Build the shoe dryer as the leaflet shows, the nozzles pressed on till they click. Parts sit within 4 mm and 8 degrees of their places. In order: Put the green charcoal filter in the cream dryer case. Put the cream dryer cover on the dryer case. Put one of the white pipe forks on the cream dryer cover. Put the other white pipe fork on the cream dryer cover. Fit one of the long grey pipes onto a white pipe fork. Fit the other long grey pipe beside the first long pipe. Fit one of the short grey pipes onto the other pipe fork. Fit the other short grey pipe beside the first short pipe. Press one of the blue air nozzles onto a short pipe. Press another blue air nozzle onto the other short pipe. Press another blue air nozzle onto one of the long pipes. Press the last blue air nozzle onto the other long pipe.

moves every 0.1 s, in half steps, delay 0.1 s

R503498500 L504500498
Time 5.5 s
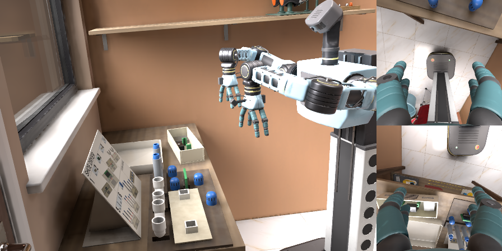C517 R543610669500600500531500405112t519434631i519566631m481566631r481434631e589567729 L555613579500600500469500595112t519566631i519434631m481434631r481566631e597569516

L510500485
L521498464
L538498434
L552498407
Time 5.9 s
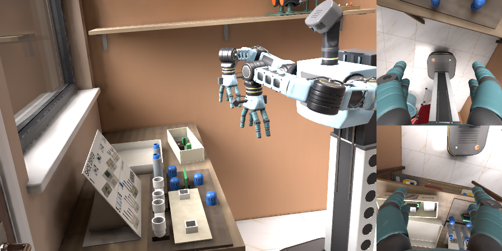C517 R543610669500600500531500405112t519434631i519566631m481566631r481434631e589567729 L556613576500600500469500595112t519566631i519434631m481434631r481566631e598570514

L562500389
L567500378
L570500375
L570500375
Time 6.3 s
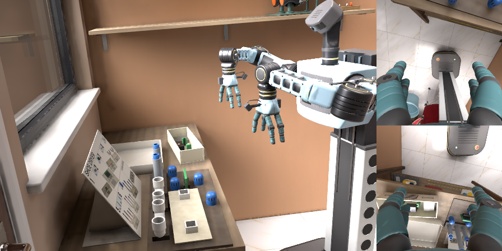C517 R543610669500600500531500405112t519434631i519566631m481566631r481434631e589567729 L566613558499600500470499595112t519566631i519434631m481434631r481566631e611572501

L570500375
L571498374
L570498375
L567500378
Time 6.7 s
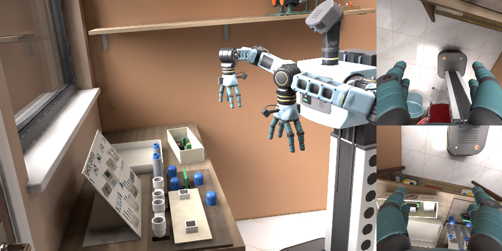C517 R543610669500600500531500405112t519434631i519566631m481566631r481434631e589567729 L577613537499600501470499595112t519566631i519434631m481434631r481566631e631575490

L560500393
L550500413
L536500440
hold
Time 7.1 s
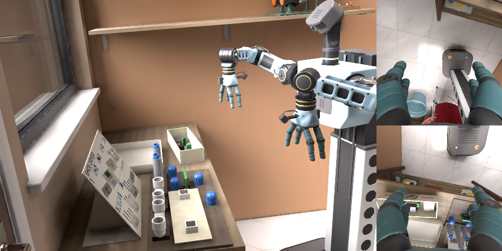C517 R543610669500600500531500405112t519434631i519566631m481566631r481434631e589567729 L585613522499600501469499595112t519566631i519434631m481434631r481566631e650578487

hold
L502498497
hold
hold
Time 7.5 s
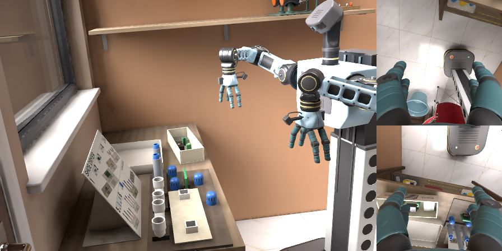C517 R543610669500600500531500405112t519434631i519566631m481566631r481434631e589567729 L587613518500600500470500595112t519566631i519434631m481434631r481566631e654578487

hold
hold
hold
L504498501
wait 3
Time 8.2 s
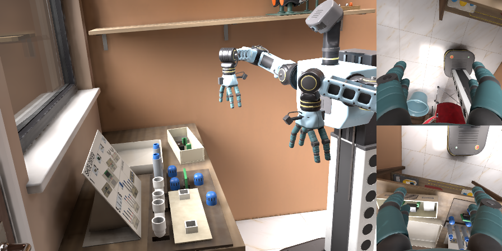C517 R543610669500600500531500405112t519434631i519566631m481566631r481434631e589567729 L587612518500600500469500595112t519566631i519434631m481434631r481566631e654578487

hold
B503500501
B511499504
B522498509
B533497513
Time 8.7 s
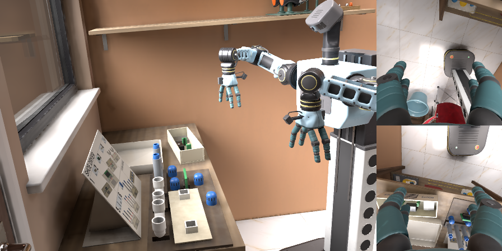C517 R542609668500600500531500405112t519434631i519566631m481566631r481434631e586567728 L587612517500600500469500595112t519566631i519434631m481434631r481566631e653578486

B541497516
B548496518
B553496520
B555496521
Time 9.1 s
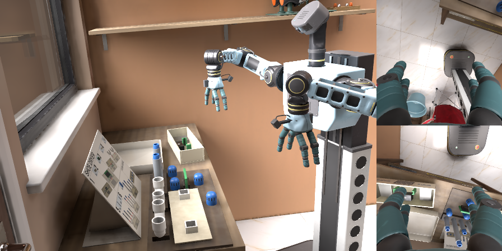C517 R523610659500600500536500407112t519434631i519566631m481566631r481434631e565567721 L574612510500600500465500594112t519566631i519434631m481434631r481566631e642578482

B555496521
B553496520
B549496519
B542496516
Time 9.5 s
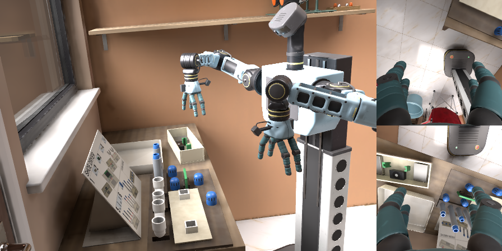C517 R496610644500600500541500409112t519434631i519566631m481566631r481434631e535567710 L557613499500600500459500591112t519566631i519434631m481434631r481566631e628578476

B534497513
R508498503 B524498509
B514499505
hold
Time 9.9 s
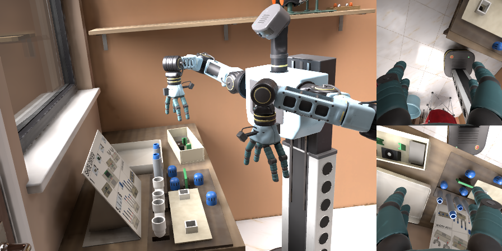C517 R480610634500600500545500411112t519434631i519566631m481566631r481434631e516567701 L547613492500600500455500589112t519566631i519434631m481434631r481566631e619578472

hold
hold
hold
hold
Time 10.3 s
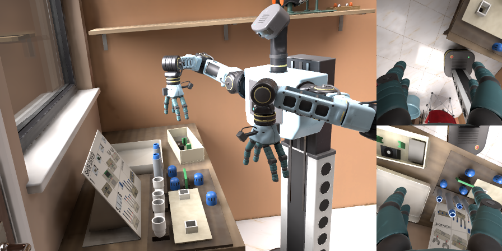C517 R480609634500600500545500411112t519434631i519566631m481566631r481434631e515567701 L548612492500600500455500589112t519566631i519434631m481434631r481566631e618578472

hold
hold
hold
hold
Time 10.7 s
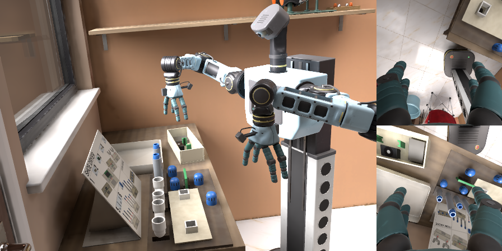C517 R479610634500600500545500411112t519434631i519566631m481566631r481434631e515567701 L547613492500600500455500589112t519566631i519434631m481434631r481566631e618578471

R502494501e500490500 L502494501e498494499
R502482501e500480500 L500482500e498482499
R502466501e500464500 L502466501e498466499
R502450501e500450500 L502450501e500452500
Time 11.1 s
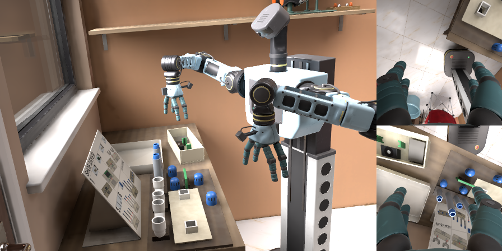C517 R480609634500600500545500411112t519434631i519566631m481566631r481434631e515566701 L547611492500600500455500589112t519566631i519434631m481434631r481566631e618577471

R502436501e501438498 L503436502e497442500
R502434501e501436498 L503434500e496444499
R502436501e501436498 L503436500e496444499
R502440501e501438498 L502440501e497444500
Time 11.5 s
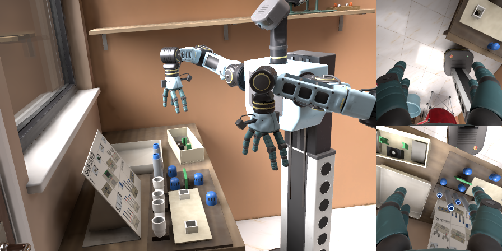C517 R480600634500600500545500411112t519434631i519566631m481566631r481434631e515557701 L547602492500600500455500589112t519566631i519434631m481434631r481566631e618569471

R502446501e500444500 L502446501e498446499
R503444502e500444500 L502444501e498444499
R503442502e500442500 L502442501e498442499
R502440501e500438500 L502440501e498440499
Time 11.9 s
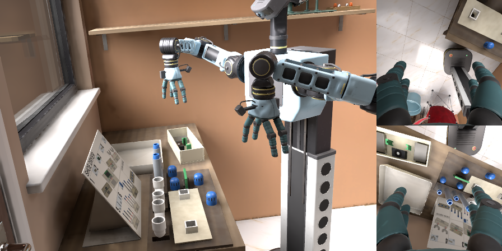C517 R480590634500600500545500411112t519434631i519566631m481566631r481434631e515547700 L547593492500600500455500589112t519566631i519434631m481434631r481566631e617560471

R503440500e498438499 L502440501e498440499
R503440500e498438499 L503440500e500440500
R502442501e500440500 L503442500e500440500
R502450501e499448502 L502450501e502444501
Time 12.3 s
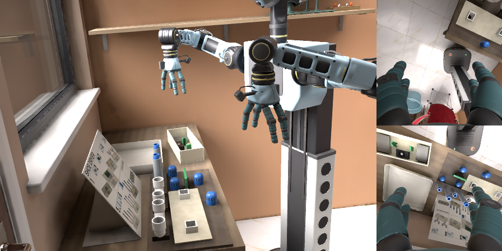C517 R480580634500600500545500411112t519434631i519566631m481566631r481434631e515538700 L547583492500600500455500589112t519566631i519434631m481434631r481566631e617550471

R503464502e499460502 L503464502e502456501
Re499478502 Le500474503
hold
hold
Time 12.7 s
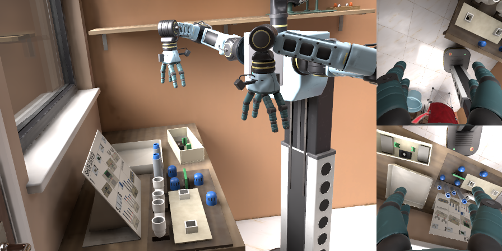C517 R480574634500600500545500411112t519434631i519566631m481566631r481434631e515531701 L547576492500600500455500589112t519566631i519434631m481434631r481566631e618542471

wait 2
R502498501
R500504503
R498512503498498499500e500508503
R495526504494496498500e500518503
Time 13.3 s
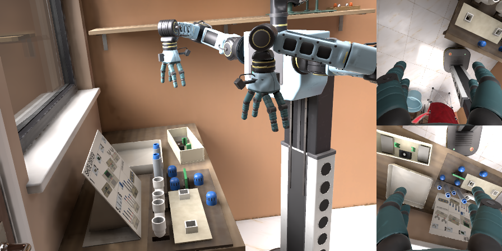C517 R480574634500600500545500411112t519434631i519566631m481566631r481434631e515531701 L547576492500600500455500589112t519566631i519434631m481434631r481566631e618542471

R492538504492494497500e503526507
R493550503492492497500e500538507
R494564498491488496500e497546505
R495574489489482495500e492554501
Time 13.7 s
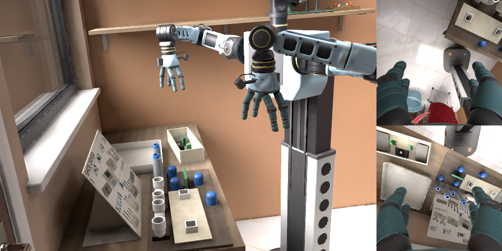C517 R478579634502600497548496412112t519434631i519566631m481566631r481434631e515535702 L547576492500600500455500589112t519566631i519434631m481434631r481566631e618542471

R499584477488476496500
R506592465488470496500e480570490
R513598450490462497500e473568483
R521598436488456499500e469564475
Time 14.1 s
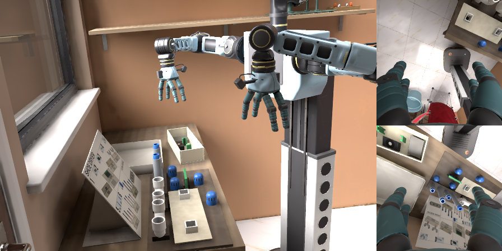C517 R477593631506599491558489419112t519434631i519566631m481566631r481434631e513544702 L547576492500600500455500589112t519566631i519434631m481434631r481566631e618542471

R528596427492448501500e458554463
R537594421493444503500e456548459
R543588423495440507500e453538452
R546582429499436509500e453528449
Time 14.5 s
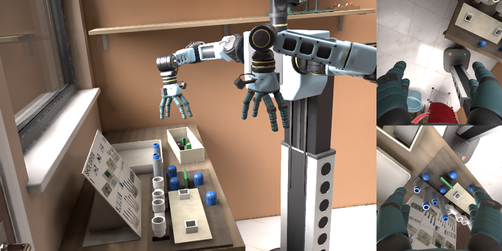C517 R481609620509599488577485439112t519434631i519566631m481566631r481434631e507554696 L547576492500600500455500589112t519566631i519434631m481434631r481566631e618542471

R547574438502436511500e452518446
R543568450503436512500e454506445 L502498501
R538560461506440512500e457500447
R530552475508446513500e462490453
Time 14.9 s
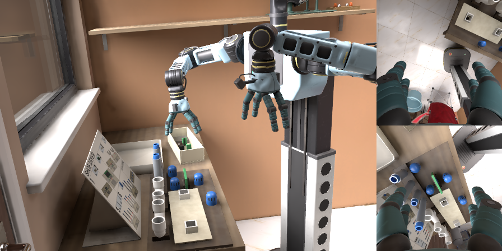C517 R488622608508599491595490470112t519434631i519566631m481566631r481434631e499558688 L547576492500600500455500589112t519566631i519434631m481434631r481566631e618542471

R525544486509454511500e467486460
R518536496507460510500e474482467
R513528499509468509500e480490473
R509518501505478506500e485488480
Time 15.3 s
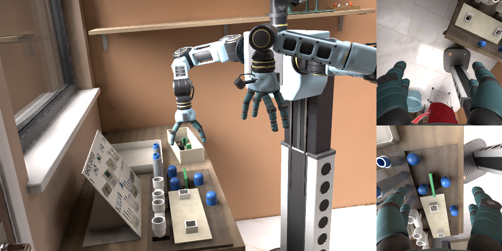C517 R492630605503600497600497498112t519434631i519566631m481566631r481434631e494557681 L547576491500600500455500589112t519566631i519434631m481434631r481566631e618542471

Re492496487
hold
hold
R500500503
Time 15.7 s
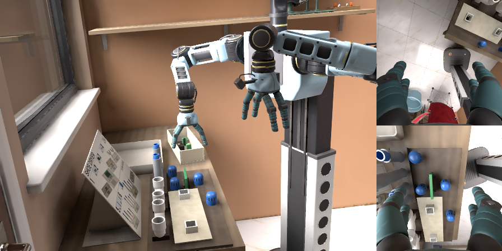C517 R493633605500600500600500508112t519434631i519566631m481566631r481434631e492555678 L547576491500600500455500589112t519566631i519434631m481434631r481566631e618542471

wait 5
R503498502
hold
hold
hold
R500512497t500506500i500494500m500494500r500506500
R495530494t500512500i500488500m500488500r500512500
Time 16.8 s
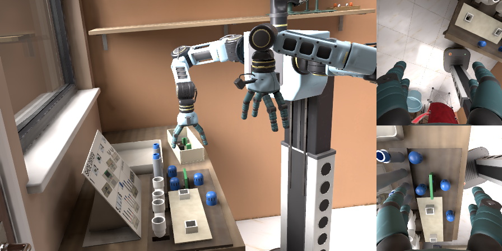C517 R493633605500600500600500508112t519434631i519566631m481566631r481434631e492555678 L547576492500600500455500589112t519566631i519434631m481434631r481566631e618542471

R490558486500498500500t500512500
R483580478t500511500i500489500m500489500r500511500
R479594470t500511500i500489500m500489500r500511500
R476596465t500511500i500489500m500489500r500511500
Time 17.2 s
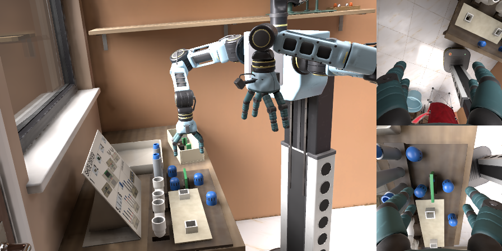C517 R491642602501600500600499508087t519449631i519553631m481553631r481448631e491559675 L547576492500600500455500589112t519566631i519434631m481434631r481566631e618542471

R478584472500500503500t500511500i500489500m500489500r500511500
R484568481t500511500i500489500m500489500r500510500e493528458
R491542491t500511500i500489500m500489500r500511500
Rt500512500i500489500m500489500r500511500
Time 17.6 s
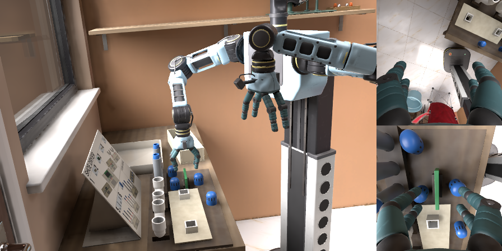C517 R487656598500600501600499508061t519463631i519540632m481540632r481460632e489566666 L547576491500600500455500589112t519566631i519434631m481434631r481566631e618542471

R500506500t500512500i500489500m500489500r500511500
Rt500513499i500488499m500488499r500512499
Rt500506499i500487499m500487499r500513499
Rt500505500i500494500m500494500r500506500
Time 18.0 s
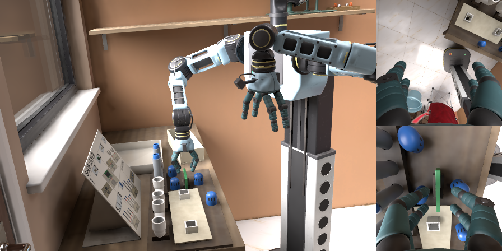C517 R487658598500600501600500508033t519478631i519527631m481527631r481473631e489566665 L547576492500600500455500589112t519566631i519434631m481434631r481566631e618542471

Ri500495500m500495500r500505500
Rt500502499i500497499m500497499r500503499
R500502503t500508497i500487496m500487496r500513496
R500514503t500505500i500495500m500495500r500505500
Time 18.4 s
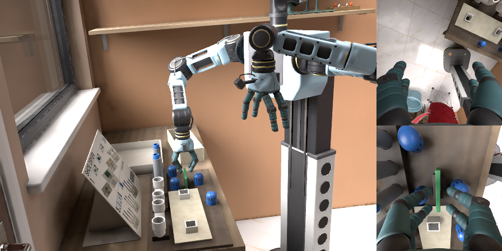C517 R487658597500600501600500508023t519481631i519520631m481520631r481480631e489566665 L547576491500600500455500589112t519566631i519434631m481434631r481566631e618542471

R498528503498500499500t500503501i500497501m500497501r500503501
R498536503t500501502i500499502m500499502r500501502
R499534504t500504501i500497501m500497501r500503501
R500526503t500505500i500496500m500496500r500504500
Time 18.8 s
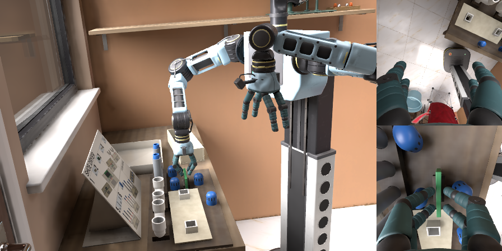C517 R486662598500600500600500508013t519486631i519515631m481515631r481485631e489568664 L547576491500600500455500589112t519566631i519434631m481434631r481566631e618542471

R502518501t500506500i500495500m500495500r500505500
R502510501499500502500t500501500i500497500m500495500r500505500
Rt500502499i500498499m500498499r500502499
Rt500508496i500488495m500489495r500510495
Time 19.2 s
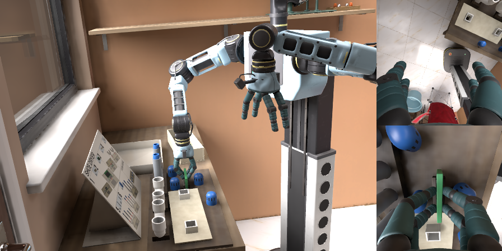C517 R486665598500600500600500508007t519489632i519512632m481512632r481488632e489570663 L547576491500600500455500589112t519566631i519434631m481434631r481566631e618542471

Rt500514493i500480490m500481490r500519490
Rt500517492i500476487m500476487r500523488
R502494501t500516492
R502474501
R501454508t500515493
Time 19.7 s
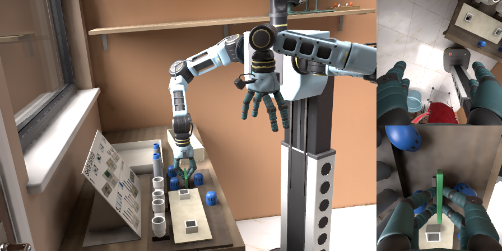C517 R486665598500600500600500508004t519491630i519511631m481510631r481490630e489570663 L547576491500600500455500589112t519566631i519434631m481434631r481566631e618542471

R503436524500498500500
R504430550
R506428581500496500500
R506434608500494500500
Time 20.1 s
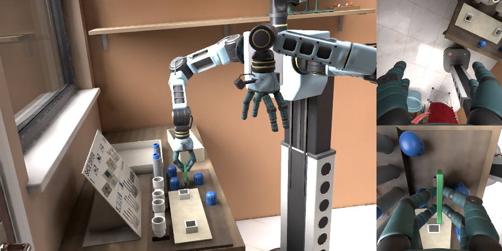C517 R486656601500600500600500509004t519491630i519511631m481510631r481490630e490565669 L547576491500600500455500589112t519566631i519434631m481434631r481566631e618542471

R507442628
R508452636501494498500
R509460642501494498500
R509466642501494498500
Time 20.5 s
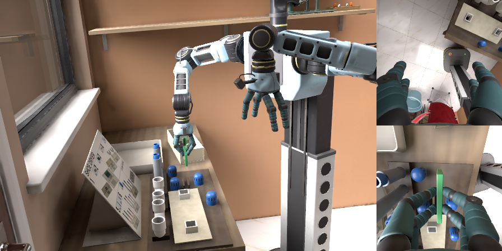C517 R487646620499600499599501512004t519491630i519511631m481510631r481490630e499557688 L547576492500600500455500589112t519566631i519434631m481434631r481566631e618542471

R508472643501494498500
R507478645500494500500
R506484647500494500500e616454565
R506488647502494501500e611462547
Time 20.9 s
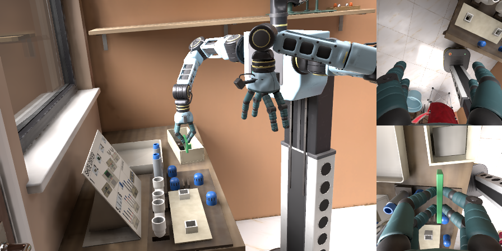C517 R488641643500600499599500515004t519491630i519511631m481510631r481490630e517548704 L547576492500600500455500589112t519566631i519434631m481434631r481566631e618542471

R504494646503494500500e604464537
R504500646503494500500e589468524
R501510646500494500500e573474515
R499520642500494500500e555482510
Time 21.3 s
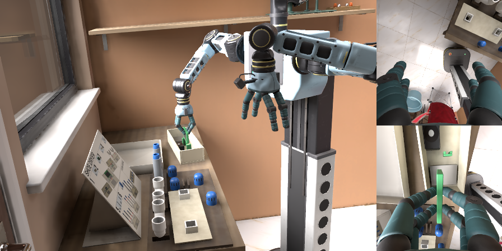C517 R488640667500600499598500519004t519491630i519511631m481510631r481490630e534542711 L547576492500600500455500589112t519566631i519434631m481434631r481566631e618542471

R497532638502494501500e529490504
R498542624502494501500e513500502
R499548595
R499544563502496501500
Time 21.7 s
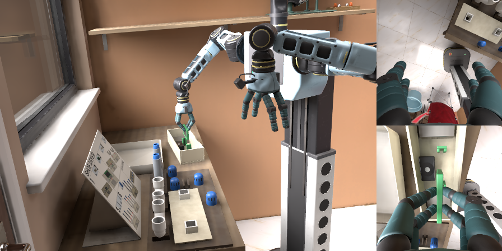C517 R488645690500600499598500522004t519491630i519511631m481510631r481490630e541540712 L547576492500600500455500589112t519566631i519434631m481434631r481566631e618542471

R500530534
hold
hold
hold
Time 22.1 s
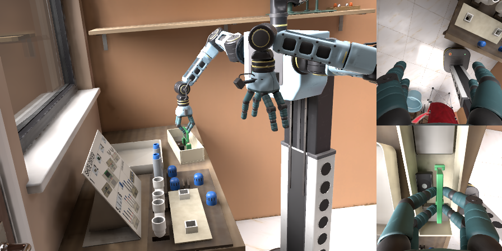C517 R487651698500600499597500524004t519491630i519511631m481510631r481490630e539541712 L547576492500600500455500589112t519566631i519434631m481434631r481566631e618542471

hold
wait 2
R502498497
hold
hold
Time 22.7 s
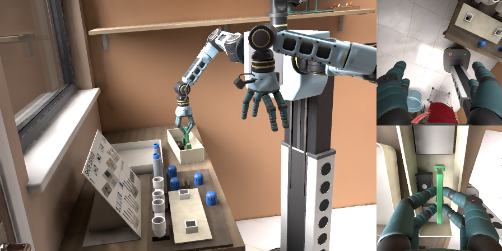C517 R487651698500600499597500524004t519491630i519511631m481510631r481490630e539541712 L547576492500600500455500589112t519566631i519434631m481434631r481566631e617542471

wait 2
R502502501
R502508501500498497500
R502512501
R502512501501498496500
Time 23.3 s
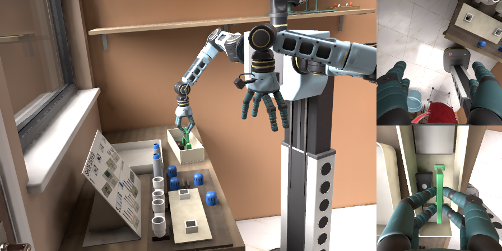C517 R487652698500600499597500524004t519491630i519511631m481510631r481490630e538541712 L547576492500600500455500589112t519566631i519434631m481434631r481566631e617542471

R503512500500498497500
R502512501
R502514501
R503514500
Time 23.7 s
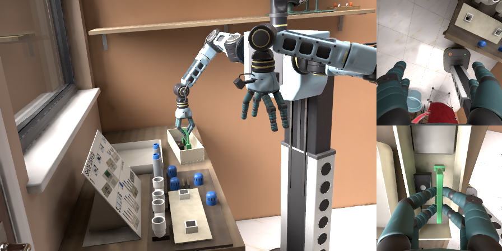C517 R487654698502600499597498525004t519491630i519511631m481510631r481490630e536542711 L547576492500600500455500589112t519566631i519434631m481434631r481566631e618542471

R503514500
R503514500
R503514500
R503516500
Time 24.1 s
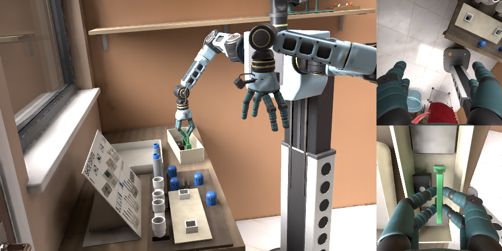C517 R487656698502600499597498525004t519491630i519511631m481510631r481490630e534543711 L547576492500600500455500589112t519566631i519434631m481434631r481566631e617542471

R503516500
R503518500
R503516500
R503516500
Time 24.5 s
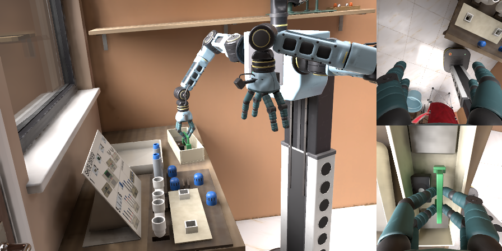C517 R487658698502600499597498525004t519491630i519511631m481510631r481490630e533544710 L547576492500600500455500589112t519566631i519434631m481434631r481566631e618542471

R503516500
R503518500
R501518498t500514494i500476487
R501516498
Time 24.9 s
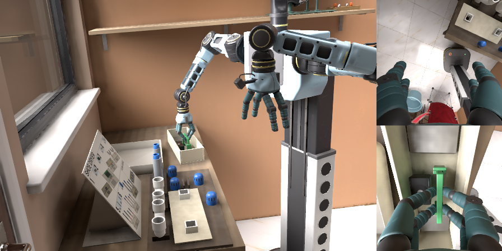C517 R487661698502600499597498525004t519491630i519511631m481510631r481490630e531544710 L547576492500600500455500589112t519566631i519434631m481434631r481566631e618542471

R503516500
R503516500
R503516500
R503518500
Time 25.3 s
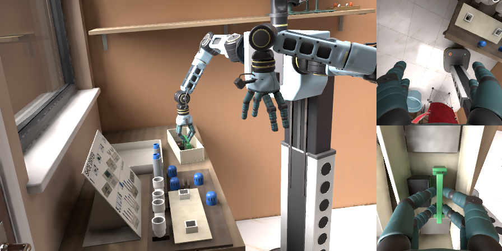C517 R487663698502600499597498525004t519491631i519511631m481510631r481490630e529545709 L547576492500600500455500589112t519566631i519434631m481434631r481566631e618542471

R503518500
R503516500
R503514500
hold
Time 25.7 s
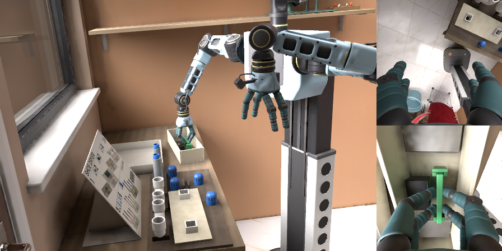C517 R487665698502600499597498525004t519491631i519511631m481510631r481490630e527546708 L547576492500600500455500589112t519566631i519434631m481434631r481566631e618542471

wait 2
R502510501t500509496i500484492m500485492r500514493
R502504501t500502500i500496499m500496499r500503499
R502486501t500498500i500502500m500502500r500498500
R500464500t500496500i500503500m500503500r500496500
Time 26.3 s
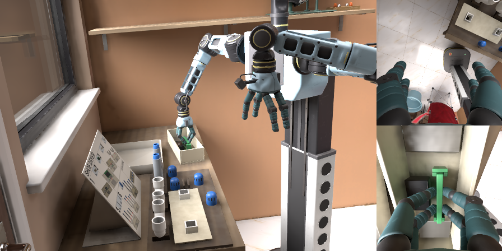C517 R487665698502600500597498525004t519491631i519511631m481510630r481490630e527546708 L547576491500600500455500589112t519566631i519434631m481434631r481566631e618542471

R502442494t500493500i500506500m500506500r500494500
R501430481500502500500t500481500i500520500m500520500r500481500
R503432451500504500500t500481500m500520500
R504442419500510500500t500487500i500513500m500514500r500486500
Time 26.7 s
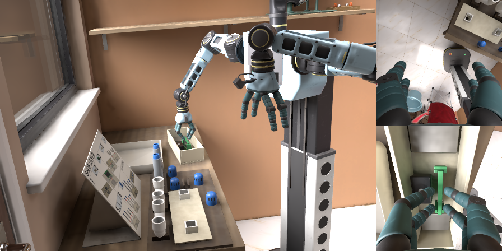C517 R487658697502600499597498525021t519481631i519519631m481518631r481482631e532543710 L547576492500600500455500589112t519566631i519434631m481434631r481566631e617542471

R503456389502518501500
R503468372502524504500
R503480362502530504500
R504488357502532504500
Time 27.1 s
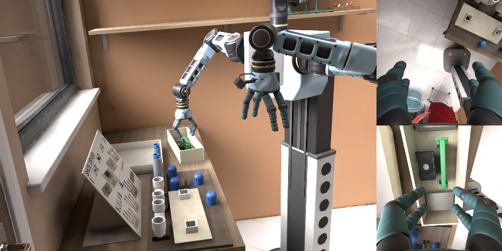C517 R487650681501600500599499517047t519469631i519532631m481532631r481469631e533542710 L547576492500600500455500589112t519566631i519434631m481434631r481566631e617542471

R505492356502534504500
R505496356502534504500
R505500356502534504500
R503502355502534504500
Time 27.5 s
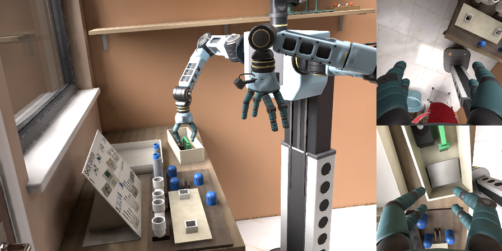C517 R488648658499600502600501498047t519468631i519532631m481532631r481468631e522546706 L547576492500600500455500589112t519566631i519434631m481434631r481566631e617542471

R505506356502534504500e393546419
R505506356504534505500e395546406
R504508357504534505500
R504510357505534503500
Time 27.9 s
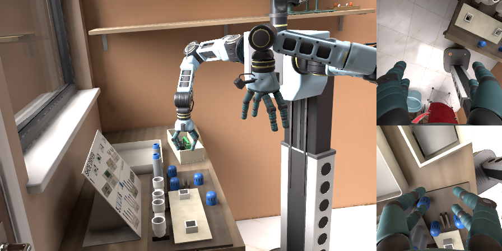C517 R488649634498600504598503479047t519468631i519532631m481532631r481468631e505554695 L547576492500600500455500589112t519566631i519434631m481434631r481566631e618542471

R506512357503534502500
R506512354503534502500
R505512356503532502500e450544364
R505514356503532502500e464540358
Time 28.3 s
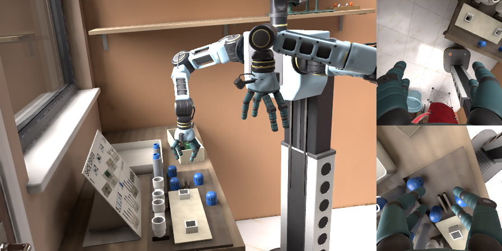C517 R488651611497600508592506461047t519468631i519532631m481532631r481468631e492563675 L547576492500600500455500589112t519566631i519434631m481434631r481566631e618542471

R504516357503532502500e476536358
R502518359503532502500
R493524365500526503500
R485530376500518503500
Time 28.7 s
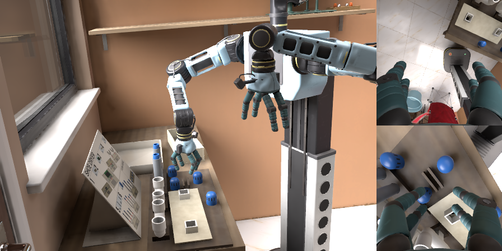C517 R488654590498599511584508447047t519468631i519532631m481532631r481468631e487569651 L547576491500600500455500589112t519566631i519434631m481434631r481566631e618542471

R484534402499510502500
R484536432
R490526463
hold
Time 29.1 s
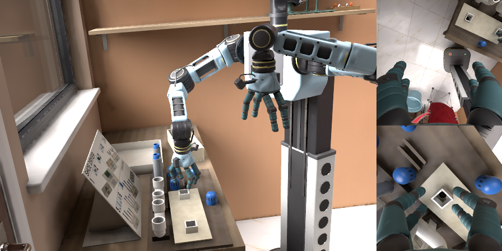C517 R486660569499599513578509438047t519468631i519532631m481532631r481468631e490574632 L547576491500600500455500589112t519566631i519434631m481434631r481566631e618542471

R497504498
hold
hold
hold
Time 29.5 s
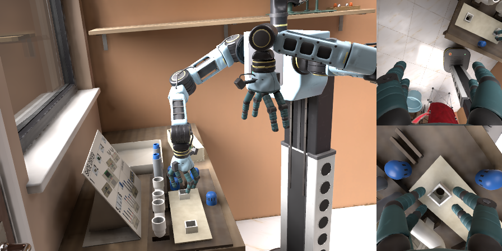C517 R485661567499599512578509438047t519468631i519532631m481532631r481468631e491575630 L547576491500600500455500589112t519566631i519434631m481434631r481566631e618542471

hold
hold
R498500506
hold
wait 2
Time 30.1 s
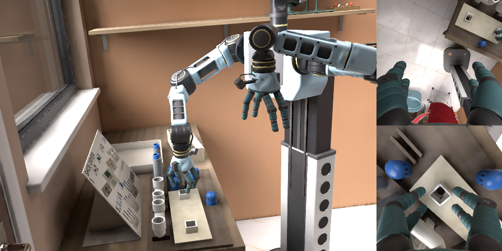C517 R485662567498599512578509438047t519468631i519532631m481532631r481468631e491575630 L547576491500600500455500589112t519566631i519434631m481434631r481566631e618542471

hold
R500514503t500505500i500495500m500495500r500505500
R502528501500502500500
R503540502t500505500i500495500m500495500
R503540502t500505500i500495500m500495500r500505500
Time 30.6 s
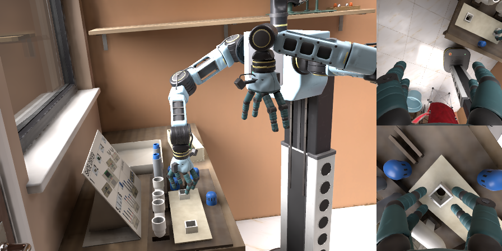C517 R485663567499599512578509438041t519472631i519529631m481529631r481471631e491576629 L547576491500600500455500589112t519566631i519434631m481434631r481566631e618542471

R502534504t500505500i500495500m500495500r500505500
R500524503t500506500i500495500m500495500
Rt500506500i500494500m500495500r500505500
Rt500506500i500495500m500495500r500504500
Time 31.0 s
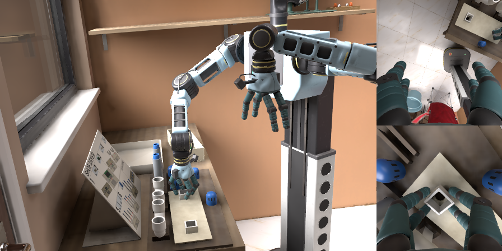C517 R485669567499599512578509438030t519478631i519524631m481524631r481476631e493579628 L547576491500600500455500589112t519566631i519434631m481434631r481566631e618542471

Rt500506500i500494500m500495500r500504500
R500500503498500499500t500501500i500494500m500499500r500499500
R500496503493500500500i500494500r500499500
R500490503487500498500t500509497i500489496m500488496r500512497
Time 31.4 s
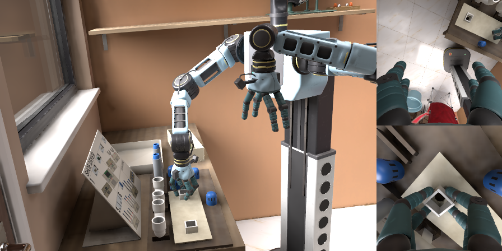C517 R485670567499599512578509438019t519483632i519518631m481522631r481478631e493579628 L547576491500600500455500589112t519566631i519434631m481434631r481566631e618542471

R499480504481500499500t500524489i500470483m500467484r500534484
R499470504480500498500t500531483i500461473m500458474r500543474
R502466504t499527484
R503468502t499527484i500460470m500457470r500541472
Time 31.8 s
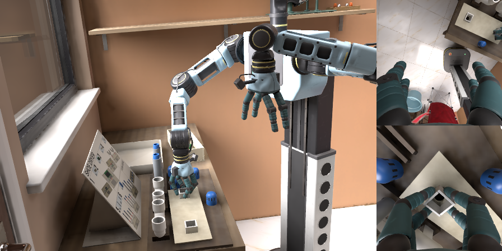C517 R485668567500600504578503437012t519487630i519515631m481519631r481482631e492578633 L547576491500600500455500589112t519566631i519434631m481434631r481566631e618542471

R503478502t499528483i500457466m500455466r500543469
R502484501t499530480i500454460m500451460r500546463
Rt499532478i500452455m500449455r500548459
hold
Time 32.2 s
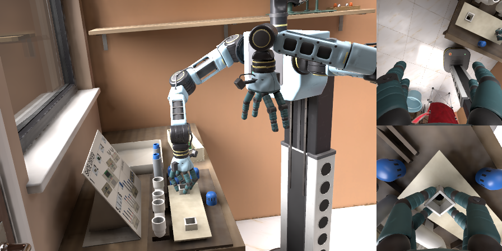C517 R485664567500600501578501437011t520488629i519515631m481519631r481483630e490577636 L547576491500600500455500589112t519566631i519434631m481434631r481566631e618542472

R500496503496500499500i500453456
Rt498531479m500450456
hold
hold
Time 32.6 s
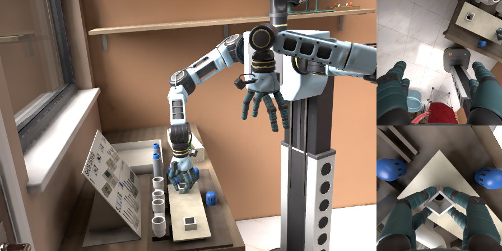C517 R485664567500600501578500437010t520489628i519514630m481518631r481483630e490577636 L547576491500600500455500589112t519566631i519434631m481434631r481566631e618542472

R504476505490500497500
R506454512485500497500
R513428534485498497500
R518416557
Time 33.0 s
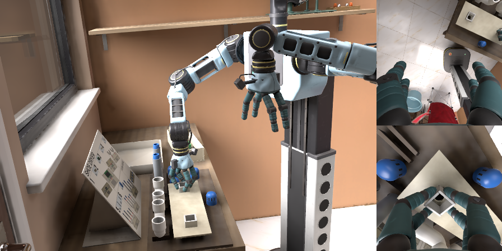C517 R485662567501600499578499437010t520488629i519514630m481518631r481483630e489575639 L547576491500600500455500589112t519566631i519434631m481434631r481566631e618542472

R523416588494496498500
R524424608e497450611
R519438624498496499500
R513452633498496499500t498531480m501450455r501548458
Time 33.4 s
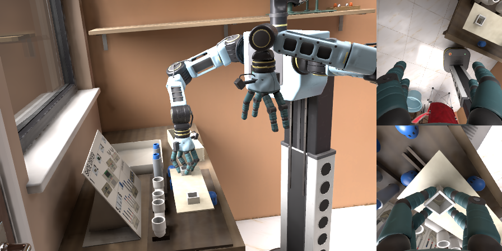C517 R488648579501600494579495439010t520488629i519514630m481518631r481483630e487569655 L547576491500600500455500589112t519566631i519434631m481434631r481566631e618542472

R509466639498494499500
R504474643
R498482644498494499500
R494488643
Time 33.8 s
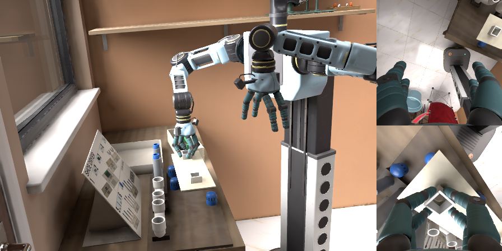C517 R489641601501600493581495441010t520488629i519514630m481518631r481483630e492561677 L547576491500600500455500589112t519566631i519434631m481434631r481566631e618542472

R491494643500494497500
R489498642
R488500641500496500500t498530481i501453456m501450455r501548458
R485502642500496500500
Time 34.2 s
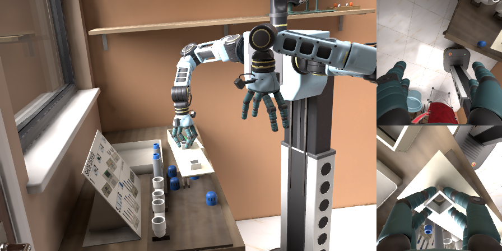C517 R488640624503600493582494443010t520488629i519514630m481518631r481483630e505554695 L547576492500600500455500589112t519566631i519434631m481434631r481566631e618542471

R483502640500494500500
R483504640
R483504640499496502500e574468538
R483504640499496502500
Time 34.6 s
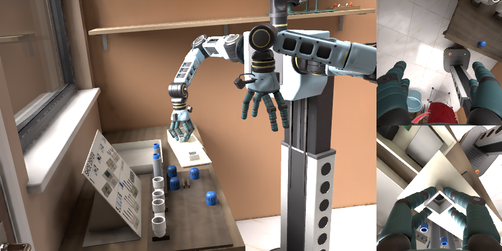C517 R485641647503600494584494446010t520488629i519514630m481518631r481483630e519546705 L547576492500600500455500589112t519566631i519434631m481434631r481566631e618542471

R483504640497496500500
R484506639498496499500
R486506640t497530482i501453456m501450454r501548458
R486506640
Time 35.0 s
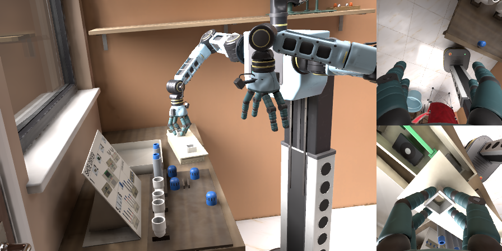C517 R482642667503600494585494447010t520488629i519514630m481518631r481483630e530542709 L547576492500600500455500589112t519566631i519434631m481434631r481566631e618542471

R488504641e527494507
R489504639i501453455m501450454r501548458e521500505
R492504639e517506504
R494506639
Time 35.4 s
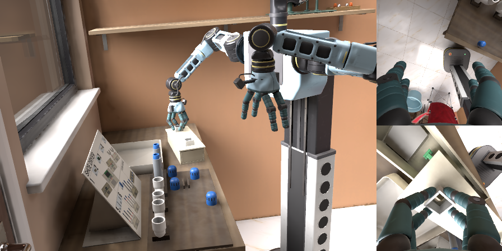C517 R479644693503600494585494448010t520488629i519514630m481518631r481483630e535540711 L547576492500600500455500589112t519566631i519434631m481434631r481566631e618542471

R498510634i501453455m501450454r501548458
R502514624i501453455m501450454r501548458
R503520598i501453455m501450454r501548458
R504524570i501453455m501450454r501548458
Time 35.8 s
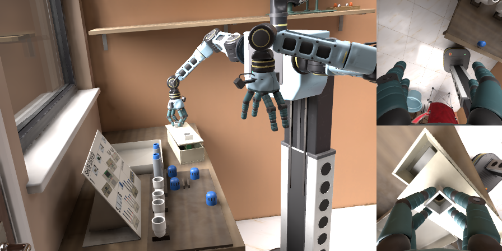C517 R478646713503600494585494448010t520488629i519514630m481518631r481483630e534542711 L547576492500600500455500589112t519566631i519434631m481434631r481566631e618542471

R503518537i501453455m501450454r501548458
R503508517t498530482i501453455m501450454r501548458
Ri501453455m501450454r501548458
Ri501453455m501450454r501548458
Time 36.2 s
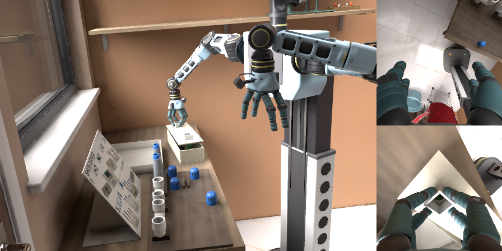C517 R478650725503600494585494448010t520488629i519514630m481518631r481483630e531544710 L546576492500600500455500589112t519566631i519434631m481434631r481566631e618542471

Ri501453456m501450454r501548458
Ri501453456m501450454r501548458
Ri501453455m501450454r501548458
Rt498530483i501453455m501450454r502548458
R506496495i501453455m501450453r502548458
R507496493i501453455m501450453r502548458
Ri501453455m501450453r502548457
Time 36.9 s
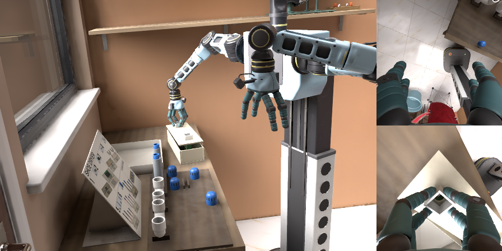C517 R478650725503600494585495448010t520488629i519514630m481518631r481483630e531544710 L547576492500600500455500589112t519566631i519434631m481434631r481566631e618542471

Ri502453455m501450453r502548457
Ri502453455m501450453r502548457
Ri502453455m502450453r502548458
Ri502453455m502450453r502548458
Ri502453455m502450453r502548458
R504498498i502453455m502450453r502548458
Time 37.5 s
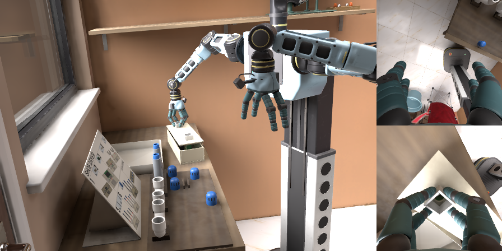C517 R478650724503600494585495448010t520488629i519514630m481518631r481483630e531544710 L547576492500600500455500589112t519566631i519434631m481434631r481566631e618542471

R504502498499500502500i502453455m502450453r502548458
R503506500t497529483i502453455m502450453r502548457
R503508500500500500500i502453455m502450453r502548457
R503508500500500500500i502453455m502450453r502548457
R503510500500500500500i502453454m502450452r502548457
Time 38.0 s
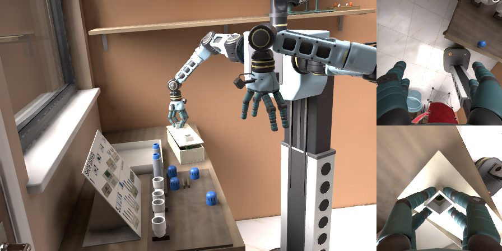C517 R478651724502600495585495448010t519488629i519514630m481518631r481483630e531544710 L547576492500600500455500589112t519566631i519434631m481434631r481566631e618542471

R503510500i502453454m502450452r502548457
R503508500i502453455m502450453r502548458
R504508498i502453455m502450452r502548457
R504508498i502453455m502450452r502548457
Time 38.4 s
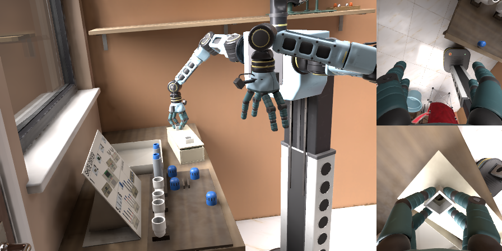C517 R478654725502600496585496448010t519488629i519514630m481518631r481483630e529545709 L547576492500600500455500589112t519566631i519434631m481434631r481566631e618542471

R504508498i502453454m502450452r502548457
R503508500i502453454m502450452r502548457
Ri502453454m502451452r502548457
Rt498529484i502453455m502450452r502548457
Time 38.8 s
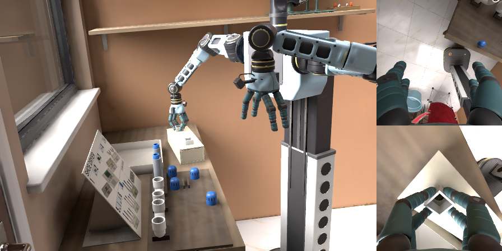C517 R478656725502600496585496448010t519488629i519514630m481518631r481483630e528546709 L547576492500600500455500589112t519566631i519434631m481434631r481566631e618542471

Ri502453455m502450452r502548457
Ri502453455m502450452r502548457
Ri502453455m502450452r502548457
Rt498528484i501454458m501451455r502547460
R503502500500500500500t499514494i502473485m502470484r502527486
R503500500t500499500i500501500m500501500r500499500
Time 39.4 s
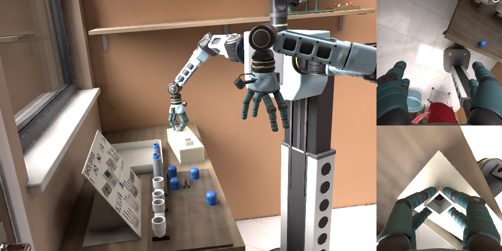C517 R478656725502600496585496448010t520488629i519514630m481518631r481483630e527546709 L547576492500600500455500589112t519566631i519434631m481434631r481566631e618542471

R504486498t500498500i500502500m500502500r500498500
R504466498t500496500i500504500m500504500r500496500
R500446493t499487501i500512500m500510500r500489500e542484513
R499436484t499476501i500522500m500519499r500479500e543480511
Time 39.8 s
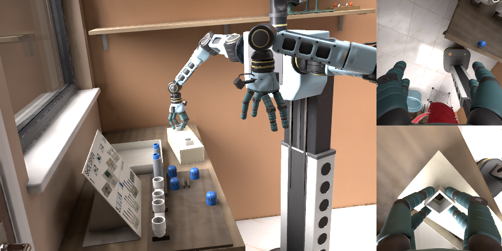C517 R478653724502600496585496448019t520483630i519519631m481523631r481478631e529545709 L546576492500600500455500589112t519566631i519434631m481434631r481566631e618542471

R492434460m500515499r500483500
R484440430t499489500i500511500m500508499r500492500
R475448401500498500500t499498500i500503500m500501500
R472456381500496500500
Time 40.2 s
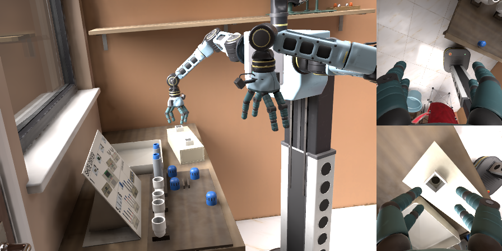C517 R477643717502600496585497448059t519462631i519537631m481537631r481462631e535541711 L547576492500600500455500589112t519566631i519434631m481434631r481566631e618542471

R470462370500492500500i500499500
R471466366500488500500
R473470363499486502500
R473472363499484502500e463518490
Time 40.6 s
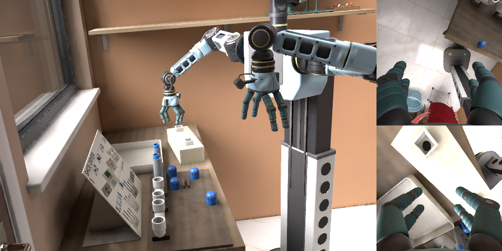C517 R471637696502600497588497452058t518463631i519537631m481536631r481463631e534540710 L547576492500600500455500589112t519566631i519434631m481434631r481566631e618542471

R476476362499484502500e453526486
R476476362500484500500
R477478363500484500500
R478478362500484500500
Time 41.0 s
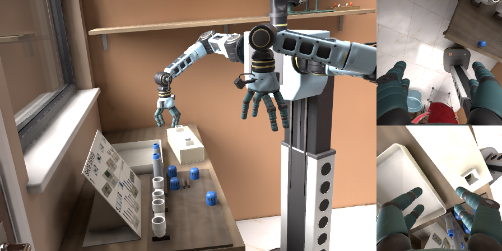C517 R467633673502600498592497460057t518463631i519537631m481536631r481463631e527543708 L547576492500600500455500589112t519566631i519434631m481434631r481566631e618542471

R481478361499484502500
R481478361499482502500
R482480360499482502500
R484480361499482502500
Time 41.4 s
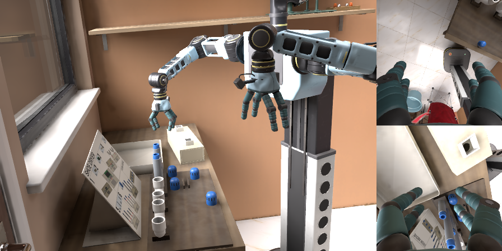C517 R463629651502600498595498469057t518463631i519537631m481536631r481463631e515547703 L547576492500600500455500589112t519566631i519434631m481434631r481566631e618542471

R487480360499484502500
R488482361502484501500
R490482360502484501500
R492484359500484503500e427518403
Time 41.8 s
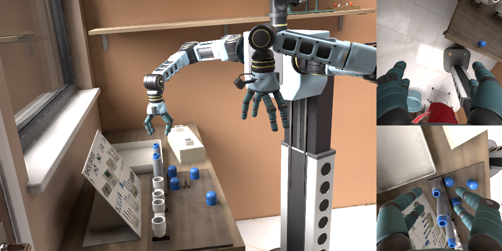C517 R460627628502600499598498478057t518463631i519537631m481536631r481463631e502552692 L547576492500600500455500589112t519566631i519434631m481434631r481566631e618542471

R495484359499484502500
R497486360499484502500
R500490360499482502500
R502494359499484502500
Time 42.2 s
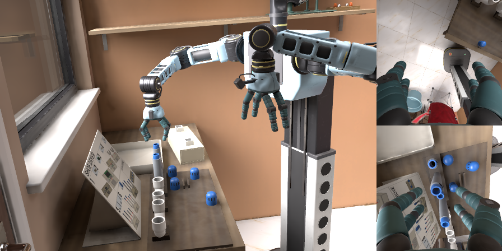C517 R459624604501600500599499487057t518463631i519537631m481536631r481463631e491555675 L547576492500600500455500589112t519566631i519434631m481434631r481566631e618542471

R507500360499484502500
R510508359499484502500
R512522363499484502500
R514536367500484503500
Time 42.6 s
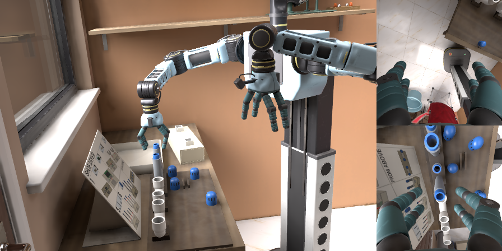C517 R460625581501600500600499497057t518463631i519537631m481536631r481463631e484558655 L547576491500600500455500589112t519566631i519434631m481434631r481566631e618542471

R514558380500484503500
R515580393498484503500
R513600413498488503500
R509614435498492503500
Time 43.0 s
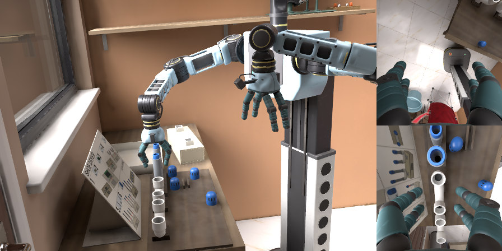C517 R462635560501600501600499506057t518463631i519537631m481536631r481463631e485563634 L547576491500600500455500589112t519566631i519434631m481434631r481566631e618542472

R506610460
R504596481
R502566494
R500538503
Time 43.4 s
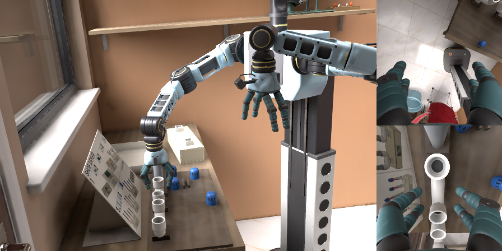C517 R463652553500600501600500508057t518463631i519537631m481536631r481463631e492570620 L547576491500600500455500589112t519566631i519434631m481434631r481566631e618542472

hold
hold
hold
hold
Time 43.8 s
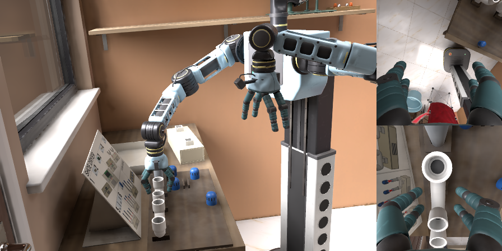C517 R463655553500600500600500508057t518463631i519537631m481536631r481463631e493573618 L547576491500600500455500589112t519566631i519434631m481434631r481566631e618542472

hold
hold
hold
R500500507
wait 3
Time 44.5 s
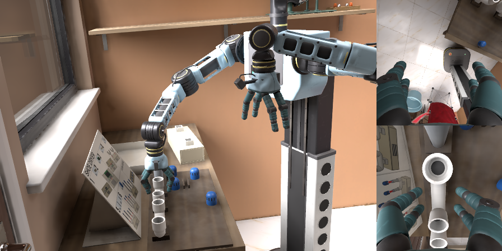C517 R462655553500600500600500508057t518463631i519537631m481536631r481463631e493573618 L547576491500600500455500589112t519566631i519434631m481434631r481566631e618542472

R500500503t500501500i500499500m500499500r500501500
R499514504t500505500i500495500m500495500r500505500
R499528504
R501538506t500505500i500495500m500495500r500505500
R501538506500500500500t500505500i500495500m500495500r500505500
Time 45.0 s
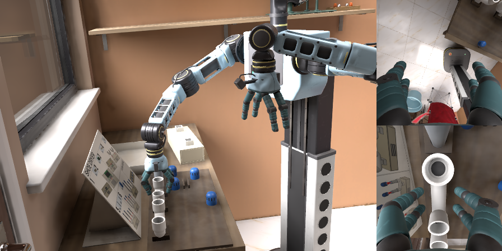C517 R462656553500600500600500508053t518466631i519535631m481534631r481465631e494574618 L547576491500600500455500589112t519566631i519434631m481434631r481566631e618542472

R502532504t500505500i500495500m500495500r500505500
R500522503t500505500i500495500m500495500r500505500
R500512503t500505500i500495500m500495500r500505500
Rt500505500i500495500m500495500r500505500
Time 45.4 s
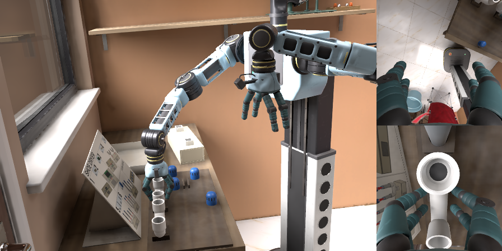C517 R462663554500600500600500508040t518472631i519528631m481528631r481471631e497576614 L547576491500600500455500589112t519566631i519434631m481434631r481566631e618542472

R502502504t500505500i500495500m500495500r500505500
Rt500505500i500495500m500495500r500505500
Rt500499500i500499500m500499500r500505500
R502496504t500506498i500490497m500490497r500509498
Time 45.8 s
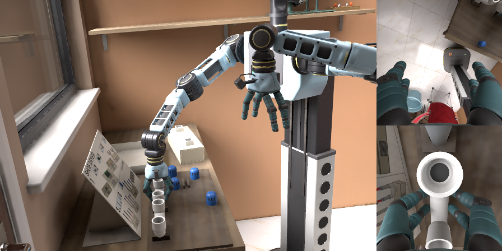C517 R462664554500600500600500508031t518477631i519524631m481524631r481476631e498576614 L547576491500600500455500589112t519566631i519434631m481434631r481566631e618542472

R502478504t500518493i500472488m500473488r500526489
R503454502t500528487i500459477m500459477r500540478
R518428498t500530485i500457473m500457473r500543473
R537412497r500542474
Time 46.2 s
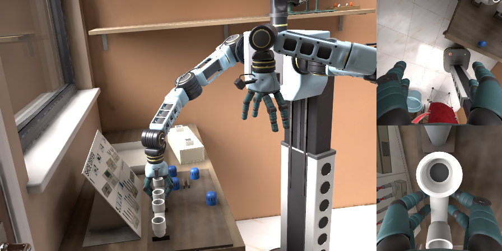C517 R462661554500600500600500508027t518479630i519522631m481522630r481478631e496575616 L547576491500600500455500589112t519566631i519434631m481434631r481566631e618542471

R559402507
R574400523
R578406556
R574418585500498497500e466458603
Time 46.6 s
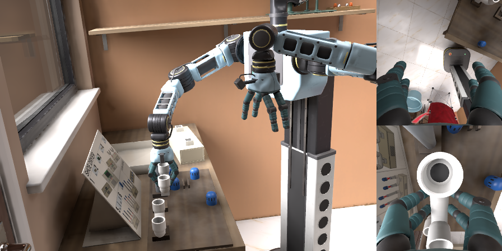C517 R470646554499600500600501508026t518479630i519522631m481522630r481479630e489569625 L547576491500600500455500589112t519566631i519434631m481434631r481566631e618542472

R560434612e474460622
R547446630501496496500e487466628
R535458640502496497500
R526468646502494497500
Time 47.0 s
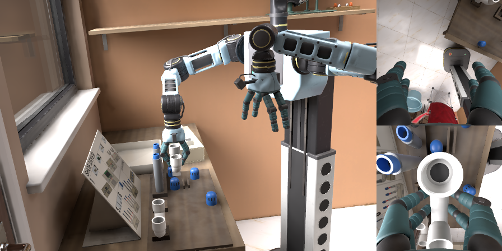C517 R480635569499600499600501509026t518479630i519522631m481522630r481479630e484563645 L547576491500600500455500589112t519566631i519434631m481434631r481566631e618542472

R516476649
R510480652501496498500
R505484651501496498500
R502488652501494498500
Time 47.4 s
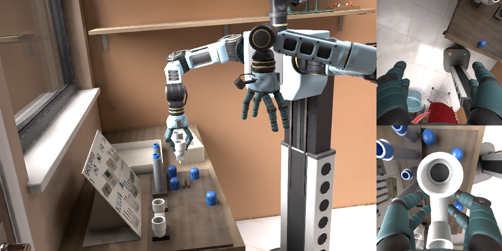C517 R483630590500600499599500511026t518479630i519522631m481522630r481479630e488558668 L547576491500600500455500589112t519566631i519434631m481434631r481566631e618541472

R500490652
R497492653503496500500
R494494653503496500500
R494496653503494500500
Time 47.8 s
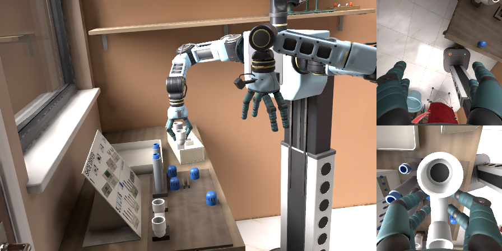C517 R483628618500600499599500514026t518479630i519522631m481522630r481479630e500553690 L547576492500600500455500589112t519566631i519434631m481434631r481566631e618541472

R492498652t501528487
R492498652503496500500
R492500649502496501500e602466553
R492500649500496500500e600472542
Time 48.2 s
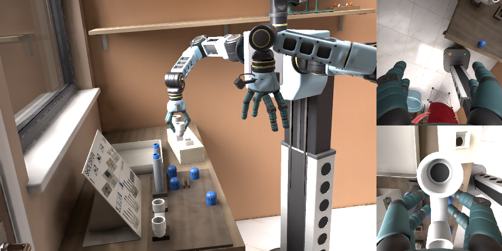C517 R481628642500600500599500517026t519479630i519522631m481521630r481479630e518546704 L547576492500600500455500589112t519566631i519434631m481434631r481566631e618541471

R490500648500496500500
R492502649500496500500
R492504649502496501500
R493506650503494500500
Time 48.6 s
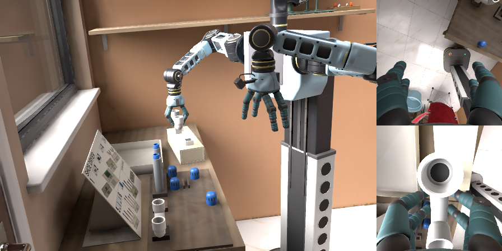C517 R479628667500600499598500519026t519479630i519522631m481521630r481479630e534541710 L547576492500600500455500589112t519566631i519434631m481434631r481566631e618542471

R495506649e549488508
R495508649502496501500e538496505
R497510648e529500504
R500512648502498501500e518506503
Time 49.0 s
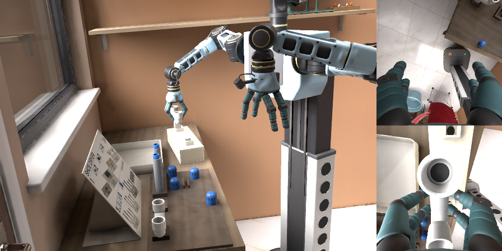C517 R478630691501600499598499522026t519479630i519522631m481521630r481479630e542539712 L547576492500600500455500589112t519566631i519434631m481434631r481566631e618542471

R504518643
R506524632
R508532606
R508534575
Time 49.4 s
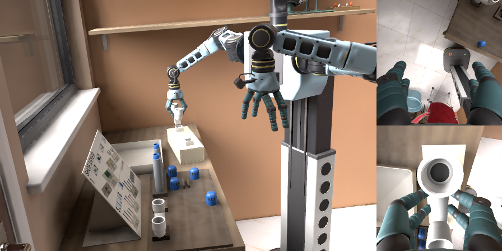C517 R478633715501600499597500523026t519479630i519522631m481521630r481479630e544540712 L547576492500600500455500589112t519566631i519434631m481434631r481566631e618542471

R507526539
R504514518
hold
hold
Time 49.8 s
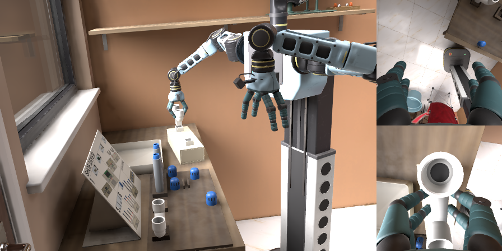C517 R478638725501600499597500523026t519479630i519522631m481521630r481479630e541541712 L547576492500600500455500589112t519566631i519434631m481434631r481566631e618542471

hold
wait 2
R502498497
R503498492
hold
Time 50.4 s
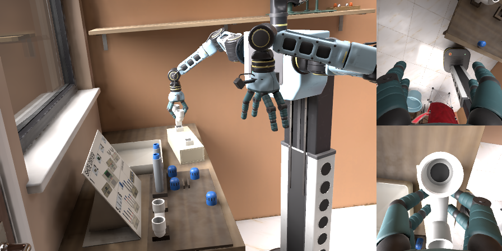C517 R478638725500600500597500523026t519479630i519522631m481521630r481479630e541541712 L547576492500600500455500589112t519566631i519434631m481434631r481566631e618542471

hold
hold
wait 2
R502502501500498500500
R502508501500496500500
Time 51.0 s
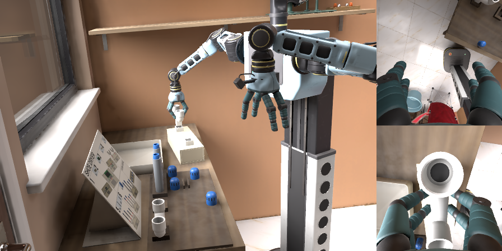C517 R478638724500600500597500523026t519479630i519522631m481521630r481479630e541541712 L547576492500600500455500589112t519566631i519434631m481434631r481566631e618542471

R502510501
R502512501
R503510500500498500500
R503512500
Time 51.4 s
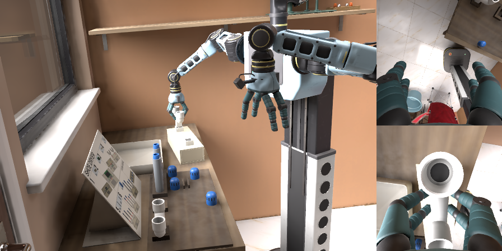C517 R478640724501600500597499524026t519479630i519522631m481521630r481479630e540542712 L547576492500600500455500589112t519566631i519434631m481434631r481566631e618542471

R503510500
R503512500500500500500t499527487i501457473m501457473r501542473
R503510500
R503512500
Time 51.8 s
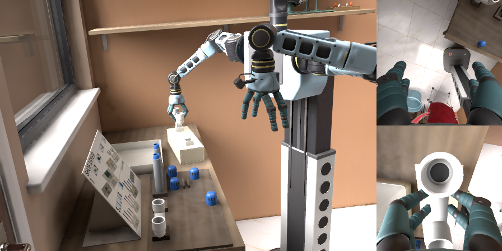C517 R478642724501600500597499525026t518479630i519522631m481521631r481479630e539542712 L547576492500600500455500589112t519566631i519434631m481434631r481566631e618542471

R503510500
R503512500
R503510500
R503512500
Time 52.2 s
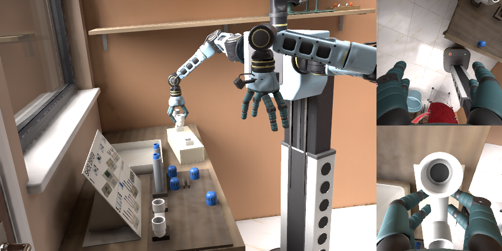C517 R478644724501600500597499525026t518479630i519522631m481521631r481479630e538543711 L547576492500600500455500589112t519566631i519434631m481434631r481566631e618542471

R503510500
R503508500
R501504498
hold
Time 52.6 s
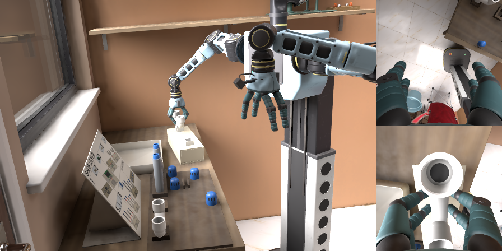C517 R478646724501600500597499525026t518479630i519522631m481522631r481479630e536543711 L547576492500600500455500589112t519566631i519434631m481434631r481566631e618542471

R503502500
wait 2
Rt500516495i501473489m501473489r501526489
R503496500t500501499i500497499m500497499r500503499
R503476500t500498500i500502500m500502500r500498500
R501452498t500496500i500504500m500504500r500496500e528492505
R501422491t500491500i500509500m500509500r500491500e544486507
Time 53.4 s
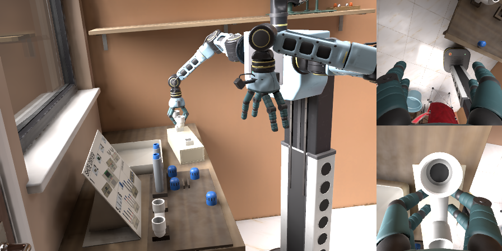C517 R478646724501600500597499525029t518478630i519523631m481523631r481477631e537543711 L547576492500600500455500589112t519566631i519434631m481434631r481566631e618542471

R501404478t500488501i500512500m500513500r500487500
R496400450
R490408421t501494501m500506500
R485424394500502500500
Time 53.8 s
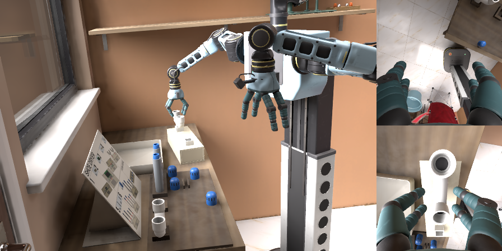C517 R478632721501600500597499525051t518466631i519534631m481534631r481466631e544540712 L547576492500600500455500589112t519566631i519434631m481434631r481566631e617542471

R482442374498504499500m500501500e494490498
R480458363498506499500e481504499
R480472356498506499500
R480482353500508500500
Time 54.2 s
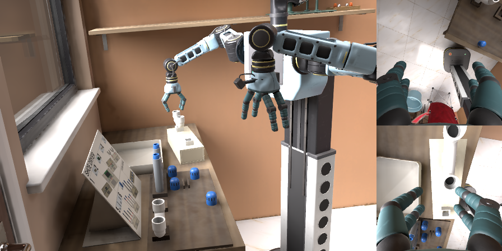C517 R475621702501600500597499523056t519464631i519536631m481536631r481464631e545538712 L547576492500600500455500589112t519566631i519434631m481434631r481566631e617542471

R483488352500508500500
R483494352497508500500
R483498352497508500500
R483502352497508500500
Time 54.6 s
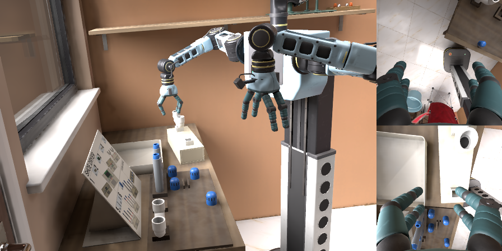C517 R471619678501600501598499519056t519464631i519536631m481536631r481464631e535540711 L547576492500600500455500589112t519566631i519434631m481434631r481566631e618542471

R483502352499508502500
R484504354500508500500
R484506354499508502500
R487508353499508502500
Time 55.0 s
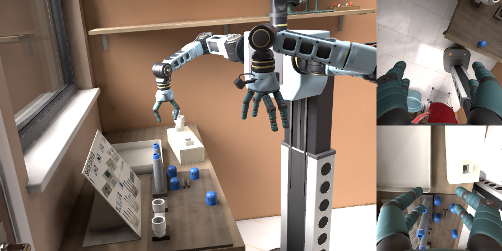C517 R468619654501600501599499514056t519464631i519536631m481536631r481464631e520544705 L547576492500600500455500589112t519566631i519434631m481434631r481566631e618542471

R487508353499508502500
R487508353497508500500e404532411
R489508354497508500500
R489506354499510502500
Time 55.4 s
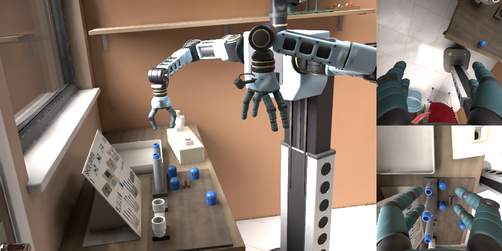C517 R465621630501600501600499510056t519464631i519536631m481536631r481464631e504551694 L547576492500600500455500589112t519566631i519434631m481434631r481566631e618542471

R489506354499510502500
R491506354499508502500
R493506352499508502500
R494506353499508502500
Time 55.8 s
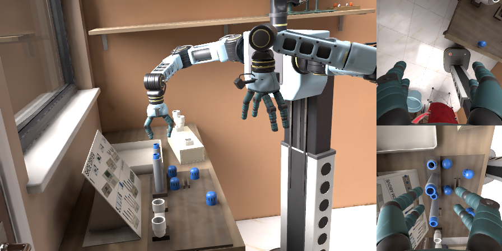C517 R463622605501600500600499504056t519464631i519536631m481536631r481464631e491555676 L547576492500600500455500589112t519566631i519434631m481434631r481566631e618541471

R493508355499508502500
R490520360499508502500
R484536368499508502500
R477562385
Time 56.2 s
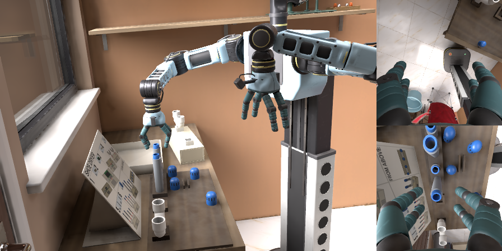C517 R461624581501600501600499500056t519464631i519536631m481536631r481464631e484559653 L547576491500600500455500589112t519566631i519434631m481434631r481566631e618541471

R471580406
R475586435
R484576461
R490552483
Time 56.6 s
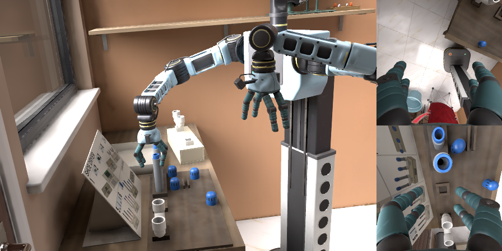C517 R457636564501600501600499497056t519464631i519536631m481536631r481464631e486565632 L547576491500600500455500589112t519566631i519434631m481434631r481566631e618541472

hold
hold
hold
hold
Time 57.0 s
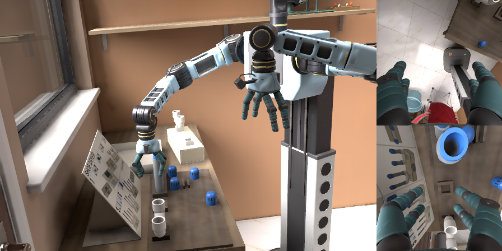C517 R456642561500600501600500497056t519464631i519536631m481536631r481464631e488567628 L547576491500600500455500589112t519566631i519434631m481434631r481566631e618541472

hold
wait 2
R500498507
hold
hold
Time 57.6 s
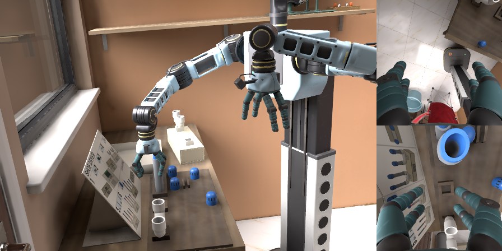C517 R456642561500600500600500497056t519464631i519536631m481536631r481464631e488567628 L547576491500600500455500589112t519566631i519434631m481434631r481566631e618541472

hold
R502500504
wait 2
B501503502
B505513506
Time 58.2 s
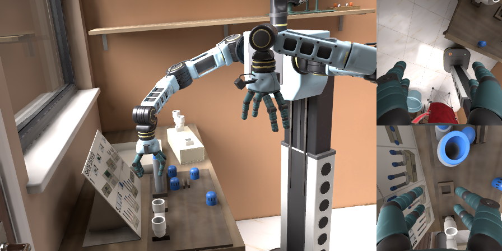C517 R456642562500600500600500497056t519464631i519536631m481536631r481464631e488567629 L547576491500600500455500589112t519566631i519434631m481434631r481566631e618541472

B511527512
B516540518
B518547521
B519550522
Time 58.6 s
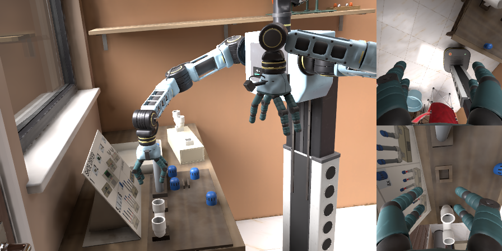C517 R458642543500600500600500501056t519464631i519536631m481536631r481464631e488568614 L552576477500600499451501587112t519566631i519434631m481434631r481566631e623542461

B518547521
B515539518
B510528513
B505514506
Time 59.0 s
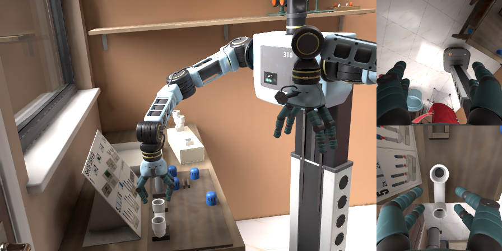C517 R465642515500600501600500507056t519464631i519536631m481536631r481464631e490567586 L562577453500600501446500584112t519566631i519434631m481434631r481566631e635541442

hold
hold
hold
hold
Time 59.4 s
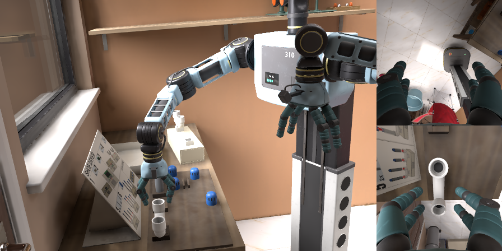C517 R465642512500600500600500508056t519464631i519536631m481536631r481464631e490567582 L563576452500600500446500584112t519566631i519434631m481434631r481566631e636541439

hold
hold
hold
hold
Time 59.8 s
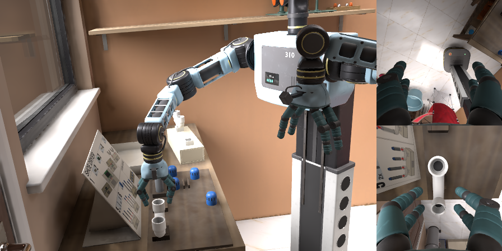C517 R466642511500600501600500508056t519464631i519536631m481536631r481464631e490568581 L564576451500600500446500584112t519566631i519434631m481434631r481566631e637542439

R500524507
R499550504
R500566503
R500566503
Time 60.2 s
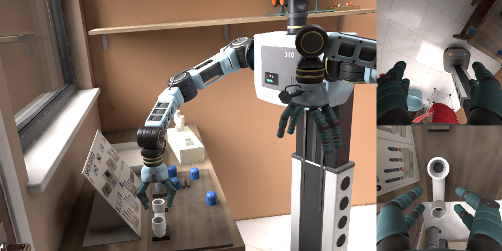C517 R465647512500600500600500508056t519464631i519536631m481536631r481464631e491569580 L564576451500600500446500584112t519566631i519434631m481434631r481566631e637541439

R500546503
hold
hold
hold
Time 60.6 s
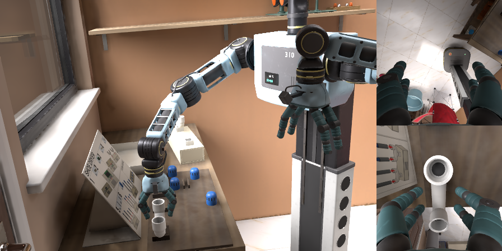C517 R465654511500600501600500508056t519464631i519536631m481536631r481464631e494573577 L564576451500600500446500584112t519566631i519434631m481434631r481566631e637541439

hold
hold
R502516501t500505500i500495500m500495500r500505500
R502530501497502500500
R502542501t500505500m500495500
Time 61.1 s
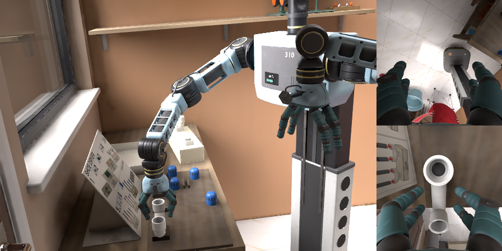C517 R465656511500600500600500508052t519466631i519534631m481534631r481465631e494573577 L564576451500600500446500584112t519566631i519434631m481434631r481566631e637541439

R502542501t500505500i500495500m500495500r500505500
R502534501t500505500i500495500m500495500r500505500
R500526503t500505500m500495500
Rt500505500i500495500m500495500r500504500
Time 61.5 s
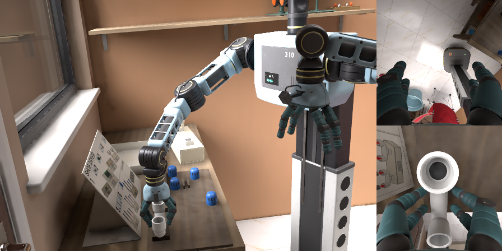C517 R465662511500600499600500507040t519472631i519529631m481529631r481471631e497576574 L564576451500600500446500584112t519566631i519434631m481434631r481566631e637541439

Rt500505500i500495500m500495500r500504500
Rt500505500m500495500r500504500
R503496502t500505500i500495500m500495500r500504500
R502478504t500500499i500501500m500501500r500504500
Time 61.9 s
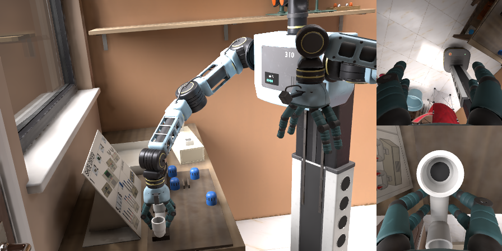C517 R465664511500600499600500507032t519477631i519525631m481524631r481475631e499577573 L564576451500600500446500584112t519566631i519434631m481434631r481566631e637541439

R503456507t500502499i500499500m500499500r500499500
R505436521t500513496i500482494m500482494r500516495
R513428541t500524490i500465484m500465483r500532485
R522426572t500529485i500458474m500458473r500542475
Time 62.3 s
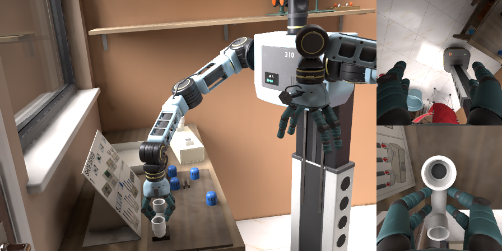C517 R466657512499600499600501507016t519484629i519517629m481516629r481483629e495574577 L564576451500600500446500584112t519566631i519434631m481434631r481566631e637541439

R531430598t500498503i500504504m500504504r500496504
R527450583t500494506i500508507m500508507r500493506
hold
Rt500500502i500502503m500502503r500499503
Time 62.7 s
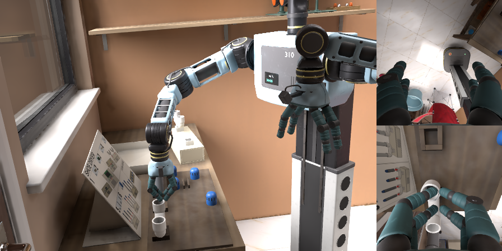C517 R469647525499600499600501507005t519489630i519509629m481509629r481489629e488569596 L564576451500600500446500584112t519566631i519434631m481434631r481566631e637541439

Rt500504500i500498501m500498501r500502501
Rt500505500i500497501m500496501r500504501
Rt500505500i500496500m500496500r500505500
R502498504t500505500i500496500m500495500r500505500
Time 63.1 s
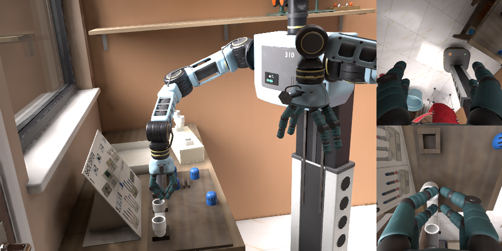C517 R470646526500600499600500507001t519492631i519509631m481509631r481490631e487569598 L564576451500600500446500584112t519566631i519434631m481434631r481566631e637542439

Rt500502499i500496498m500496498r500504498
Rt500514492i500479488m500479488r500521488
Rt500515492i500477487m500478487r500522487
Rt500508497i500488495m500488495r500512495
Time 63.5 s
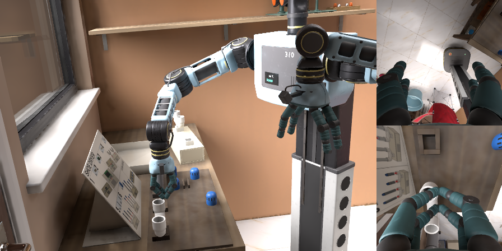C517 R470646526500600499600500507000t519495630i519506630m481505630r481494630e487569598 L564576451500600500446500584112t519566631i519434631m481434631r481566631e637541439

R500498500t500502499i500495498m500496498r500504498
R499490492t500495501i500503500m500503500r500497500
R494480481t500480501i500518501m500519501r500482501
R486484461t500470501i500529501m500530501r500471501
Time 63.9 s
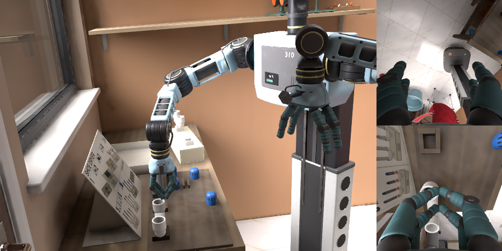C517 R470646526500600499600500507000t519494631i519507631m481506630r481493630e487569598 L564576451500600500446500584112t519566631i519434631m481434631r481566631e637541439

R479494443t500473500i500528500m500528500r500473500
R480518434t500485499i500518499
R485538438i500508499m500508499r500492499
R491554454502498501500
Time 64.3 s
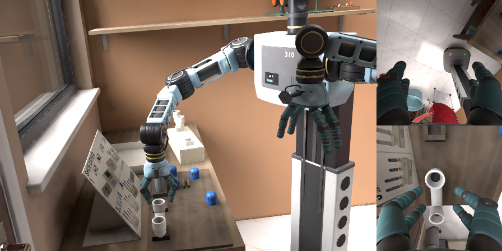C517 R467645517500600499600500507055t519464631i519535631m481534631r481466631e489569588 L564576451500600500446500584112t519566631i519434631m481434631r481566631e637541439

R495556472r500499500
R498540489t500501500i500499500
R501522498499500502500
Rr500501500
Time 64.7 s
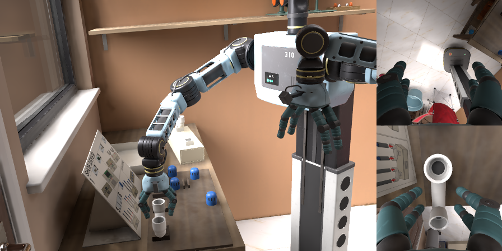C517 R466654511501600501600499508058t519463631i519537631m481537631r481463631e494572577 L564576451500600500446500584112t519566631i519434631m481434631r481566631e637541439

hold
hold
R500516503t500505500i500495500m500495500r500505500
R500532503
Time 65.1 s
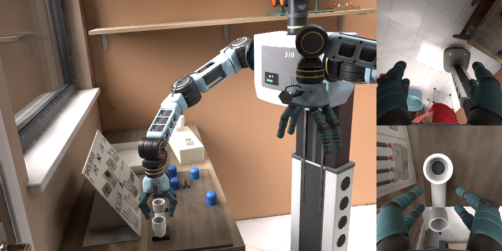C517 R466655511500600500600500508056t519464631i519536631m481537631r481464631e494573577 L564576451500600500446500584112t519566631i519434631m481434631r481566631e637541439

R500542503t500505500i500495500m500495500r500505500
R502542504499500502500t500505500i500495500m500495500r500505500
R501534506t500505500i500495500m500495500r500505500
R501524506t500505500i500495500m500495500r500505500
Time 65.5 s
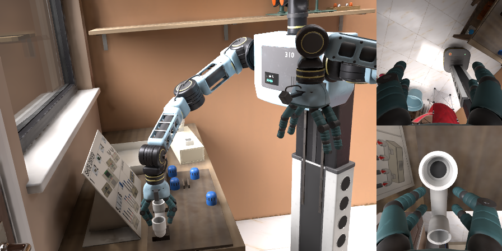C517 R465661511500600500600500508044t519470631i519531631m481531631r481469631e497575574 L564576451500600500446500584112t519566631i519434631m481434631r481566631e637541439

R502514504t500505500i500495500m500495500r500505500
R500506503t500505500i500495500m500495500r500505500
Rt500505500i500495500m500495500r500505500
Rt499500500i500495500m500495500r500505500
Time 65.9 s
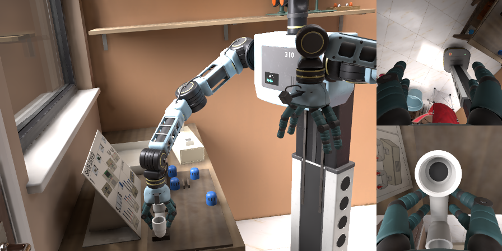C517 R465664511500600500600500508033t519476631i519525631m481526631r481475631e498577573 L564576451500600500446500584112t519566631i519434631m481434631r481566631e637541439

Rt500499500i500499500m500495500r500505500
R502496504t500512496i500483494m500483494r500517494
R502478504t500525490i500467484m500468485r500533484
R503456507t500532484i500456473m500457473r500544472
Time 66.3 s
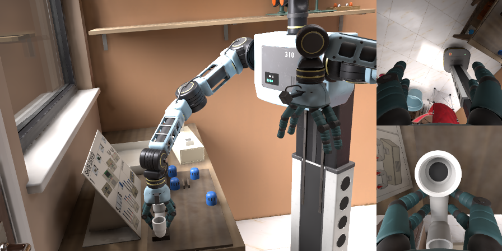C517 R465664511499600500600501508029t519477631i519523631m481523631r481477631e498577573 L564576451500600500446500584112t519566631i519434631m481434631r481566631e637541439

R506436519t500530485r500543474
R513426541
R522424572
R530426603r500541474
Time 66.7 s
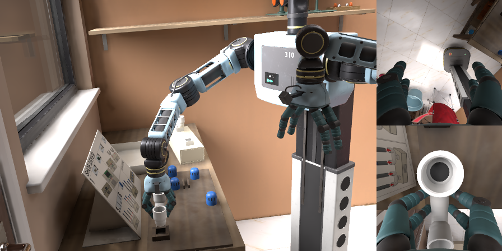C517 R466654514499600500600501508027t519479630i519522631m481522631r481479630e493573581 L564576451500600500446500584112t519566631i519434631m481434631r481566631e637542439

R535434623501496498500
R537442634
R536450639501494498500
R535456640
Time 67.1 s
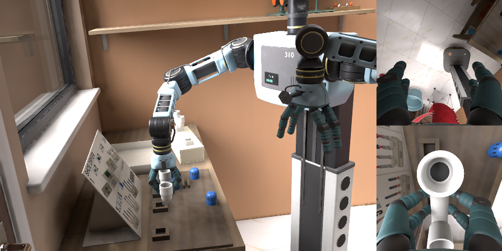C517 R472643533499600499600502509027t519479630i519522631m481522631r481479630e487567603 L564576451500600500446500584112t519566631i519434631m481434631r481566631e637542439

R534460642501494498500
R535464643
R533468644502494497500
R531472645
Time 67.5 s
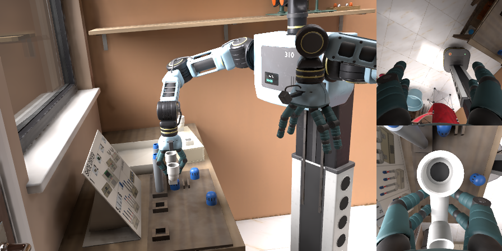C517 R477637556498600499599502512027t519479630i519522631m481522631r481479630e489561627 L564576451500600500446500584112t519566631i519434631m481434631r481566631e637542439

R529474646501494498500
R527476647501494498500
R525478648501494498500
R525480648501494498500
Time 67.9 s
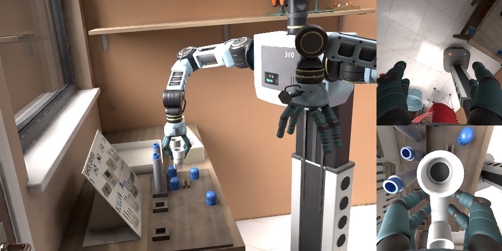C517 R481633580499600499599501515027t519479630i519522631m481522631r481479630e500554648 L564576451500600500446500584112t519566631i519434631m481434631r481566631e636542439

R523482647
R522486648501496498500
R520488647503496500500t500528487i500457473m500457473e613446556
R517490648503494500500
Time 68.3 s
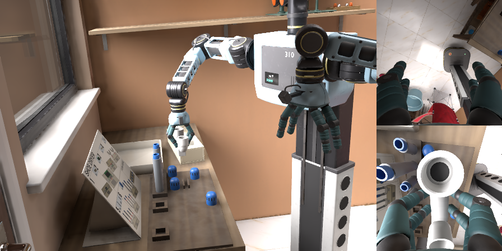C517 R485630604500600499598501518027t519479630i519522631m481522631r481479630e517543663 L564576451500600500446500584112t519566631i519434631m481434631r481566631e636542439

R516492646
R515496648500494500500
R515498648
R513502647502494501500e577470509
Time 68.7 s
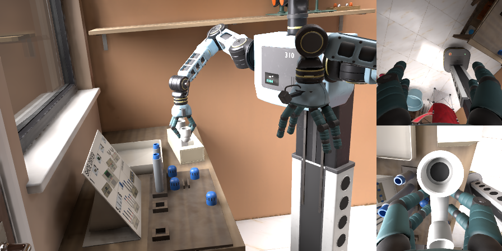C517 R487630628500600499598500521027t519479630i519522631m481522631r481479630e535534669 L564576451500600500446500584112t519566631i519434631m481434631r481566631e636542439

R513506647
R513512647
R515520644
R517526635e523504502
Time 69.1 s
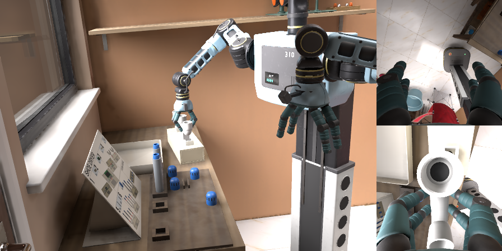C517 R489631652500600499597501523027t519479630i519522631m481522631r481479630e546530670 L564576451500600500446500584112t519566631i519434631m481434631r481566631e636542439

R516534608e512514504
R514536576
R510528544
hold
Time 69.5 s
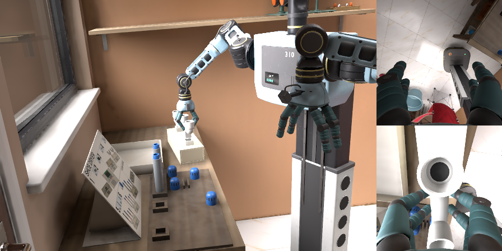C517 R490636668499600499597501523027t519479630i519522631m481522631r481479630e549531671 L564576452500600500446500584112t519566631i519434631m481434631r481566631e636542439

hold
hold
hold
hold
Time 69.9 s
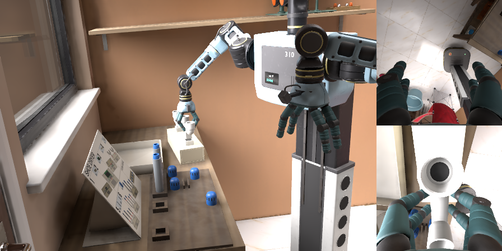C517 R491638671499600500597501523027t519479630i519522631m481522631r481479630e549532671 L564576451500600500446500584112t519566631i519434631m481434631r481566631e636542439

hold
R501498498
R501498496
hold
R502498497
hold
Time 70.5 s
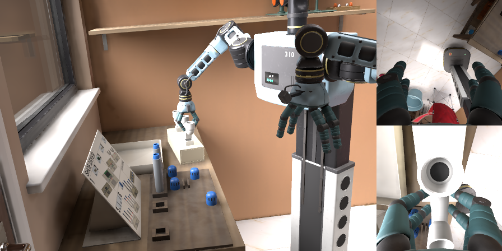C517 R491638670499600500597501523027t519479630i519522631m481522631r481479630e548532671 L564576452500600500446500584112t519566631i519434631m481434631r481566631e636542439

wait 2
R503500500500500497500
R502504501
R500508500501500496500
R500512500501500496500
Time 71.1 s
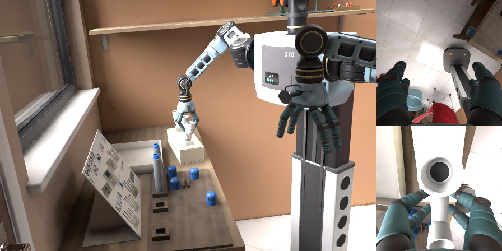C517 R491639670501600500597499523027t519479630i519522631m481522631r481479630e548532671 L564576451500600500446500584112t519566631i519434631m481434631r481566631e636542439

R500512500
R503512500
R503512500t500527488m500457472
R503512500
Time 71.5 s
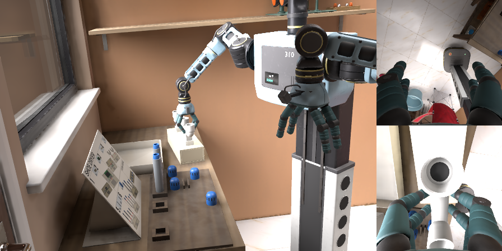C517 R491641670502600500597498523027t519479630i519522631m481522631r481479630e545533671 L564576452500600500446500584112t519566631i519434631m481434631r481566631e636542439

R503512500
R503510500
R503510500
R502512501
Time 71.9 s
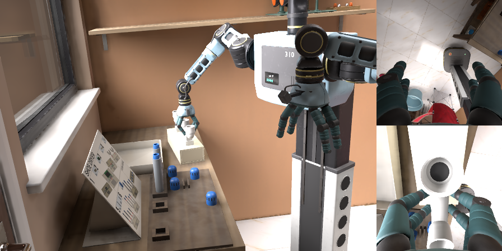C517 R491643670502600500597498523027t519479630i519522631m481522631r481479630e544534671 L564576451500600500446500584112t519566631i519434631m481434631r481566631e636542439

R502512501
R501512498
R501512498
R501512498
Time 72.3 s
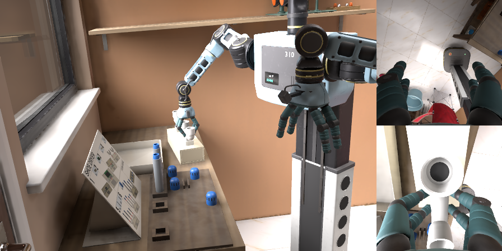C517 R491645670502600500597498523027t519479630i519522631m481522631r481479630e543535671 L564576452500600500446500584112t519566631i519434631m481434631r481566631e636542439

R503508500
R503504500
hold
hold
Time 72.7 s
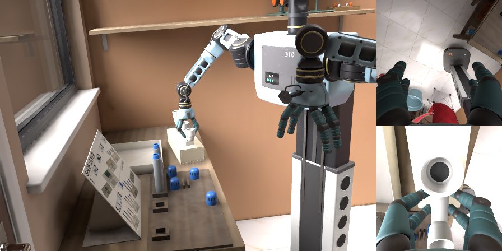C517 R491646670502600500597498523027t519479630i519522631m481522631r481479630e542535671 L564576451500600500446500584112t519566631i519434631m481434631r481566631e636541439

R502502501t500521492i499465482m499465481r499533483
R502496501t500507498i500487496m500487496r500512496
R502478501t500499500i500501500m500501500r500499500
R501452498t500497500i500503500m500503500r500497500e533486502
R500420493t500496500i500505500m500505500r500496500
R498400482500502500500t500490500i500510500m500510500r500490500
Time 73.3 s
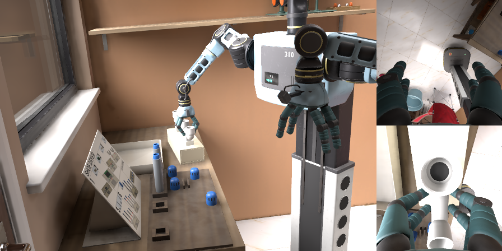C517 R491642670502600500597498523032t519476630i519525631m481525631r481476631e544534671 L563576452500600500446500584112t519566631i519434631m481434631r481566631e636542439

R495396459500504500500t500491501i500508500m500509500
R489404433500508500500m500506500
R480424404500510500500e508480496
R473444383498512499500
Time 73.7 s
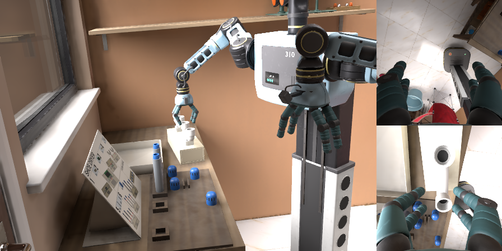C517 R489626663502600500598498520049t519467631i519533631m481533631r481468631e550528670 L564576451500600500446500584112t519566631i519434631m481434631r481566631e636541439

R469464367497512500500
R468478362499514502500
R469492357499514502500
R469500357499514502500
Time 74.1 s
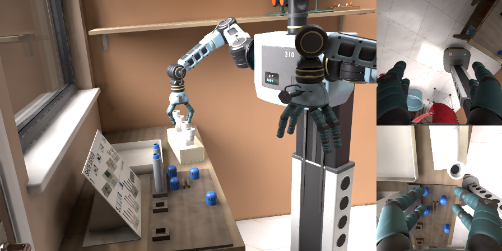C517 R484620642502600500599498513050t519467631i519533631m481533631r481467631e546528670 L564576451500600500446500584112t519566631i519434631m481434631r481566631e636542439

R466506358499512502500
R465510360499512502500
R464512361497512500500
R461512362499514502500
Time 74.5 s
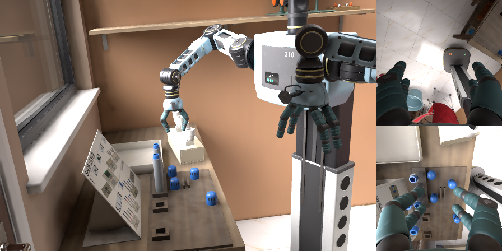C517 R478621619501600500600499506050t519467631i519533631m481533631r481467631e530534668 L564576451500600500446500584112t519566631i519434631m481434631r481566631e636542439

R458510362499514502500
R457508361499514502500
R453502363499514502500
R450498364499512502500
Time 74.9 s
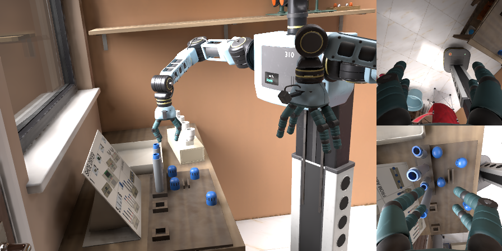C517 R471623596501600500600499498050t519467631i519533631m481533631r481467631e512545659 L564576451500600500446500584112t519566631i519434631m481434631r481566631e636542439

R450494364499512502500e413552401
R453496363499512502500e420542391
R456498363499512504500
R457504364
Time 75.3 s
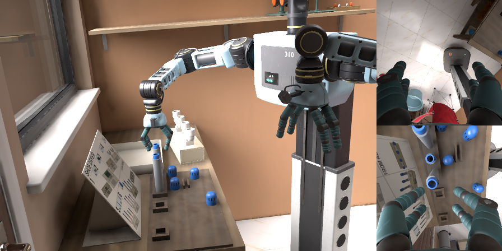C517 R462623573502600500600498491050t519467631i519533631m481533631r481467631e496554643 L564576451500600500446500584112t519566631i519434631m481434631r481566631e636541439

R462510364500506503500
R466516372499502502500
R474520393
R481522420
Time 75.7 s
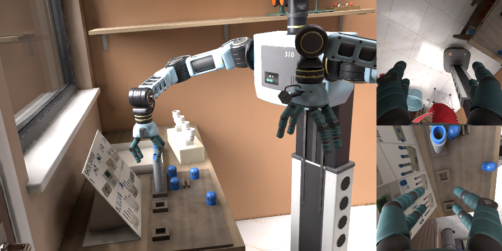C517 R456625551501600501599499487050t519467631i519533631m481533631r481467631e487560623 L564576451500600500446500584112t519566631i519434631m481434631r481566631e637541439

R489516453
hold
hold
hold
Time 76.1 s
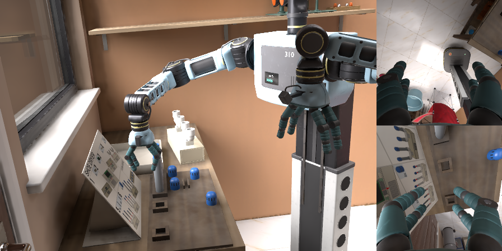C517 R454627543501600500599499488050t519467631i519533631m481533631r481467631e486562612 L564576451500600500446500584112t519566631i519434631m481434631r481566631e637541439

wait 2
R502500501
hold
R502500504
hold
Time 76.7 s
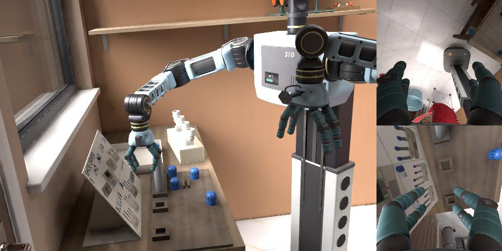C517 R454627543500600500599500488050t519467631i519533631m481533631r481467631e486563612 L564576451500600500446500584112t519566631i519434631m481434631r481566631e637541439

hold
R500500503
hold
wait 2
B497497497
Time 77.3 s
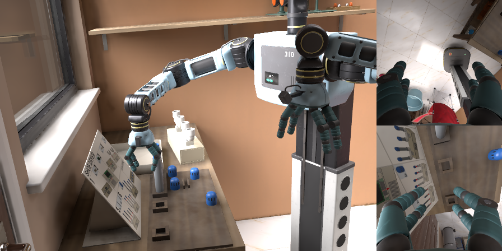C517 R453627543500600500599500488050t519467631i519533631m481533631r481467631e486563612 L564576451500600500446500584112t519566631i519434631m481434631r481566631e637541439

B487489487
B475479475
B466472467
B464471465
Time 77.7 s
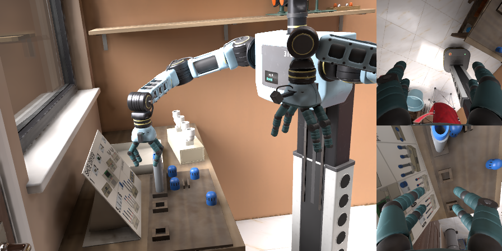C517 R455628558500600501599500483050t519467631i519533631m481533631r481467631e490562623 L561577460500600501450500587112t519566631i519434631m481434631r481566631e634541444

B470476471
B482485482
hold
hold
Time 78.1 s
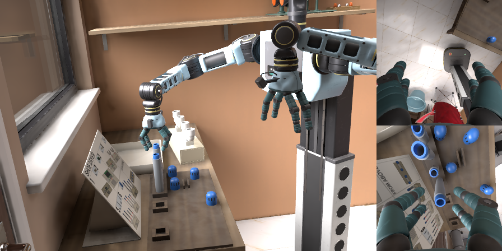C517 R461627586500600499597500475050t519467631i519533631m481533631r481467631e500563647 L559575482500600499457501590112t519566631i519434631m481434631r481566631e629541457

hold
hold
hold
hold
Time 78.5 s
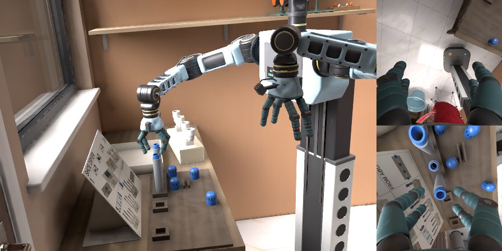C517 R459628581500600500597500476050t519467631i519533631m481533631r481467631e500563647 L557577477500600500456500590112t519566631i519434631m481434631r481566631e629541457

hold
hold
hold
hold
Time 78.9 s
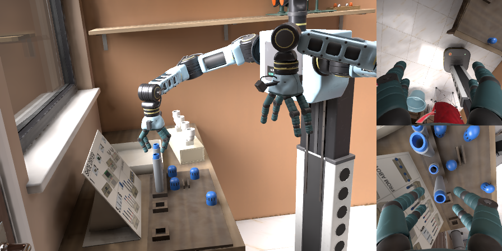C517 R460628583500600500597500476050t519467631i519533631m481533631r481467631e500563647 L558576478500600500456500590112t519566631i519434631m481434631r481566631e629541457

hold
hold
hold
R501516498t500505500i500495500m500495500r500505500
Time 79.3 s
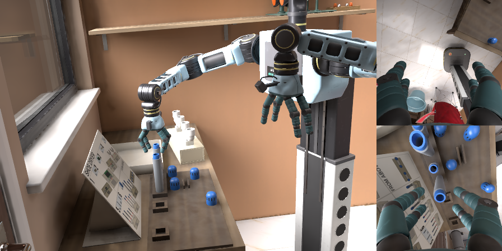C517 R460627583500600500597500476050t519467631i519533631m481533631r481467631e500563647 L558576478500600500456500590112t519566631i519434631m481434631r481566631e629541457

R502532494
R503546492t500505500i500495500m500495500
R505548493t500505500i500495500m500495500r500504500
R504546498t500505500i500495500m500495500r500504500
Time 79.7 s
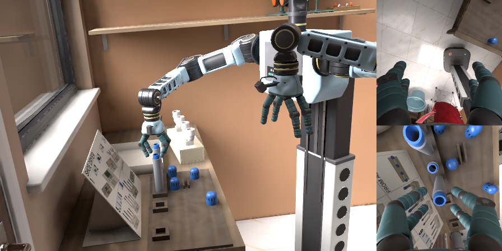C517 R460633582500600500597500476040t519472631i519529631m481529631r481471631e500564646 L558576478500600500456500590112t519566631i519434631m481434631r481566631e629541457

R503540500t500505500i500495500m500495500r500504500
R502530501t500505500i500495500m500495500r500504500
R502520501t500505500i500495500m500495500r500504500
Rt500505500i500495500m500495500r500504500
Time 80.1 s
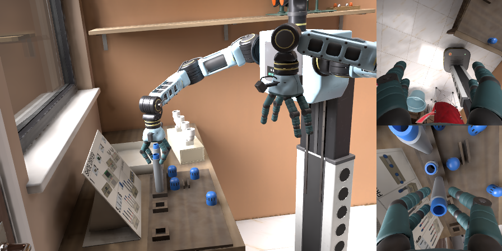C517 R460639581500600500597500476028t519478631i519523631m481523631r481475631e501567644 L558576478500600500456500590112t519566631i519434631m481434631r481566631e629541457

Rt500505500i500495500m500495500r500504500
Rt500505500i500495500m500495500r500504500
R502500501t500505500i500495500m500495500r500504500
Rt500505500i500495500m500495500r500504500
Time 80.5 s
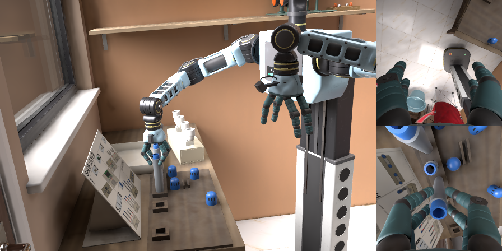C517 R460640581500600500597500476017t519484631i519517631m481518631r481480631e501567644 L558576478500600500456500590112t519566631i519434631m481434631r481566631e629541457

Rt500505500i500495500m500495500r500498500
Rt500505500i500495500m500495500
Rt500501500i500495500m500499500
Rt500499500i500495500m500501500
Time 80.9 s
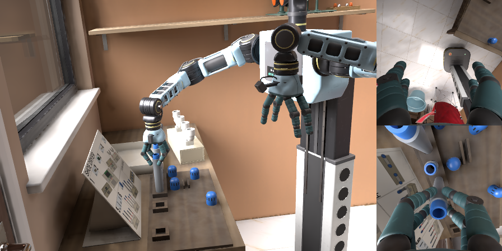C517 R460640581500600500597500476006t519489631i519512631m481513631r481480631e501568644 L558576478500600500456500590112t519566631i519434631m481434631r481566631e629541457

R502496501i500495500
R502478501i500495500
R503456502500502500500t500503499i500499499m500497499r500501500
R514430500500510500500t500506498i500495497m500492497r500506499
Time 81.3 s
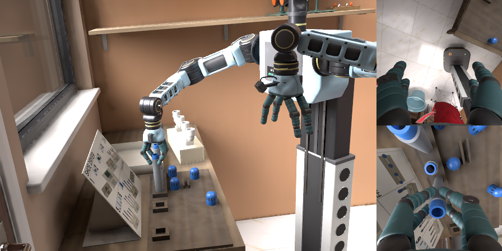C517 R460639581500600500597500476002t519488631i519507631m481515631r481479631e501567644 L558576478500600500456500590112t519566631i519434631m481434631r481566631e629541457

R529412504500520500500
R551402514500528500500i500496498m500493498r500506499
R568402532500536500500t500504499i500495498m500495499r500505499
R573406552501540498500t500503501i500499502m500500502r500502501
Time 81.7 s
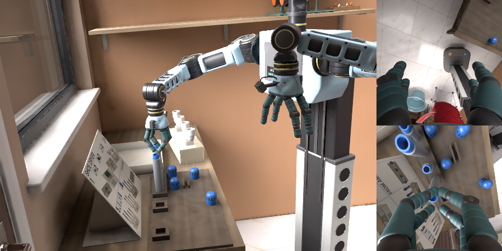C517 R464627581500600500595500467000t519492630i519505630m481508629r481484630e501563649 L558576478500600500456500590112t519566631i519434631m481434631r481566631e629541457

R557436548501530498500m500500503r500502502
Rt500504500m500499502r500502501
R513488512m500497501r500504501
Rt500503499r500505500
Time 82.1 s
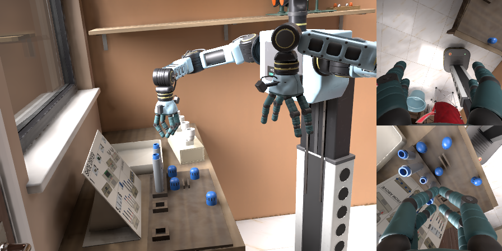C517 R473615588499600500587501451000t519493632i519507632m481506631r481487631e503559659 L558576478500600500456500590112t519566631i519434631m481434631r481566631e629541457

R502498501i500497499r500505500
Rr500505500
Rt500499500i500501499m500503500r500502500
R498500499500498500500t500487500i500513499m500515500r500490500
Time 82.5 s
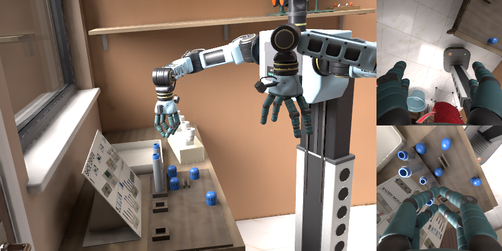C517 R473615588500600500587500451000t519494632i519507632m481505632r481491632e503559659 L558576478500600500456500590112t519566631i519434631m481434631r481566631e629541457

R489504495500496500500t500480499i500520499m500521499r500482499
R476516485500492500500
R463530476500486500500
R450542470500482500500
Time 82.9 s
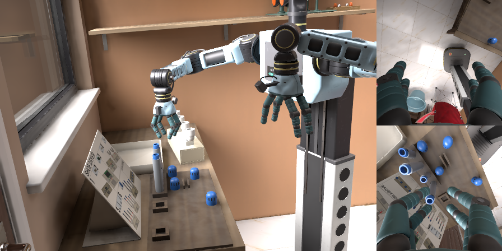C517 R471616587500600500588500453033t519475631i519524631m481524631r481476631e503559657 L558576478500600500456500590112t519566631i519434631m481434631r481566631e629541457

R442548468499480502500
R448548473499480502500
R461546479500484503500
R478534489500488503500
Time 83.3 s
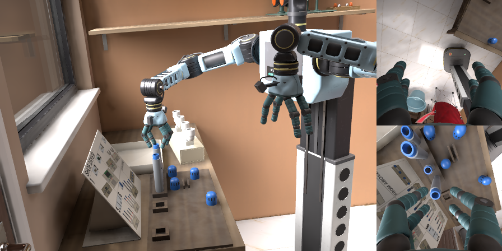C517 R462624582501600500593499463037t519473631i519527631m481526631r481473631e500562649 L558576478500600500456500590112t519566631i519434631m481434631r481566631e629541457

hold
hold
hold
hold
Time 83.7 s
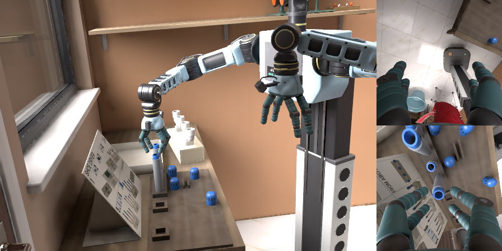C517 R460627581500600500594500467037t519473631i519527631m481527631r481473631e500563646 L558576478500600500456500590112t519566631i519434631m481434631r481566631e629541457

R500524500t500505500i500495500m500495500r500504500
R500546500
R500560500i500494500r500504500
R502560501498500499500t500504500i500494500m500495500r500504500
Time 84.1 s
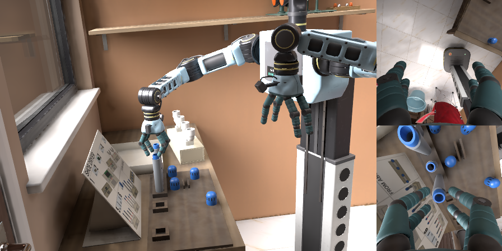C517 R460631580500600500594500467030t519477631i519523631m481523631r481476631e500565645 L558576478500600500456500590112t519566631i519434631m481434631r481566631e629541457

R500550503t500504500i500494500m500496500r500504500
R500536503t500504500i500495500m500496500r500504500
R503522502t500504500i500494500m500496500r500504500
Rt500504500i500495500m500496500r500504500
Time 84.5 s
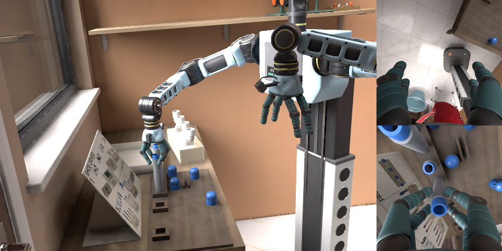C517 R460640580501600500594499467019t519482631i519517631m481518631r481480631e501568643 L558576478500600500456500590112t519566631i519434631m481434631r481566631e629541457

Rt500504500i500494500m500496500r500504500
Rt500504500i500494500m500496500r500504500
Rt500504500i500494499m500496500r500504500
R500494503t500504500i500494499m500496500r500501500
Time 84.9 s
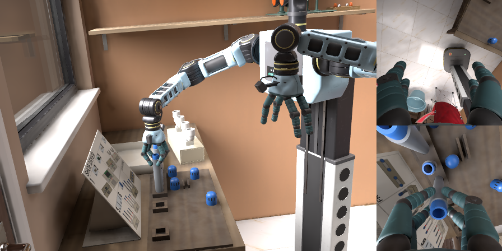C517 R460640580500600500594500467008t519487631i519511632m481514631r481484631e501568643 L558576478500600500456500590112t519566631i519434631m481434631r481566631e629541457

R500478503t500499500i500494499m500495500r500499500
R503454502500502500500t500501500i500496500m500499500r500501500
R514428500500510500500t500504499i500495498m500496498r500507498
R529408501500518500500t500508497i500492496m500492496r500513495
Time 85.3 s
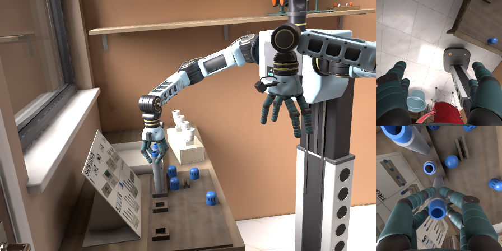C517 R460636581500600500594500466005t519487631i519508632m481512631r481483631e501567644 L558576478500600500456500590112t519566631i519434631m481434631r481566631e629541457

R550398513500526500500t500510496i500488494m500488495r500515494
R567396530500532500500i500488494
R574402555500536500500i500487494m500488495
R573410577501540498500
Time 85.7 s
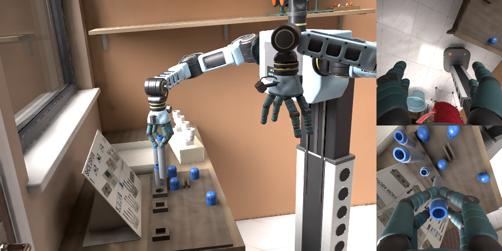C517 R466622582500600499589500455000t519491630i519507631m481510630r481487630e501562651 L558576478500600500456500590112t519566631i519434631m481434631r481566631e629541457

R565418595501540498500
R556426607501540498500
R548432615501538498500
R543438622500538497500
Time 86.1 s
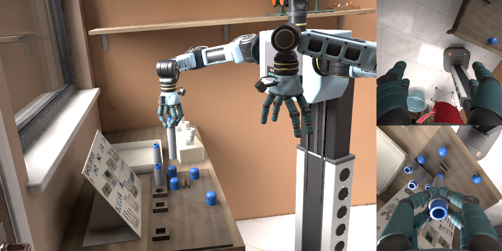C517 R477607598499600499575501434000t519491630i519507631m481510630r481487630e507556667 L558576478500600500456500590112t519566631i519434631m481434631r481566631e629541457

R538444626500540497500
R536448629501540498500
R533452632501540498500
R532456634501540498500
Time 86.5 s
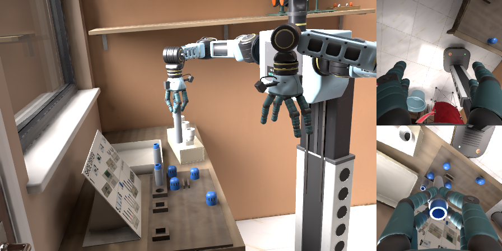C517 R483598618499600499559500419000t519491630i519507631m481510630r481487630e520548683 L558576478500600500456500590112t519566631i519434631m481434631r481566631e629541457

R531464635501540498500
R534472635501538498500e620458549
R536486632501538498500
R539502624501536498500
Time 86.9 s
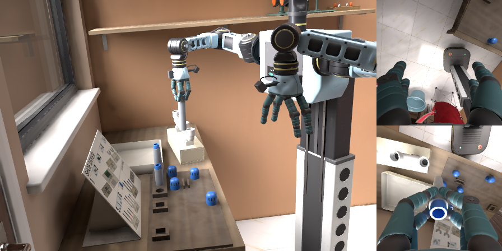C517 R488592640499600499540500408000t519491630i519507631m481510630r481487630e540539694 L558576478500600500456500590112t519566631i519434631m481434631r481566631e629541457

R537518600501530498500
R530528571501522498500
R519524538
hold
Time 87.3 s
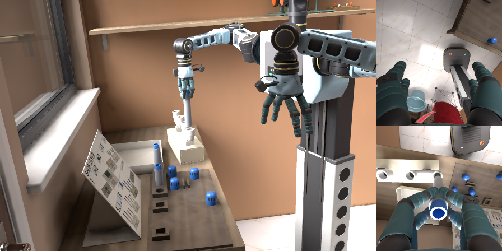C517 R494595656500600499525500403000t519491630i519507631m481510630r481487630e556534698 L558576478500600500456500590112t519566631i519434631m481434631r481566631e628541457

R505504506
hold
hold
hold
hold
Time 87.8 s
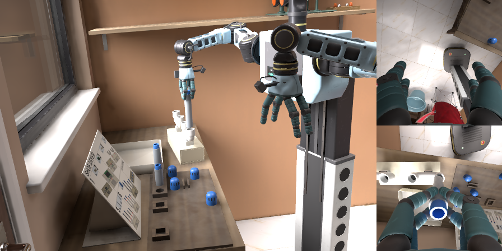C517 R494597657500600500523500403000t519491630i519507631m481510630r481487630e559534698 L558576478500600500456500590112t519566631i519434631m481434631r481566631e628541457

hold
R501498498
hold
hold
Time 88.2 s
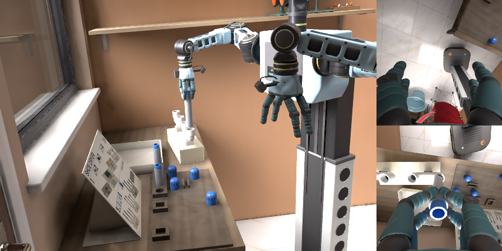C517 R494596657500600500524500403000t519491630i519507631m481510630r481487630e558534698 L558576478500600500456500590112t519566631i519434631m481434631r481566631e628541457

hold
Rt499506498i501488494m501490496r501511496
R504502501
R506508499497500500500t499505498i501489494m501491496r501510496
R506512499496500499500i501489494m501491496r501510496
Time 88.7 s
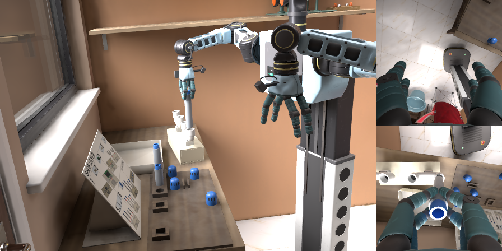C517 R494597657500600500523500403000t519490630i519507631m481510630r481487630e558534698 L558576478500600500456500590112t519566631i519434631m481434631r481566631e628541457

R506512499i501489495m501491497r501510497
R504512501i501490495m501491497r501510497
R503512500
R503510495502500501500
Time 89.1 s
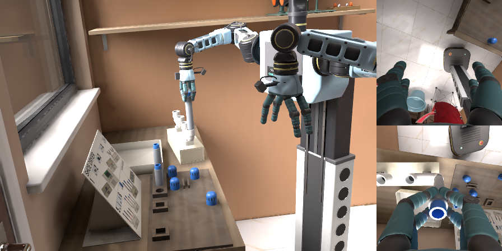C517 R495599657500600498523498403000t519490630i519507630m481510631r481487631e559534698 L558576478500600500456500590112t519566631i519434631m481434631r481566631e628541457

R503508492504500501500i501490495m501491496r501510496
R505508489
R507508487506500502500
R507510487506500502500i501491496m501492496r501510496
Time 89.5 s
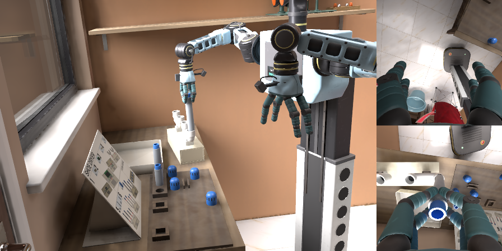C517 R495600656500600500523500403000t519490630i519506630m481510631r481487631e558534698 L558576478500600500456500590112t519566631i519434631m481434631r481566631e628541457

R505512489507500500500
R505514493
R503518495503500500500
R503522500
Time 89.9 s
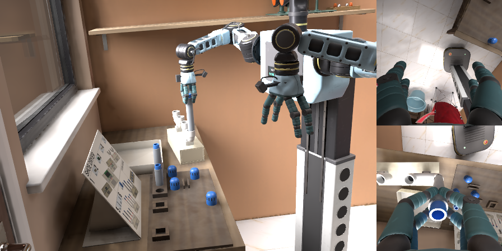C517 R495600654499600504524504403000t519491630i519506630m481509630r481487631e556534698 L558576478500600500456500590112t519566631i519434631m481434631r481566631e628541457

R502526501
R500528503
R500530503
R499530504
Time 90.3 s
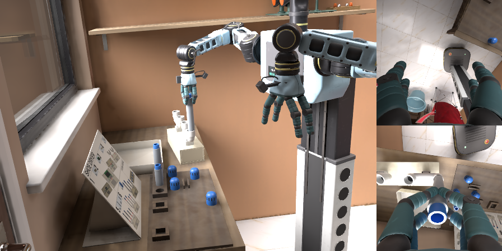C517 R495602653499600504524504403000t519491630i519505629m481508629r481487630e555534698 L558576478500600500456500590112t519566631i519434631m481434631r481566631e628541457

R499532504
R501530506
R502530504
R502530504
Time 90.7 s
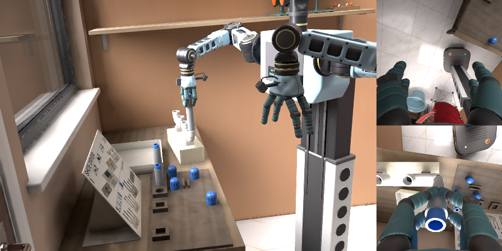C517 R495605653499600504523504403000t520493629i519505629m481507628r481487630e554534698 L558576478500600500456500590112t519566631i519434631m481434631r481566631e628541457

R502532504
R502530504
R502528504
R502526504
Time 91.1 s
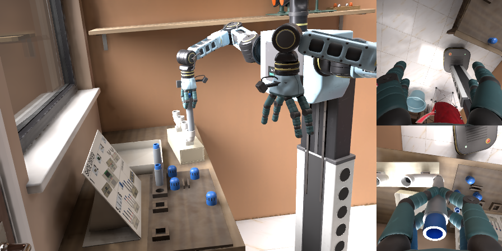C517 R495607653499600504523504403000t520493629i519505629m481507628r481487630e554534698 L558576478500600500456500590112t519566631i519434631m481434631r481566631e628541457

R502522504
hold
hold
R503508502502500501500e503506502
R503496502502500504500
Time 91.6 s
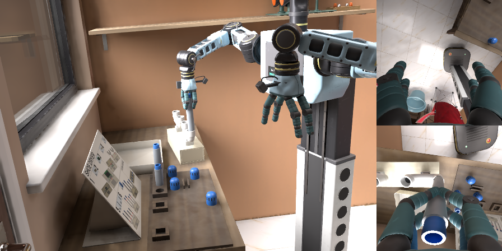C517 R495608654498600504523505403000t520494628i519504629m481506628r481487630e554534697 L558576478500600500456500590112t519566631i519434631m481434631r481566631e628541457

R506488502504500508500
R507482500503500510500
R507482500
hold
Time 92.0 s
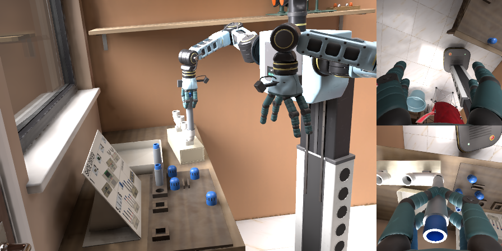C517 R495606654494600506523507403000t520494629i519505629m481507629r481487631e556534698 L558576478500600500456500590112t519566631i519434631m481434631r481566631e628541457

hold
hold
hold
hold
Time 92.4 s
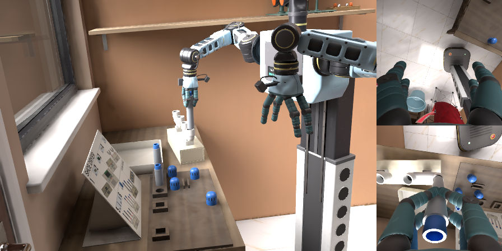C517 R496605654493600506523508403000t520494629i519505629m481507629r481487631e557534698 L558576478500600500456500590112t519566631i519434631m481434631r481566631e628541457

hold
hold
R500500503498500499500
R499500509496500499500
R496502512494500498500
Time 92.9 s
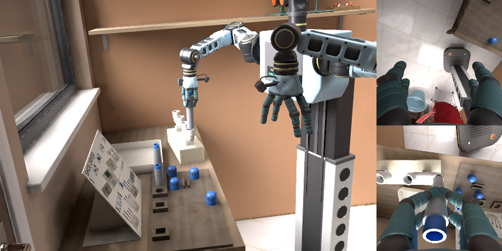C517 R496605654494600506523507403000t520494629i519505629m481507629r481487631e557533698 L558576478500600500456500590112t519566631i519434631m481434631r481566631e628541457

R498502513492500497500
R497504510492500497500
R499506509
R499508504
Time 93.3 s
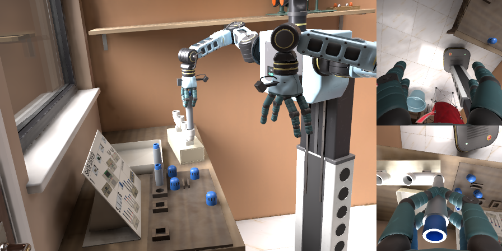C517 R495606656495600502523503403000t520494629i519505629m481507629r481487631e558533698 L558576478500600500456500590112t519566631i519434631m481434631r481566631e628541457

R502510501
R502510497502500501500
R505508493503500502500
R505508489506500502500
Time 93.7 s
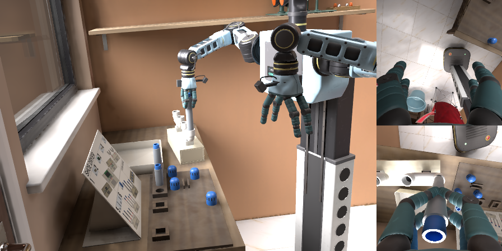C517 R495607656496600501523502403000t520494629i519505629m481507629r481487631e558533698 L558576478500600500456500590112t519566631i519434631m481434631r481566631e628541457

R505508489506500502500
R505508489508500503500
R505510489506500502500
R503512492
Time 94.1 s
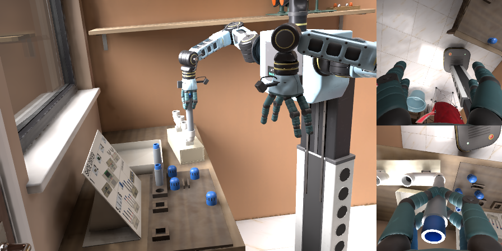C517 R495608654494600505523506403000t520494629i519505629m481507629r481487631e556534698 L558576478500600500456500590112t519566631i519434631m481434631r481566631e628541457

R502514497
R502518501
R502520501
R500520503
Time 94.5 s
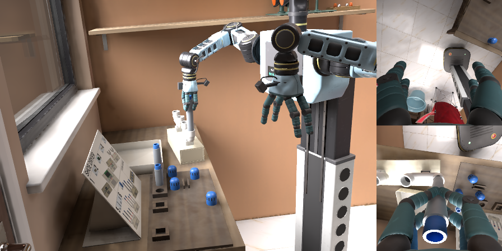C517 R495609653494600507523508403000t520494629i519505629m481507629r481487631e554534698 L558576478500600500456500590112t519566631i519434631m481434631r481566631e628541457

R500520503
R500520503
R502522504
R502522504
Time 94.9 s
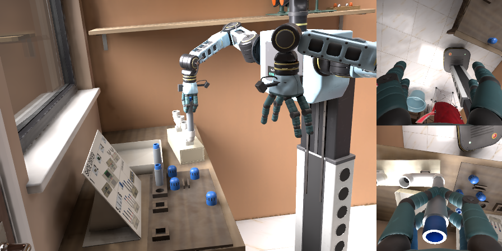C517 R495612653494600507523508403000t520494629i519505629m481507629r481487631e554534698 L558576478500600500456500590112t519566631i519434631m481434631r481566631e628541457

R500520503500500500500
R500520503
R502520504
R502526504
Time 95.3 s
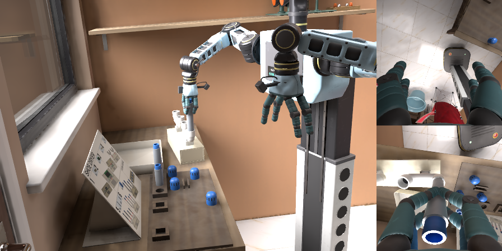C517 R495613653493600507523508403000t520494629i519504629m481507629r481486631e553534697 L558576478500600500456500590112t519566631i519434631m481434631r481566631e628541457

R500528503
R500528503
hold
hold
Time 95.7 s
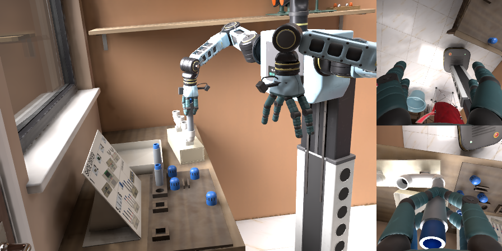C517 R495615653493600507523509403000t520495628i519503628m481506628r481486631e552534697 L558576478500600500456500590112t519566631i519434631m481434631r481566631e628541457

hold
hold
R498502503500500500500
hold
R498502503
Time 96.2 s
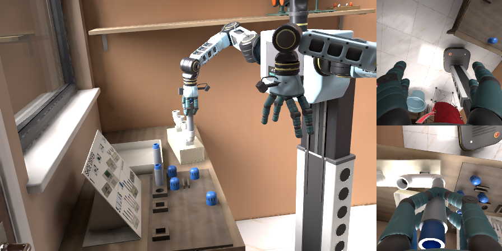C517 R495615653493599508523509403000t520495628i519503628m481506628r481485631e552534697 L558576478500600500456500590112t519566631i519434631m481434631r481566631e628541457

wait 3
R502500501t498500500i500495498
Rt498499500i500496498
Rt499498500i500497498
Ri500498498
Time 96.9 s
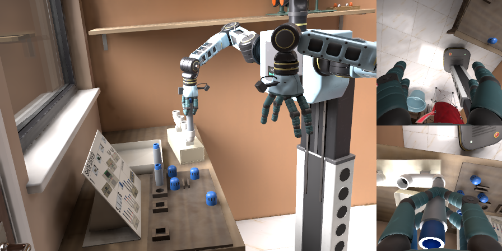C517 R495615653493599507523509403000t520495628i519503628m481506628r481485631e553534697 L558576478500600500456500590112t519566631i519434631m481434631r481566631e628541457

R502498501t499498500
Rt499497501i500499499
hold
Rt499496501i500500499
R503502500t499495501i500501499m500496499
R503512502498500499500t499489502i500509502m500503501r500505498
R503518502t499479503i500522503m500513502r500495499
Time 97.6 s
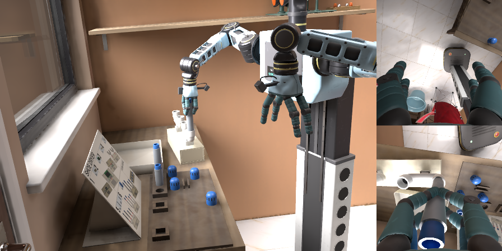C517 R495615653493599507523509403000t520493628i519504627m481506628r481485631e553534697 L558576478500600500456500590112t519566631i519434631m481434631r481566631e628541457

R503518502t499474504i500528504m500520503r500489500
R502514504500500497500t499478503i500522502m500518502r500488500
Rt499491501i500511501
Rt499500500i500503500r500496500
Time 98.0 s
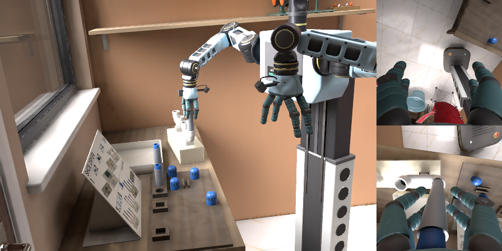C517 R495617654494600507523508403046t519468631i519530631m481523631r481475631e552534697 L558576478500600500456500590112t519566631i519434631m481434631r481566631e628541457

Rt500503500i500499500m500502500
Rt500503500i500498500
R503500500t500503500
R501496498i500498500
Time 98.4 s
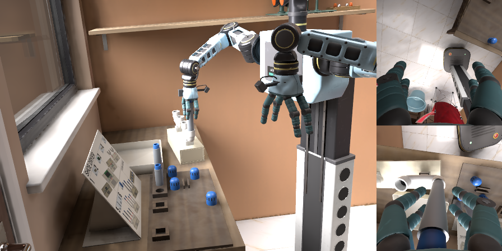C517 R495617654494600507523508403044t519470631i519530631m481526631r481473631e552534697 L558576478500600500456500590112t519566631i519434631m481434631r481566631e628541457

R501478498i500498500
R502452497t500501500
R505420496
R506396495t500501500i500499500
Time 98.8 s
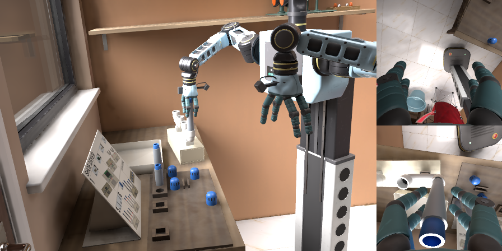C517 R495613653494600507523508403040t519472631i519528631m481526631r481473631e553534697 L558576478500600500456500590112t519566631i519434631m481434631r481566631e628541457

R506388495
R503392492t500501500i500499500e517504504
R498412489i500499500e496514502
R488434479498498499500e474516499
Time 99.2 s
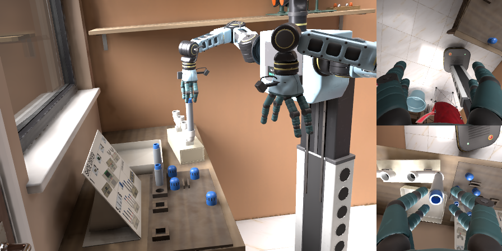C517 R496595652494600507523508403039t519473631i519528631m481526631r481473631e557533698 L558576478500600500456500590112t519566631i519434631m481434631r481566631e628541457

R467460460497494498500
R448484438497488498500
R433512418497484498500
R427536409495482497500
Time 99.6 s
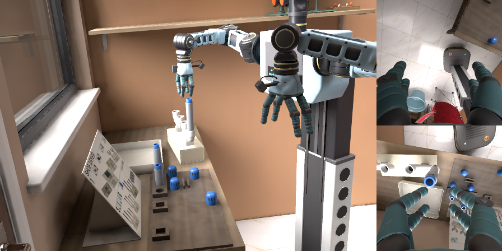C517 R490589645495600505527506404038t519473631i519527631m481526631r481473631e549536697 L558576478500600500456500590112t519566631i519434631m481434631r481566631e628541457

R429558407495482497500
R432574410495482497500
R437586416495482497500
R439594420495482497500
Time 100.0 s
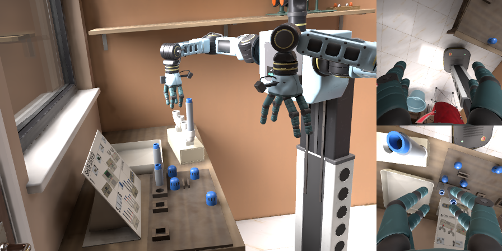C517 R478598630498600502537503407038t519473631i519527631m481526631r481473631e529544690 L558576478500600500456500590112t519566631i519434631m481434631r481566631e628541457

R440598423497482498500
R439596424496482499500
R436592427e437548423
R436586432e445546422
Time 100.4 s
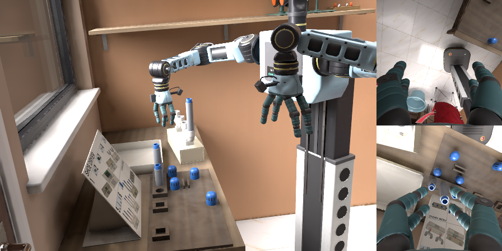C517 R467614617501600500546500411038t519473631i519527631m481526631r481473631e516554679 L558576478500600500456500590112t519566631i519434631m481434631r481566631e629541457

R447574447
R462560463
R478538482
hold
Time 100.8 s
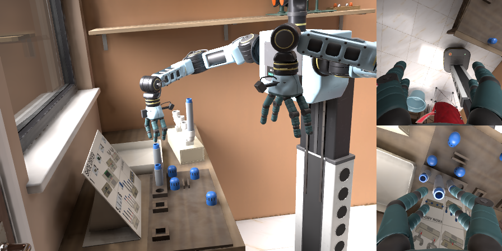C517 R459626608501600500547499412038t519473631i519527631m481526631r481473631e508560667 L558576478500600500456500590112t519566631i519434631m481434631r481566631e629541457

hold
hold
hold
R502502501500500500500t500502500i500499500m500498500r500501500
R502522501t500506500i500495500m500495500r500505500
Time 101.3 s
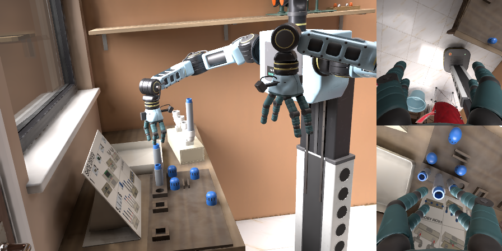C517 R458627608500600500547500412038t519473631i519527631m481526631r481473631e508562666 L558576478500600500456500590112t519566631i519434631m481434631r481566631e629541457

R502544501m500495500
R503558502t500506500i500495500m500495500r500505500
R502560504t500506500i500495500m500495500r500504500
R502550504t500506500i500495500m500495500r500504500
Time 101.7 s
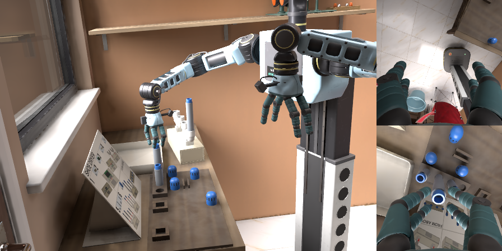C517 R458633608500600500547500412028t519479631i519523631m481522631r481477631e508563665 L558576478500600500456500590112t519566631i519434631m481434631r481566631e629541457

R502536501t500506500i500495500m500495500r500504500
Rt500506500i500495500m500495500r500504500
R502508501500500500500t500506500i500495500m500495500r500504501
Rt500506499i500495500m500495500r500504500
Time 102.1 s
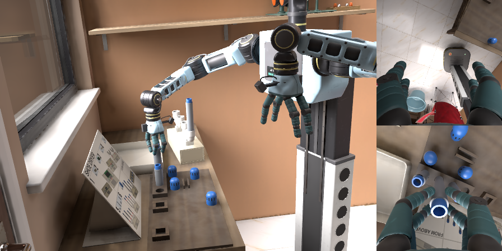C517 R458640608500600500547500412015t519486632i519517631m481516631r481482631e508566663 L558576478500600500456500590112t519566631i519434631m481434631r481566631e629541457

Rt500506500i500495500m500499500r500505500
Rt500506500i500495500r500505500
R503496500i500499500r500505500
R503480500t500503499i500497499m500496499r500502499
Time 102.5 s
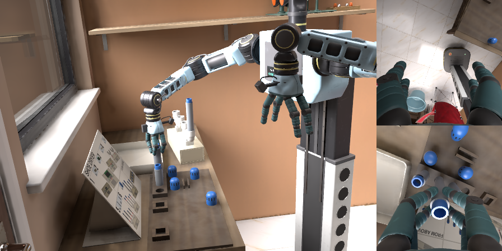C517 R458640608500600500547500412005t519492632i519513632m481515632r481486631e508566663 L558576478500600500456500590112t519566631i519434631m481434631r481566631e629541457

R504458501t499505497i500492497m500490497r500507497
R512434501t499508495i500487494m500485494r500511494
R527420504t499508495i500486494m500485494r500512494
R550412513i500489495
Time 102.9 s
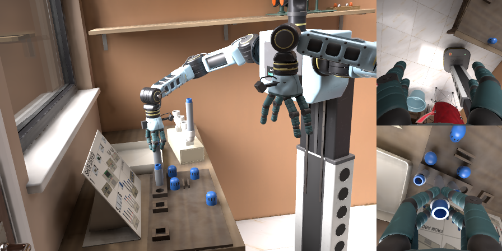C517 R458635608500600500547500412000t519495631i519510631m481514631r481488631e508564665 L558576478500600500456500590112t519566631i519434631m481434631r481566631e629541457

R566406528502502501500
R573406550503508500500
R568408570503512500500
R556414590503514500500
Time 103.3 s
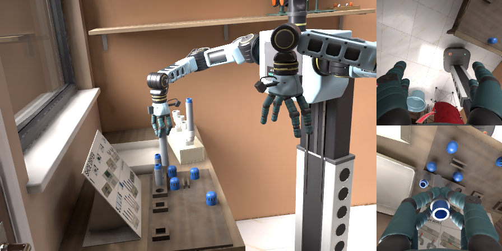C517 R467620612499600500546501411000t519495630i519509630m481513631r481488630e512558674 L558576478500600500456500590112t519566631i519434631m481434631r481566631e629541457

R543420602503514500500
R531424611503514500500
R525428616503514500500
R520434620503516500500
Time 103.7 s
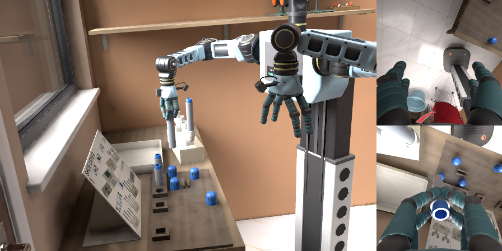C517 R474607627498600501539502408000t519495630i519509630m481513631r481488630e524548686 L558576478500600500456500590112t519566631i519434631m481434631r481566631e629541457

R518440623503516500500
R517446628503516500500e585458536
R520452630503516500500e585464529
R527460630503514500500e584470523
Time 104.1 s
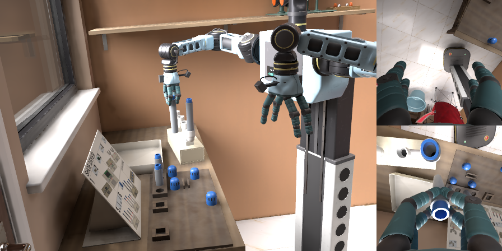C517 R477597647498600503531503405000t519495630i519509630m481513631r481488630e538539694 L558576478500600500456500590112t519566631i519434631m481434631r481566631e629541457

R536470629504514501500
R545484623
R553500612503506500500
R549516586
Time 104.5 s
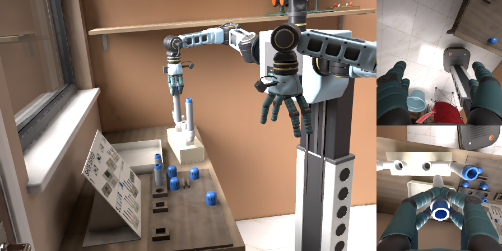C517 R482592669498600504523504403000t519495630i519509630m481513631r481488630e553534697 L558576478500600500456500590112t519566631i519434631m481434631r481566631e628541457

R541526559
R527522531
hold
hold
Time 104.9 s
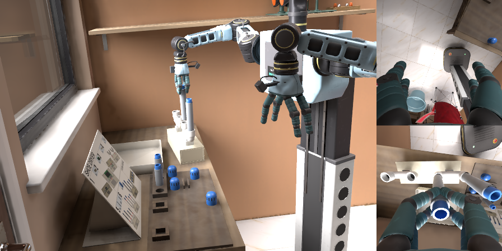C517 R489595680499600504522505403000t519495630i519509630m481513631r481488630e563530698 L558576478500600500456500590112t519566631i519434631m481434631r481566631e628541457

hold
hold
R503500502496500502500
R502504504492500504500
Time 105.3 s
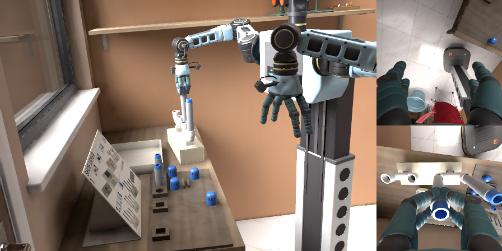C517 R489596681499600505522505403000t519495630i519509630m481513631r481488630e563530698 L558576478500600500456500590112t519566631i519434631m481434631r481566631e628541457

R502504504491500506500t500505498i500491496m500487495r500510496
R502504504492500504500i500492496m500488495
R503502502
Rt499505498
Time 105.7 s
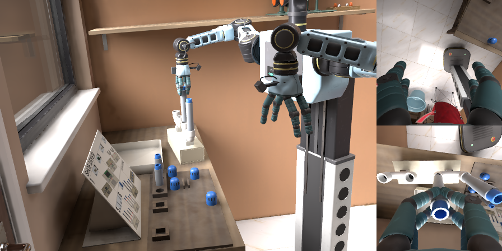C517 R489596681496600500522501403000t519495630i519508630m481513631r481488630e565530698 L558576478500600500456500590112t519566631i519434631m481434631r481566631e628541457

hold
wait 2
R503502500
R501508498
R501512498
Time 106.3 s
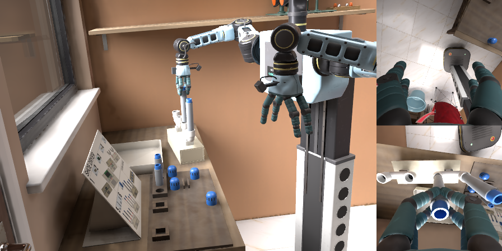C517 R489597681496600500522500403000t519495630i519508630m481513631r481488630e565531698 L558576478500600500456500590112t519566631i519434631m481434631r481566631e628541457

R502512501
R502510504
R501508506497500500500
R500506510496500499500
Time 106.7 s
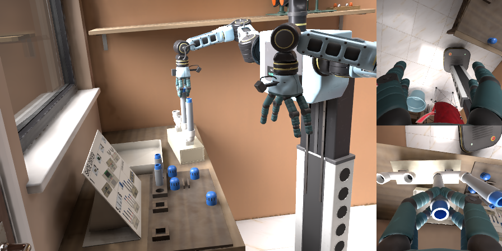C517 R489599682496600499522500403000t519495630i519508630m481513631r481488630e565531698 L558576478500600500456500590112t519566631i519434631m481434631r481566631e628541457

R499506512494500498500
R498506513494500498500
R498506513494500498500
R498506513494500498500
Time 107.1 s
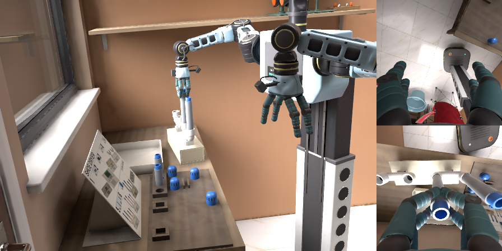C517 R489600683497600497522497403000t519495630i519508630m481513631r481488630e564531698 L558576478500600500456500590112t519566631i519434631m481434631r481566631e628541457

R501506513494500498500
R501506513493500500500
R500506514493500500500
R500506514494500498500e496512502
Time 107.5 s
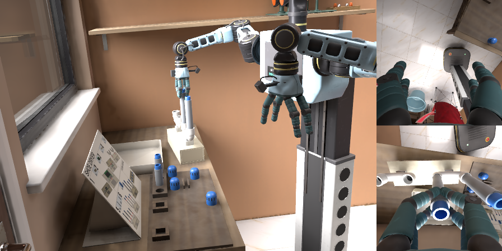C517 R488601685498600493522493403000t519495630i519508630m481513631r481488630e564532698 L558576478500600500456500590112t519566631i519434631m481434631r481566631e628541457

R498508513494500498500
R500512510
R501514506
R502516501
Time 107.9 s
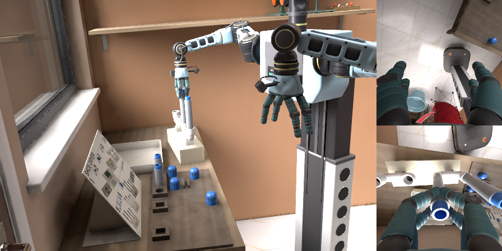C517 R488602687499599489522490403000t519495630i519508630m481513631r481488630e563533698 L558576478500600500456500590112t519566631i519434631m481434631r481566631e628541457

R503518500
R503520500
R502520501
R502520501
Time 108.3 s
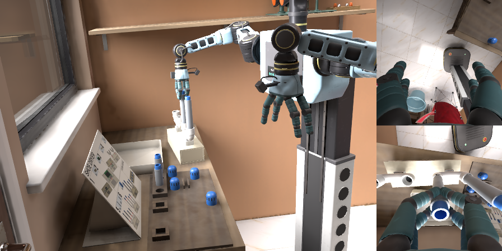C517 R488603687499599489522490403000t519495630i519508630m481513631r481488630e563533698 L558576478500600500456500590112t519566631i519434631m481434631r481566631e628541457

R503520500
R503520500
R503520500
R502520501
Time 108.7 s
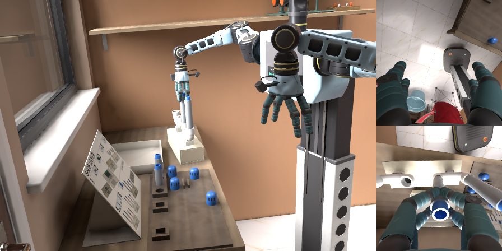C517 R488606687499599489522490403000t519495630i519508629m481513631r481488630e563533698 L558576478500600500456500590112t519566631i519434631m481434631r481566631e628541457

R502522501
R502524501
R502526501
R502524501
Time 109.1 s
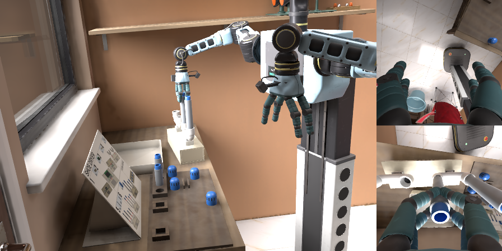C517 R488607687498599489522490403000t519496630i519508629m481512630r481488630e562534698 L558576478500600500456500590112t519566631i519434631m481434631r481566631e628541457

hold
hold
hold
R502514497504500498500t499502499i500496499m500492497r500507498
R503512492506500499500t499492501i500505501m500501499r500498500
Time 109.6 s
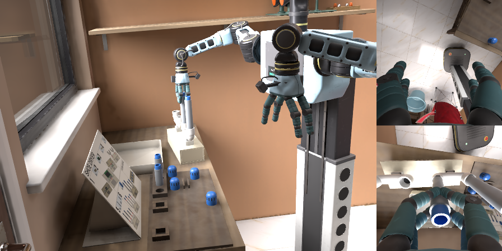C517 R488608687498599489522490403000t519496630i519508629m481512630r481488630e562534698 L558576478500600500456500590112t519566631i519434631m481434631r481566631e628541457

R504512491t499482502i500515502m500511501r500489501
R502510494503500500500t499479502i500518502m500514501r500486501
Rt500481501i500517501m500514501r500487501
Rt500492499i500509500m500508500r500493500
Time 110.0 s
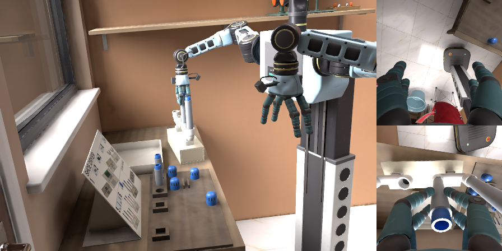C517 R488610686499600492522492403022t519481631i519518631m481519631r481480631e562533698 L558576478500600500456500590112t519566631i519434631m481434631r481566631e628542457

Rt500498500i500503500m500503500
Rt500501500
R503500500
R503496500
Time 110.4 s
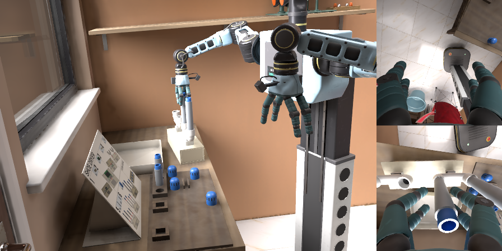C517 R488610686498600492522493403038t519473631i519527631m481527631r481473631e562533698 L558576478500600500456500590112t519566631i519434631m481434631r481566631e628541457

R504478498
R505454496
R505424493e517496500
R504402491e517498500
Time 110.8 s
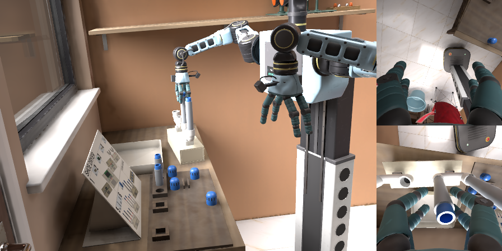C517 R488605685498600492522493403037t519473631i519527631m481527631r481473631e563533698 L558576478500600500456500590112t519566631i519434631m481434631r481566631e628541457

R504402488
R500416483500496500500
R486442465503492500500
R471466445503486500500
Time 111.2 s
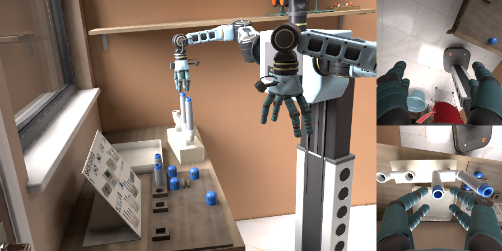C517 R488590683498600492523493403037t519473631i519527631m481527631r481473631e565532698 L558576478500600500456500590112t519566631i519434631m481434631r481566631e628541457

R454496420506482499500
R442522402506478499500
R439544393506474502500
R440560391506472502500
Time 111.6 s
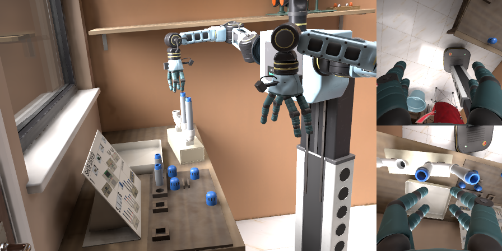C517 R480590670500600496533496406037t519473631i519527631m481527631r481473631e555533698 L558576478500600500456500590112t519566631i519434631m481434631r481566631e628541457

R448576394505472503500
R454586399505474503500
R461594403507474505500
R466602410507472505500
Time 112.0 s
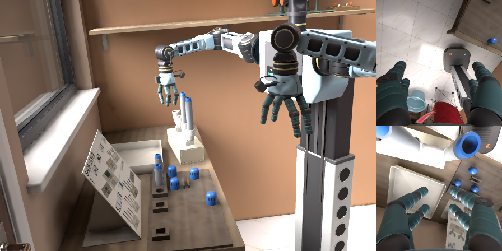C517 R471603653499600499547499412037t519473631i519527631m481527631r481473631e539539694 L558576478500600500456500590112t519566631i519434631m481434631r481566631e628541457

R473610414507472505500
R477614419507472505500
R478614420507472505500
R475614421507472505500
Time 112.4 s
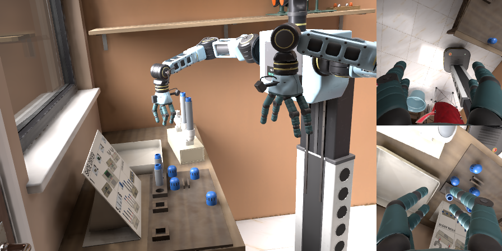C517 R466620639498600503561504420037t519473631i519527631m481527631r481473631e526548687 L558576478500600500456500590112t519566631i519434631m481434631r481566631e628541457

R468608421505474506500e437564430
R461600423505474506500e442558427
R463584439504480505500
R471568457504486505500
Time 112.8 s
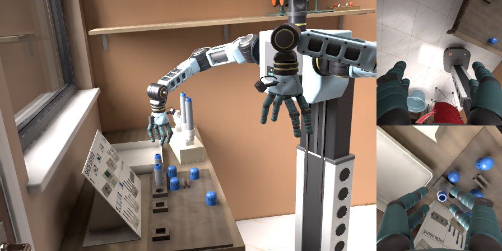C517 R460638626495600505572507431037t519473631i519527631m481527631r481473631e515559676 L558576478500600500456500590112t519566631i519434631m481434631r481566631e629541457

R485544480
hold
R500506500
hold
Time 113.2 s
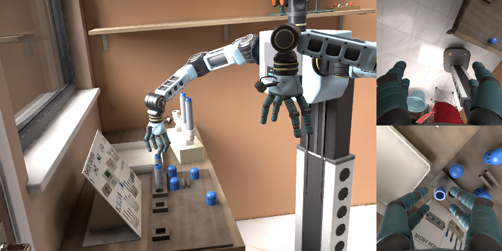C517 R457645622493600507574509434037t519473631i519527631m481527631r481473631e511563670 L558576478500600500456500590112t519566631i519434631m481434631r481566631e629541457

hold
hold
R500522500t500505500i500495500m500495500r500505500
R500544500498500499500
R502558501t500505500i500495500m500495500
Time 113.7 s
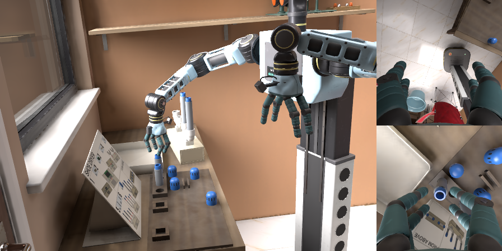C517 R457646622493600506574509434036t519474631i519526631m481526631r481474631e511564669 L558576478500600500456500590112t519566631i519434631m481434631r481566631e629541457

R502558501t500505500i500495500m500495500r500505500
R502548501499498502500t500505500i500495500m500495500r500504500
R502534501t500505500i500495500m500495500r500504500
R502520501t500505500i500495500m500495500r500504500
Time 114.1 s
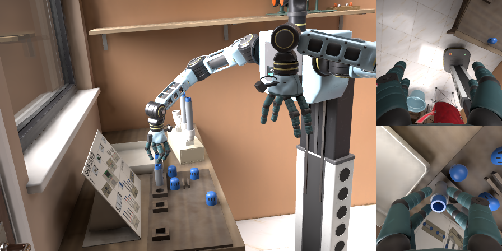C517 R457655622494600506575508434023t519481631i519520631m481520631r481480631e510568666 L558576478500600500456500590112t519566631i519434631m481434631r481566631e629541457

Rt500505500i500495500m500495500r500504500
Rt500505500i500495500m500495500r500504500
Rt500505500i500495500m500495500r500504500
Rt500506500i500495500m500495500r500504500
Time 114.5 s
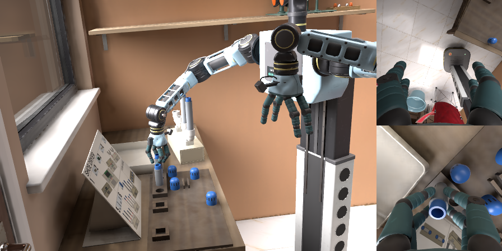C517 R457658622493600505575509434011t519487631i519514631m481514631r481484631e511569666 L558576478500600500456500590112t519566631i519434631m481434631r481566631e629541457

R502494501t500506500i500497500m500495500r500504500
R502478501t500507499i500501500m500494500r500499500
R502456504i500501499m500493499r500499500
R501436516500502500500i500500499m500492499
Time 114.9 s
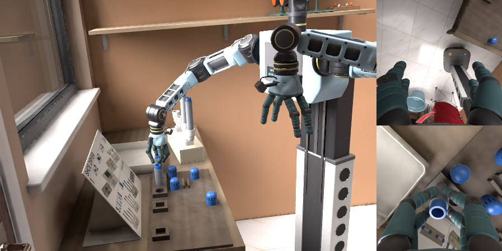C517 R457657622493600506575509434006t519491632i519512632m481512632r481486631e511568666 L558576478500600500456500590112t519566631i519434631m481434631r481566631e629541457

R498426533500506500500t499505498i500493498m500493497r500505499
R495422565500512500500t499508496i500488496m500488494r500510496
R493422593500516500500t499511495i500484494m500484492r500514495
R493428616500518500500
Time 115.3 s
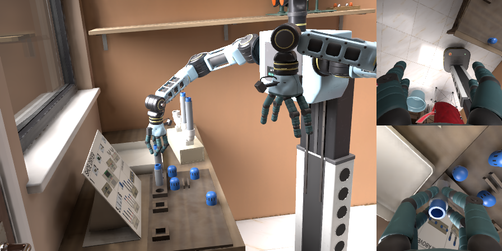C517 R456646626493600506573509432003t519492632i519511631m481511632r481488631e513563672 L558576478500600500456500590112t519566631i519434631m481434631r481566631e629541457

R494432626501518498500
R497438631501518498500r500511495
R499442632500520500500
R503446633500520500500
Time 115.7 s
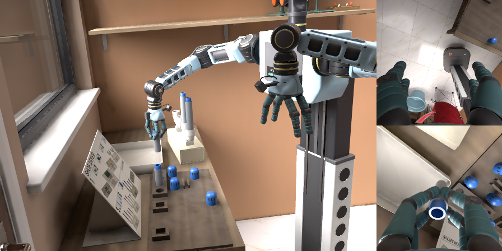C517 R455635646494600506566509425001t520493631i519510631m481510632r481489630e519555681 L558576478500600500456500590112t519566631i519434631m481434631r481566631e629541457

R505446634500520500500
R510448635500520500500
R514448635500520500500
R518448636500520500500
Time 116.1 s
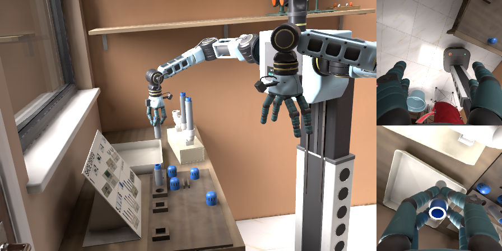C517 R455626668495600507557508418000t520493631i519510631m481510632r481489630e527548688 L558576478500600500456500590112t519566631i519434631m481434631r481566631e629541457

R524448635500520500500
R529448634503520500500
R536450632503520500500
R543452629503520500500e540478516
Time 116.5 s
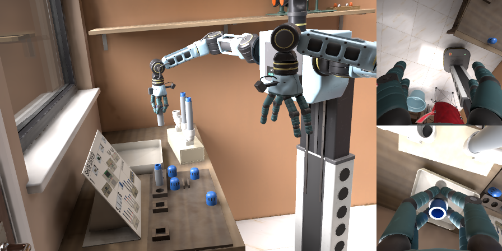C517 R458618691496600507547508412000t520493631i519510631m481510632r481489630e534542692 L558576478500600500456500590112t519566631i519434631m481434631r481566631e628541457

R551456628500520500500
R557462627500520500500
R561472627500518500500
R560486626
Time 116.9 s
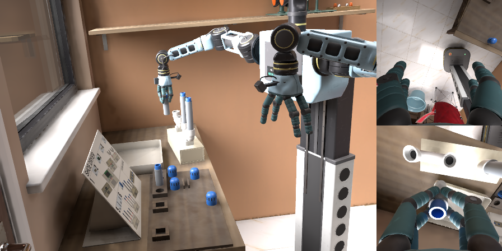C517 R466611712497600507537508407000t520493631i519510631m481510632r481489630e541538695 L558576478500600500456500590112t519566631i519434631m481434631r481566631e628541457

R556502621
R542518599503504500500
R526528573503502500500
R514524542
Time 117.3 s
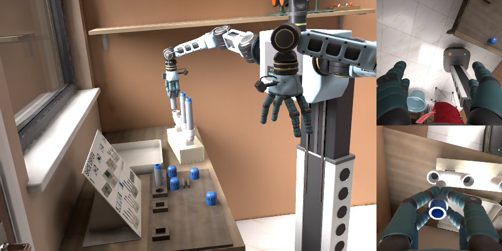C517 R474611732497600507532508405000t520493631i519510631m481510632r481489630e543537695 L558576478500600500456500590112t519566631i519434631m481434631r481566631e628541457

hold
hold
hold
hold
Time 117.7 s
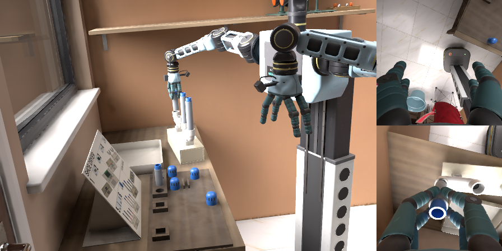C517 R476614737497600508531508405000t520493631i519510631m481510632r481489630e541539695 L558576478500600500456500590112t519566631i519434631m481434631r481566631e628541457

hold
R501500498
R500506500496500502500t499509496i500488495m500487494r500510496
R503510500t499508496i500489495
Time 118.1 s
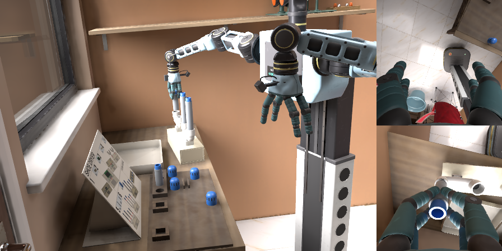C517 R476614737497600508531509405000t520493631i519510631m481510632r481489630e541539695 L558576478500600500456500590112t519566631i519434631m481434631r481566631e628541457

R503512500496500502500r500509496
R503512500496500502500
R503512500
R502512501496500499500
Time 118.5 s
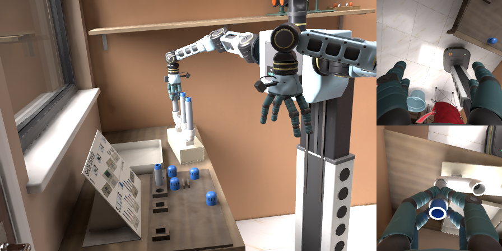C517 R476616737496600506531507405000t520493631i519510631m481510632r481489630e540540695 L558576478500600500456500590112t519566631i519434631m481434631r481566631e628541457

R501508506496500499500
R499508509494500498500
R499510512492500497500
R499512509492500497500
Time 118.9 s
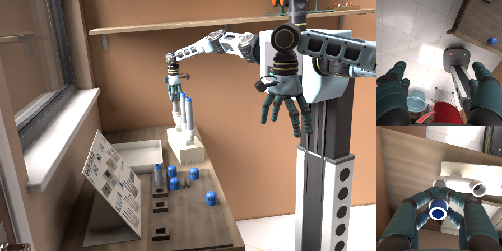C517 R475618738497600503531504405000t520494631i519510631m481510632r481489630e537542694 L558576478500600500456500590112t519566631i519434631m481434631r481566631e628541457

R501514506
R500516503
R502518501
R502520501
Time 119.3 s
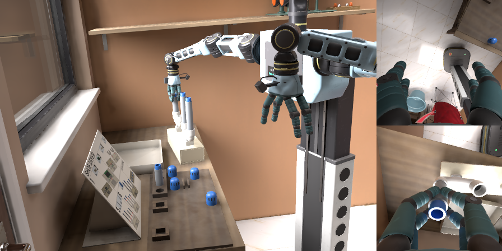C517 R475619739498600500531501405000t520494631i519509630m481509631r481489630e533545692 L558576478500600500456500590112t519566631i519434631m481434631r481566631e628541457

R500524500
R500526500
R500528500
R501530498
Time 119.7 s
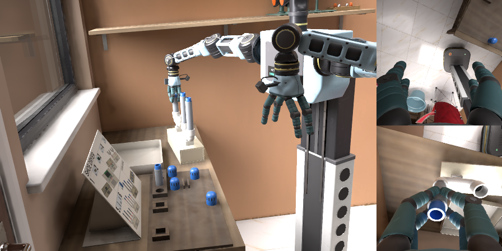C517 R475620739497600500531501405000t520494631i519508630m481508630r481488630e532546691 L558576478500600500456500590112t519566631i519434631m481434631r481566631e628541457

R501532498i500492497m500491496r500510497
R501532498
R500530500
R500530500
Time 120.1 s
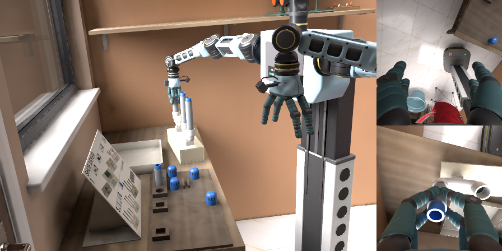C517 R475623739497600500531501405000t520494630i519508629m481507630r481488630e531547691 L558576478500600500456500590112t519566631i519434631m481434631r481566631e628541457

R498530499
R501528498
R500524500
hold
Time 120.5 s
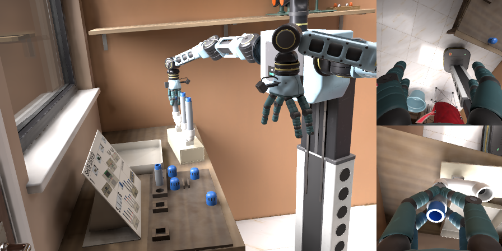C517 R475625739497600500531501405000t521495630i519508629m481507629r481488631e530548690 L558576478500600500456500590112t519566631i519434631m481434631r481566631e628541457

hold
hold
R498506506500500500500
hold
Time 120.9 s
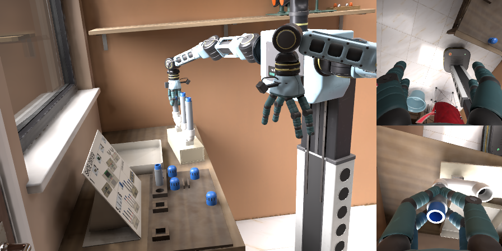C517 R475625739497600500531501405000t521495630i519508629m481507629r481488630e530549690 L558576477500600500456500590112t519566631i519434631m481434631r481566631e628541457

R498506506
hold
hold
R500502503
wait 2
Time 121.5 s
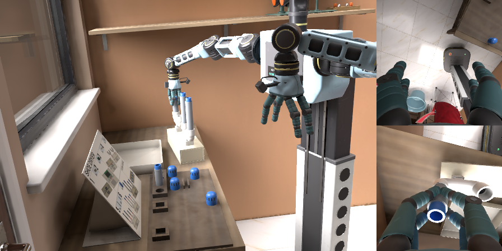C517 R475624739497600500531501405000t521495630i519509630m481508630r481488631e531548690 L558576478500600500456500590112t519566631i519434631m481434631r481566631e628541457

hold
hold
R502500501
hold
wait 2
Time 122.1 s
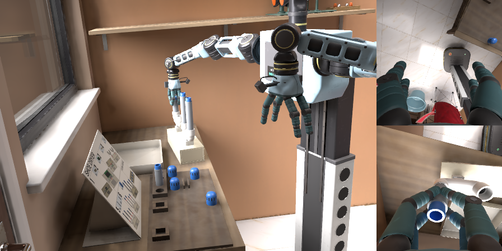C517 R475624739498600500531501405000t521495630i519509630m481508630r481488631e531548690 L558576478500600500456500590112t519566631i519434631m481434631r481566631e628541457

R502502501t499506498
R501512498t499503499i500494498m500494498r500507497
R502522497t499492500i500504500m500504500r500498499
R502524497t499482501i500514501m500516501r500488500
R501522498498498499500t499480501i500517501m500519501r500486500
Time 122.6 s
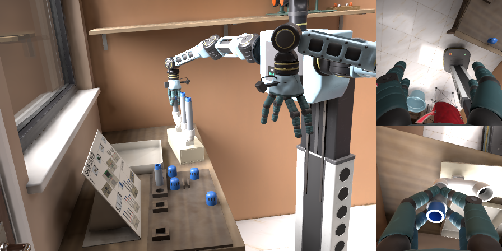C517 R475625739497600500531501405003t521492630i519511630m481509630r481486631e531548690 L558576478500600500456500590112t519566631i519434631m481434631r481566631e628541457

Rt498482500i500515501m500519501r500486500
Rt498492500i500508500m500509500r500493500
Rt499498500i500503500m500503500
hold
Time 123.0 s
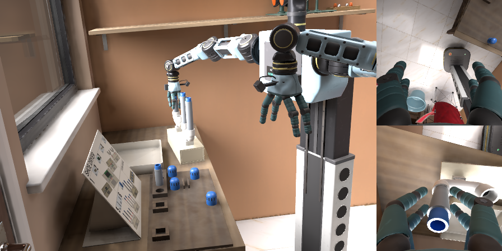C517 R475628739498600499532500405038t519472631i519526631m481527631r481473631e530549690 L557576479500600500456500590112t519566631i519434631m481434631r481566631e628541457

R504484498
R504466498
R504438498
R504410498
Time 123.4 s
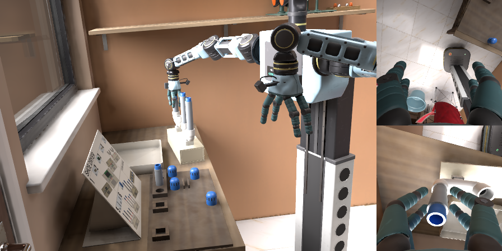C517 R475625739498600499532500405037t519473631i519526631m481527631r481473631e531548690 L558576478500600500456500590112t519566631i519434631m481434631r481566631e628541457

R505402496
R503410492
R497432476
R487454453
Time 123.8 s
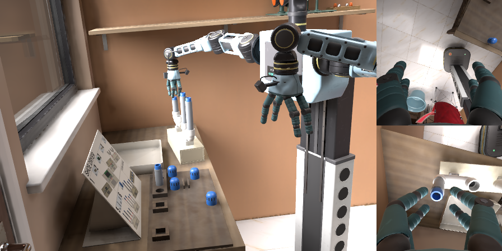C517 R475610738498600500532501405037t519473631i519526631m481527631r481473631e536542693 L558576478500600500456500590112t519566631i519434631m481434631r481566631e628541457

R477474425
R468490396500502500500
R466500375
R466508365
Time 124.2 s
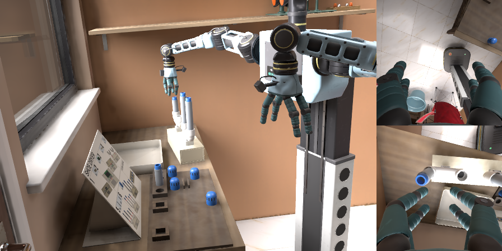C517 R471606726498600500531501405037t519473631i519526631m481527631r481473631e541538695 L558576478500600500456500590112t519566631i519434631m481434631r481566631e628541457

R466514362498502499500
R467520361
R467522361497502500500
R468526362497502500500
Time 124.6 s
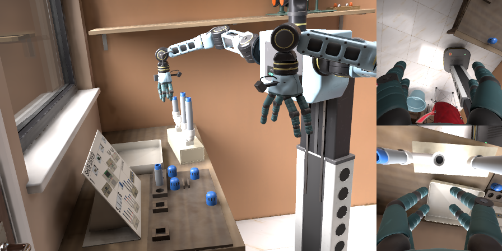C517 R465609703499600501530501405037t519473631i519526631m481527631r481473631e540537694 L558576478500600500456500590112t519566631i519434631m481434631r481566631e628541457

R473528363
R474528361500502500500
R478530362500502500500
R478532362
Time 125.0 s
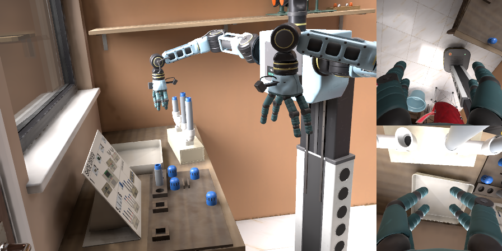C517 R460613681499600501529501404037t519473631i519526631m481527631r481473631e535540693 L558576478500600500456500590112t519566631i519434631m481434631r481566631e628541457

R482534364497504500500
R484536364
R490538363
R492538364500502500500e444540455
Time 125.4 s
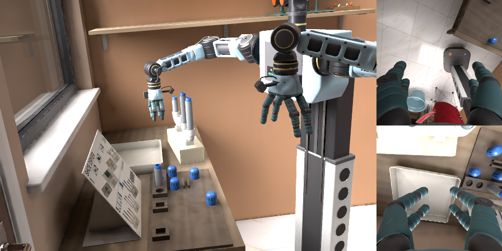C517 R456619658499600500527500404037t519473631i519526631m481527631r481473631e527547688 L558576478500600500456500590112t519566631i519434631m481434631r481566631e628541457

R497540363500502500500e444544448
R499540364e445542443
R505544366500502500500e448546438
R508544365e450546432
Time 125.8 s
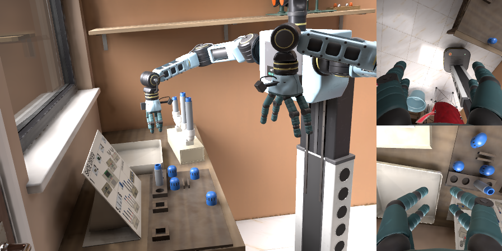C517 R455626636500600500526501403037t519473631i519526631m481527631r481473631e518554680 L558576478500600500456500590112t519566631i519434631m481434631r481566631e629541457

R512546366500502500500e454546427
R517548367e457540425
R518548368497502500500e461542420
R517548372
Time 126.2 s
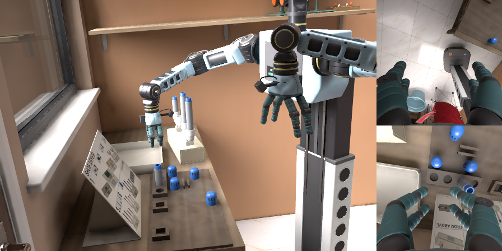C517 R457634614500600501525501403037t519473631i519526631m481527631r481473631e510562669 L558576478500600500456500590112t519566631i519434631m481434631r481566631e629541457

R515548390499502502500
R512546418
R507536449
R504522473
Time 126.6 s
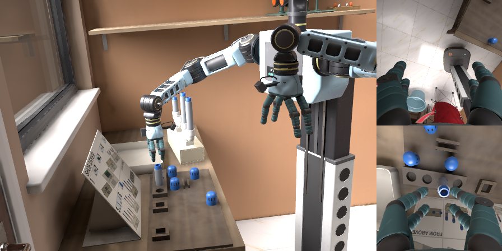C517 R458641597500600501524501403037t519473631i519526631m481527631r481473631e505568656 L558576478500600500456500590112t519566631i519434631m481434631r481566631e629541457

hold
hold
hold
hold
hold
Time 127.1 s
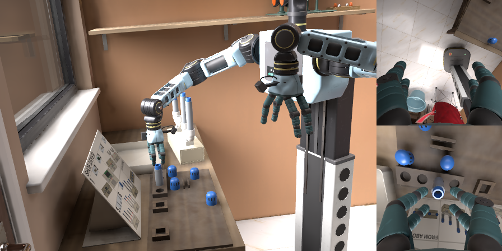C517 R459644594499600500524501403037t519473631i519526631m481527631r481473631e504570653 L558576478500600500456500590112t519566631i519434631m481434631r481566631e629541457

hold
R502498504
hold
hold
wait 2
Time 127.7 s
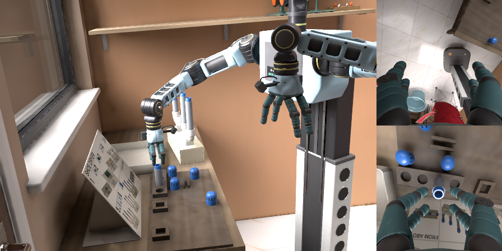C517 R459644594499600500524500403037t519473631i519526631m481527631r481473631e505570653 L558576478500600500456500590112t519566631i519434631m481434631r481566631e629541457

R502522501498500499500t500505500i500495500m500495500r500504500
R502546504
R502562504t500505500i500495500m500495500r500504500
R502562504t500505500i500495500m500495500r500504500
R503550502500500500500t500505500i500495500m500495500r500504500
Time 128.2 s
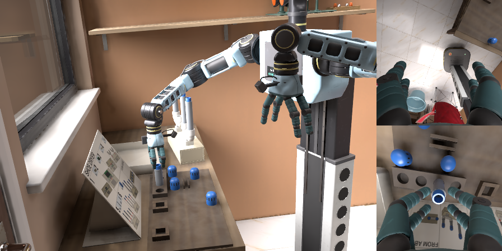C517 R459650594500600500524500403028t519478631i519522631m481523631r481476631e505572652 L558576478500600500456500590112t519566631i519434631m481434631r481566631e629541457

R502536504t500505500i500495500m500495500r500504500
R502520501t500505500i500495500m500495500r500504500
Rt500505500i500495500m500495500r500504500
Rt500505500i500495500m500495500r500504500
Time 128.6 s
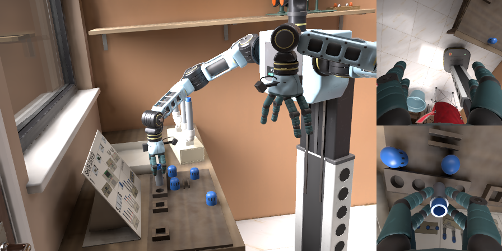C517 R459657595500600500524500403017t519484631i519517631m481517631r481481631e505575649 L558576478500600500456500590112t519566631i519434631m481434631r481566631e629541457

Rt500505500i500495500m500495500r500504500
Rt500505500i500495500m500495500r500504500
Rt500499500i500495500m500501500r500504500
Rt500499500i500495500m500501500r500499500
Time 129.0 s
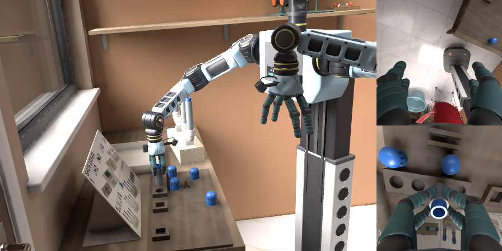C517 R459658594500600500524500403006t519489631i519512631m481513631r481485631e506575649 L558576478500600500456500590112t519566631i519434631m481434631r481566631e629541457

R500496503i500494500
R500478503t500501500i500496500m500499500r500501500
R502458504t500505498i500494497m500494498r500507498
R502438514t500508497i500490495m500489496r500512496
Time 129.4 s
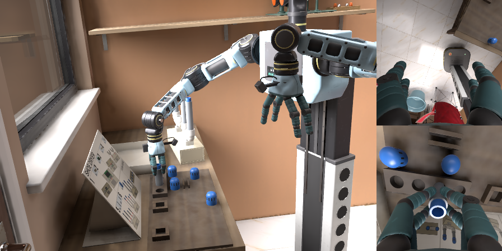C517 R459657595500600500524500403005t519487632i519508632m481514631r481484631e505575649 L558576478500600500456500590112t519566631i519434631m481434631r481566631e629541457

R503426530t500510496i500487493m500486494r500515494
R503420558498502499500t500508497m500488495r500513495
R504418587i500487494m500488495r500513495
R505422607
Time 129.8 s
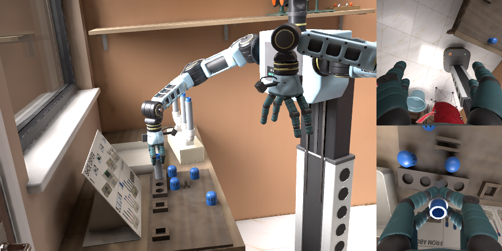C517 R459646599500600500524500403000t519491630i519507631m481510630r481487630e506570656 L558576478500600500456500590112t519566631i519434631m481434631r481566631e629541457

R506428620498502499500i500488494
R506434625t499507497
R507440628498502499500
R506442630
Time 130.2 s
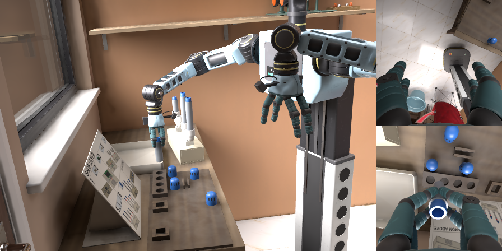C517 R459634617500600498523498403000t519491630i519507631m481510630r481487630e512562671 L558576478500600500456500590112t519566631i519434631m481434631r481566631e629541457

R507444631498502499500
R506446632
R507448631498502499500
R509450632
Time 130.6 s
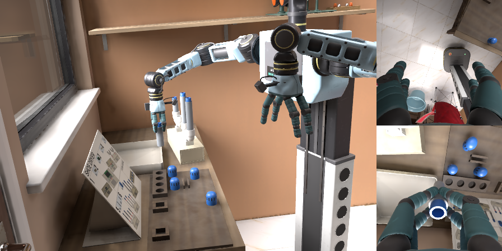C517 R460625638500600497522497402000t519491630i519507631m481510630r481487630e521553683 L558576478500600500456500590112t519566631i519434631m481434631r481566631e629541457

R509450632498502499500
R512452631
R512454631
R516456632500502500500t499506497i500490495m500491496r500511496
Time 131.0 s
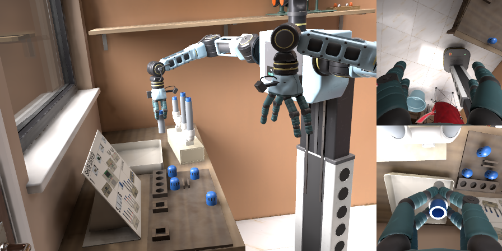C517 R461617660501600496521496402000t519491630i519507631m481510630r481487630e530544690 L558576478500600500456500590112t519566631i519434631m481434631r481566631e629541457

R518458633t499504498i500492496m500493497r500509497
R525460633500504500500e542478517
R531466633
R543474629
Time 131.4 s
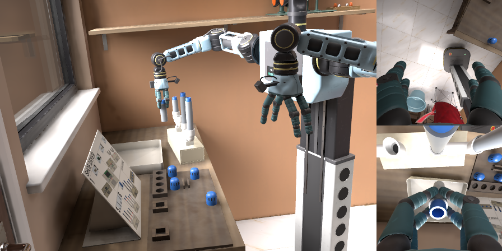C517 R464610682501600495520495402000t519491630i519507631m481510630r481487631e538539694 L558576478500600500456500590112t519566631i519434631m481434631r481566631e629541457

R555484626t500506498i500491496m500491496r500510496
R569498616500500500500t500505498i500492496m500492497r500509496
R577514599
R570526574r500509497
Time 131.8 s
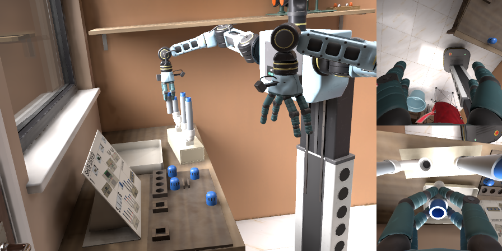C517 R471607702501600495519495402000t519491630i519507631m481510630r481487631e545535696 L558576478500600500456500590112t519566631i519434631m481434631r481566631e629541457

R557532548
R536524526t499505498i500490496m500491496r500510496
Ri500491496
R508504503i500492497m500492497r500509497
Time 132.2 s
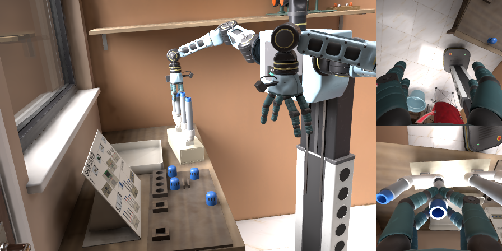C517 R481612713501600495519495402000t519491630i519507631m481510630r481487631e551532697 L558576478500600500456500590112t519566631i519434631m481434631r481566631e628541457

hold
hold
hold
hold
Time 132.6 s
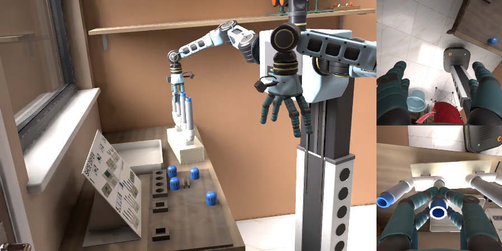C517 R482613713501600495519495402000t519491630i519507631m481511631r481487631e551532697 L558576478500600500456500590112t519566631i519434631m481434631r481566631e628541457

hold
R502498497
hold
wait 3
R504502498
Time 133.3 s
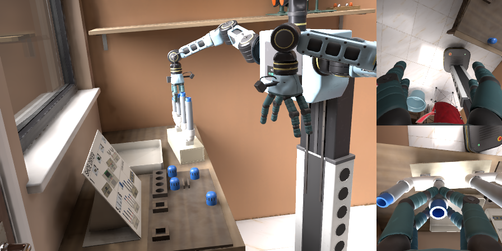C517 R482613713501600495519495402000t519491630i519507631m481511631r481487631e551532697 L558576478500600500456500590112t519566631i519434631m481434631r481566631e628541457

R504506498t499504499m500493497r500508497
R504510498i500492497
R502512497i500493497
R502512497
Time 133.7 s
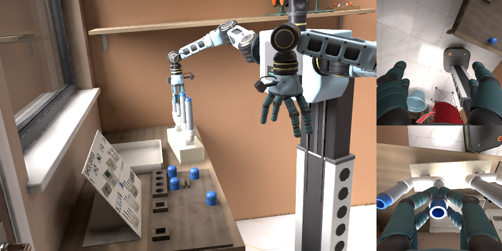C517 R482614713501600495519495402000t519491631i519507631m481511631r481487631e551532697 L558576478500600500456500590112t519566631i519434631m481434631r481566631e628541457

R502512497
R505510493502500501500
R506508492506500502500
R507506487508500503500
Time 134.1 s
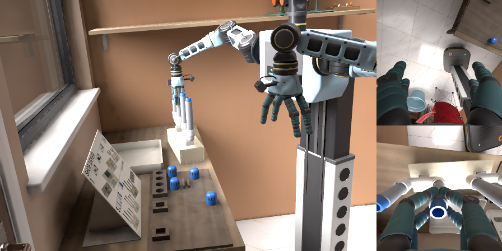C517 R482616712501600495519495402000t519491631i519507631m481511631r481487631e550533697 L558576478500600500456500590112t519566631i519434631m481434631r481566631e628541457

R507506487508500503500
R505506486508500503500
R505506486509500501500
R505506486509500501500
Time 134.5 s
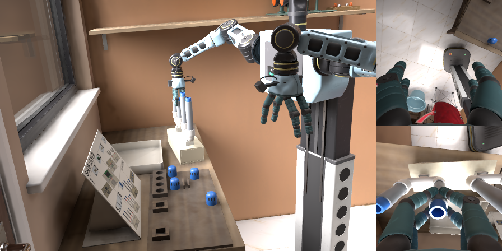C517 R482617710499600500519500402000t519491631i519507631m481511630r481487631e551531697 L558576478500600500456500590112t519566631i519434631m481434631r481566631e628541457

R504508488509500501500
R504512491506500502500i500492496m500492497r500509497
R503514495504500501500t500506497i500491495m500491496r500510496
R502518497i500491496r500511496e499510502
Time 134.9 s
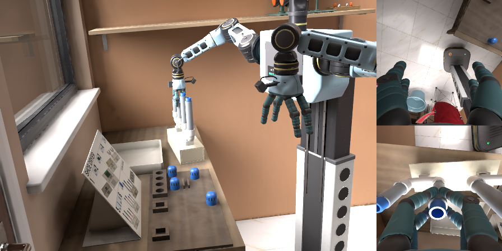C517 R483618708498600505519505402000t519491631i519506630m481510630r481487631e552530697 L558576478500600500456500590112t519566631i519434631m481434631r481566631e628541457

R501520498m500492497
R502522501t499505498
R500524503
R499526504
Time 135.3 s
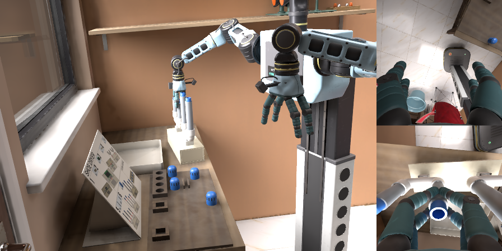C517 R483619708498600506519506402000t520492630i519507630m481510630r481488630e552531697 L558576478500600500456500590112t519566631i519434631m481434631r481566631e628541457

R499528504
R501530506
R501530506
R501530506
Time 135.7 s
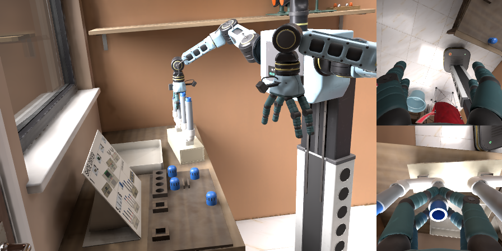C517 R483621708498600506519506402000t520492630i519506630m481510630r481488630e551532697 L558576478500600500456500590112t519566631i519434631m481434631r481566631e628541457

R499530504
R499530504
R499530504
hold
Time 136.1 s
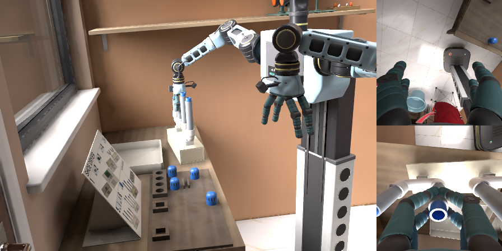C517 R483624708498600506519506402000t520492630i519506630m481510630r481488630e550532697 L558576478500600500456500590112t519566631i519434631m481434631r481566631e628541457

R501522506
hold
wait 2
R501516506497500498500t499502499i500494497m500495498r500507497
R499516509492500497500t499494501i500505500m500504500r500499499
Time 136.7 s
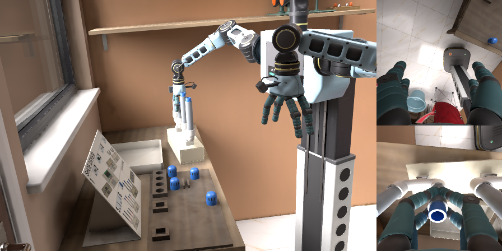C517 R483624708497600506519506402000t520492629i519506630m481509629r481488630e550533697 L558576478500600500456500590112t519566631i519434631m481434631r481566631e628541457

Rt499484502i500517502m500514502r500489501
Rt499482502i500520502m500517502r500486502
R499506504t499485501i500519501m500516501r500486501
Rt500493500i500510500m500509500r500492500
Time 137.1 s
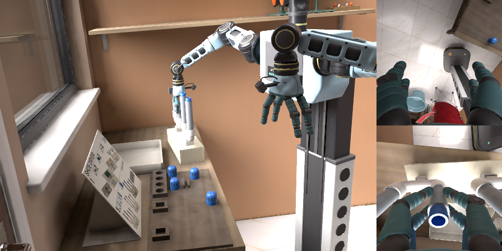C517 R482627709499600503519503402022t519479631i519518631m481519631r481480631e549534697 L558576478500600500456500590112t519566631i519434631m481434631r481566631e628541457

Rt500498500i500504500m500503500r500497500
hold
Ri500499500r500501500
hold
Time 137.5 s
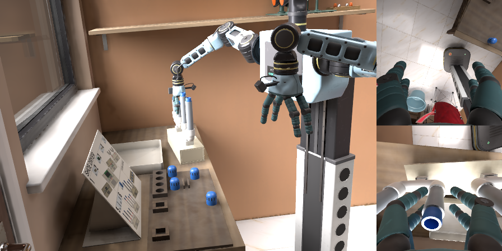C517 R482626709499600503519503402038t519473631i519527631m481527631r481473631e549534697 L558576478500600500456500590112t519566631i519434631m481434631r481566631e628541457

R500502503
hold
hold
hold
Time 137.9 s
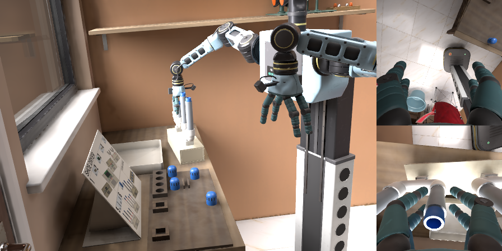C517 R482627709499600503519503402037t519473631i519527631m481527631r481473631e548534697 L558576478500600500456500590112t519566631i519434631m481434631r481566631e628541457

hold
hold
hold
hold
R503476500t500493500i500507500m500507500r500493500
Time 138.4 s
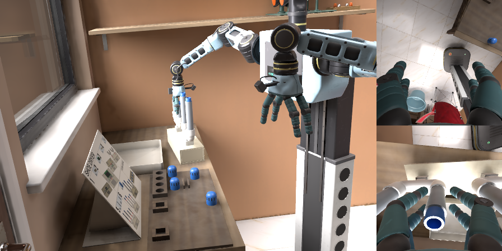C517 R482627709499600503519503402037t519473631i519527631m481527631r481473631e548534697 L558576478500600500456500590112t519566631i519434631m481434631r481566631e628541457

R504452501
R503422502
R503408502
R499416502i500502500m500502500
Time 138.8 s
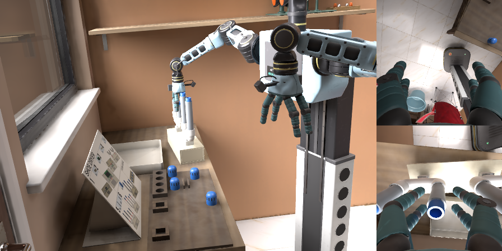C517 R482621710499600503519503402049t519467631i519532631m481532631r481468631e551532697 L558576478500600500456500590112t519566631i519434631m481434631r481566631e628541457

R490438500
R468476497
R444512492
R421544483
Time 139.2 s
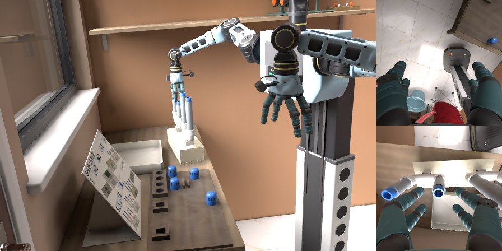C517 R480609710499600503519503402051t519466631i519534631m481534631r481467631e552530697 L558576478500600500456500590112t519566631i519434631m481434631r481566631e628541457

R407564468
R404576449502500501500
R412580430
R426580410505502503500
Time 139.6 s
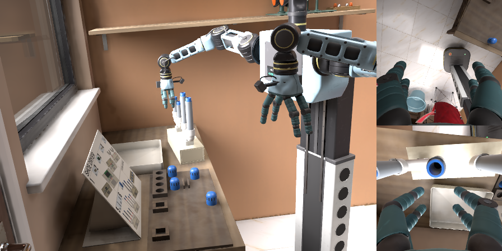C517 R466618706499600502519502402051t519466631i519534631m481534631r481467631e538539694 L558576478500600500456500590112t519566631i519434631m481434631r481566631e628541457

R442576395506502502500
R462570382508500503500
R477564373508500503500
R492556367
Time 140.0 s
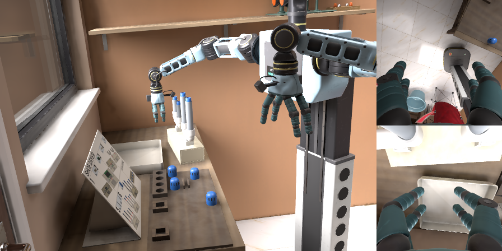C517 R455631690499600505518505402051t519466631i519534631m481534631r481467631e527549688 L558576478500600500456500590112t519566631i519434631m481434631r481566631e629541457

R504550363506500502500
R517546362506500502500
R526542364506500502500
R535540365506502502500e474526471
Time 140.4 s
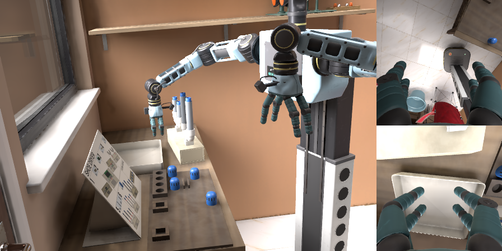C517 R454640668498600509518509402051t519466631i519534631m481534631r481467631e522554684 L558576478500600500456500590112t519566631i519434631m481434631r481566631e629541457

R541538367e470528466
R547538369504500501500e470528463
R553540371
R557544376502500501500
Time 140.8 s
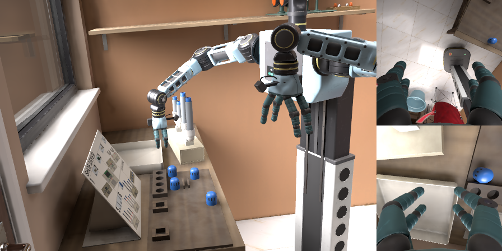C517 R460647646498599513517513402051t519466631i519534631m481534631r481467631e518559679 L558576478500600500456500590112t519566631i519434631m481434631r481566631e629541457

R555548385
R547550410
R535548437
R523534465
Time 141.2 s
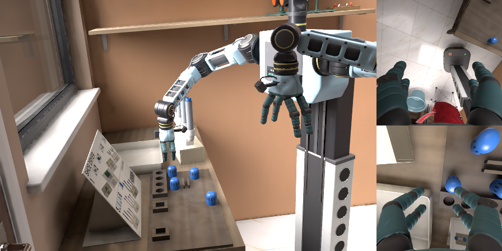C517 R469655627497599514517514403051t519466631i519534631m481534631r481467631e513565672 L558576478500600500456500590112t519566631i519434631m481434631r481566631e629541457

hold
R505506496
hold
hold
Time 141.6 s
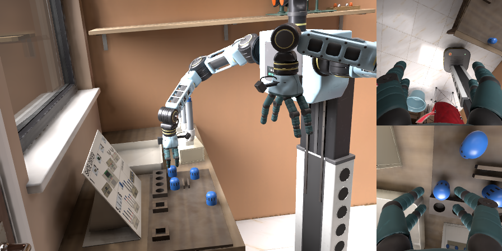C517 R471659622497599514517514403051t519466631i519534631m481534631r481467631e513568669 L558576478500600500456500590112t519566631i519434631m481434631r481566631e629541457

R502518501t500505500i500495500m500495500r500505500
R500536500498500499500
R502548501t500505500i500495500m500495500r500505500
R500550503t500505500i500495500m500495500r500505500
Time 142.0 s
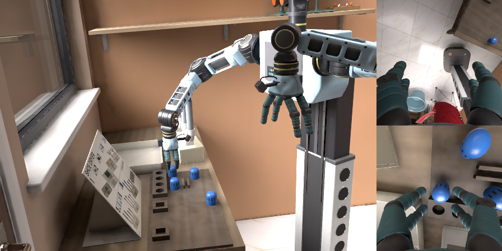C517 R471663622498599513517513402044t519470631i519530631m481530631r481470631e512569668 L558576478500600500456500590112t519566631i519434631m481434631r481566631e629541457

R500540503t500505500i500495500m500495500r500505500
R502530501t500506500i500495500m500495500r500505500
R502516501t500506500i500495500m500495500r500505500
Rt500506500i500494500m500495500r500505500
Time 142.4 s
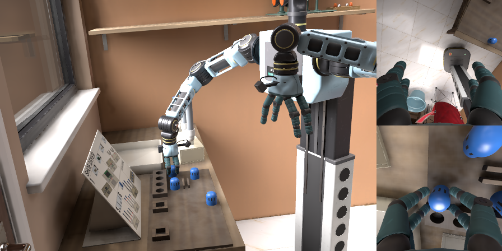C517 R471670622498599513517513402033t519476631i519525631m481525631r481475631e512573665 L558576478500600500456500590112t519566631i519434631m481434631r481566631e629541457

Rt500506500i500494500m500495500r500505500
Rt500506500i500494500m500495500r500505500
Rt500506500i500494500m500495500r500505500
R502496501t500500499i500499500m500500499r500502500
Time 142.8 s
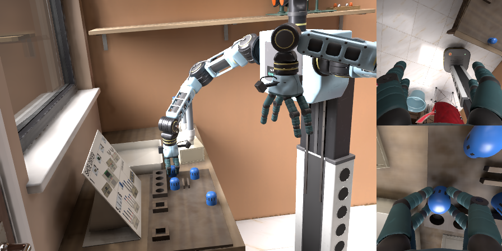C517 R471670623498599513517513402021t519483632i519520632m481521631r481480631e512573665 L558576478500600500456500590112t519566631i519434631m481434631r481566631e629541457

R502478501t500506497i500490496m500491497r500509497
R499454504t500512495i500481492m500481493r500517493
R494426523t500517493i500475488m500475489r500524489
R485406541500498500500
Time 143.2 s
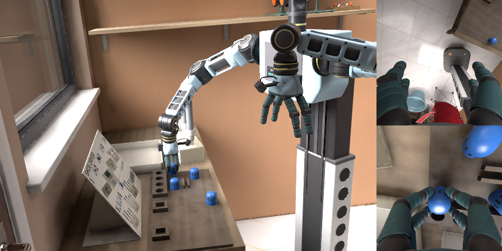C517 R471666623498599513517513402017t519485630i519517631m481519631r481483631e512572666 L558576478500600500456500590112t519566631i519434631m481434631r481566631e629541457

R477400567500496500500t499514494i500478490
R470402584t498511495m500477490
R463410599500496500500
R460414607500496500500
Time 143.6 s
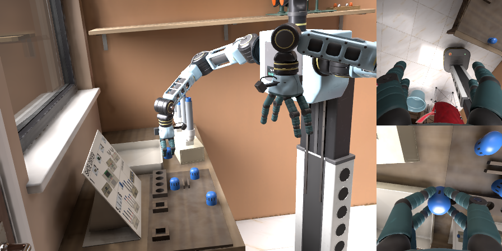C517 R467650633497599513519513403012t520488629i519515630m481518630r481483630e515563675 L558576478500600500456500590112t519566631i519434631m481434631r481566631e629541457

R460418611500496500500
R460422614500496500500
R463424616
R468424617500496500500
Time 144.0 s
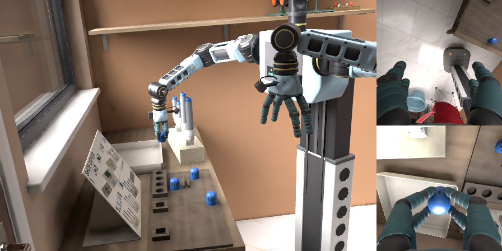C517 R460637652497599512521512403012t520487629i519515630m481518630r481483630e521555683 L558576478500600500456500590112t519566631i519434631m481434631r481566631e629541457

R475424617
R482424618502496501500
R493422620502496501500
R503424620
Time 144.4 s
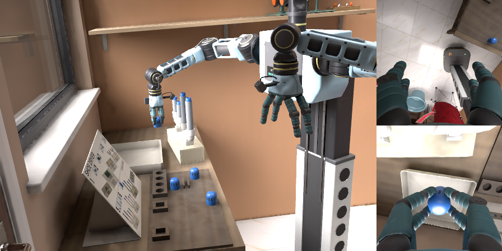C517 R455625671497599512523512404012t520487629i519515630m481518630r481483630e526549687 L558576478500600500456500590112t519566631i519434631m481434631r481566631e629541457

R514426621500496500500
R524430621
R533434622i501480491r501523489e545472523
R540440622e546480521
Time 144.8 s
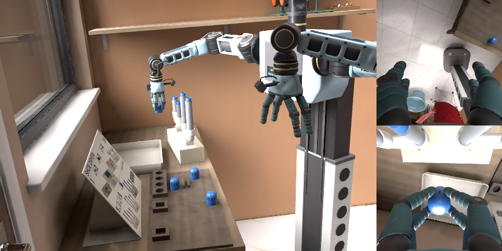C517 R457613691497599511525512404012t520487629i519515630m481518630r481483630e533543692 L558576478500600500456500590112t519566631i519434631m481434631r481566631e629541457

R548448623e546482518
R552454623e541480515
R555462626
R558468625
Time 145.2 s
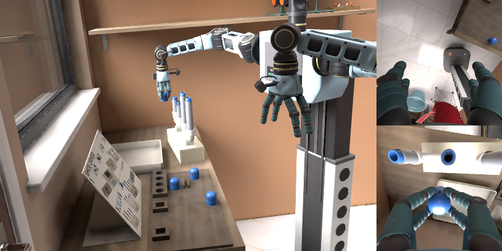C517 R464605712497599511525512404012t520487629i519515630m481518630r481483630e541539695 L558576478500600500456500590112t519566631i519434631m481434631r481566631e628541457

R556480621
R555490613
R542506589503500500500t498510496i501480491m501477489r501523489
R532516562
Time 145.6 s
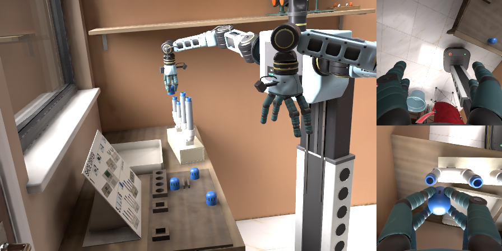C517 R473602731497599511525512404012t520487630i519515630m481518630r481483630e545537696 L558576478500600500456500590112t519566631i519434631m481434631r481566631e628541457

R518516533i501480491m501477489r501523489
Ri501480492m501477490r501523489
Ri501480492m501477490r501523489
R504498501i501480492m501477489r501523489
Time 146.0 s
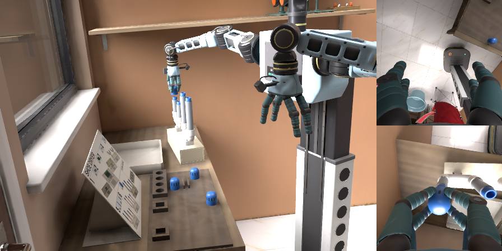C517 R476604737497599512526512404012t520487630i519515630m481518630r481483630e545537696 L558576478500600500456500590112t519566631i519434631m481434631r481566631e628541457

Ri501480491m501477489r501523489
R503498500i501480491m501476489r501523489
R503500500i501480491m501476489r501523489
R503506500498500499500i502480491m501476489r501523489
R503508500497500498500i502480491m502476489r502523489
R502510501494500498500i502480491m502476489r502523489
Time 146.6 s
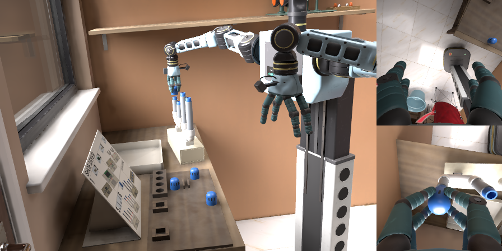C517 R476605738497599512526512404012t520487630i519515630m481518630r481483630e544537696 L558576478500600500456500590112t519566631i519434631m481434631r481566631e628541457

R502512501494500498500i502480491m502476489r502524489
R502512501495500497500i502480491m502476489r502524489
R503512500i502480491m502476489r502524489
R503512500i502480491m502476489r502524489
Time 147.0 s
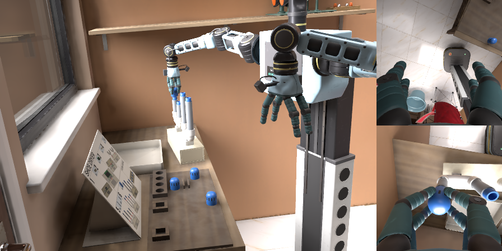C517 R476607738499600509526509404012t520487630i519515630m481518630r481483630e542539695 L558576478500600500456500590112t519566631i519434631m481434631r481566631e628541457

R503512502498500499500i502480491m502476489r502524489
R503510502497500500500i502480491m502476489r502524489
R502508504496500499500i502480491m502476489r502524488
R500506507496500499500i502480491m502476489r502524489
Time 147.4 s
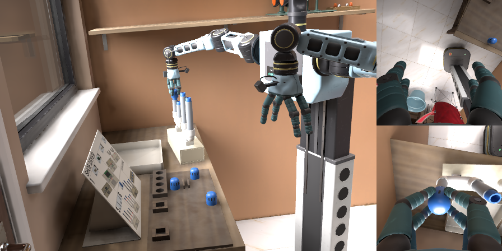C517 R476609738500600508526507404013t520487630i519515630m481518630r481483630e540540695 L558576478500600500456500590112t519566631i519434631m481434631r481566631e628541457

R499508509494498498500i502480491m502476489r502524489
R497508510494498498500i502480491m502476489r502524489
R499510509494500498500i502480491m502476489r502524489
R501512506i502480491m502476489r502524489
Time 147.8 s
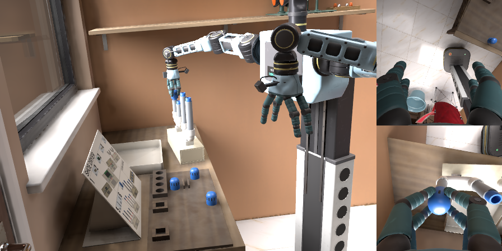C517 R475610740501600504526504404013t519487630i519515630m481518630r481483630e536542693 L558576478500600500456500590112t519566631i519434631m481434631r481566631e628541457

R502516501i502480491m502476488r502524488
R503516500i502480491m502476488r502524488
R504516498i502480491m502476489r502524488
R501520498t498511496i502480491m502477489r502524489
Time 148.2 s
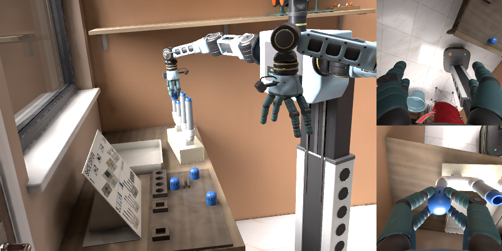C517 R475612740501600503526502403013t519486630i519515630m481518630r481483630e534544692 L558576478500600500456500590112t519566631i519434631m481434631r481566631e628541457

R501522498i502481491m502477489r502524489
R500526500i502481492m502477489r502524489
R500528500t499513494i500479490m500478490r500523490
R500500503500500500500
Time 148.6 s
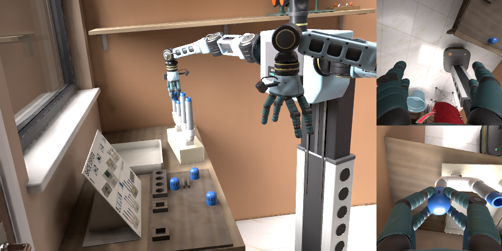C517 R475613740501600503526503403013t519486630i519515630m481517630r481483630e533545692 L558576478500600500456500590112t519566631i519434631m481434631r481566631e628541457

hold
hold
hold
hold
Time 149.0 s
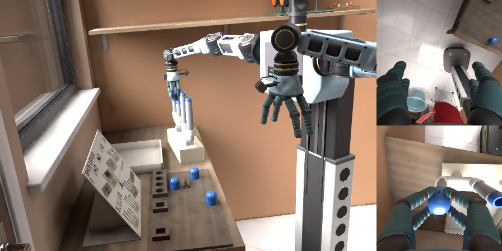C517 R475613740500600503526503403012t520487630i519515630m481518630r481482630e534544692 L558576478500600500456500590112t519566631i519434631m481434631r481566631e628542457

hold
R503502500i500480491m500479491r500522491
R502502497t499506498i500490497m500490497r500511497
R505502493503498500500t500499500i500501500m500501500r500499500
R504502491504500501500t500498500i500502500m500502500r500498500
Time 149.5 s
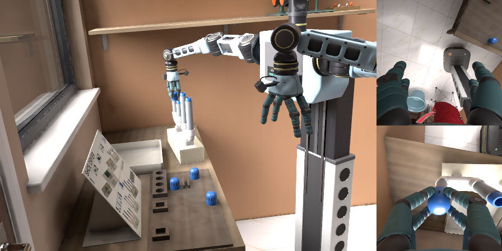C517 R475613740500600503526503403013t520486630i519516630m481518630r481482630e534544692 L558576478500600500456500590112t519566631i519434631m481434631r481566631e628541457

R505500489506500502500t500496500i500504500m500504500r500496500
R504500488506500502500t499487500i500513500m500512500r500489500
R504494491t499479500i500520500m500519500r500482500
R505476493504500501500t499483500i500515500m500514500r500486500
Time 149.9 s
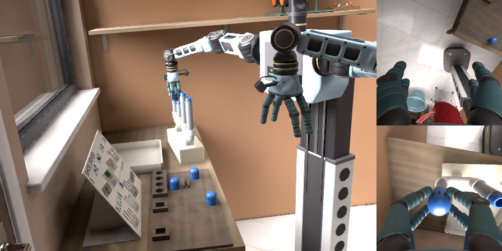C517 R475614738500600506526506404030t520477630i519523630m481525630r481474631e537542694 L558576478500600500456500590112t519566631i519434631m481434631r481566631e628541457

R505454496t499492500i500508500m500506500r500494500
R504432498t499499501
R502422497t500501501i500500501m500499501
R499432487
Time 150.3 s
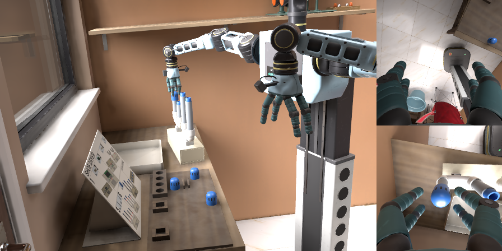C517 R475606738500600508526508404053t518465631i519534631m481535630r481465631e540539695 L558576478500600500456500590112t519566631i519434631m481434631r481566631e628541457

R495450472t500501500r500501500
R486472444
R480488414497500500500
R476502389
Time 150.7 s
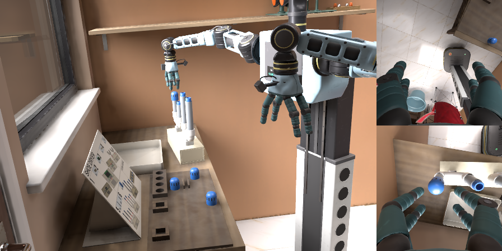C517 R474598732500600508526508404052t519466631i519534631m481534631r481465631e543537695 L558576478500600500456500590112t519566631i519434631m481434631r481566631e628541457

R472514374496498499500
R472522367
R473528365496498499500e487512498
R473532365
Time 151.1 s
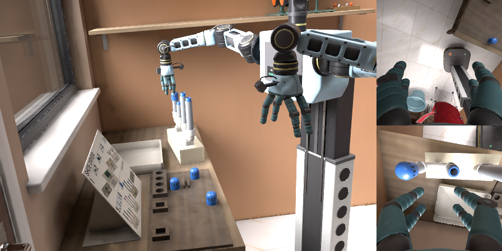C517 R469601712500600507527507404052t518466631i519534631m481534631r481465631e544535695 L558576478500600500456500590112t519566631i519434631m481434631r481566631e628541457

R473536365494498501500
R475542367
R477544368494498501500
R480548370
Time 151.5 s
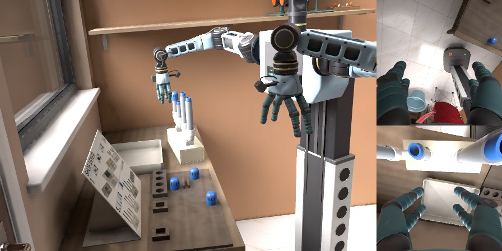C517 R464607690500600505527505404052t518466631i519534631m481534631r481465631e540538694 L558576478500600500456500590112t519566631i519434631m481434631r481566631e628541457

R483552370
R487556373496500499500
R492560374494498501500
R501564378
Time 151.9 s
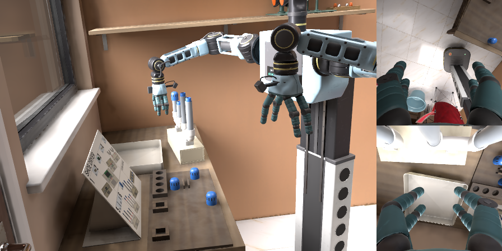C517 R461616669500600504528504404052t518466631i519534631m481534631r481465631e533543691 L558576478500600500456500590112t519566631i519434631m481434631r481566631e628541457

R511568378
R522572383496500502500
R533574386
R545576392494498501500
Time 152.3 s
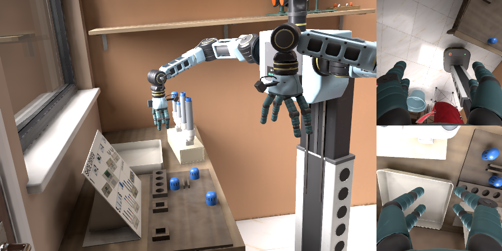C517 R462628649499600502529502404052t518466631i519534631m481534631r481465631e526549687 L558576478500600500456500590112t519566631i519434631m481434631r481566631e628541457

R558576399
R570574405
R578572411
R588570415e482530477
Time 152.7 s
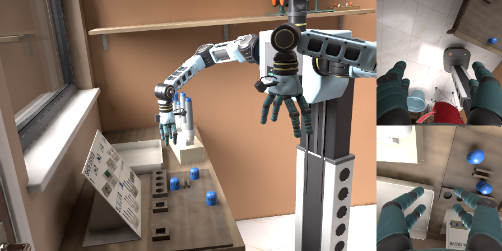C517 R470639634499600501529501404052t518466631i519534631m481534631r481465631e521555683 L558576478500600500456500590112t519566631i519434631m481434631r481566631e629541457

R593568419
R596564424
R595560433
R581552445
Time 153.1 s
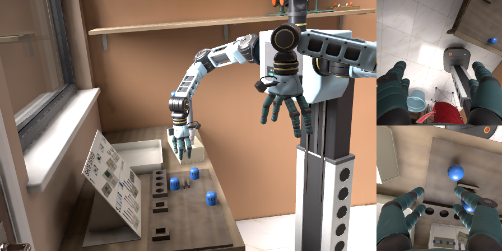C517 R486652619499600501529501404052t518466631i519534631m481534631r481465631e519561679 L558576478500600500456500590112t519566631i519434631m481434631r481566631e629541457

R564544462
R539528476
hold
hold
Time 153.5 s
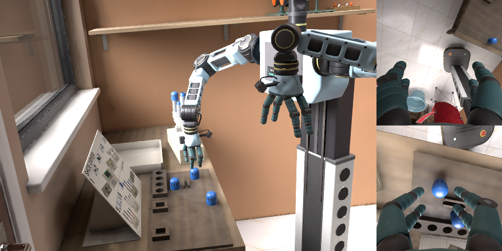C517 R496659613499600500529501404052t518466631i519534631m481534631r481465631e518566676 L558576478500600500456500590112t519566631i519434631m481434631r481566631e628541457

hold
hold
R503518502t500505500i500495500m500495500r500505500
R502536504
R502548504500502497500t500505500i500495499m500495499
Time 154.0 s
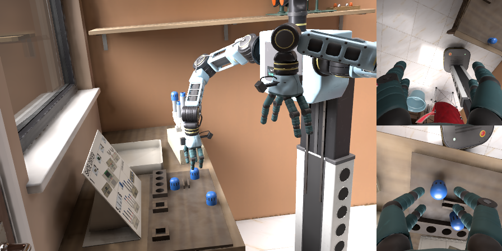C517 R496660613499600500529500404048t518468631i519532631m481533631r481467631e518567676 L558576478500600500456500590112t519566631i519434631m481434631r481566631e628541457

R500548503t500505500i500494499m500495499r500505500
R500540503t500505500i500495500m500495500r500505500
R502530501t500505500i500495500m500496500
R502516501t500505500i500496500m500496500r500505500
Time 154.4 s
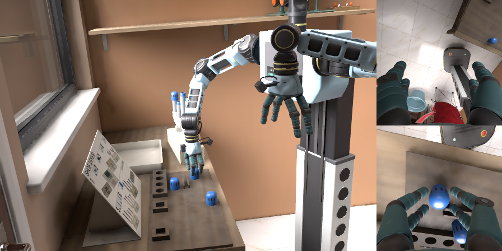C517 R496668613501600500529500404036t518474631i519526631m481527631r481473631e517571673 L558576478500600500456500590112t519566631i519434631m481434631r481566631e628541457

Rt500505500i500495500m500495500r500505500
Rt500505500i500495500
Rt500505500i500495500m500496500r500504500
R502500501t500505500i500495500m500496500r500504500
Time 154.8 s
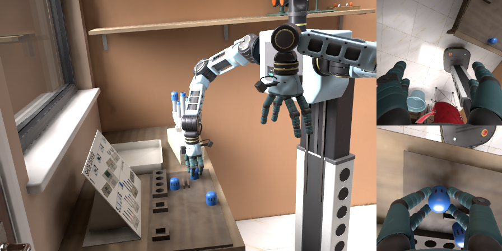C517 R496669613501600500529500404024t518480631i519521631m481522631r481478631e517572673 L558576478500600500456500590112t519566631i519434631m481434631r481566631e629541457

R502496501t500505500i500495500m500496500r500504500
R500480503t500499500i500500501m500501500r500504500
R495458504t500503499i500496499m500496499r500503499
R484428508t500509497i500486495m500486496r500512496
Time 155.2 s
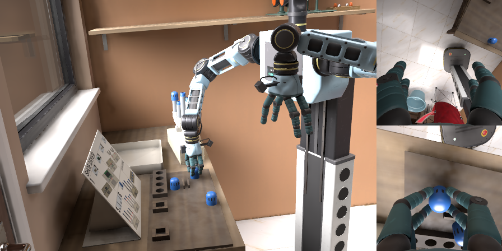C517 R496669613501600500529500404020t519483631i519519632m481521631r481480631e517571673 L558576478500600500456500590112t519566631i519434631m481434631r481566631e629541457

R470404518499502502500t500515494i500478490m500478491r500519492
R460388528500504500500t500515493i500477489m500477490r500522491
R450382538500506500500t500515493i500477489m500477490r500522490
R445382549i500478490
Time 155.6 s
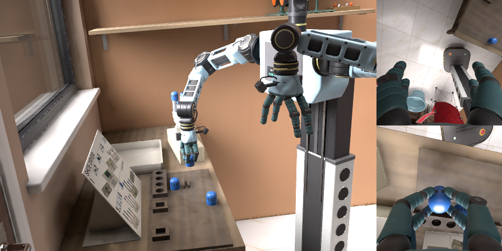C517 R491653616500600500527500404014t519486630i519516630m481518630r481482630e518564678 L558576478500600500456500590112t519566631i519434631m481434631r481566631e628541457

R443384555500504500500
R443388565502504501500
R443392573502506501500
R446396582
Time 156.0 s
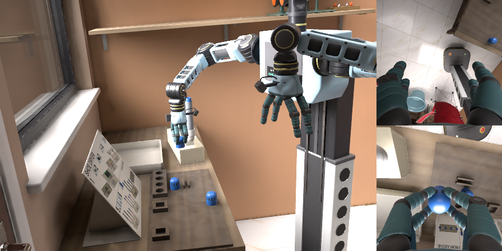C517 R483636624500600500525500403013t520486629i519516630m481518630r481482630e522554684 L558576478500600500456500590112t519566631i519434631m481434631r481566631e629541457

R449402589500506500500
R451408596
R457414602500506500500
R461420610
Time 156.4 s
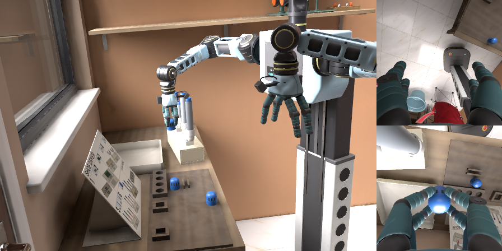C517 R473618640500600500522500402013t520486629i519516630m481518630r481482630e528547689 L558576478500600500456500590112t519566631i519434631m481434631r481566631e629541457

R466426616503506500500
R473432621
R482440625502506501500e533482516
R491446629
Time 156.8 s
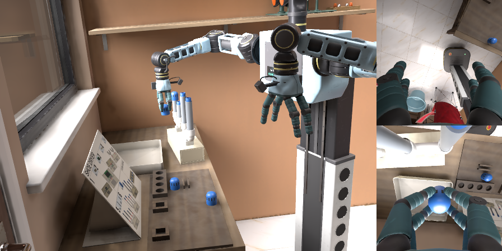C517 R467606659500600500519500402013t520486629i519516630m481518630r481482630e534541692 L558576478500600500456500590112t519566631i519434631m481434631r481566631e628541457

R501454633502506501500
R512464634502506501500
R524472635502506501500
R538484633
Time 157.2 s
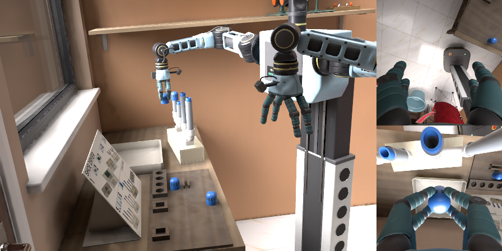C517 R466599681499600500516500401013t520486629i519516630m481518630r481482630e541538695 L558576478500600500456500590112t519566631i519434631m481434631r481566631e629541457

R550494629t499511496i500481492m500480492r500519492 L503500500
R563508619t499510496i500483493m500482493r500517493
R572520606501502498500t499509497i500484494m500484494r500516494
R565532578i500485494m500485494r500515494e545488505
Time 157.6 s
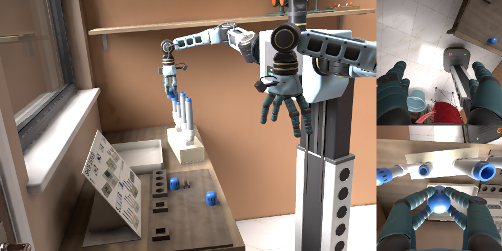C517 R474599701499600500515500401013t520486630i519516630m481518630r481482630e550534697 L558576478500600500456500590112t519566631i519434631m481434631r481566631e628541457

R550536553t499510496i500483493m500482493r500517493e534500504
R530528527i500484494m500483494r500516494e518502503
R516514512t499509497i500485494m500485494r500515494
hold
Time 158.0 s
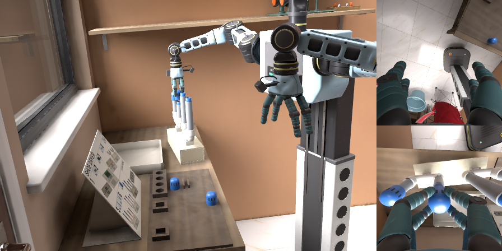C517 R482604710500600500514500401014t520486630i519516630m481518631r481482630e556532698 L558576478500600500456500590112t519566631i519434631m481434631r481566631e628541457

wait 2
R503498500
hold
R503500500
R502506501499500502500
R502510501496500502500
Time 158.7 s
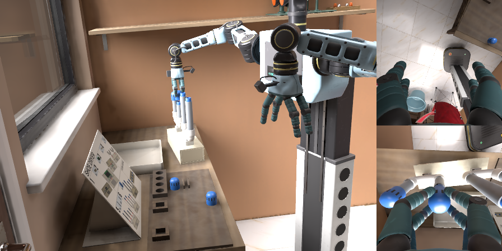C517 R482605711500600501514501401014t520486630i519516630m481518631r481482630e556532698 L558576478500600500456500590112t519566631i519434631m481434631r481566631e628541457

R502512501
R503512500
R503512500
R503512500
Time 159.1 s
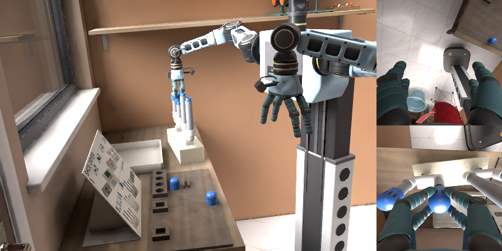C517 R482607711499600499514499401014t520486630i519516630m481518631r481482630e556533698 L558576478500600500456500590112t519566631i519434631m481434631r481566631e628541457

R504512498
R505510493502500501500
R504508491504500501500
R505506489506500502500
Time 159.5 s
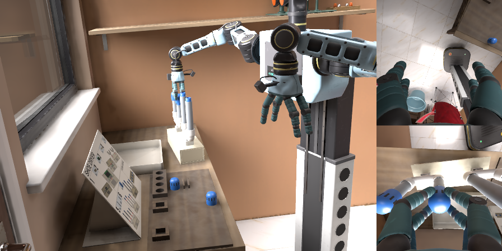C517 R482609710499600499514499401014t520486630i519516630m481518630r481482630e555533698 L558576478500600500456500590112t519566631i519434631m481434631r481566631e628541457

R507506487508500503500
R505510489506500502500t499510496i500483493m500482493r500517493
R503512495t499512495i500480491m500480492r500520492
R501514498t499513494i500478490m500478490r500522490
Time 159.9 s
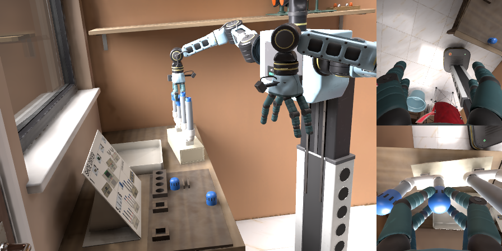C517 R483610708498600503514503401014t520486630i519516630m481518630r481482630e556532698 L558576478500600500456500590112t519566631i519434631m481434631r481566631e628541457

R502516501
R502516501
R502518501
R500522503
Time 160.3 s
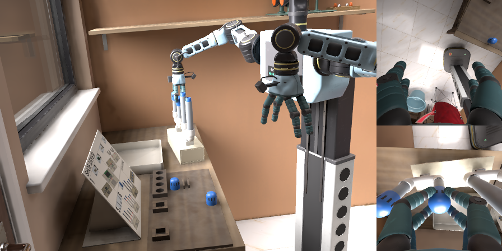C517 R483611708498600504514504401013t520487629i519516630m481518630r481483630e556532698 L558576478500600500456500590112t519566631i519434631m481434631r481566631e628541457

R499524504
R499528504
R499526504
R500528503
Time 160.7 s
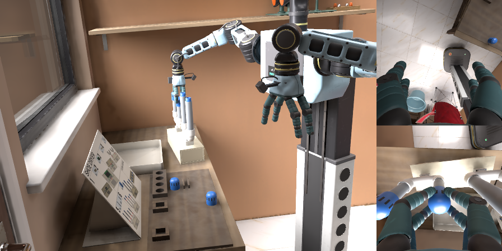C517 R483613708497600504514504401012t520487629i519515630m481518630r481483630e555532698 L558576478500600500456500590112t519566631i519434631m481434631r481566631e628541457

R498504503500500500500
R499502504
hold
hold
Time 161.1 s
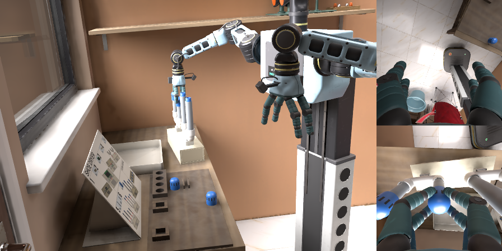C517 R483613708497600504514504401012t520487629i519515630m481518630r481482630e555532697 L558576478500600500456500590112t519566631i519434631m481434631r481566631e628541457

hold
hold
R500504503498500499500r500522491
R500502507497500498500t499508497i500485494m500483494r500517494
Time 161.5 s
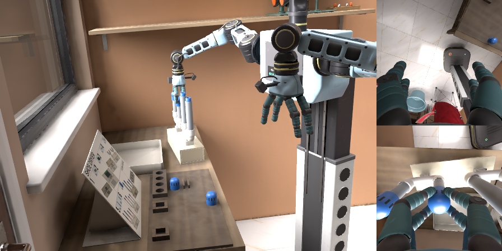C517 R483613708497600504514504401012t520487629i519515630m481518630r481482630e556532698 L558576478500600500456500590112t519566631i519434631m481434631r481566631e628541457

R499502509494500498500t499495501i500500499m500498499r500502499
R500500510494500498500t499483502i500515501m500513501r500488501
R500500510494500498500t499480502i500519501m500516501r500484501
R500496510t499482501i500520501m500517501r500483501
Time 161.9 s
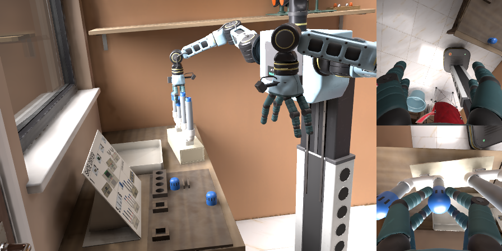C517 R482613709498600501514501401028t519477631i519521630m481523630r481477630e555533697 L558576478500600500456500590112t519566631i519434631m481434631r481566631e628541457

R501474506t500492500i500510500m500509500r500491500
R503452502t500498500i500503500m500503500r500497500
R503434500
R500428497t500501500
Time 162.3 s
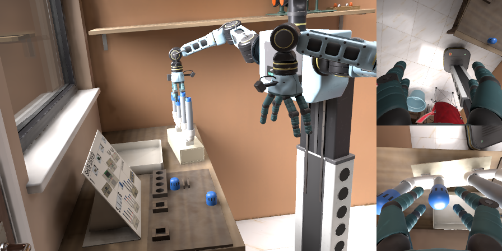C517 R482608710499600500514500401053t519465631i519535631m481534631r481466631e555532697 L558576478500600500456500590112t519566631i519434631m481434631r481566631e628541457

R485442487
R467462471
R442484444
R424502421
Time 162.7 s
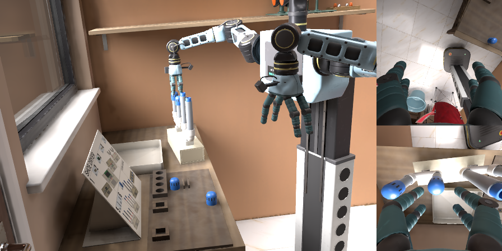C517 R480600709499600500514500401052t519466631i519534631m481534631r481466631e555531697 L558576478500600500456500590112t519566631i519434631m481434631r481566631e628541457

R422522400500502500500
R428538387
R441552379499504502500
R454562379499504502500
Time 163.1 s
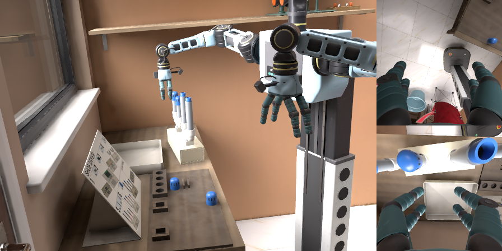C517 R466603692500600500513500401052t519466631i519534631m481534631r481466631e543535695 L558576478500600500456500590112t519566631i519434631m481434631r481566631e628541457

R470570377
R481576378500502500500
R490580377500502500500
R498582378500504500500
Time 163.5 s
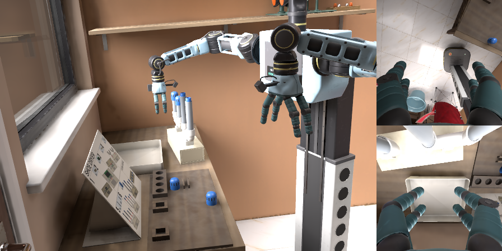C517 R460615672500600500511500401052t519466631i519534631m481534631r481466631e534542692 L558576478500600500456500590112t519566631i519434631m481434631r481566631e628541457

R507582377
R513580379
R518578378499502502500
R521576377499504502500e453542459
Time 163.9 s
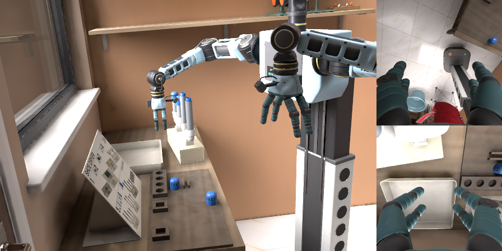C517 R461629652500600501509501400052t519466631i519534631m481534631r481466631e526549687 L558576478500600500456500590112t519566631i519434631m481434631r481566631e629541457

R526574374e452548451
R528570375e454548447
R532568373
R535564372
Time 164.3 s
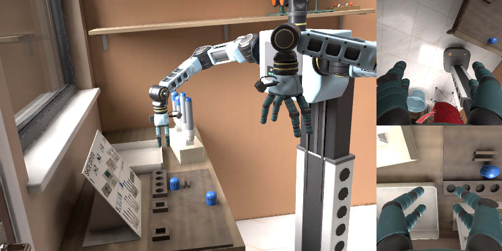C517 R464642631500600501507501400052t519466631i519534631m481534631r481466631e518557680 L558576478500600500456500590112t519566631i519434631m481434631r481566631e629541457

R537558369
R537554369
R537548372
R536544378
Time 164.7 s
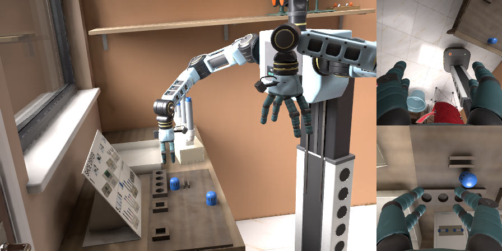C517 R470651609500600501508501400052t519466631i519534631m481534631r481466631e512566669 L558576478500600500456500590112t519566631i519434631m481434631r481566631e629541457

R530538399
R523532426
R515522459
hold
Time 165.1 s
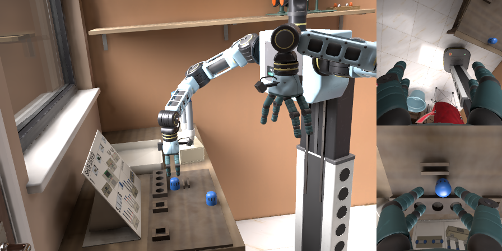C517 R474658593500600501508501400052t519466631i519534631m481534631r481466631e508574657 L558576478500600500456500590112t519566631i519434631m481434631r481566631e629541457

hold
hold
hold
hold
hold
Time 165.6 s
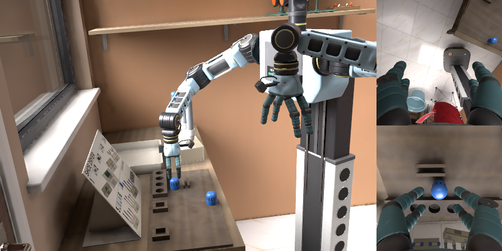C517 R475659592499600500508500400052t519466631i519534631m481534631r481466631e508575655 L558576478500600500456500590112t519566631i519434631m481434631r481566631e629541457

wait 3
R500516503t500505500i500495500m500495500r500505500
R500536503501500498500
R502548501t500505500i500495500m500495500r500505500
R502550501t500505500i500495500m500495500r500505500
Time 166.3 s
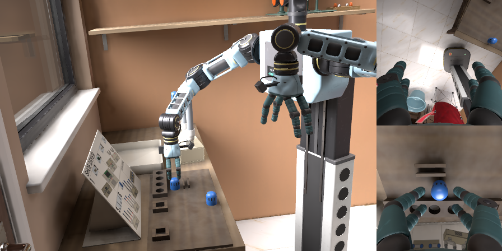C517 R475661592500600500508500400046t519469631i519531631m481531631r481469631e508576654 L558576478500600500456500590112t519566631i519434631m481434631r481566631e629541457

R502540501t500505500i500495500m500495500r500505500
R502530501t500505500i500495500m500495500r500505500
R503518502t500505500i500495500m500495500r500505500
Rt500505500i500495500m500495500r500505500
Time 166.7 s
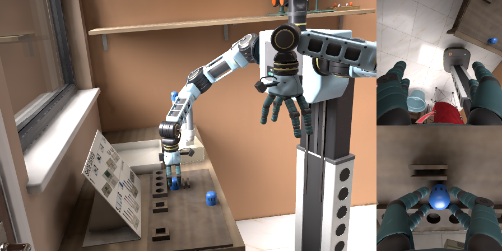C517 R475668592500600501508501400035t519475631i519526631m481526631r481474631e509579651 L558576478500600500456500590112t519566631i519434631m481434631r481566631e629541457

Rt500505500i500495500m500495500r500505500
Rt500506500i500495500m500495500r500505500
Rt500506500i500495500m500495500r500505500
R500494503t500506500i500495500m500498500r500505500
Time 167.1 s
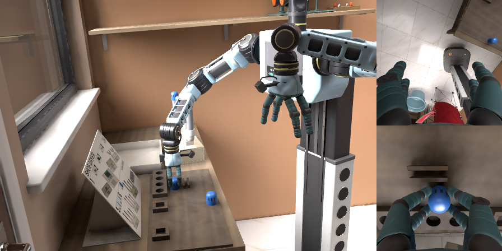C517 R475670592500600501508501400023t519481631i519521631m481521631r481479631e509579651 L558576478500600500456500590112t519566631i519434631m481434631r481566631e629541457

R500478503t500502500i500499500r500501500e493484507
R501456506t500507497i500490497m500488496r500509497
R502428521t500512494i500481492m500479491r500518492
R501406543t500516492i500475488m500474488r500524489
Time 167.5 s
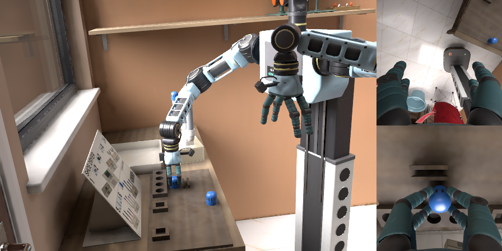C517 R475667592500600501508501400019t519484632i519519631m481520631r481482631e508578652 L558576478500600500456500590112t519566631i519434631m481434631r481566631e629541457

R504396567498498499500r500522490
R506396585t499514494
R506400598501496498500i500478490
R504402601501494498500m500477490
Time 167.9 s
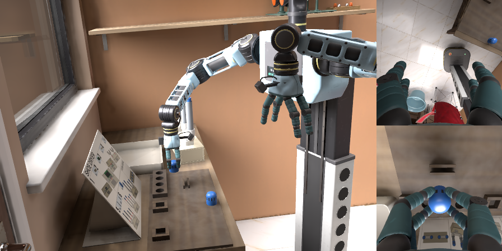C517 R475651601500600500508500400015t519486630i519517630m481518630r481483630e510569664 L558576478500600500456500590112t519566631i519434631m481434631r481566631e629541457

R503404603501492498500
R503404603
R503404603501494498500
R503402603500494500500
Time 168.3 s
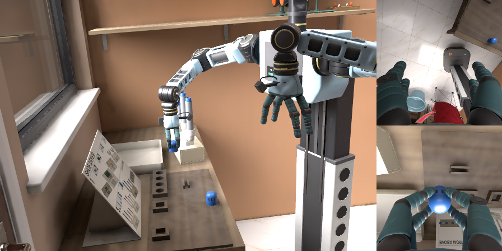C517 R475635618500600500512500401015t519486630i519517630m481518630r481483630e517558678 L558576478500600500456500590112t519566631i519434631m481434631r481566631e629541457

R501400602500492500500
R501398599501492498500
R500396596501492498500
R503394596501494498500
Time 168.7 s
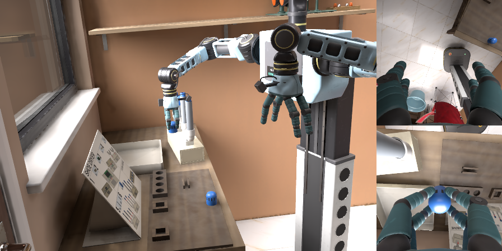C517 R475619634500600500515500401015t519486630i519517630m481518630r481483630e527547688 L558576478500600500456500590112t519566631i519434631m481434631r481566631e629541457

R506396595501494498500
R510396596500494500500
R515398596500492500500
R520404600e566474520
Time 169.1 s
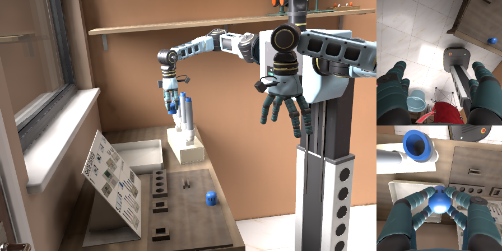C517 R476602650500600500519500402015t519486630i519517630m481518630r481483630e538539694 L558576478500600500456500590112t519566631i519434631m481434631r481566631e628541457

R528414606501494498500
R536428612
R547450613
R553472609
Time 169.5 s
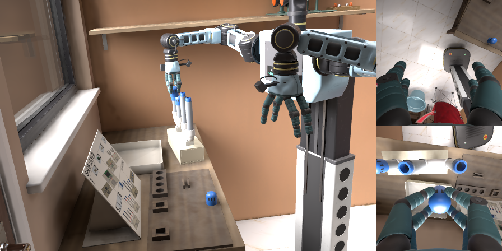C517 R479588667500600500522500403015t519486630i519517630m481518630r481483630e550534697 L558576478500600500456500590112t519566631i519434631m481434631r481566631e629541457

R549498589
R538514564
R523516536
hold
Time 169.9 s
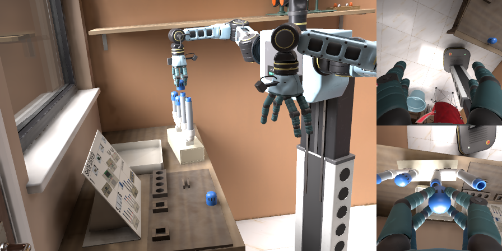C517 R487586682500600500523500403015t519486630i519517630m481518630r481483630e562531698 L558576478500600500456500590112t519566631i519434631m481434631r481566631e628541457

hold
hold
hold
hold
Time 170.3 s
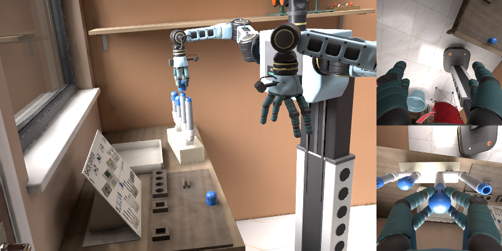C517 R488587684500600500523500403015t519486630i519517630m481518630r481483630e563531698 L558576478500600500456500590112t519566631i519434631m481434631r481566631e628541457

hold
hold
R504500498
hold
hold
R504498501
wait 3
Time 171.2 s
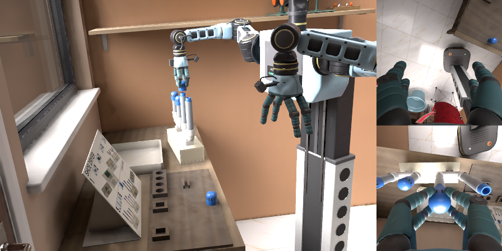C517 R488587684501600500523500403015t519486630i519517630m481518630r481483630e563530698 L558576478500600500456500590112t519566631i519434631m481434631r481566631e628541457

R503500500
R503506500499500502500t499513495i501477489m501476489r501522490
R503510500
R502512501497500500500e503510502
R502512501497500500500
R502512501
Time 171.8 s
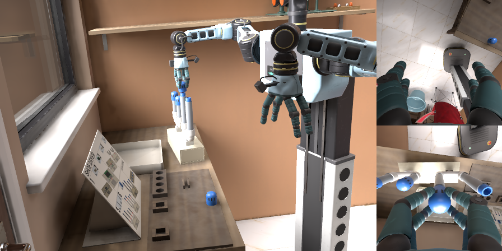C517 R488589684500600500523500403015t519485630i519517630m481518630r481483630e563531698 L558576478500600500456500590112t519566631i519434631m481434631r481566631e628541457

R503512500
R502512501
R502510504497500500500
R500508507
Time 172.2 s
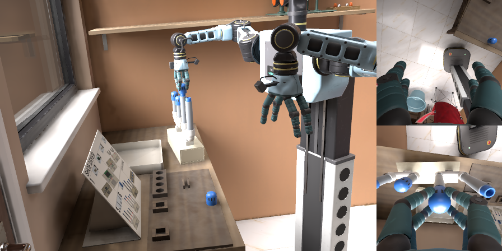C517 R488591684500600499523499403015t519485630i519517630m481518630r481483630e563532698 L558576478500600500456500590112t519566631i519434631m481434631r481566631e628541457

R500506510496500499500
R499506512496500499500
R501506513494500498500
R498508513
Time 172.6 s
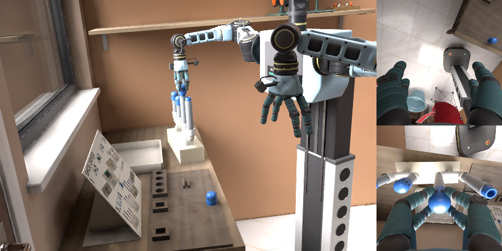C517 R488592685500600496522496403015t519485630i519517630m481518630r481483630e563532698 L558576478500600500456500590112t519566631i519434631m481434631r481566631e628541457

R499510512496500499500
R500512507
R502514501
R503516500
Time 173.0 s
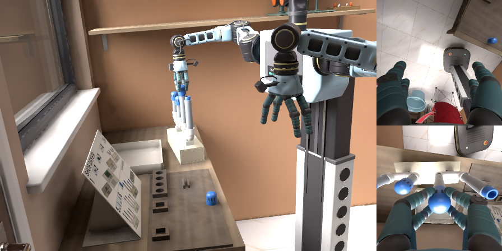C517 R487593687501600494522494403015t519485630i519517630m481518630r481483630e563532698 L558576478500600500456500590112t519566631i519434631m481434631r481566631e628541457

R503516500i501478490m501477490r501522490
R503520500
R501522498
R501524498
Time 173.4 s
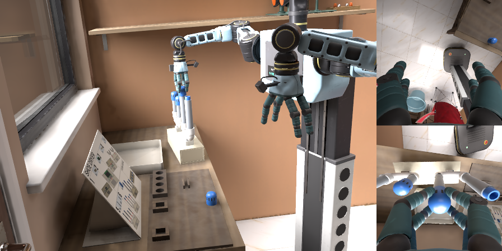C517 R487594687501600494522494403015t519485630i519517630m481518630r481483630e563532698 L558576478500600500456500590112t519566631i519434631m481434631r481566631e628541457

R501524498i501478490m501477490r501522490
R501528498t499514494
R500530500
R498502503
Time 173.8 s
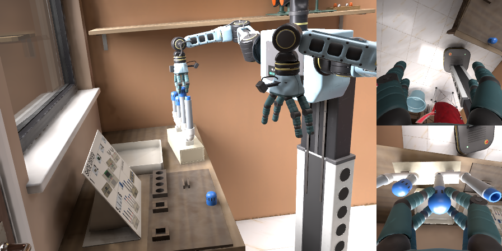C517 R488595687500600494522494403015t519485630i519516630m481517630r481483630e562532698 L559576478500600500456500590112t519566631i519434631m481434631r481566631e628541457

hold
hold
hold
R503502500
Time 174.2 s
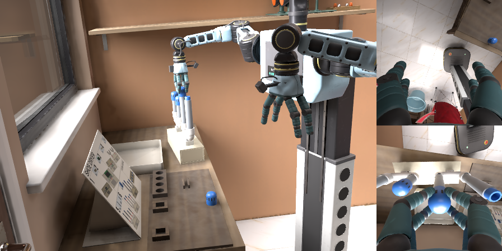C517 R487595687501600494522494403015t519485630i519516630m481517630r481483630e562532698 L558576478500600500456500590112t519566631i519434631m481434631r481566631e628541457

hold
R502502497t500508497i500488495m500487495r500512495
R505502493502500501500t500501500i500499500m500499500r500501500
R505500489504500501500t500498500i500502500m500502500r500498500
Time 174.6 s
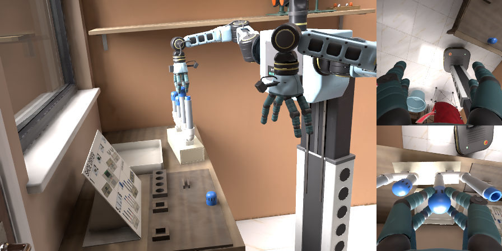C517 R487595687501600494522494403015t519485630i519517630m481518630r481483630e562532698 L558576478500600500456500590112t519566631i519434631m481434631r481566631e628541457

R507500487504500501500t500496500i500504500m500504500r500496500
R505498486506500502500t499490500i500509500m500509500r500491500
R505498486506500502500t499481500i500518500m500517500r500482500
R505486489i500514500m500514500r500485500
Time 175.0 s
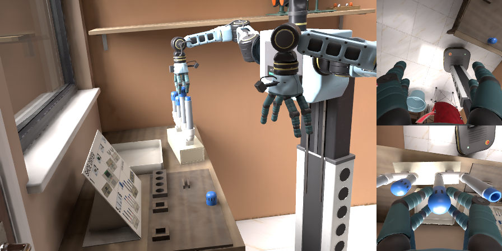C517 R488595686500600496522496403025t519480630i519521630m481522631r481478630e563532698 L558576478500600500456500590112t519566631i519434631m481434631r481566631e628541457

R506464492t500491500i500508500m500508500r500492500
R505442496t500498501i500502501r500498501
R504428498t500501501
R504432491
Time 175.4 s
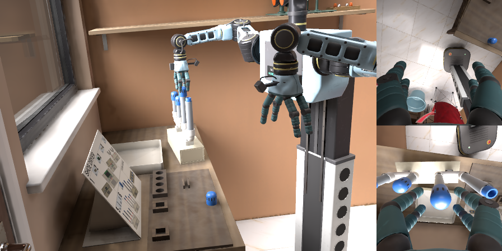C517 R488591684500600498522498403052t519465631i519534631m481534631r481466630e564531698 L558576478500600500456500590112t519566631i519434631m481434631r481566631e628541457

R504446471e493500500
R503464441500498500500e484506501
R506482406500494500500e473508500
R507498380500490500500e461510499
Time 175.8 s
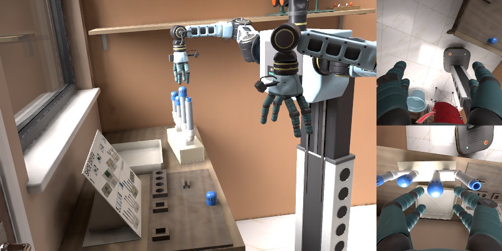C517 R488581680500600498523498403051t519466631i519534631m481534631r481466631e563530698 L558576478500600500456500590112t519566631i519434631m481434631r481566631e628541457

R509514364500486500500e448512497
R508528358500484500500e435516495
R509538357500482500500e423522491
R512548359498482499500
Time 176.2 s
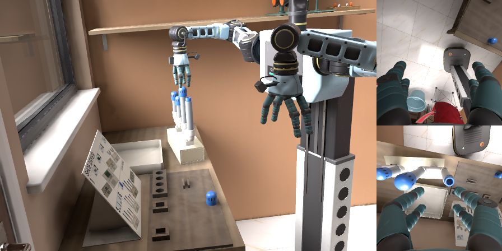C517 R489582659500600499529499404051t519466631i519534631m481534631r481466631e555532698 L558576478500600500456500590112t519566631i519434631m481434631r481566631e628541457

R513558362497482500500
R515564366497482500500
R515570368497482500500
R517574370499480502500
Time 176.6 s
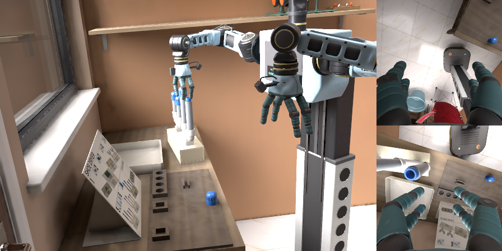C517 R490591637500600500538500408051t519466631i519534631m481534631r481466631e541537695 L558576478500600500456500590112t519566631i519434631m481434631r481566631e628541457

R517578372499480502500
R518582375499480502500
R521586377498482499500
R522590380498482499500
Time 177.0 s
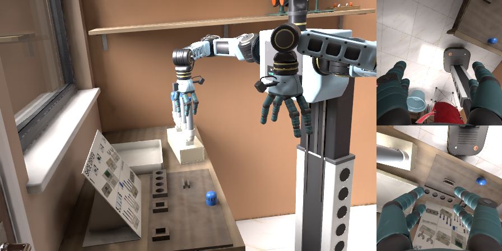C517 R492604616500600500548500413051t519466631i519534631m481534631r481466631e524547686 L558576478500600500456500590112t519566631i519434631m481434631r481566631e629541457

R523592381499482502500e430576408
R527594384499482502500e441574404
R530594386499480502500e452572399
R533594388499480502500e463572397
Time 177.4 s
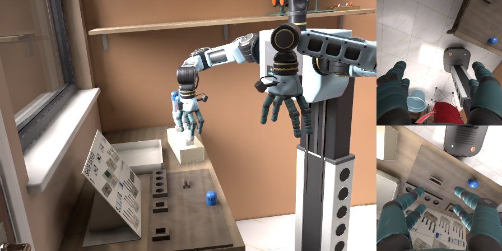C517 R496618596500600500557500418051t519466631i519534631m481534631r481466631e511560671 L558576478500600500456500590112t519566631i519434631m481434631r481566631e629541457

R535596390499480502500e472568394
R538598392499482502500
R542598393499482502500
R546598398499484502500
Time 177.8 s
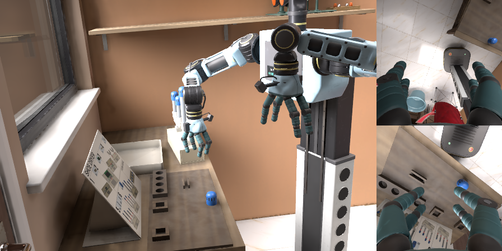C517 R501634578500600501565500424051t519466631i519534631m481534631r481466631e506572654 L558576478500600500456500590112t519566631i519434631m481434631r481566631e629541457

R550598403
R547594418
R537584441
R526566464
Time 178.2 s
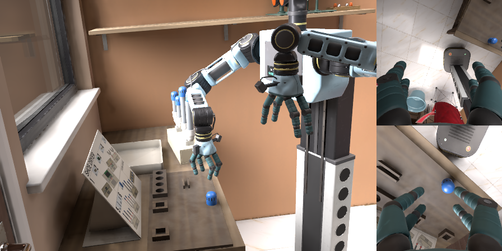C517 R508650562500600501570501429051t519466631i519534631m481534631r481466631e507582637 L558576478500600500456500590112t519566631i519434631m481434631r481566631e629541457

R516540484
hold
R503506502
hold
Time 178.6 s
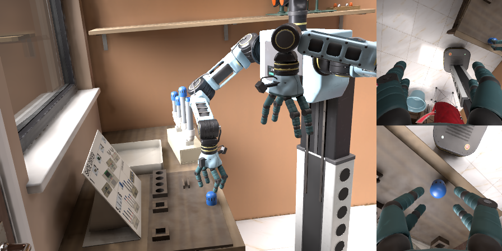C517 R511658557500600501570501429051t519466631i519534631m481534631r481466631e509585631 L558576478500600500456500590112t519566631i519434631m481434631r481566631e629541457

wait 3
R500500503
R499500504
hold
hold
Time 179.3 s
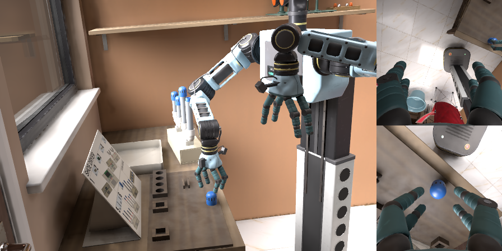C517 R511659557500600500571500429051t519466631i519534631m481534631r481466631e510586631 L558576478500600500456500590112t519566631i519434631m481434631r481566631e629541457

hold
R500520503t500505500i500495500m500495501r500505500
R499538504
R499552504t500505500i500495500r500505500
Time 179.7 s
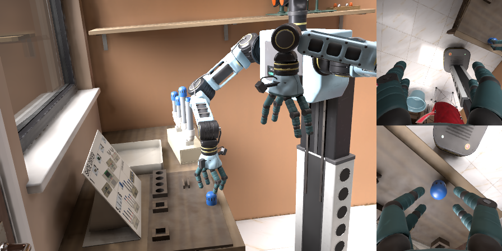C517 R511660557500600500571500429047t519468631i519532631m481533631r481468631e510586632 L558576478500600500456500590112t519566631i519434631m481434631r481566631e629541457

R499552504497500500500t500505500i500494500m500495500r500505500
R499542504t500505500i500494500m500494500r500506500
R500532503t500506500i500494500m500494500r500506500
Rt500506500i500494500m500494500r500506500
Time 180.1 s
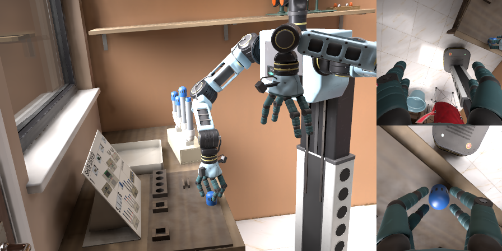C517 R511668558500600500571500429035t519475631i519526631m481527631r481473631e512588630 L558576478500600500456500590112t519566631i519434631m481434631r481566631e629541457

Rt500506500i500494500m500494500r500506500
Rt500506500i500494500m500494500r500506500
Rt500506500i500494500m500494500r500506500
Rt500503500i500494500m500494500r500506500
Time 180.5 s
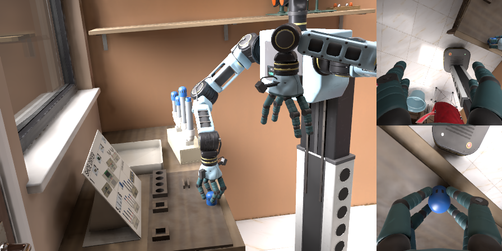C517 R510670557500600499571500429022t519482631i519519632m481520632r481480631e512589630 L558576478500600500456500590112t519566631i519434631m481434631r481566631e629541457

R500496503t500504499i500494498m500494498r500506498
R499478504t500509496i500485494m500485494r500514494
R497456510t500515493i500477489m500477489r500523489
R490426527500504500500t500516492i500476488m500475488r500524488
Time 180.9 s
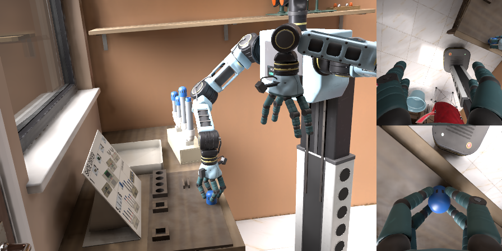C517 R510668558500600499571500429017t519484631i519517631m481518631r481482631e512589630 L558576478500600500456500590112t519566631i519434631m481434631r481566631e629541457

R481406548500506500500t500515493m500476489r500523489e472458556
R474396567500510500500t499514494e471448575
R468394583500514500500
R465396593501518498500
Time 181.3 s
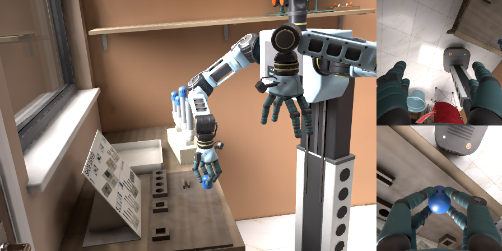C517 R507653565499600499568500426015t519485630i519516631m481517631r481483630e508583639 L558576478500600500456500590112t519566631i519434631m481434631r481566631e629541457

R466398599501518498500
R467398602503518500500
R468398603503518500500
R470400604503518500500
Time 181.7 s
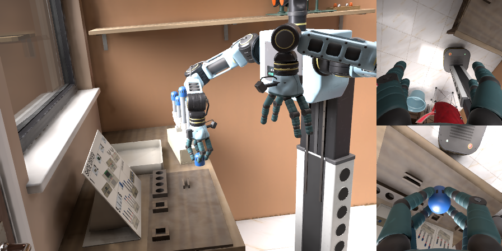C517 R501636581499600499560500420015t519485630i519516631m481517631r481483630e507573655 L558576478500600500456500590112t519566631i519434631m481434631r481566631e629541457

R471400602500518500500
R474400605500518500500
R479402605501518498500
R482402605503518500500
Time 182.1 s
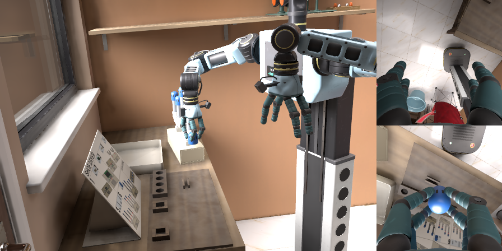C517 R496620597499600499552500414015t519485630i519516631m481517631r481483630e512562671 L558576478500600500456500590112t519566631i519434631m481434631r481566631e629541457

R485402607503518500500
R486402608503518500500
R491402609501518498500
R496406613500518500500
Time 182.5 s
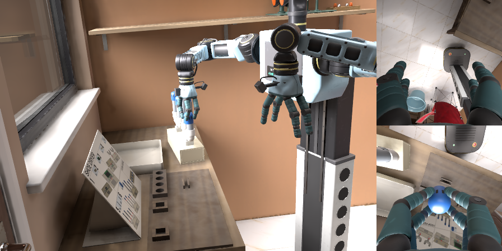C517 R494604615499600500543500410015t519485630i519516631m481517631r481483630e522549684 L558576478500600500456500590112t519566631i519434631m481434631r481566631e629541457

R499410615500520500500
R504418621500520500500
R506426625501518498500e609452536
R509446629501514498500e611462527
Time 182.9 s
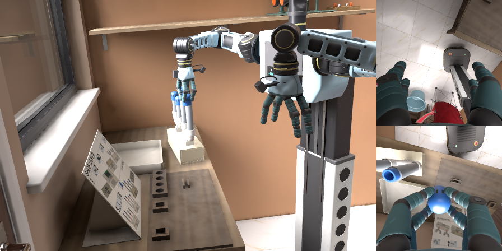C517 R493590634498600499533500405015t519485630i519516631m481517631r481483630e538538694 L558576478500600500456500590112t519566631i519434631m481434631r481566631e629541457

R511466626e606470520
R510492606e585480512
R509510580
R507516549
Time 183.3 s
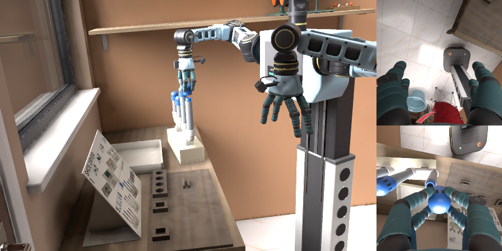C517 R494585653499600499528500404015t519485630i519516631m481517631r481483630e556532698 L558576478500600500456500590112t519566631i519434631m481434631r481566631e628541457

hold
hold
hold
hold
hold
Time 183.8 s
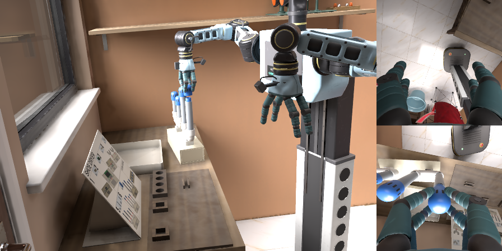C517 R495587657499600500528500404015t519485630i519516631m481517631r481483630e560531698 L558576478500600500456500590112t519566631i519434631m481434631r481566631e628541457

Rt499513495
R503498500
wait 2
R503500500
R503506500499500502500
R503510500
R503512500497500500500
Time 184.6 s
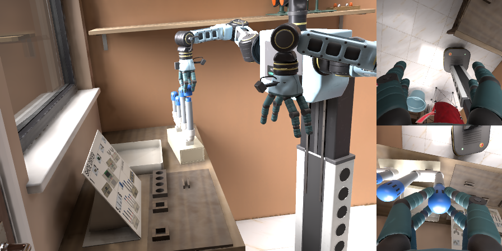C517 R495587657499600500528500404015t519485630i519516631m481517631r481483630e560531698 L558576478500600500456500590112t519566631i519434631m481434631r481566631e628541457

R503512500
R504514501497500500500
R504514501
R503514500
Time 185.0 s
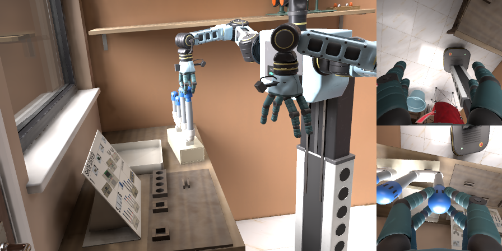C517 R495590657499600499528499404015t519485630i519516631m481517631r481483630e560531698 L558576478500600500456500590112t519566631i519434631m481434631r481566631e628541457

R502510497
R505508493502500501500
R504506491504500501500
R505506489506500502500
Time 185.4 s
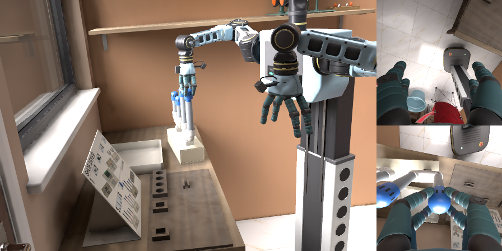C517 R495592656499600498528499404015t519485630i519516631m481517631r481483630e560531698 L558576478500600500456500590112t519566631i519434631m481434631r481566631e628541457

R505506486506500502500
R505506486506500502500
R504508491
R503512495504500501500
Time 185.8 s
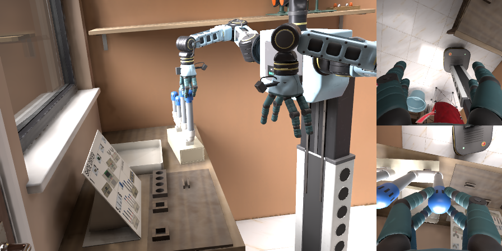C517 R495593654498600502528502404015t519485630i519516631m481517631r481483630e558531698 L558576478500600500456500590112t519566631i519434631m481434631r481566631e628541457

R503514500
R503518500
R502516501
R502518501
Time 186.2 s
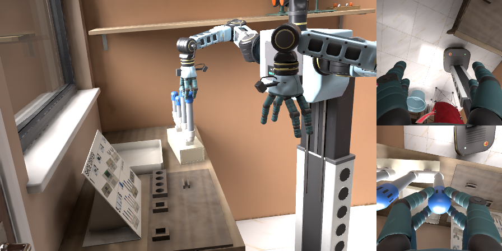C517 R496594653497600504528504404015t519485630i519516631m481517631r481483630e557531698 L558576478500600500456500590112t519566631i519434631m481434631r481566631e628541457

R502522504
R501524506
R501526506t500514494
R499524504
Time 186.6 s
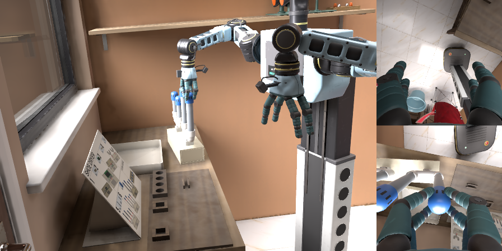C517 R496595653497600504528505404015t519485630i519516630m481517631r481483630e557531697 L558576478500600500456500590112t519566631i519434631m481434631r481566631e629541457

R499528504
R498502503
R499500504
hold
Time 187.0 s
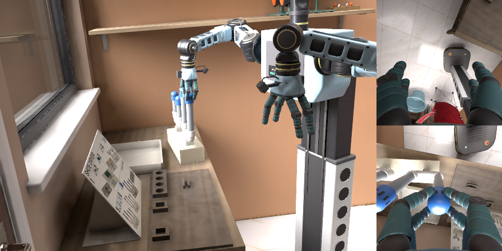C517 R496596653497600504528505404014t520485630i519515630m481516630r481482630e557531697 L559576478500600500456500590112t519566631i519434631m481434631r481566631e629541457

hold
R503502502
hold
Rt499510496i500483493m500483493r500518493
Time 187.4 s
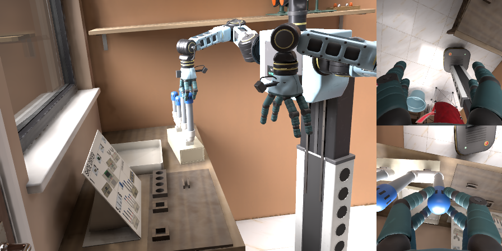C517 R495596653497600504528504404014t520485630i519515630m481516630r481482630e557531697 L558576478500600500456500590112t519566631i519434631m481434631r481566631e628541457

R501502506498500499500t500504499i500494498m500494498r500506498
R501500508496500499500t500499500i500501500m500501500r500499500
R501500513494500498500t500497500i500503500m500503500r500497500
R501500513494500498500t500495500i500504500m500505500r500495500
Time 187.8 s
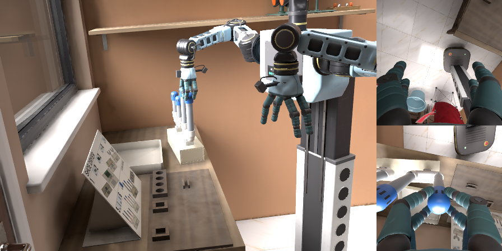C517 R495596654497600503528504404016t520484630i519516630m481517630r481482630e558530697 L558576478500600500456500590112t519566631i519434631m481434631r481566631e628541457

R500498514494500498500t499481500i500518500m500518500r500482500
R501494513t499477501i500524500m500523500r500477500
R501474508t499484500i500517500m500516500r500485500
R502450504t499494500i500508500m500507500r500494500
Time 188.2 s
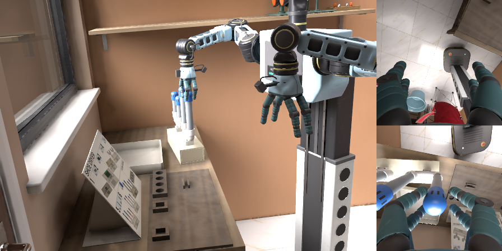C517 R495595656498600500528500404047t520468631i519530631m481532631r481467631e559530698 L558576478500600500456500590112t519566631i519434631m481434631r481566631e628541457

R503422500t499500500
R503402492
R504392473m500499500r500501500e477510501
R507394449498500499500e454516499
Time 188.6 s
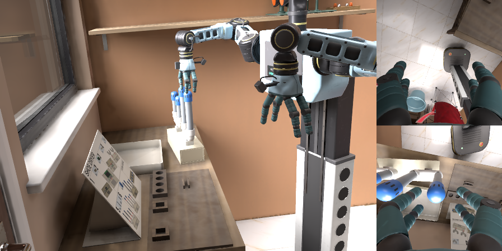C517 R495585656498600499528500404060t518462631i519538631m481539631r481461631e560530698 L558576478500600500456500590112t519566631i519434631m481434631r481566631e628541457

R513408420e430518494
R517426401e406526487
R514450402
R509470415
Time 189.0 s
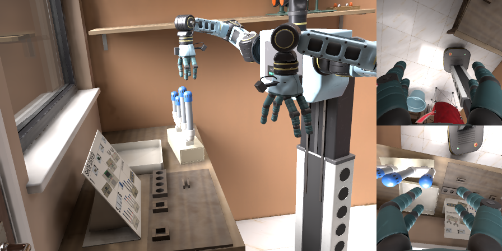C517 R496570647498600499528500404060t518462631i519538631m481538631r481462631e551532697 L558576478500600500456500590112t519566631i519434631m481434631r481566631e628541457

R505486445
R505494472
hold
hold
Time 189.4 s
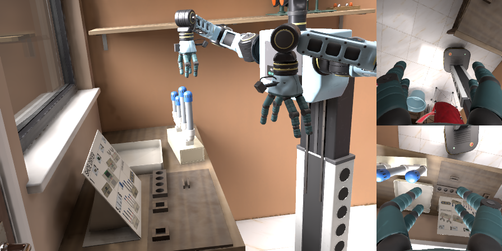C517 R497565634499600499528500404060t518462631i519538631m481538631r481462631e539536694 L558576478500600500456500590112t519566631i519434631m481434631r481566631e629541457

hold
hold
hold
hold
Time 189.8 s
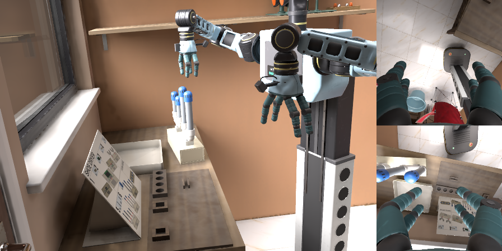C517 R497565634499600499528499404060t518462631i519538631m481538631r481462631e539536694 L558576478500600500456500590112t519566631i519434631m481434631r481566631e629541457

R500500500
hold
hold
hold
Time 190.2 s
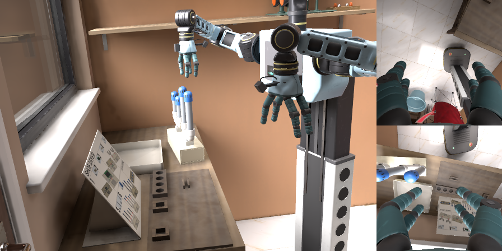C517 R497565634499600499528499404060t518462631i519538631m481538631r481462631e538536694 L558576478500600500456500590112t519566631i519434631m481434631r481566631e629541457

hold
hold
hold
hold
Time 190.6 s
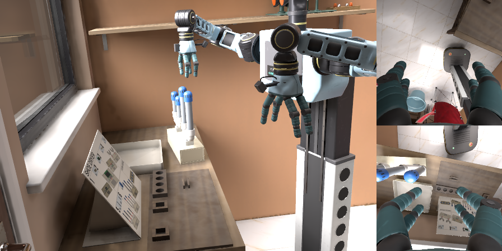C517 R497565634499600499528499404060t518462631i519538631m481538631r481462631e538536694 L558576478500600500456500590112t519566631i519434631m481434631r481566631e629541457

done
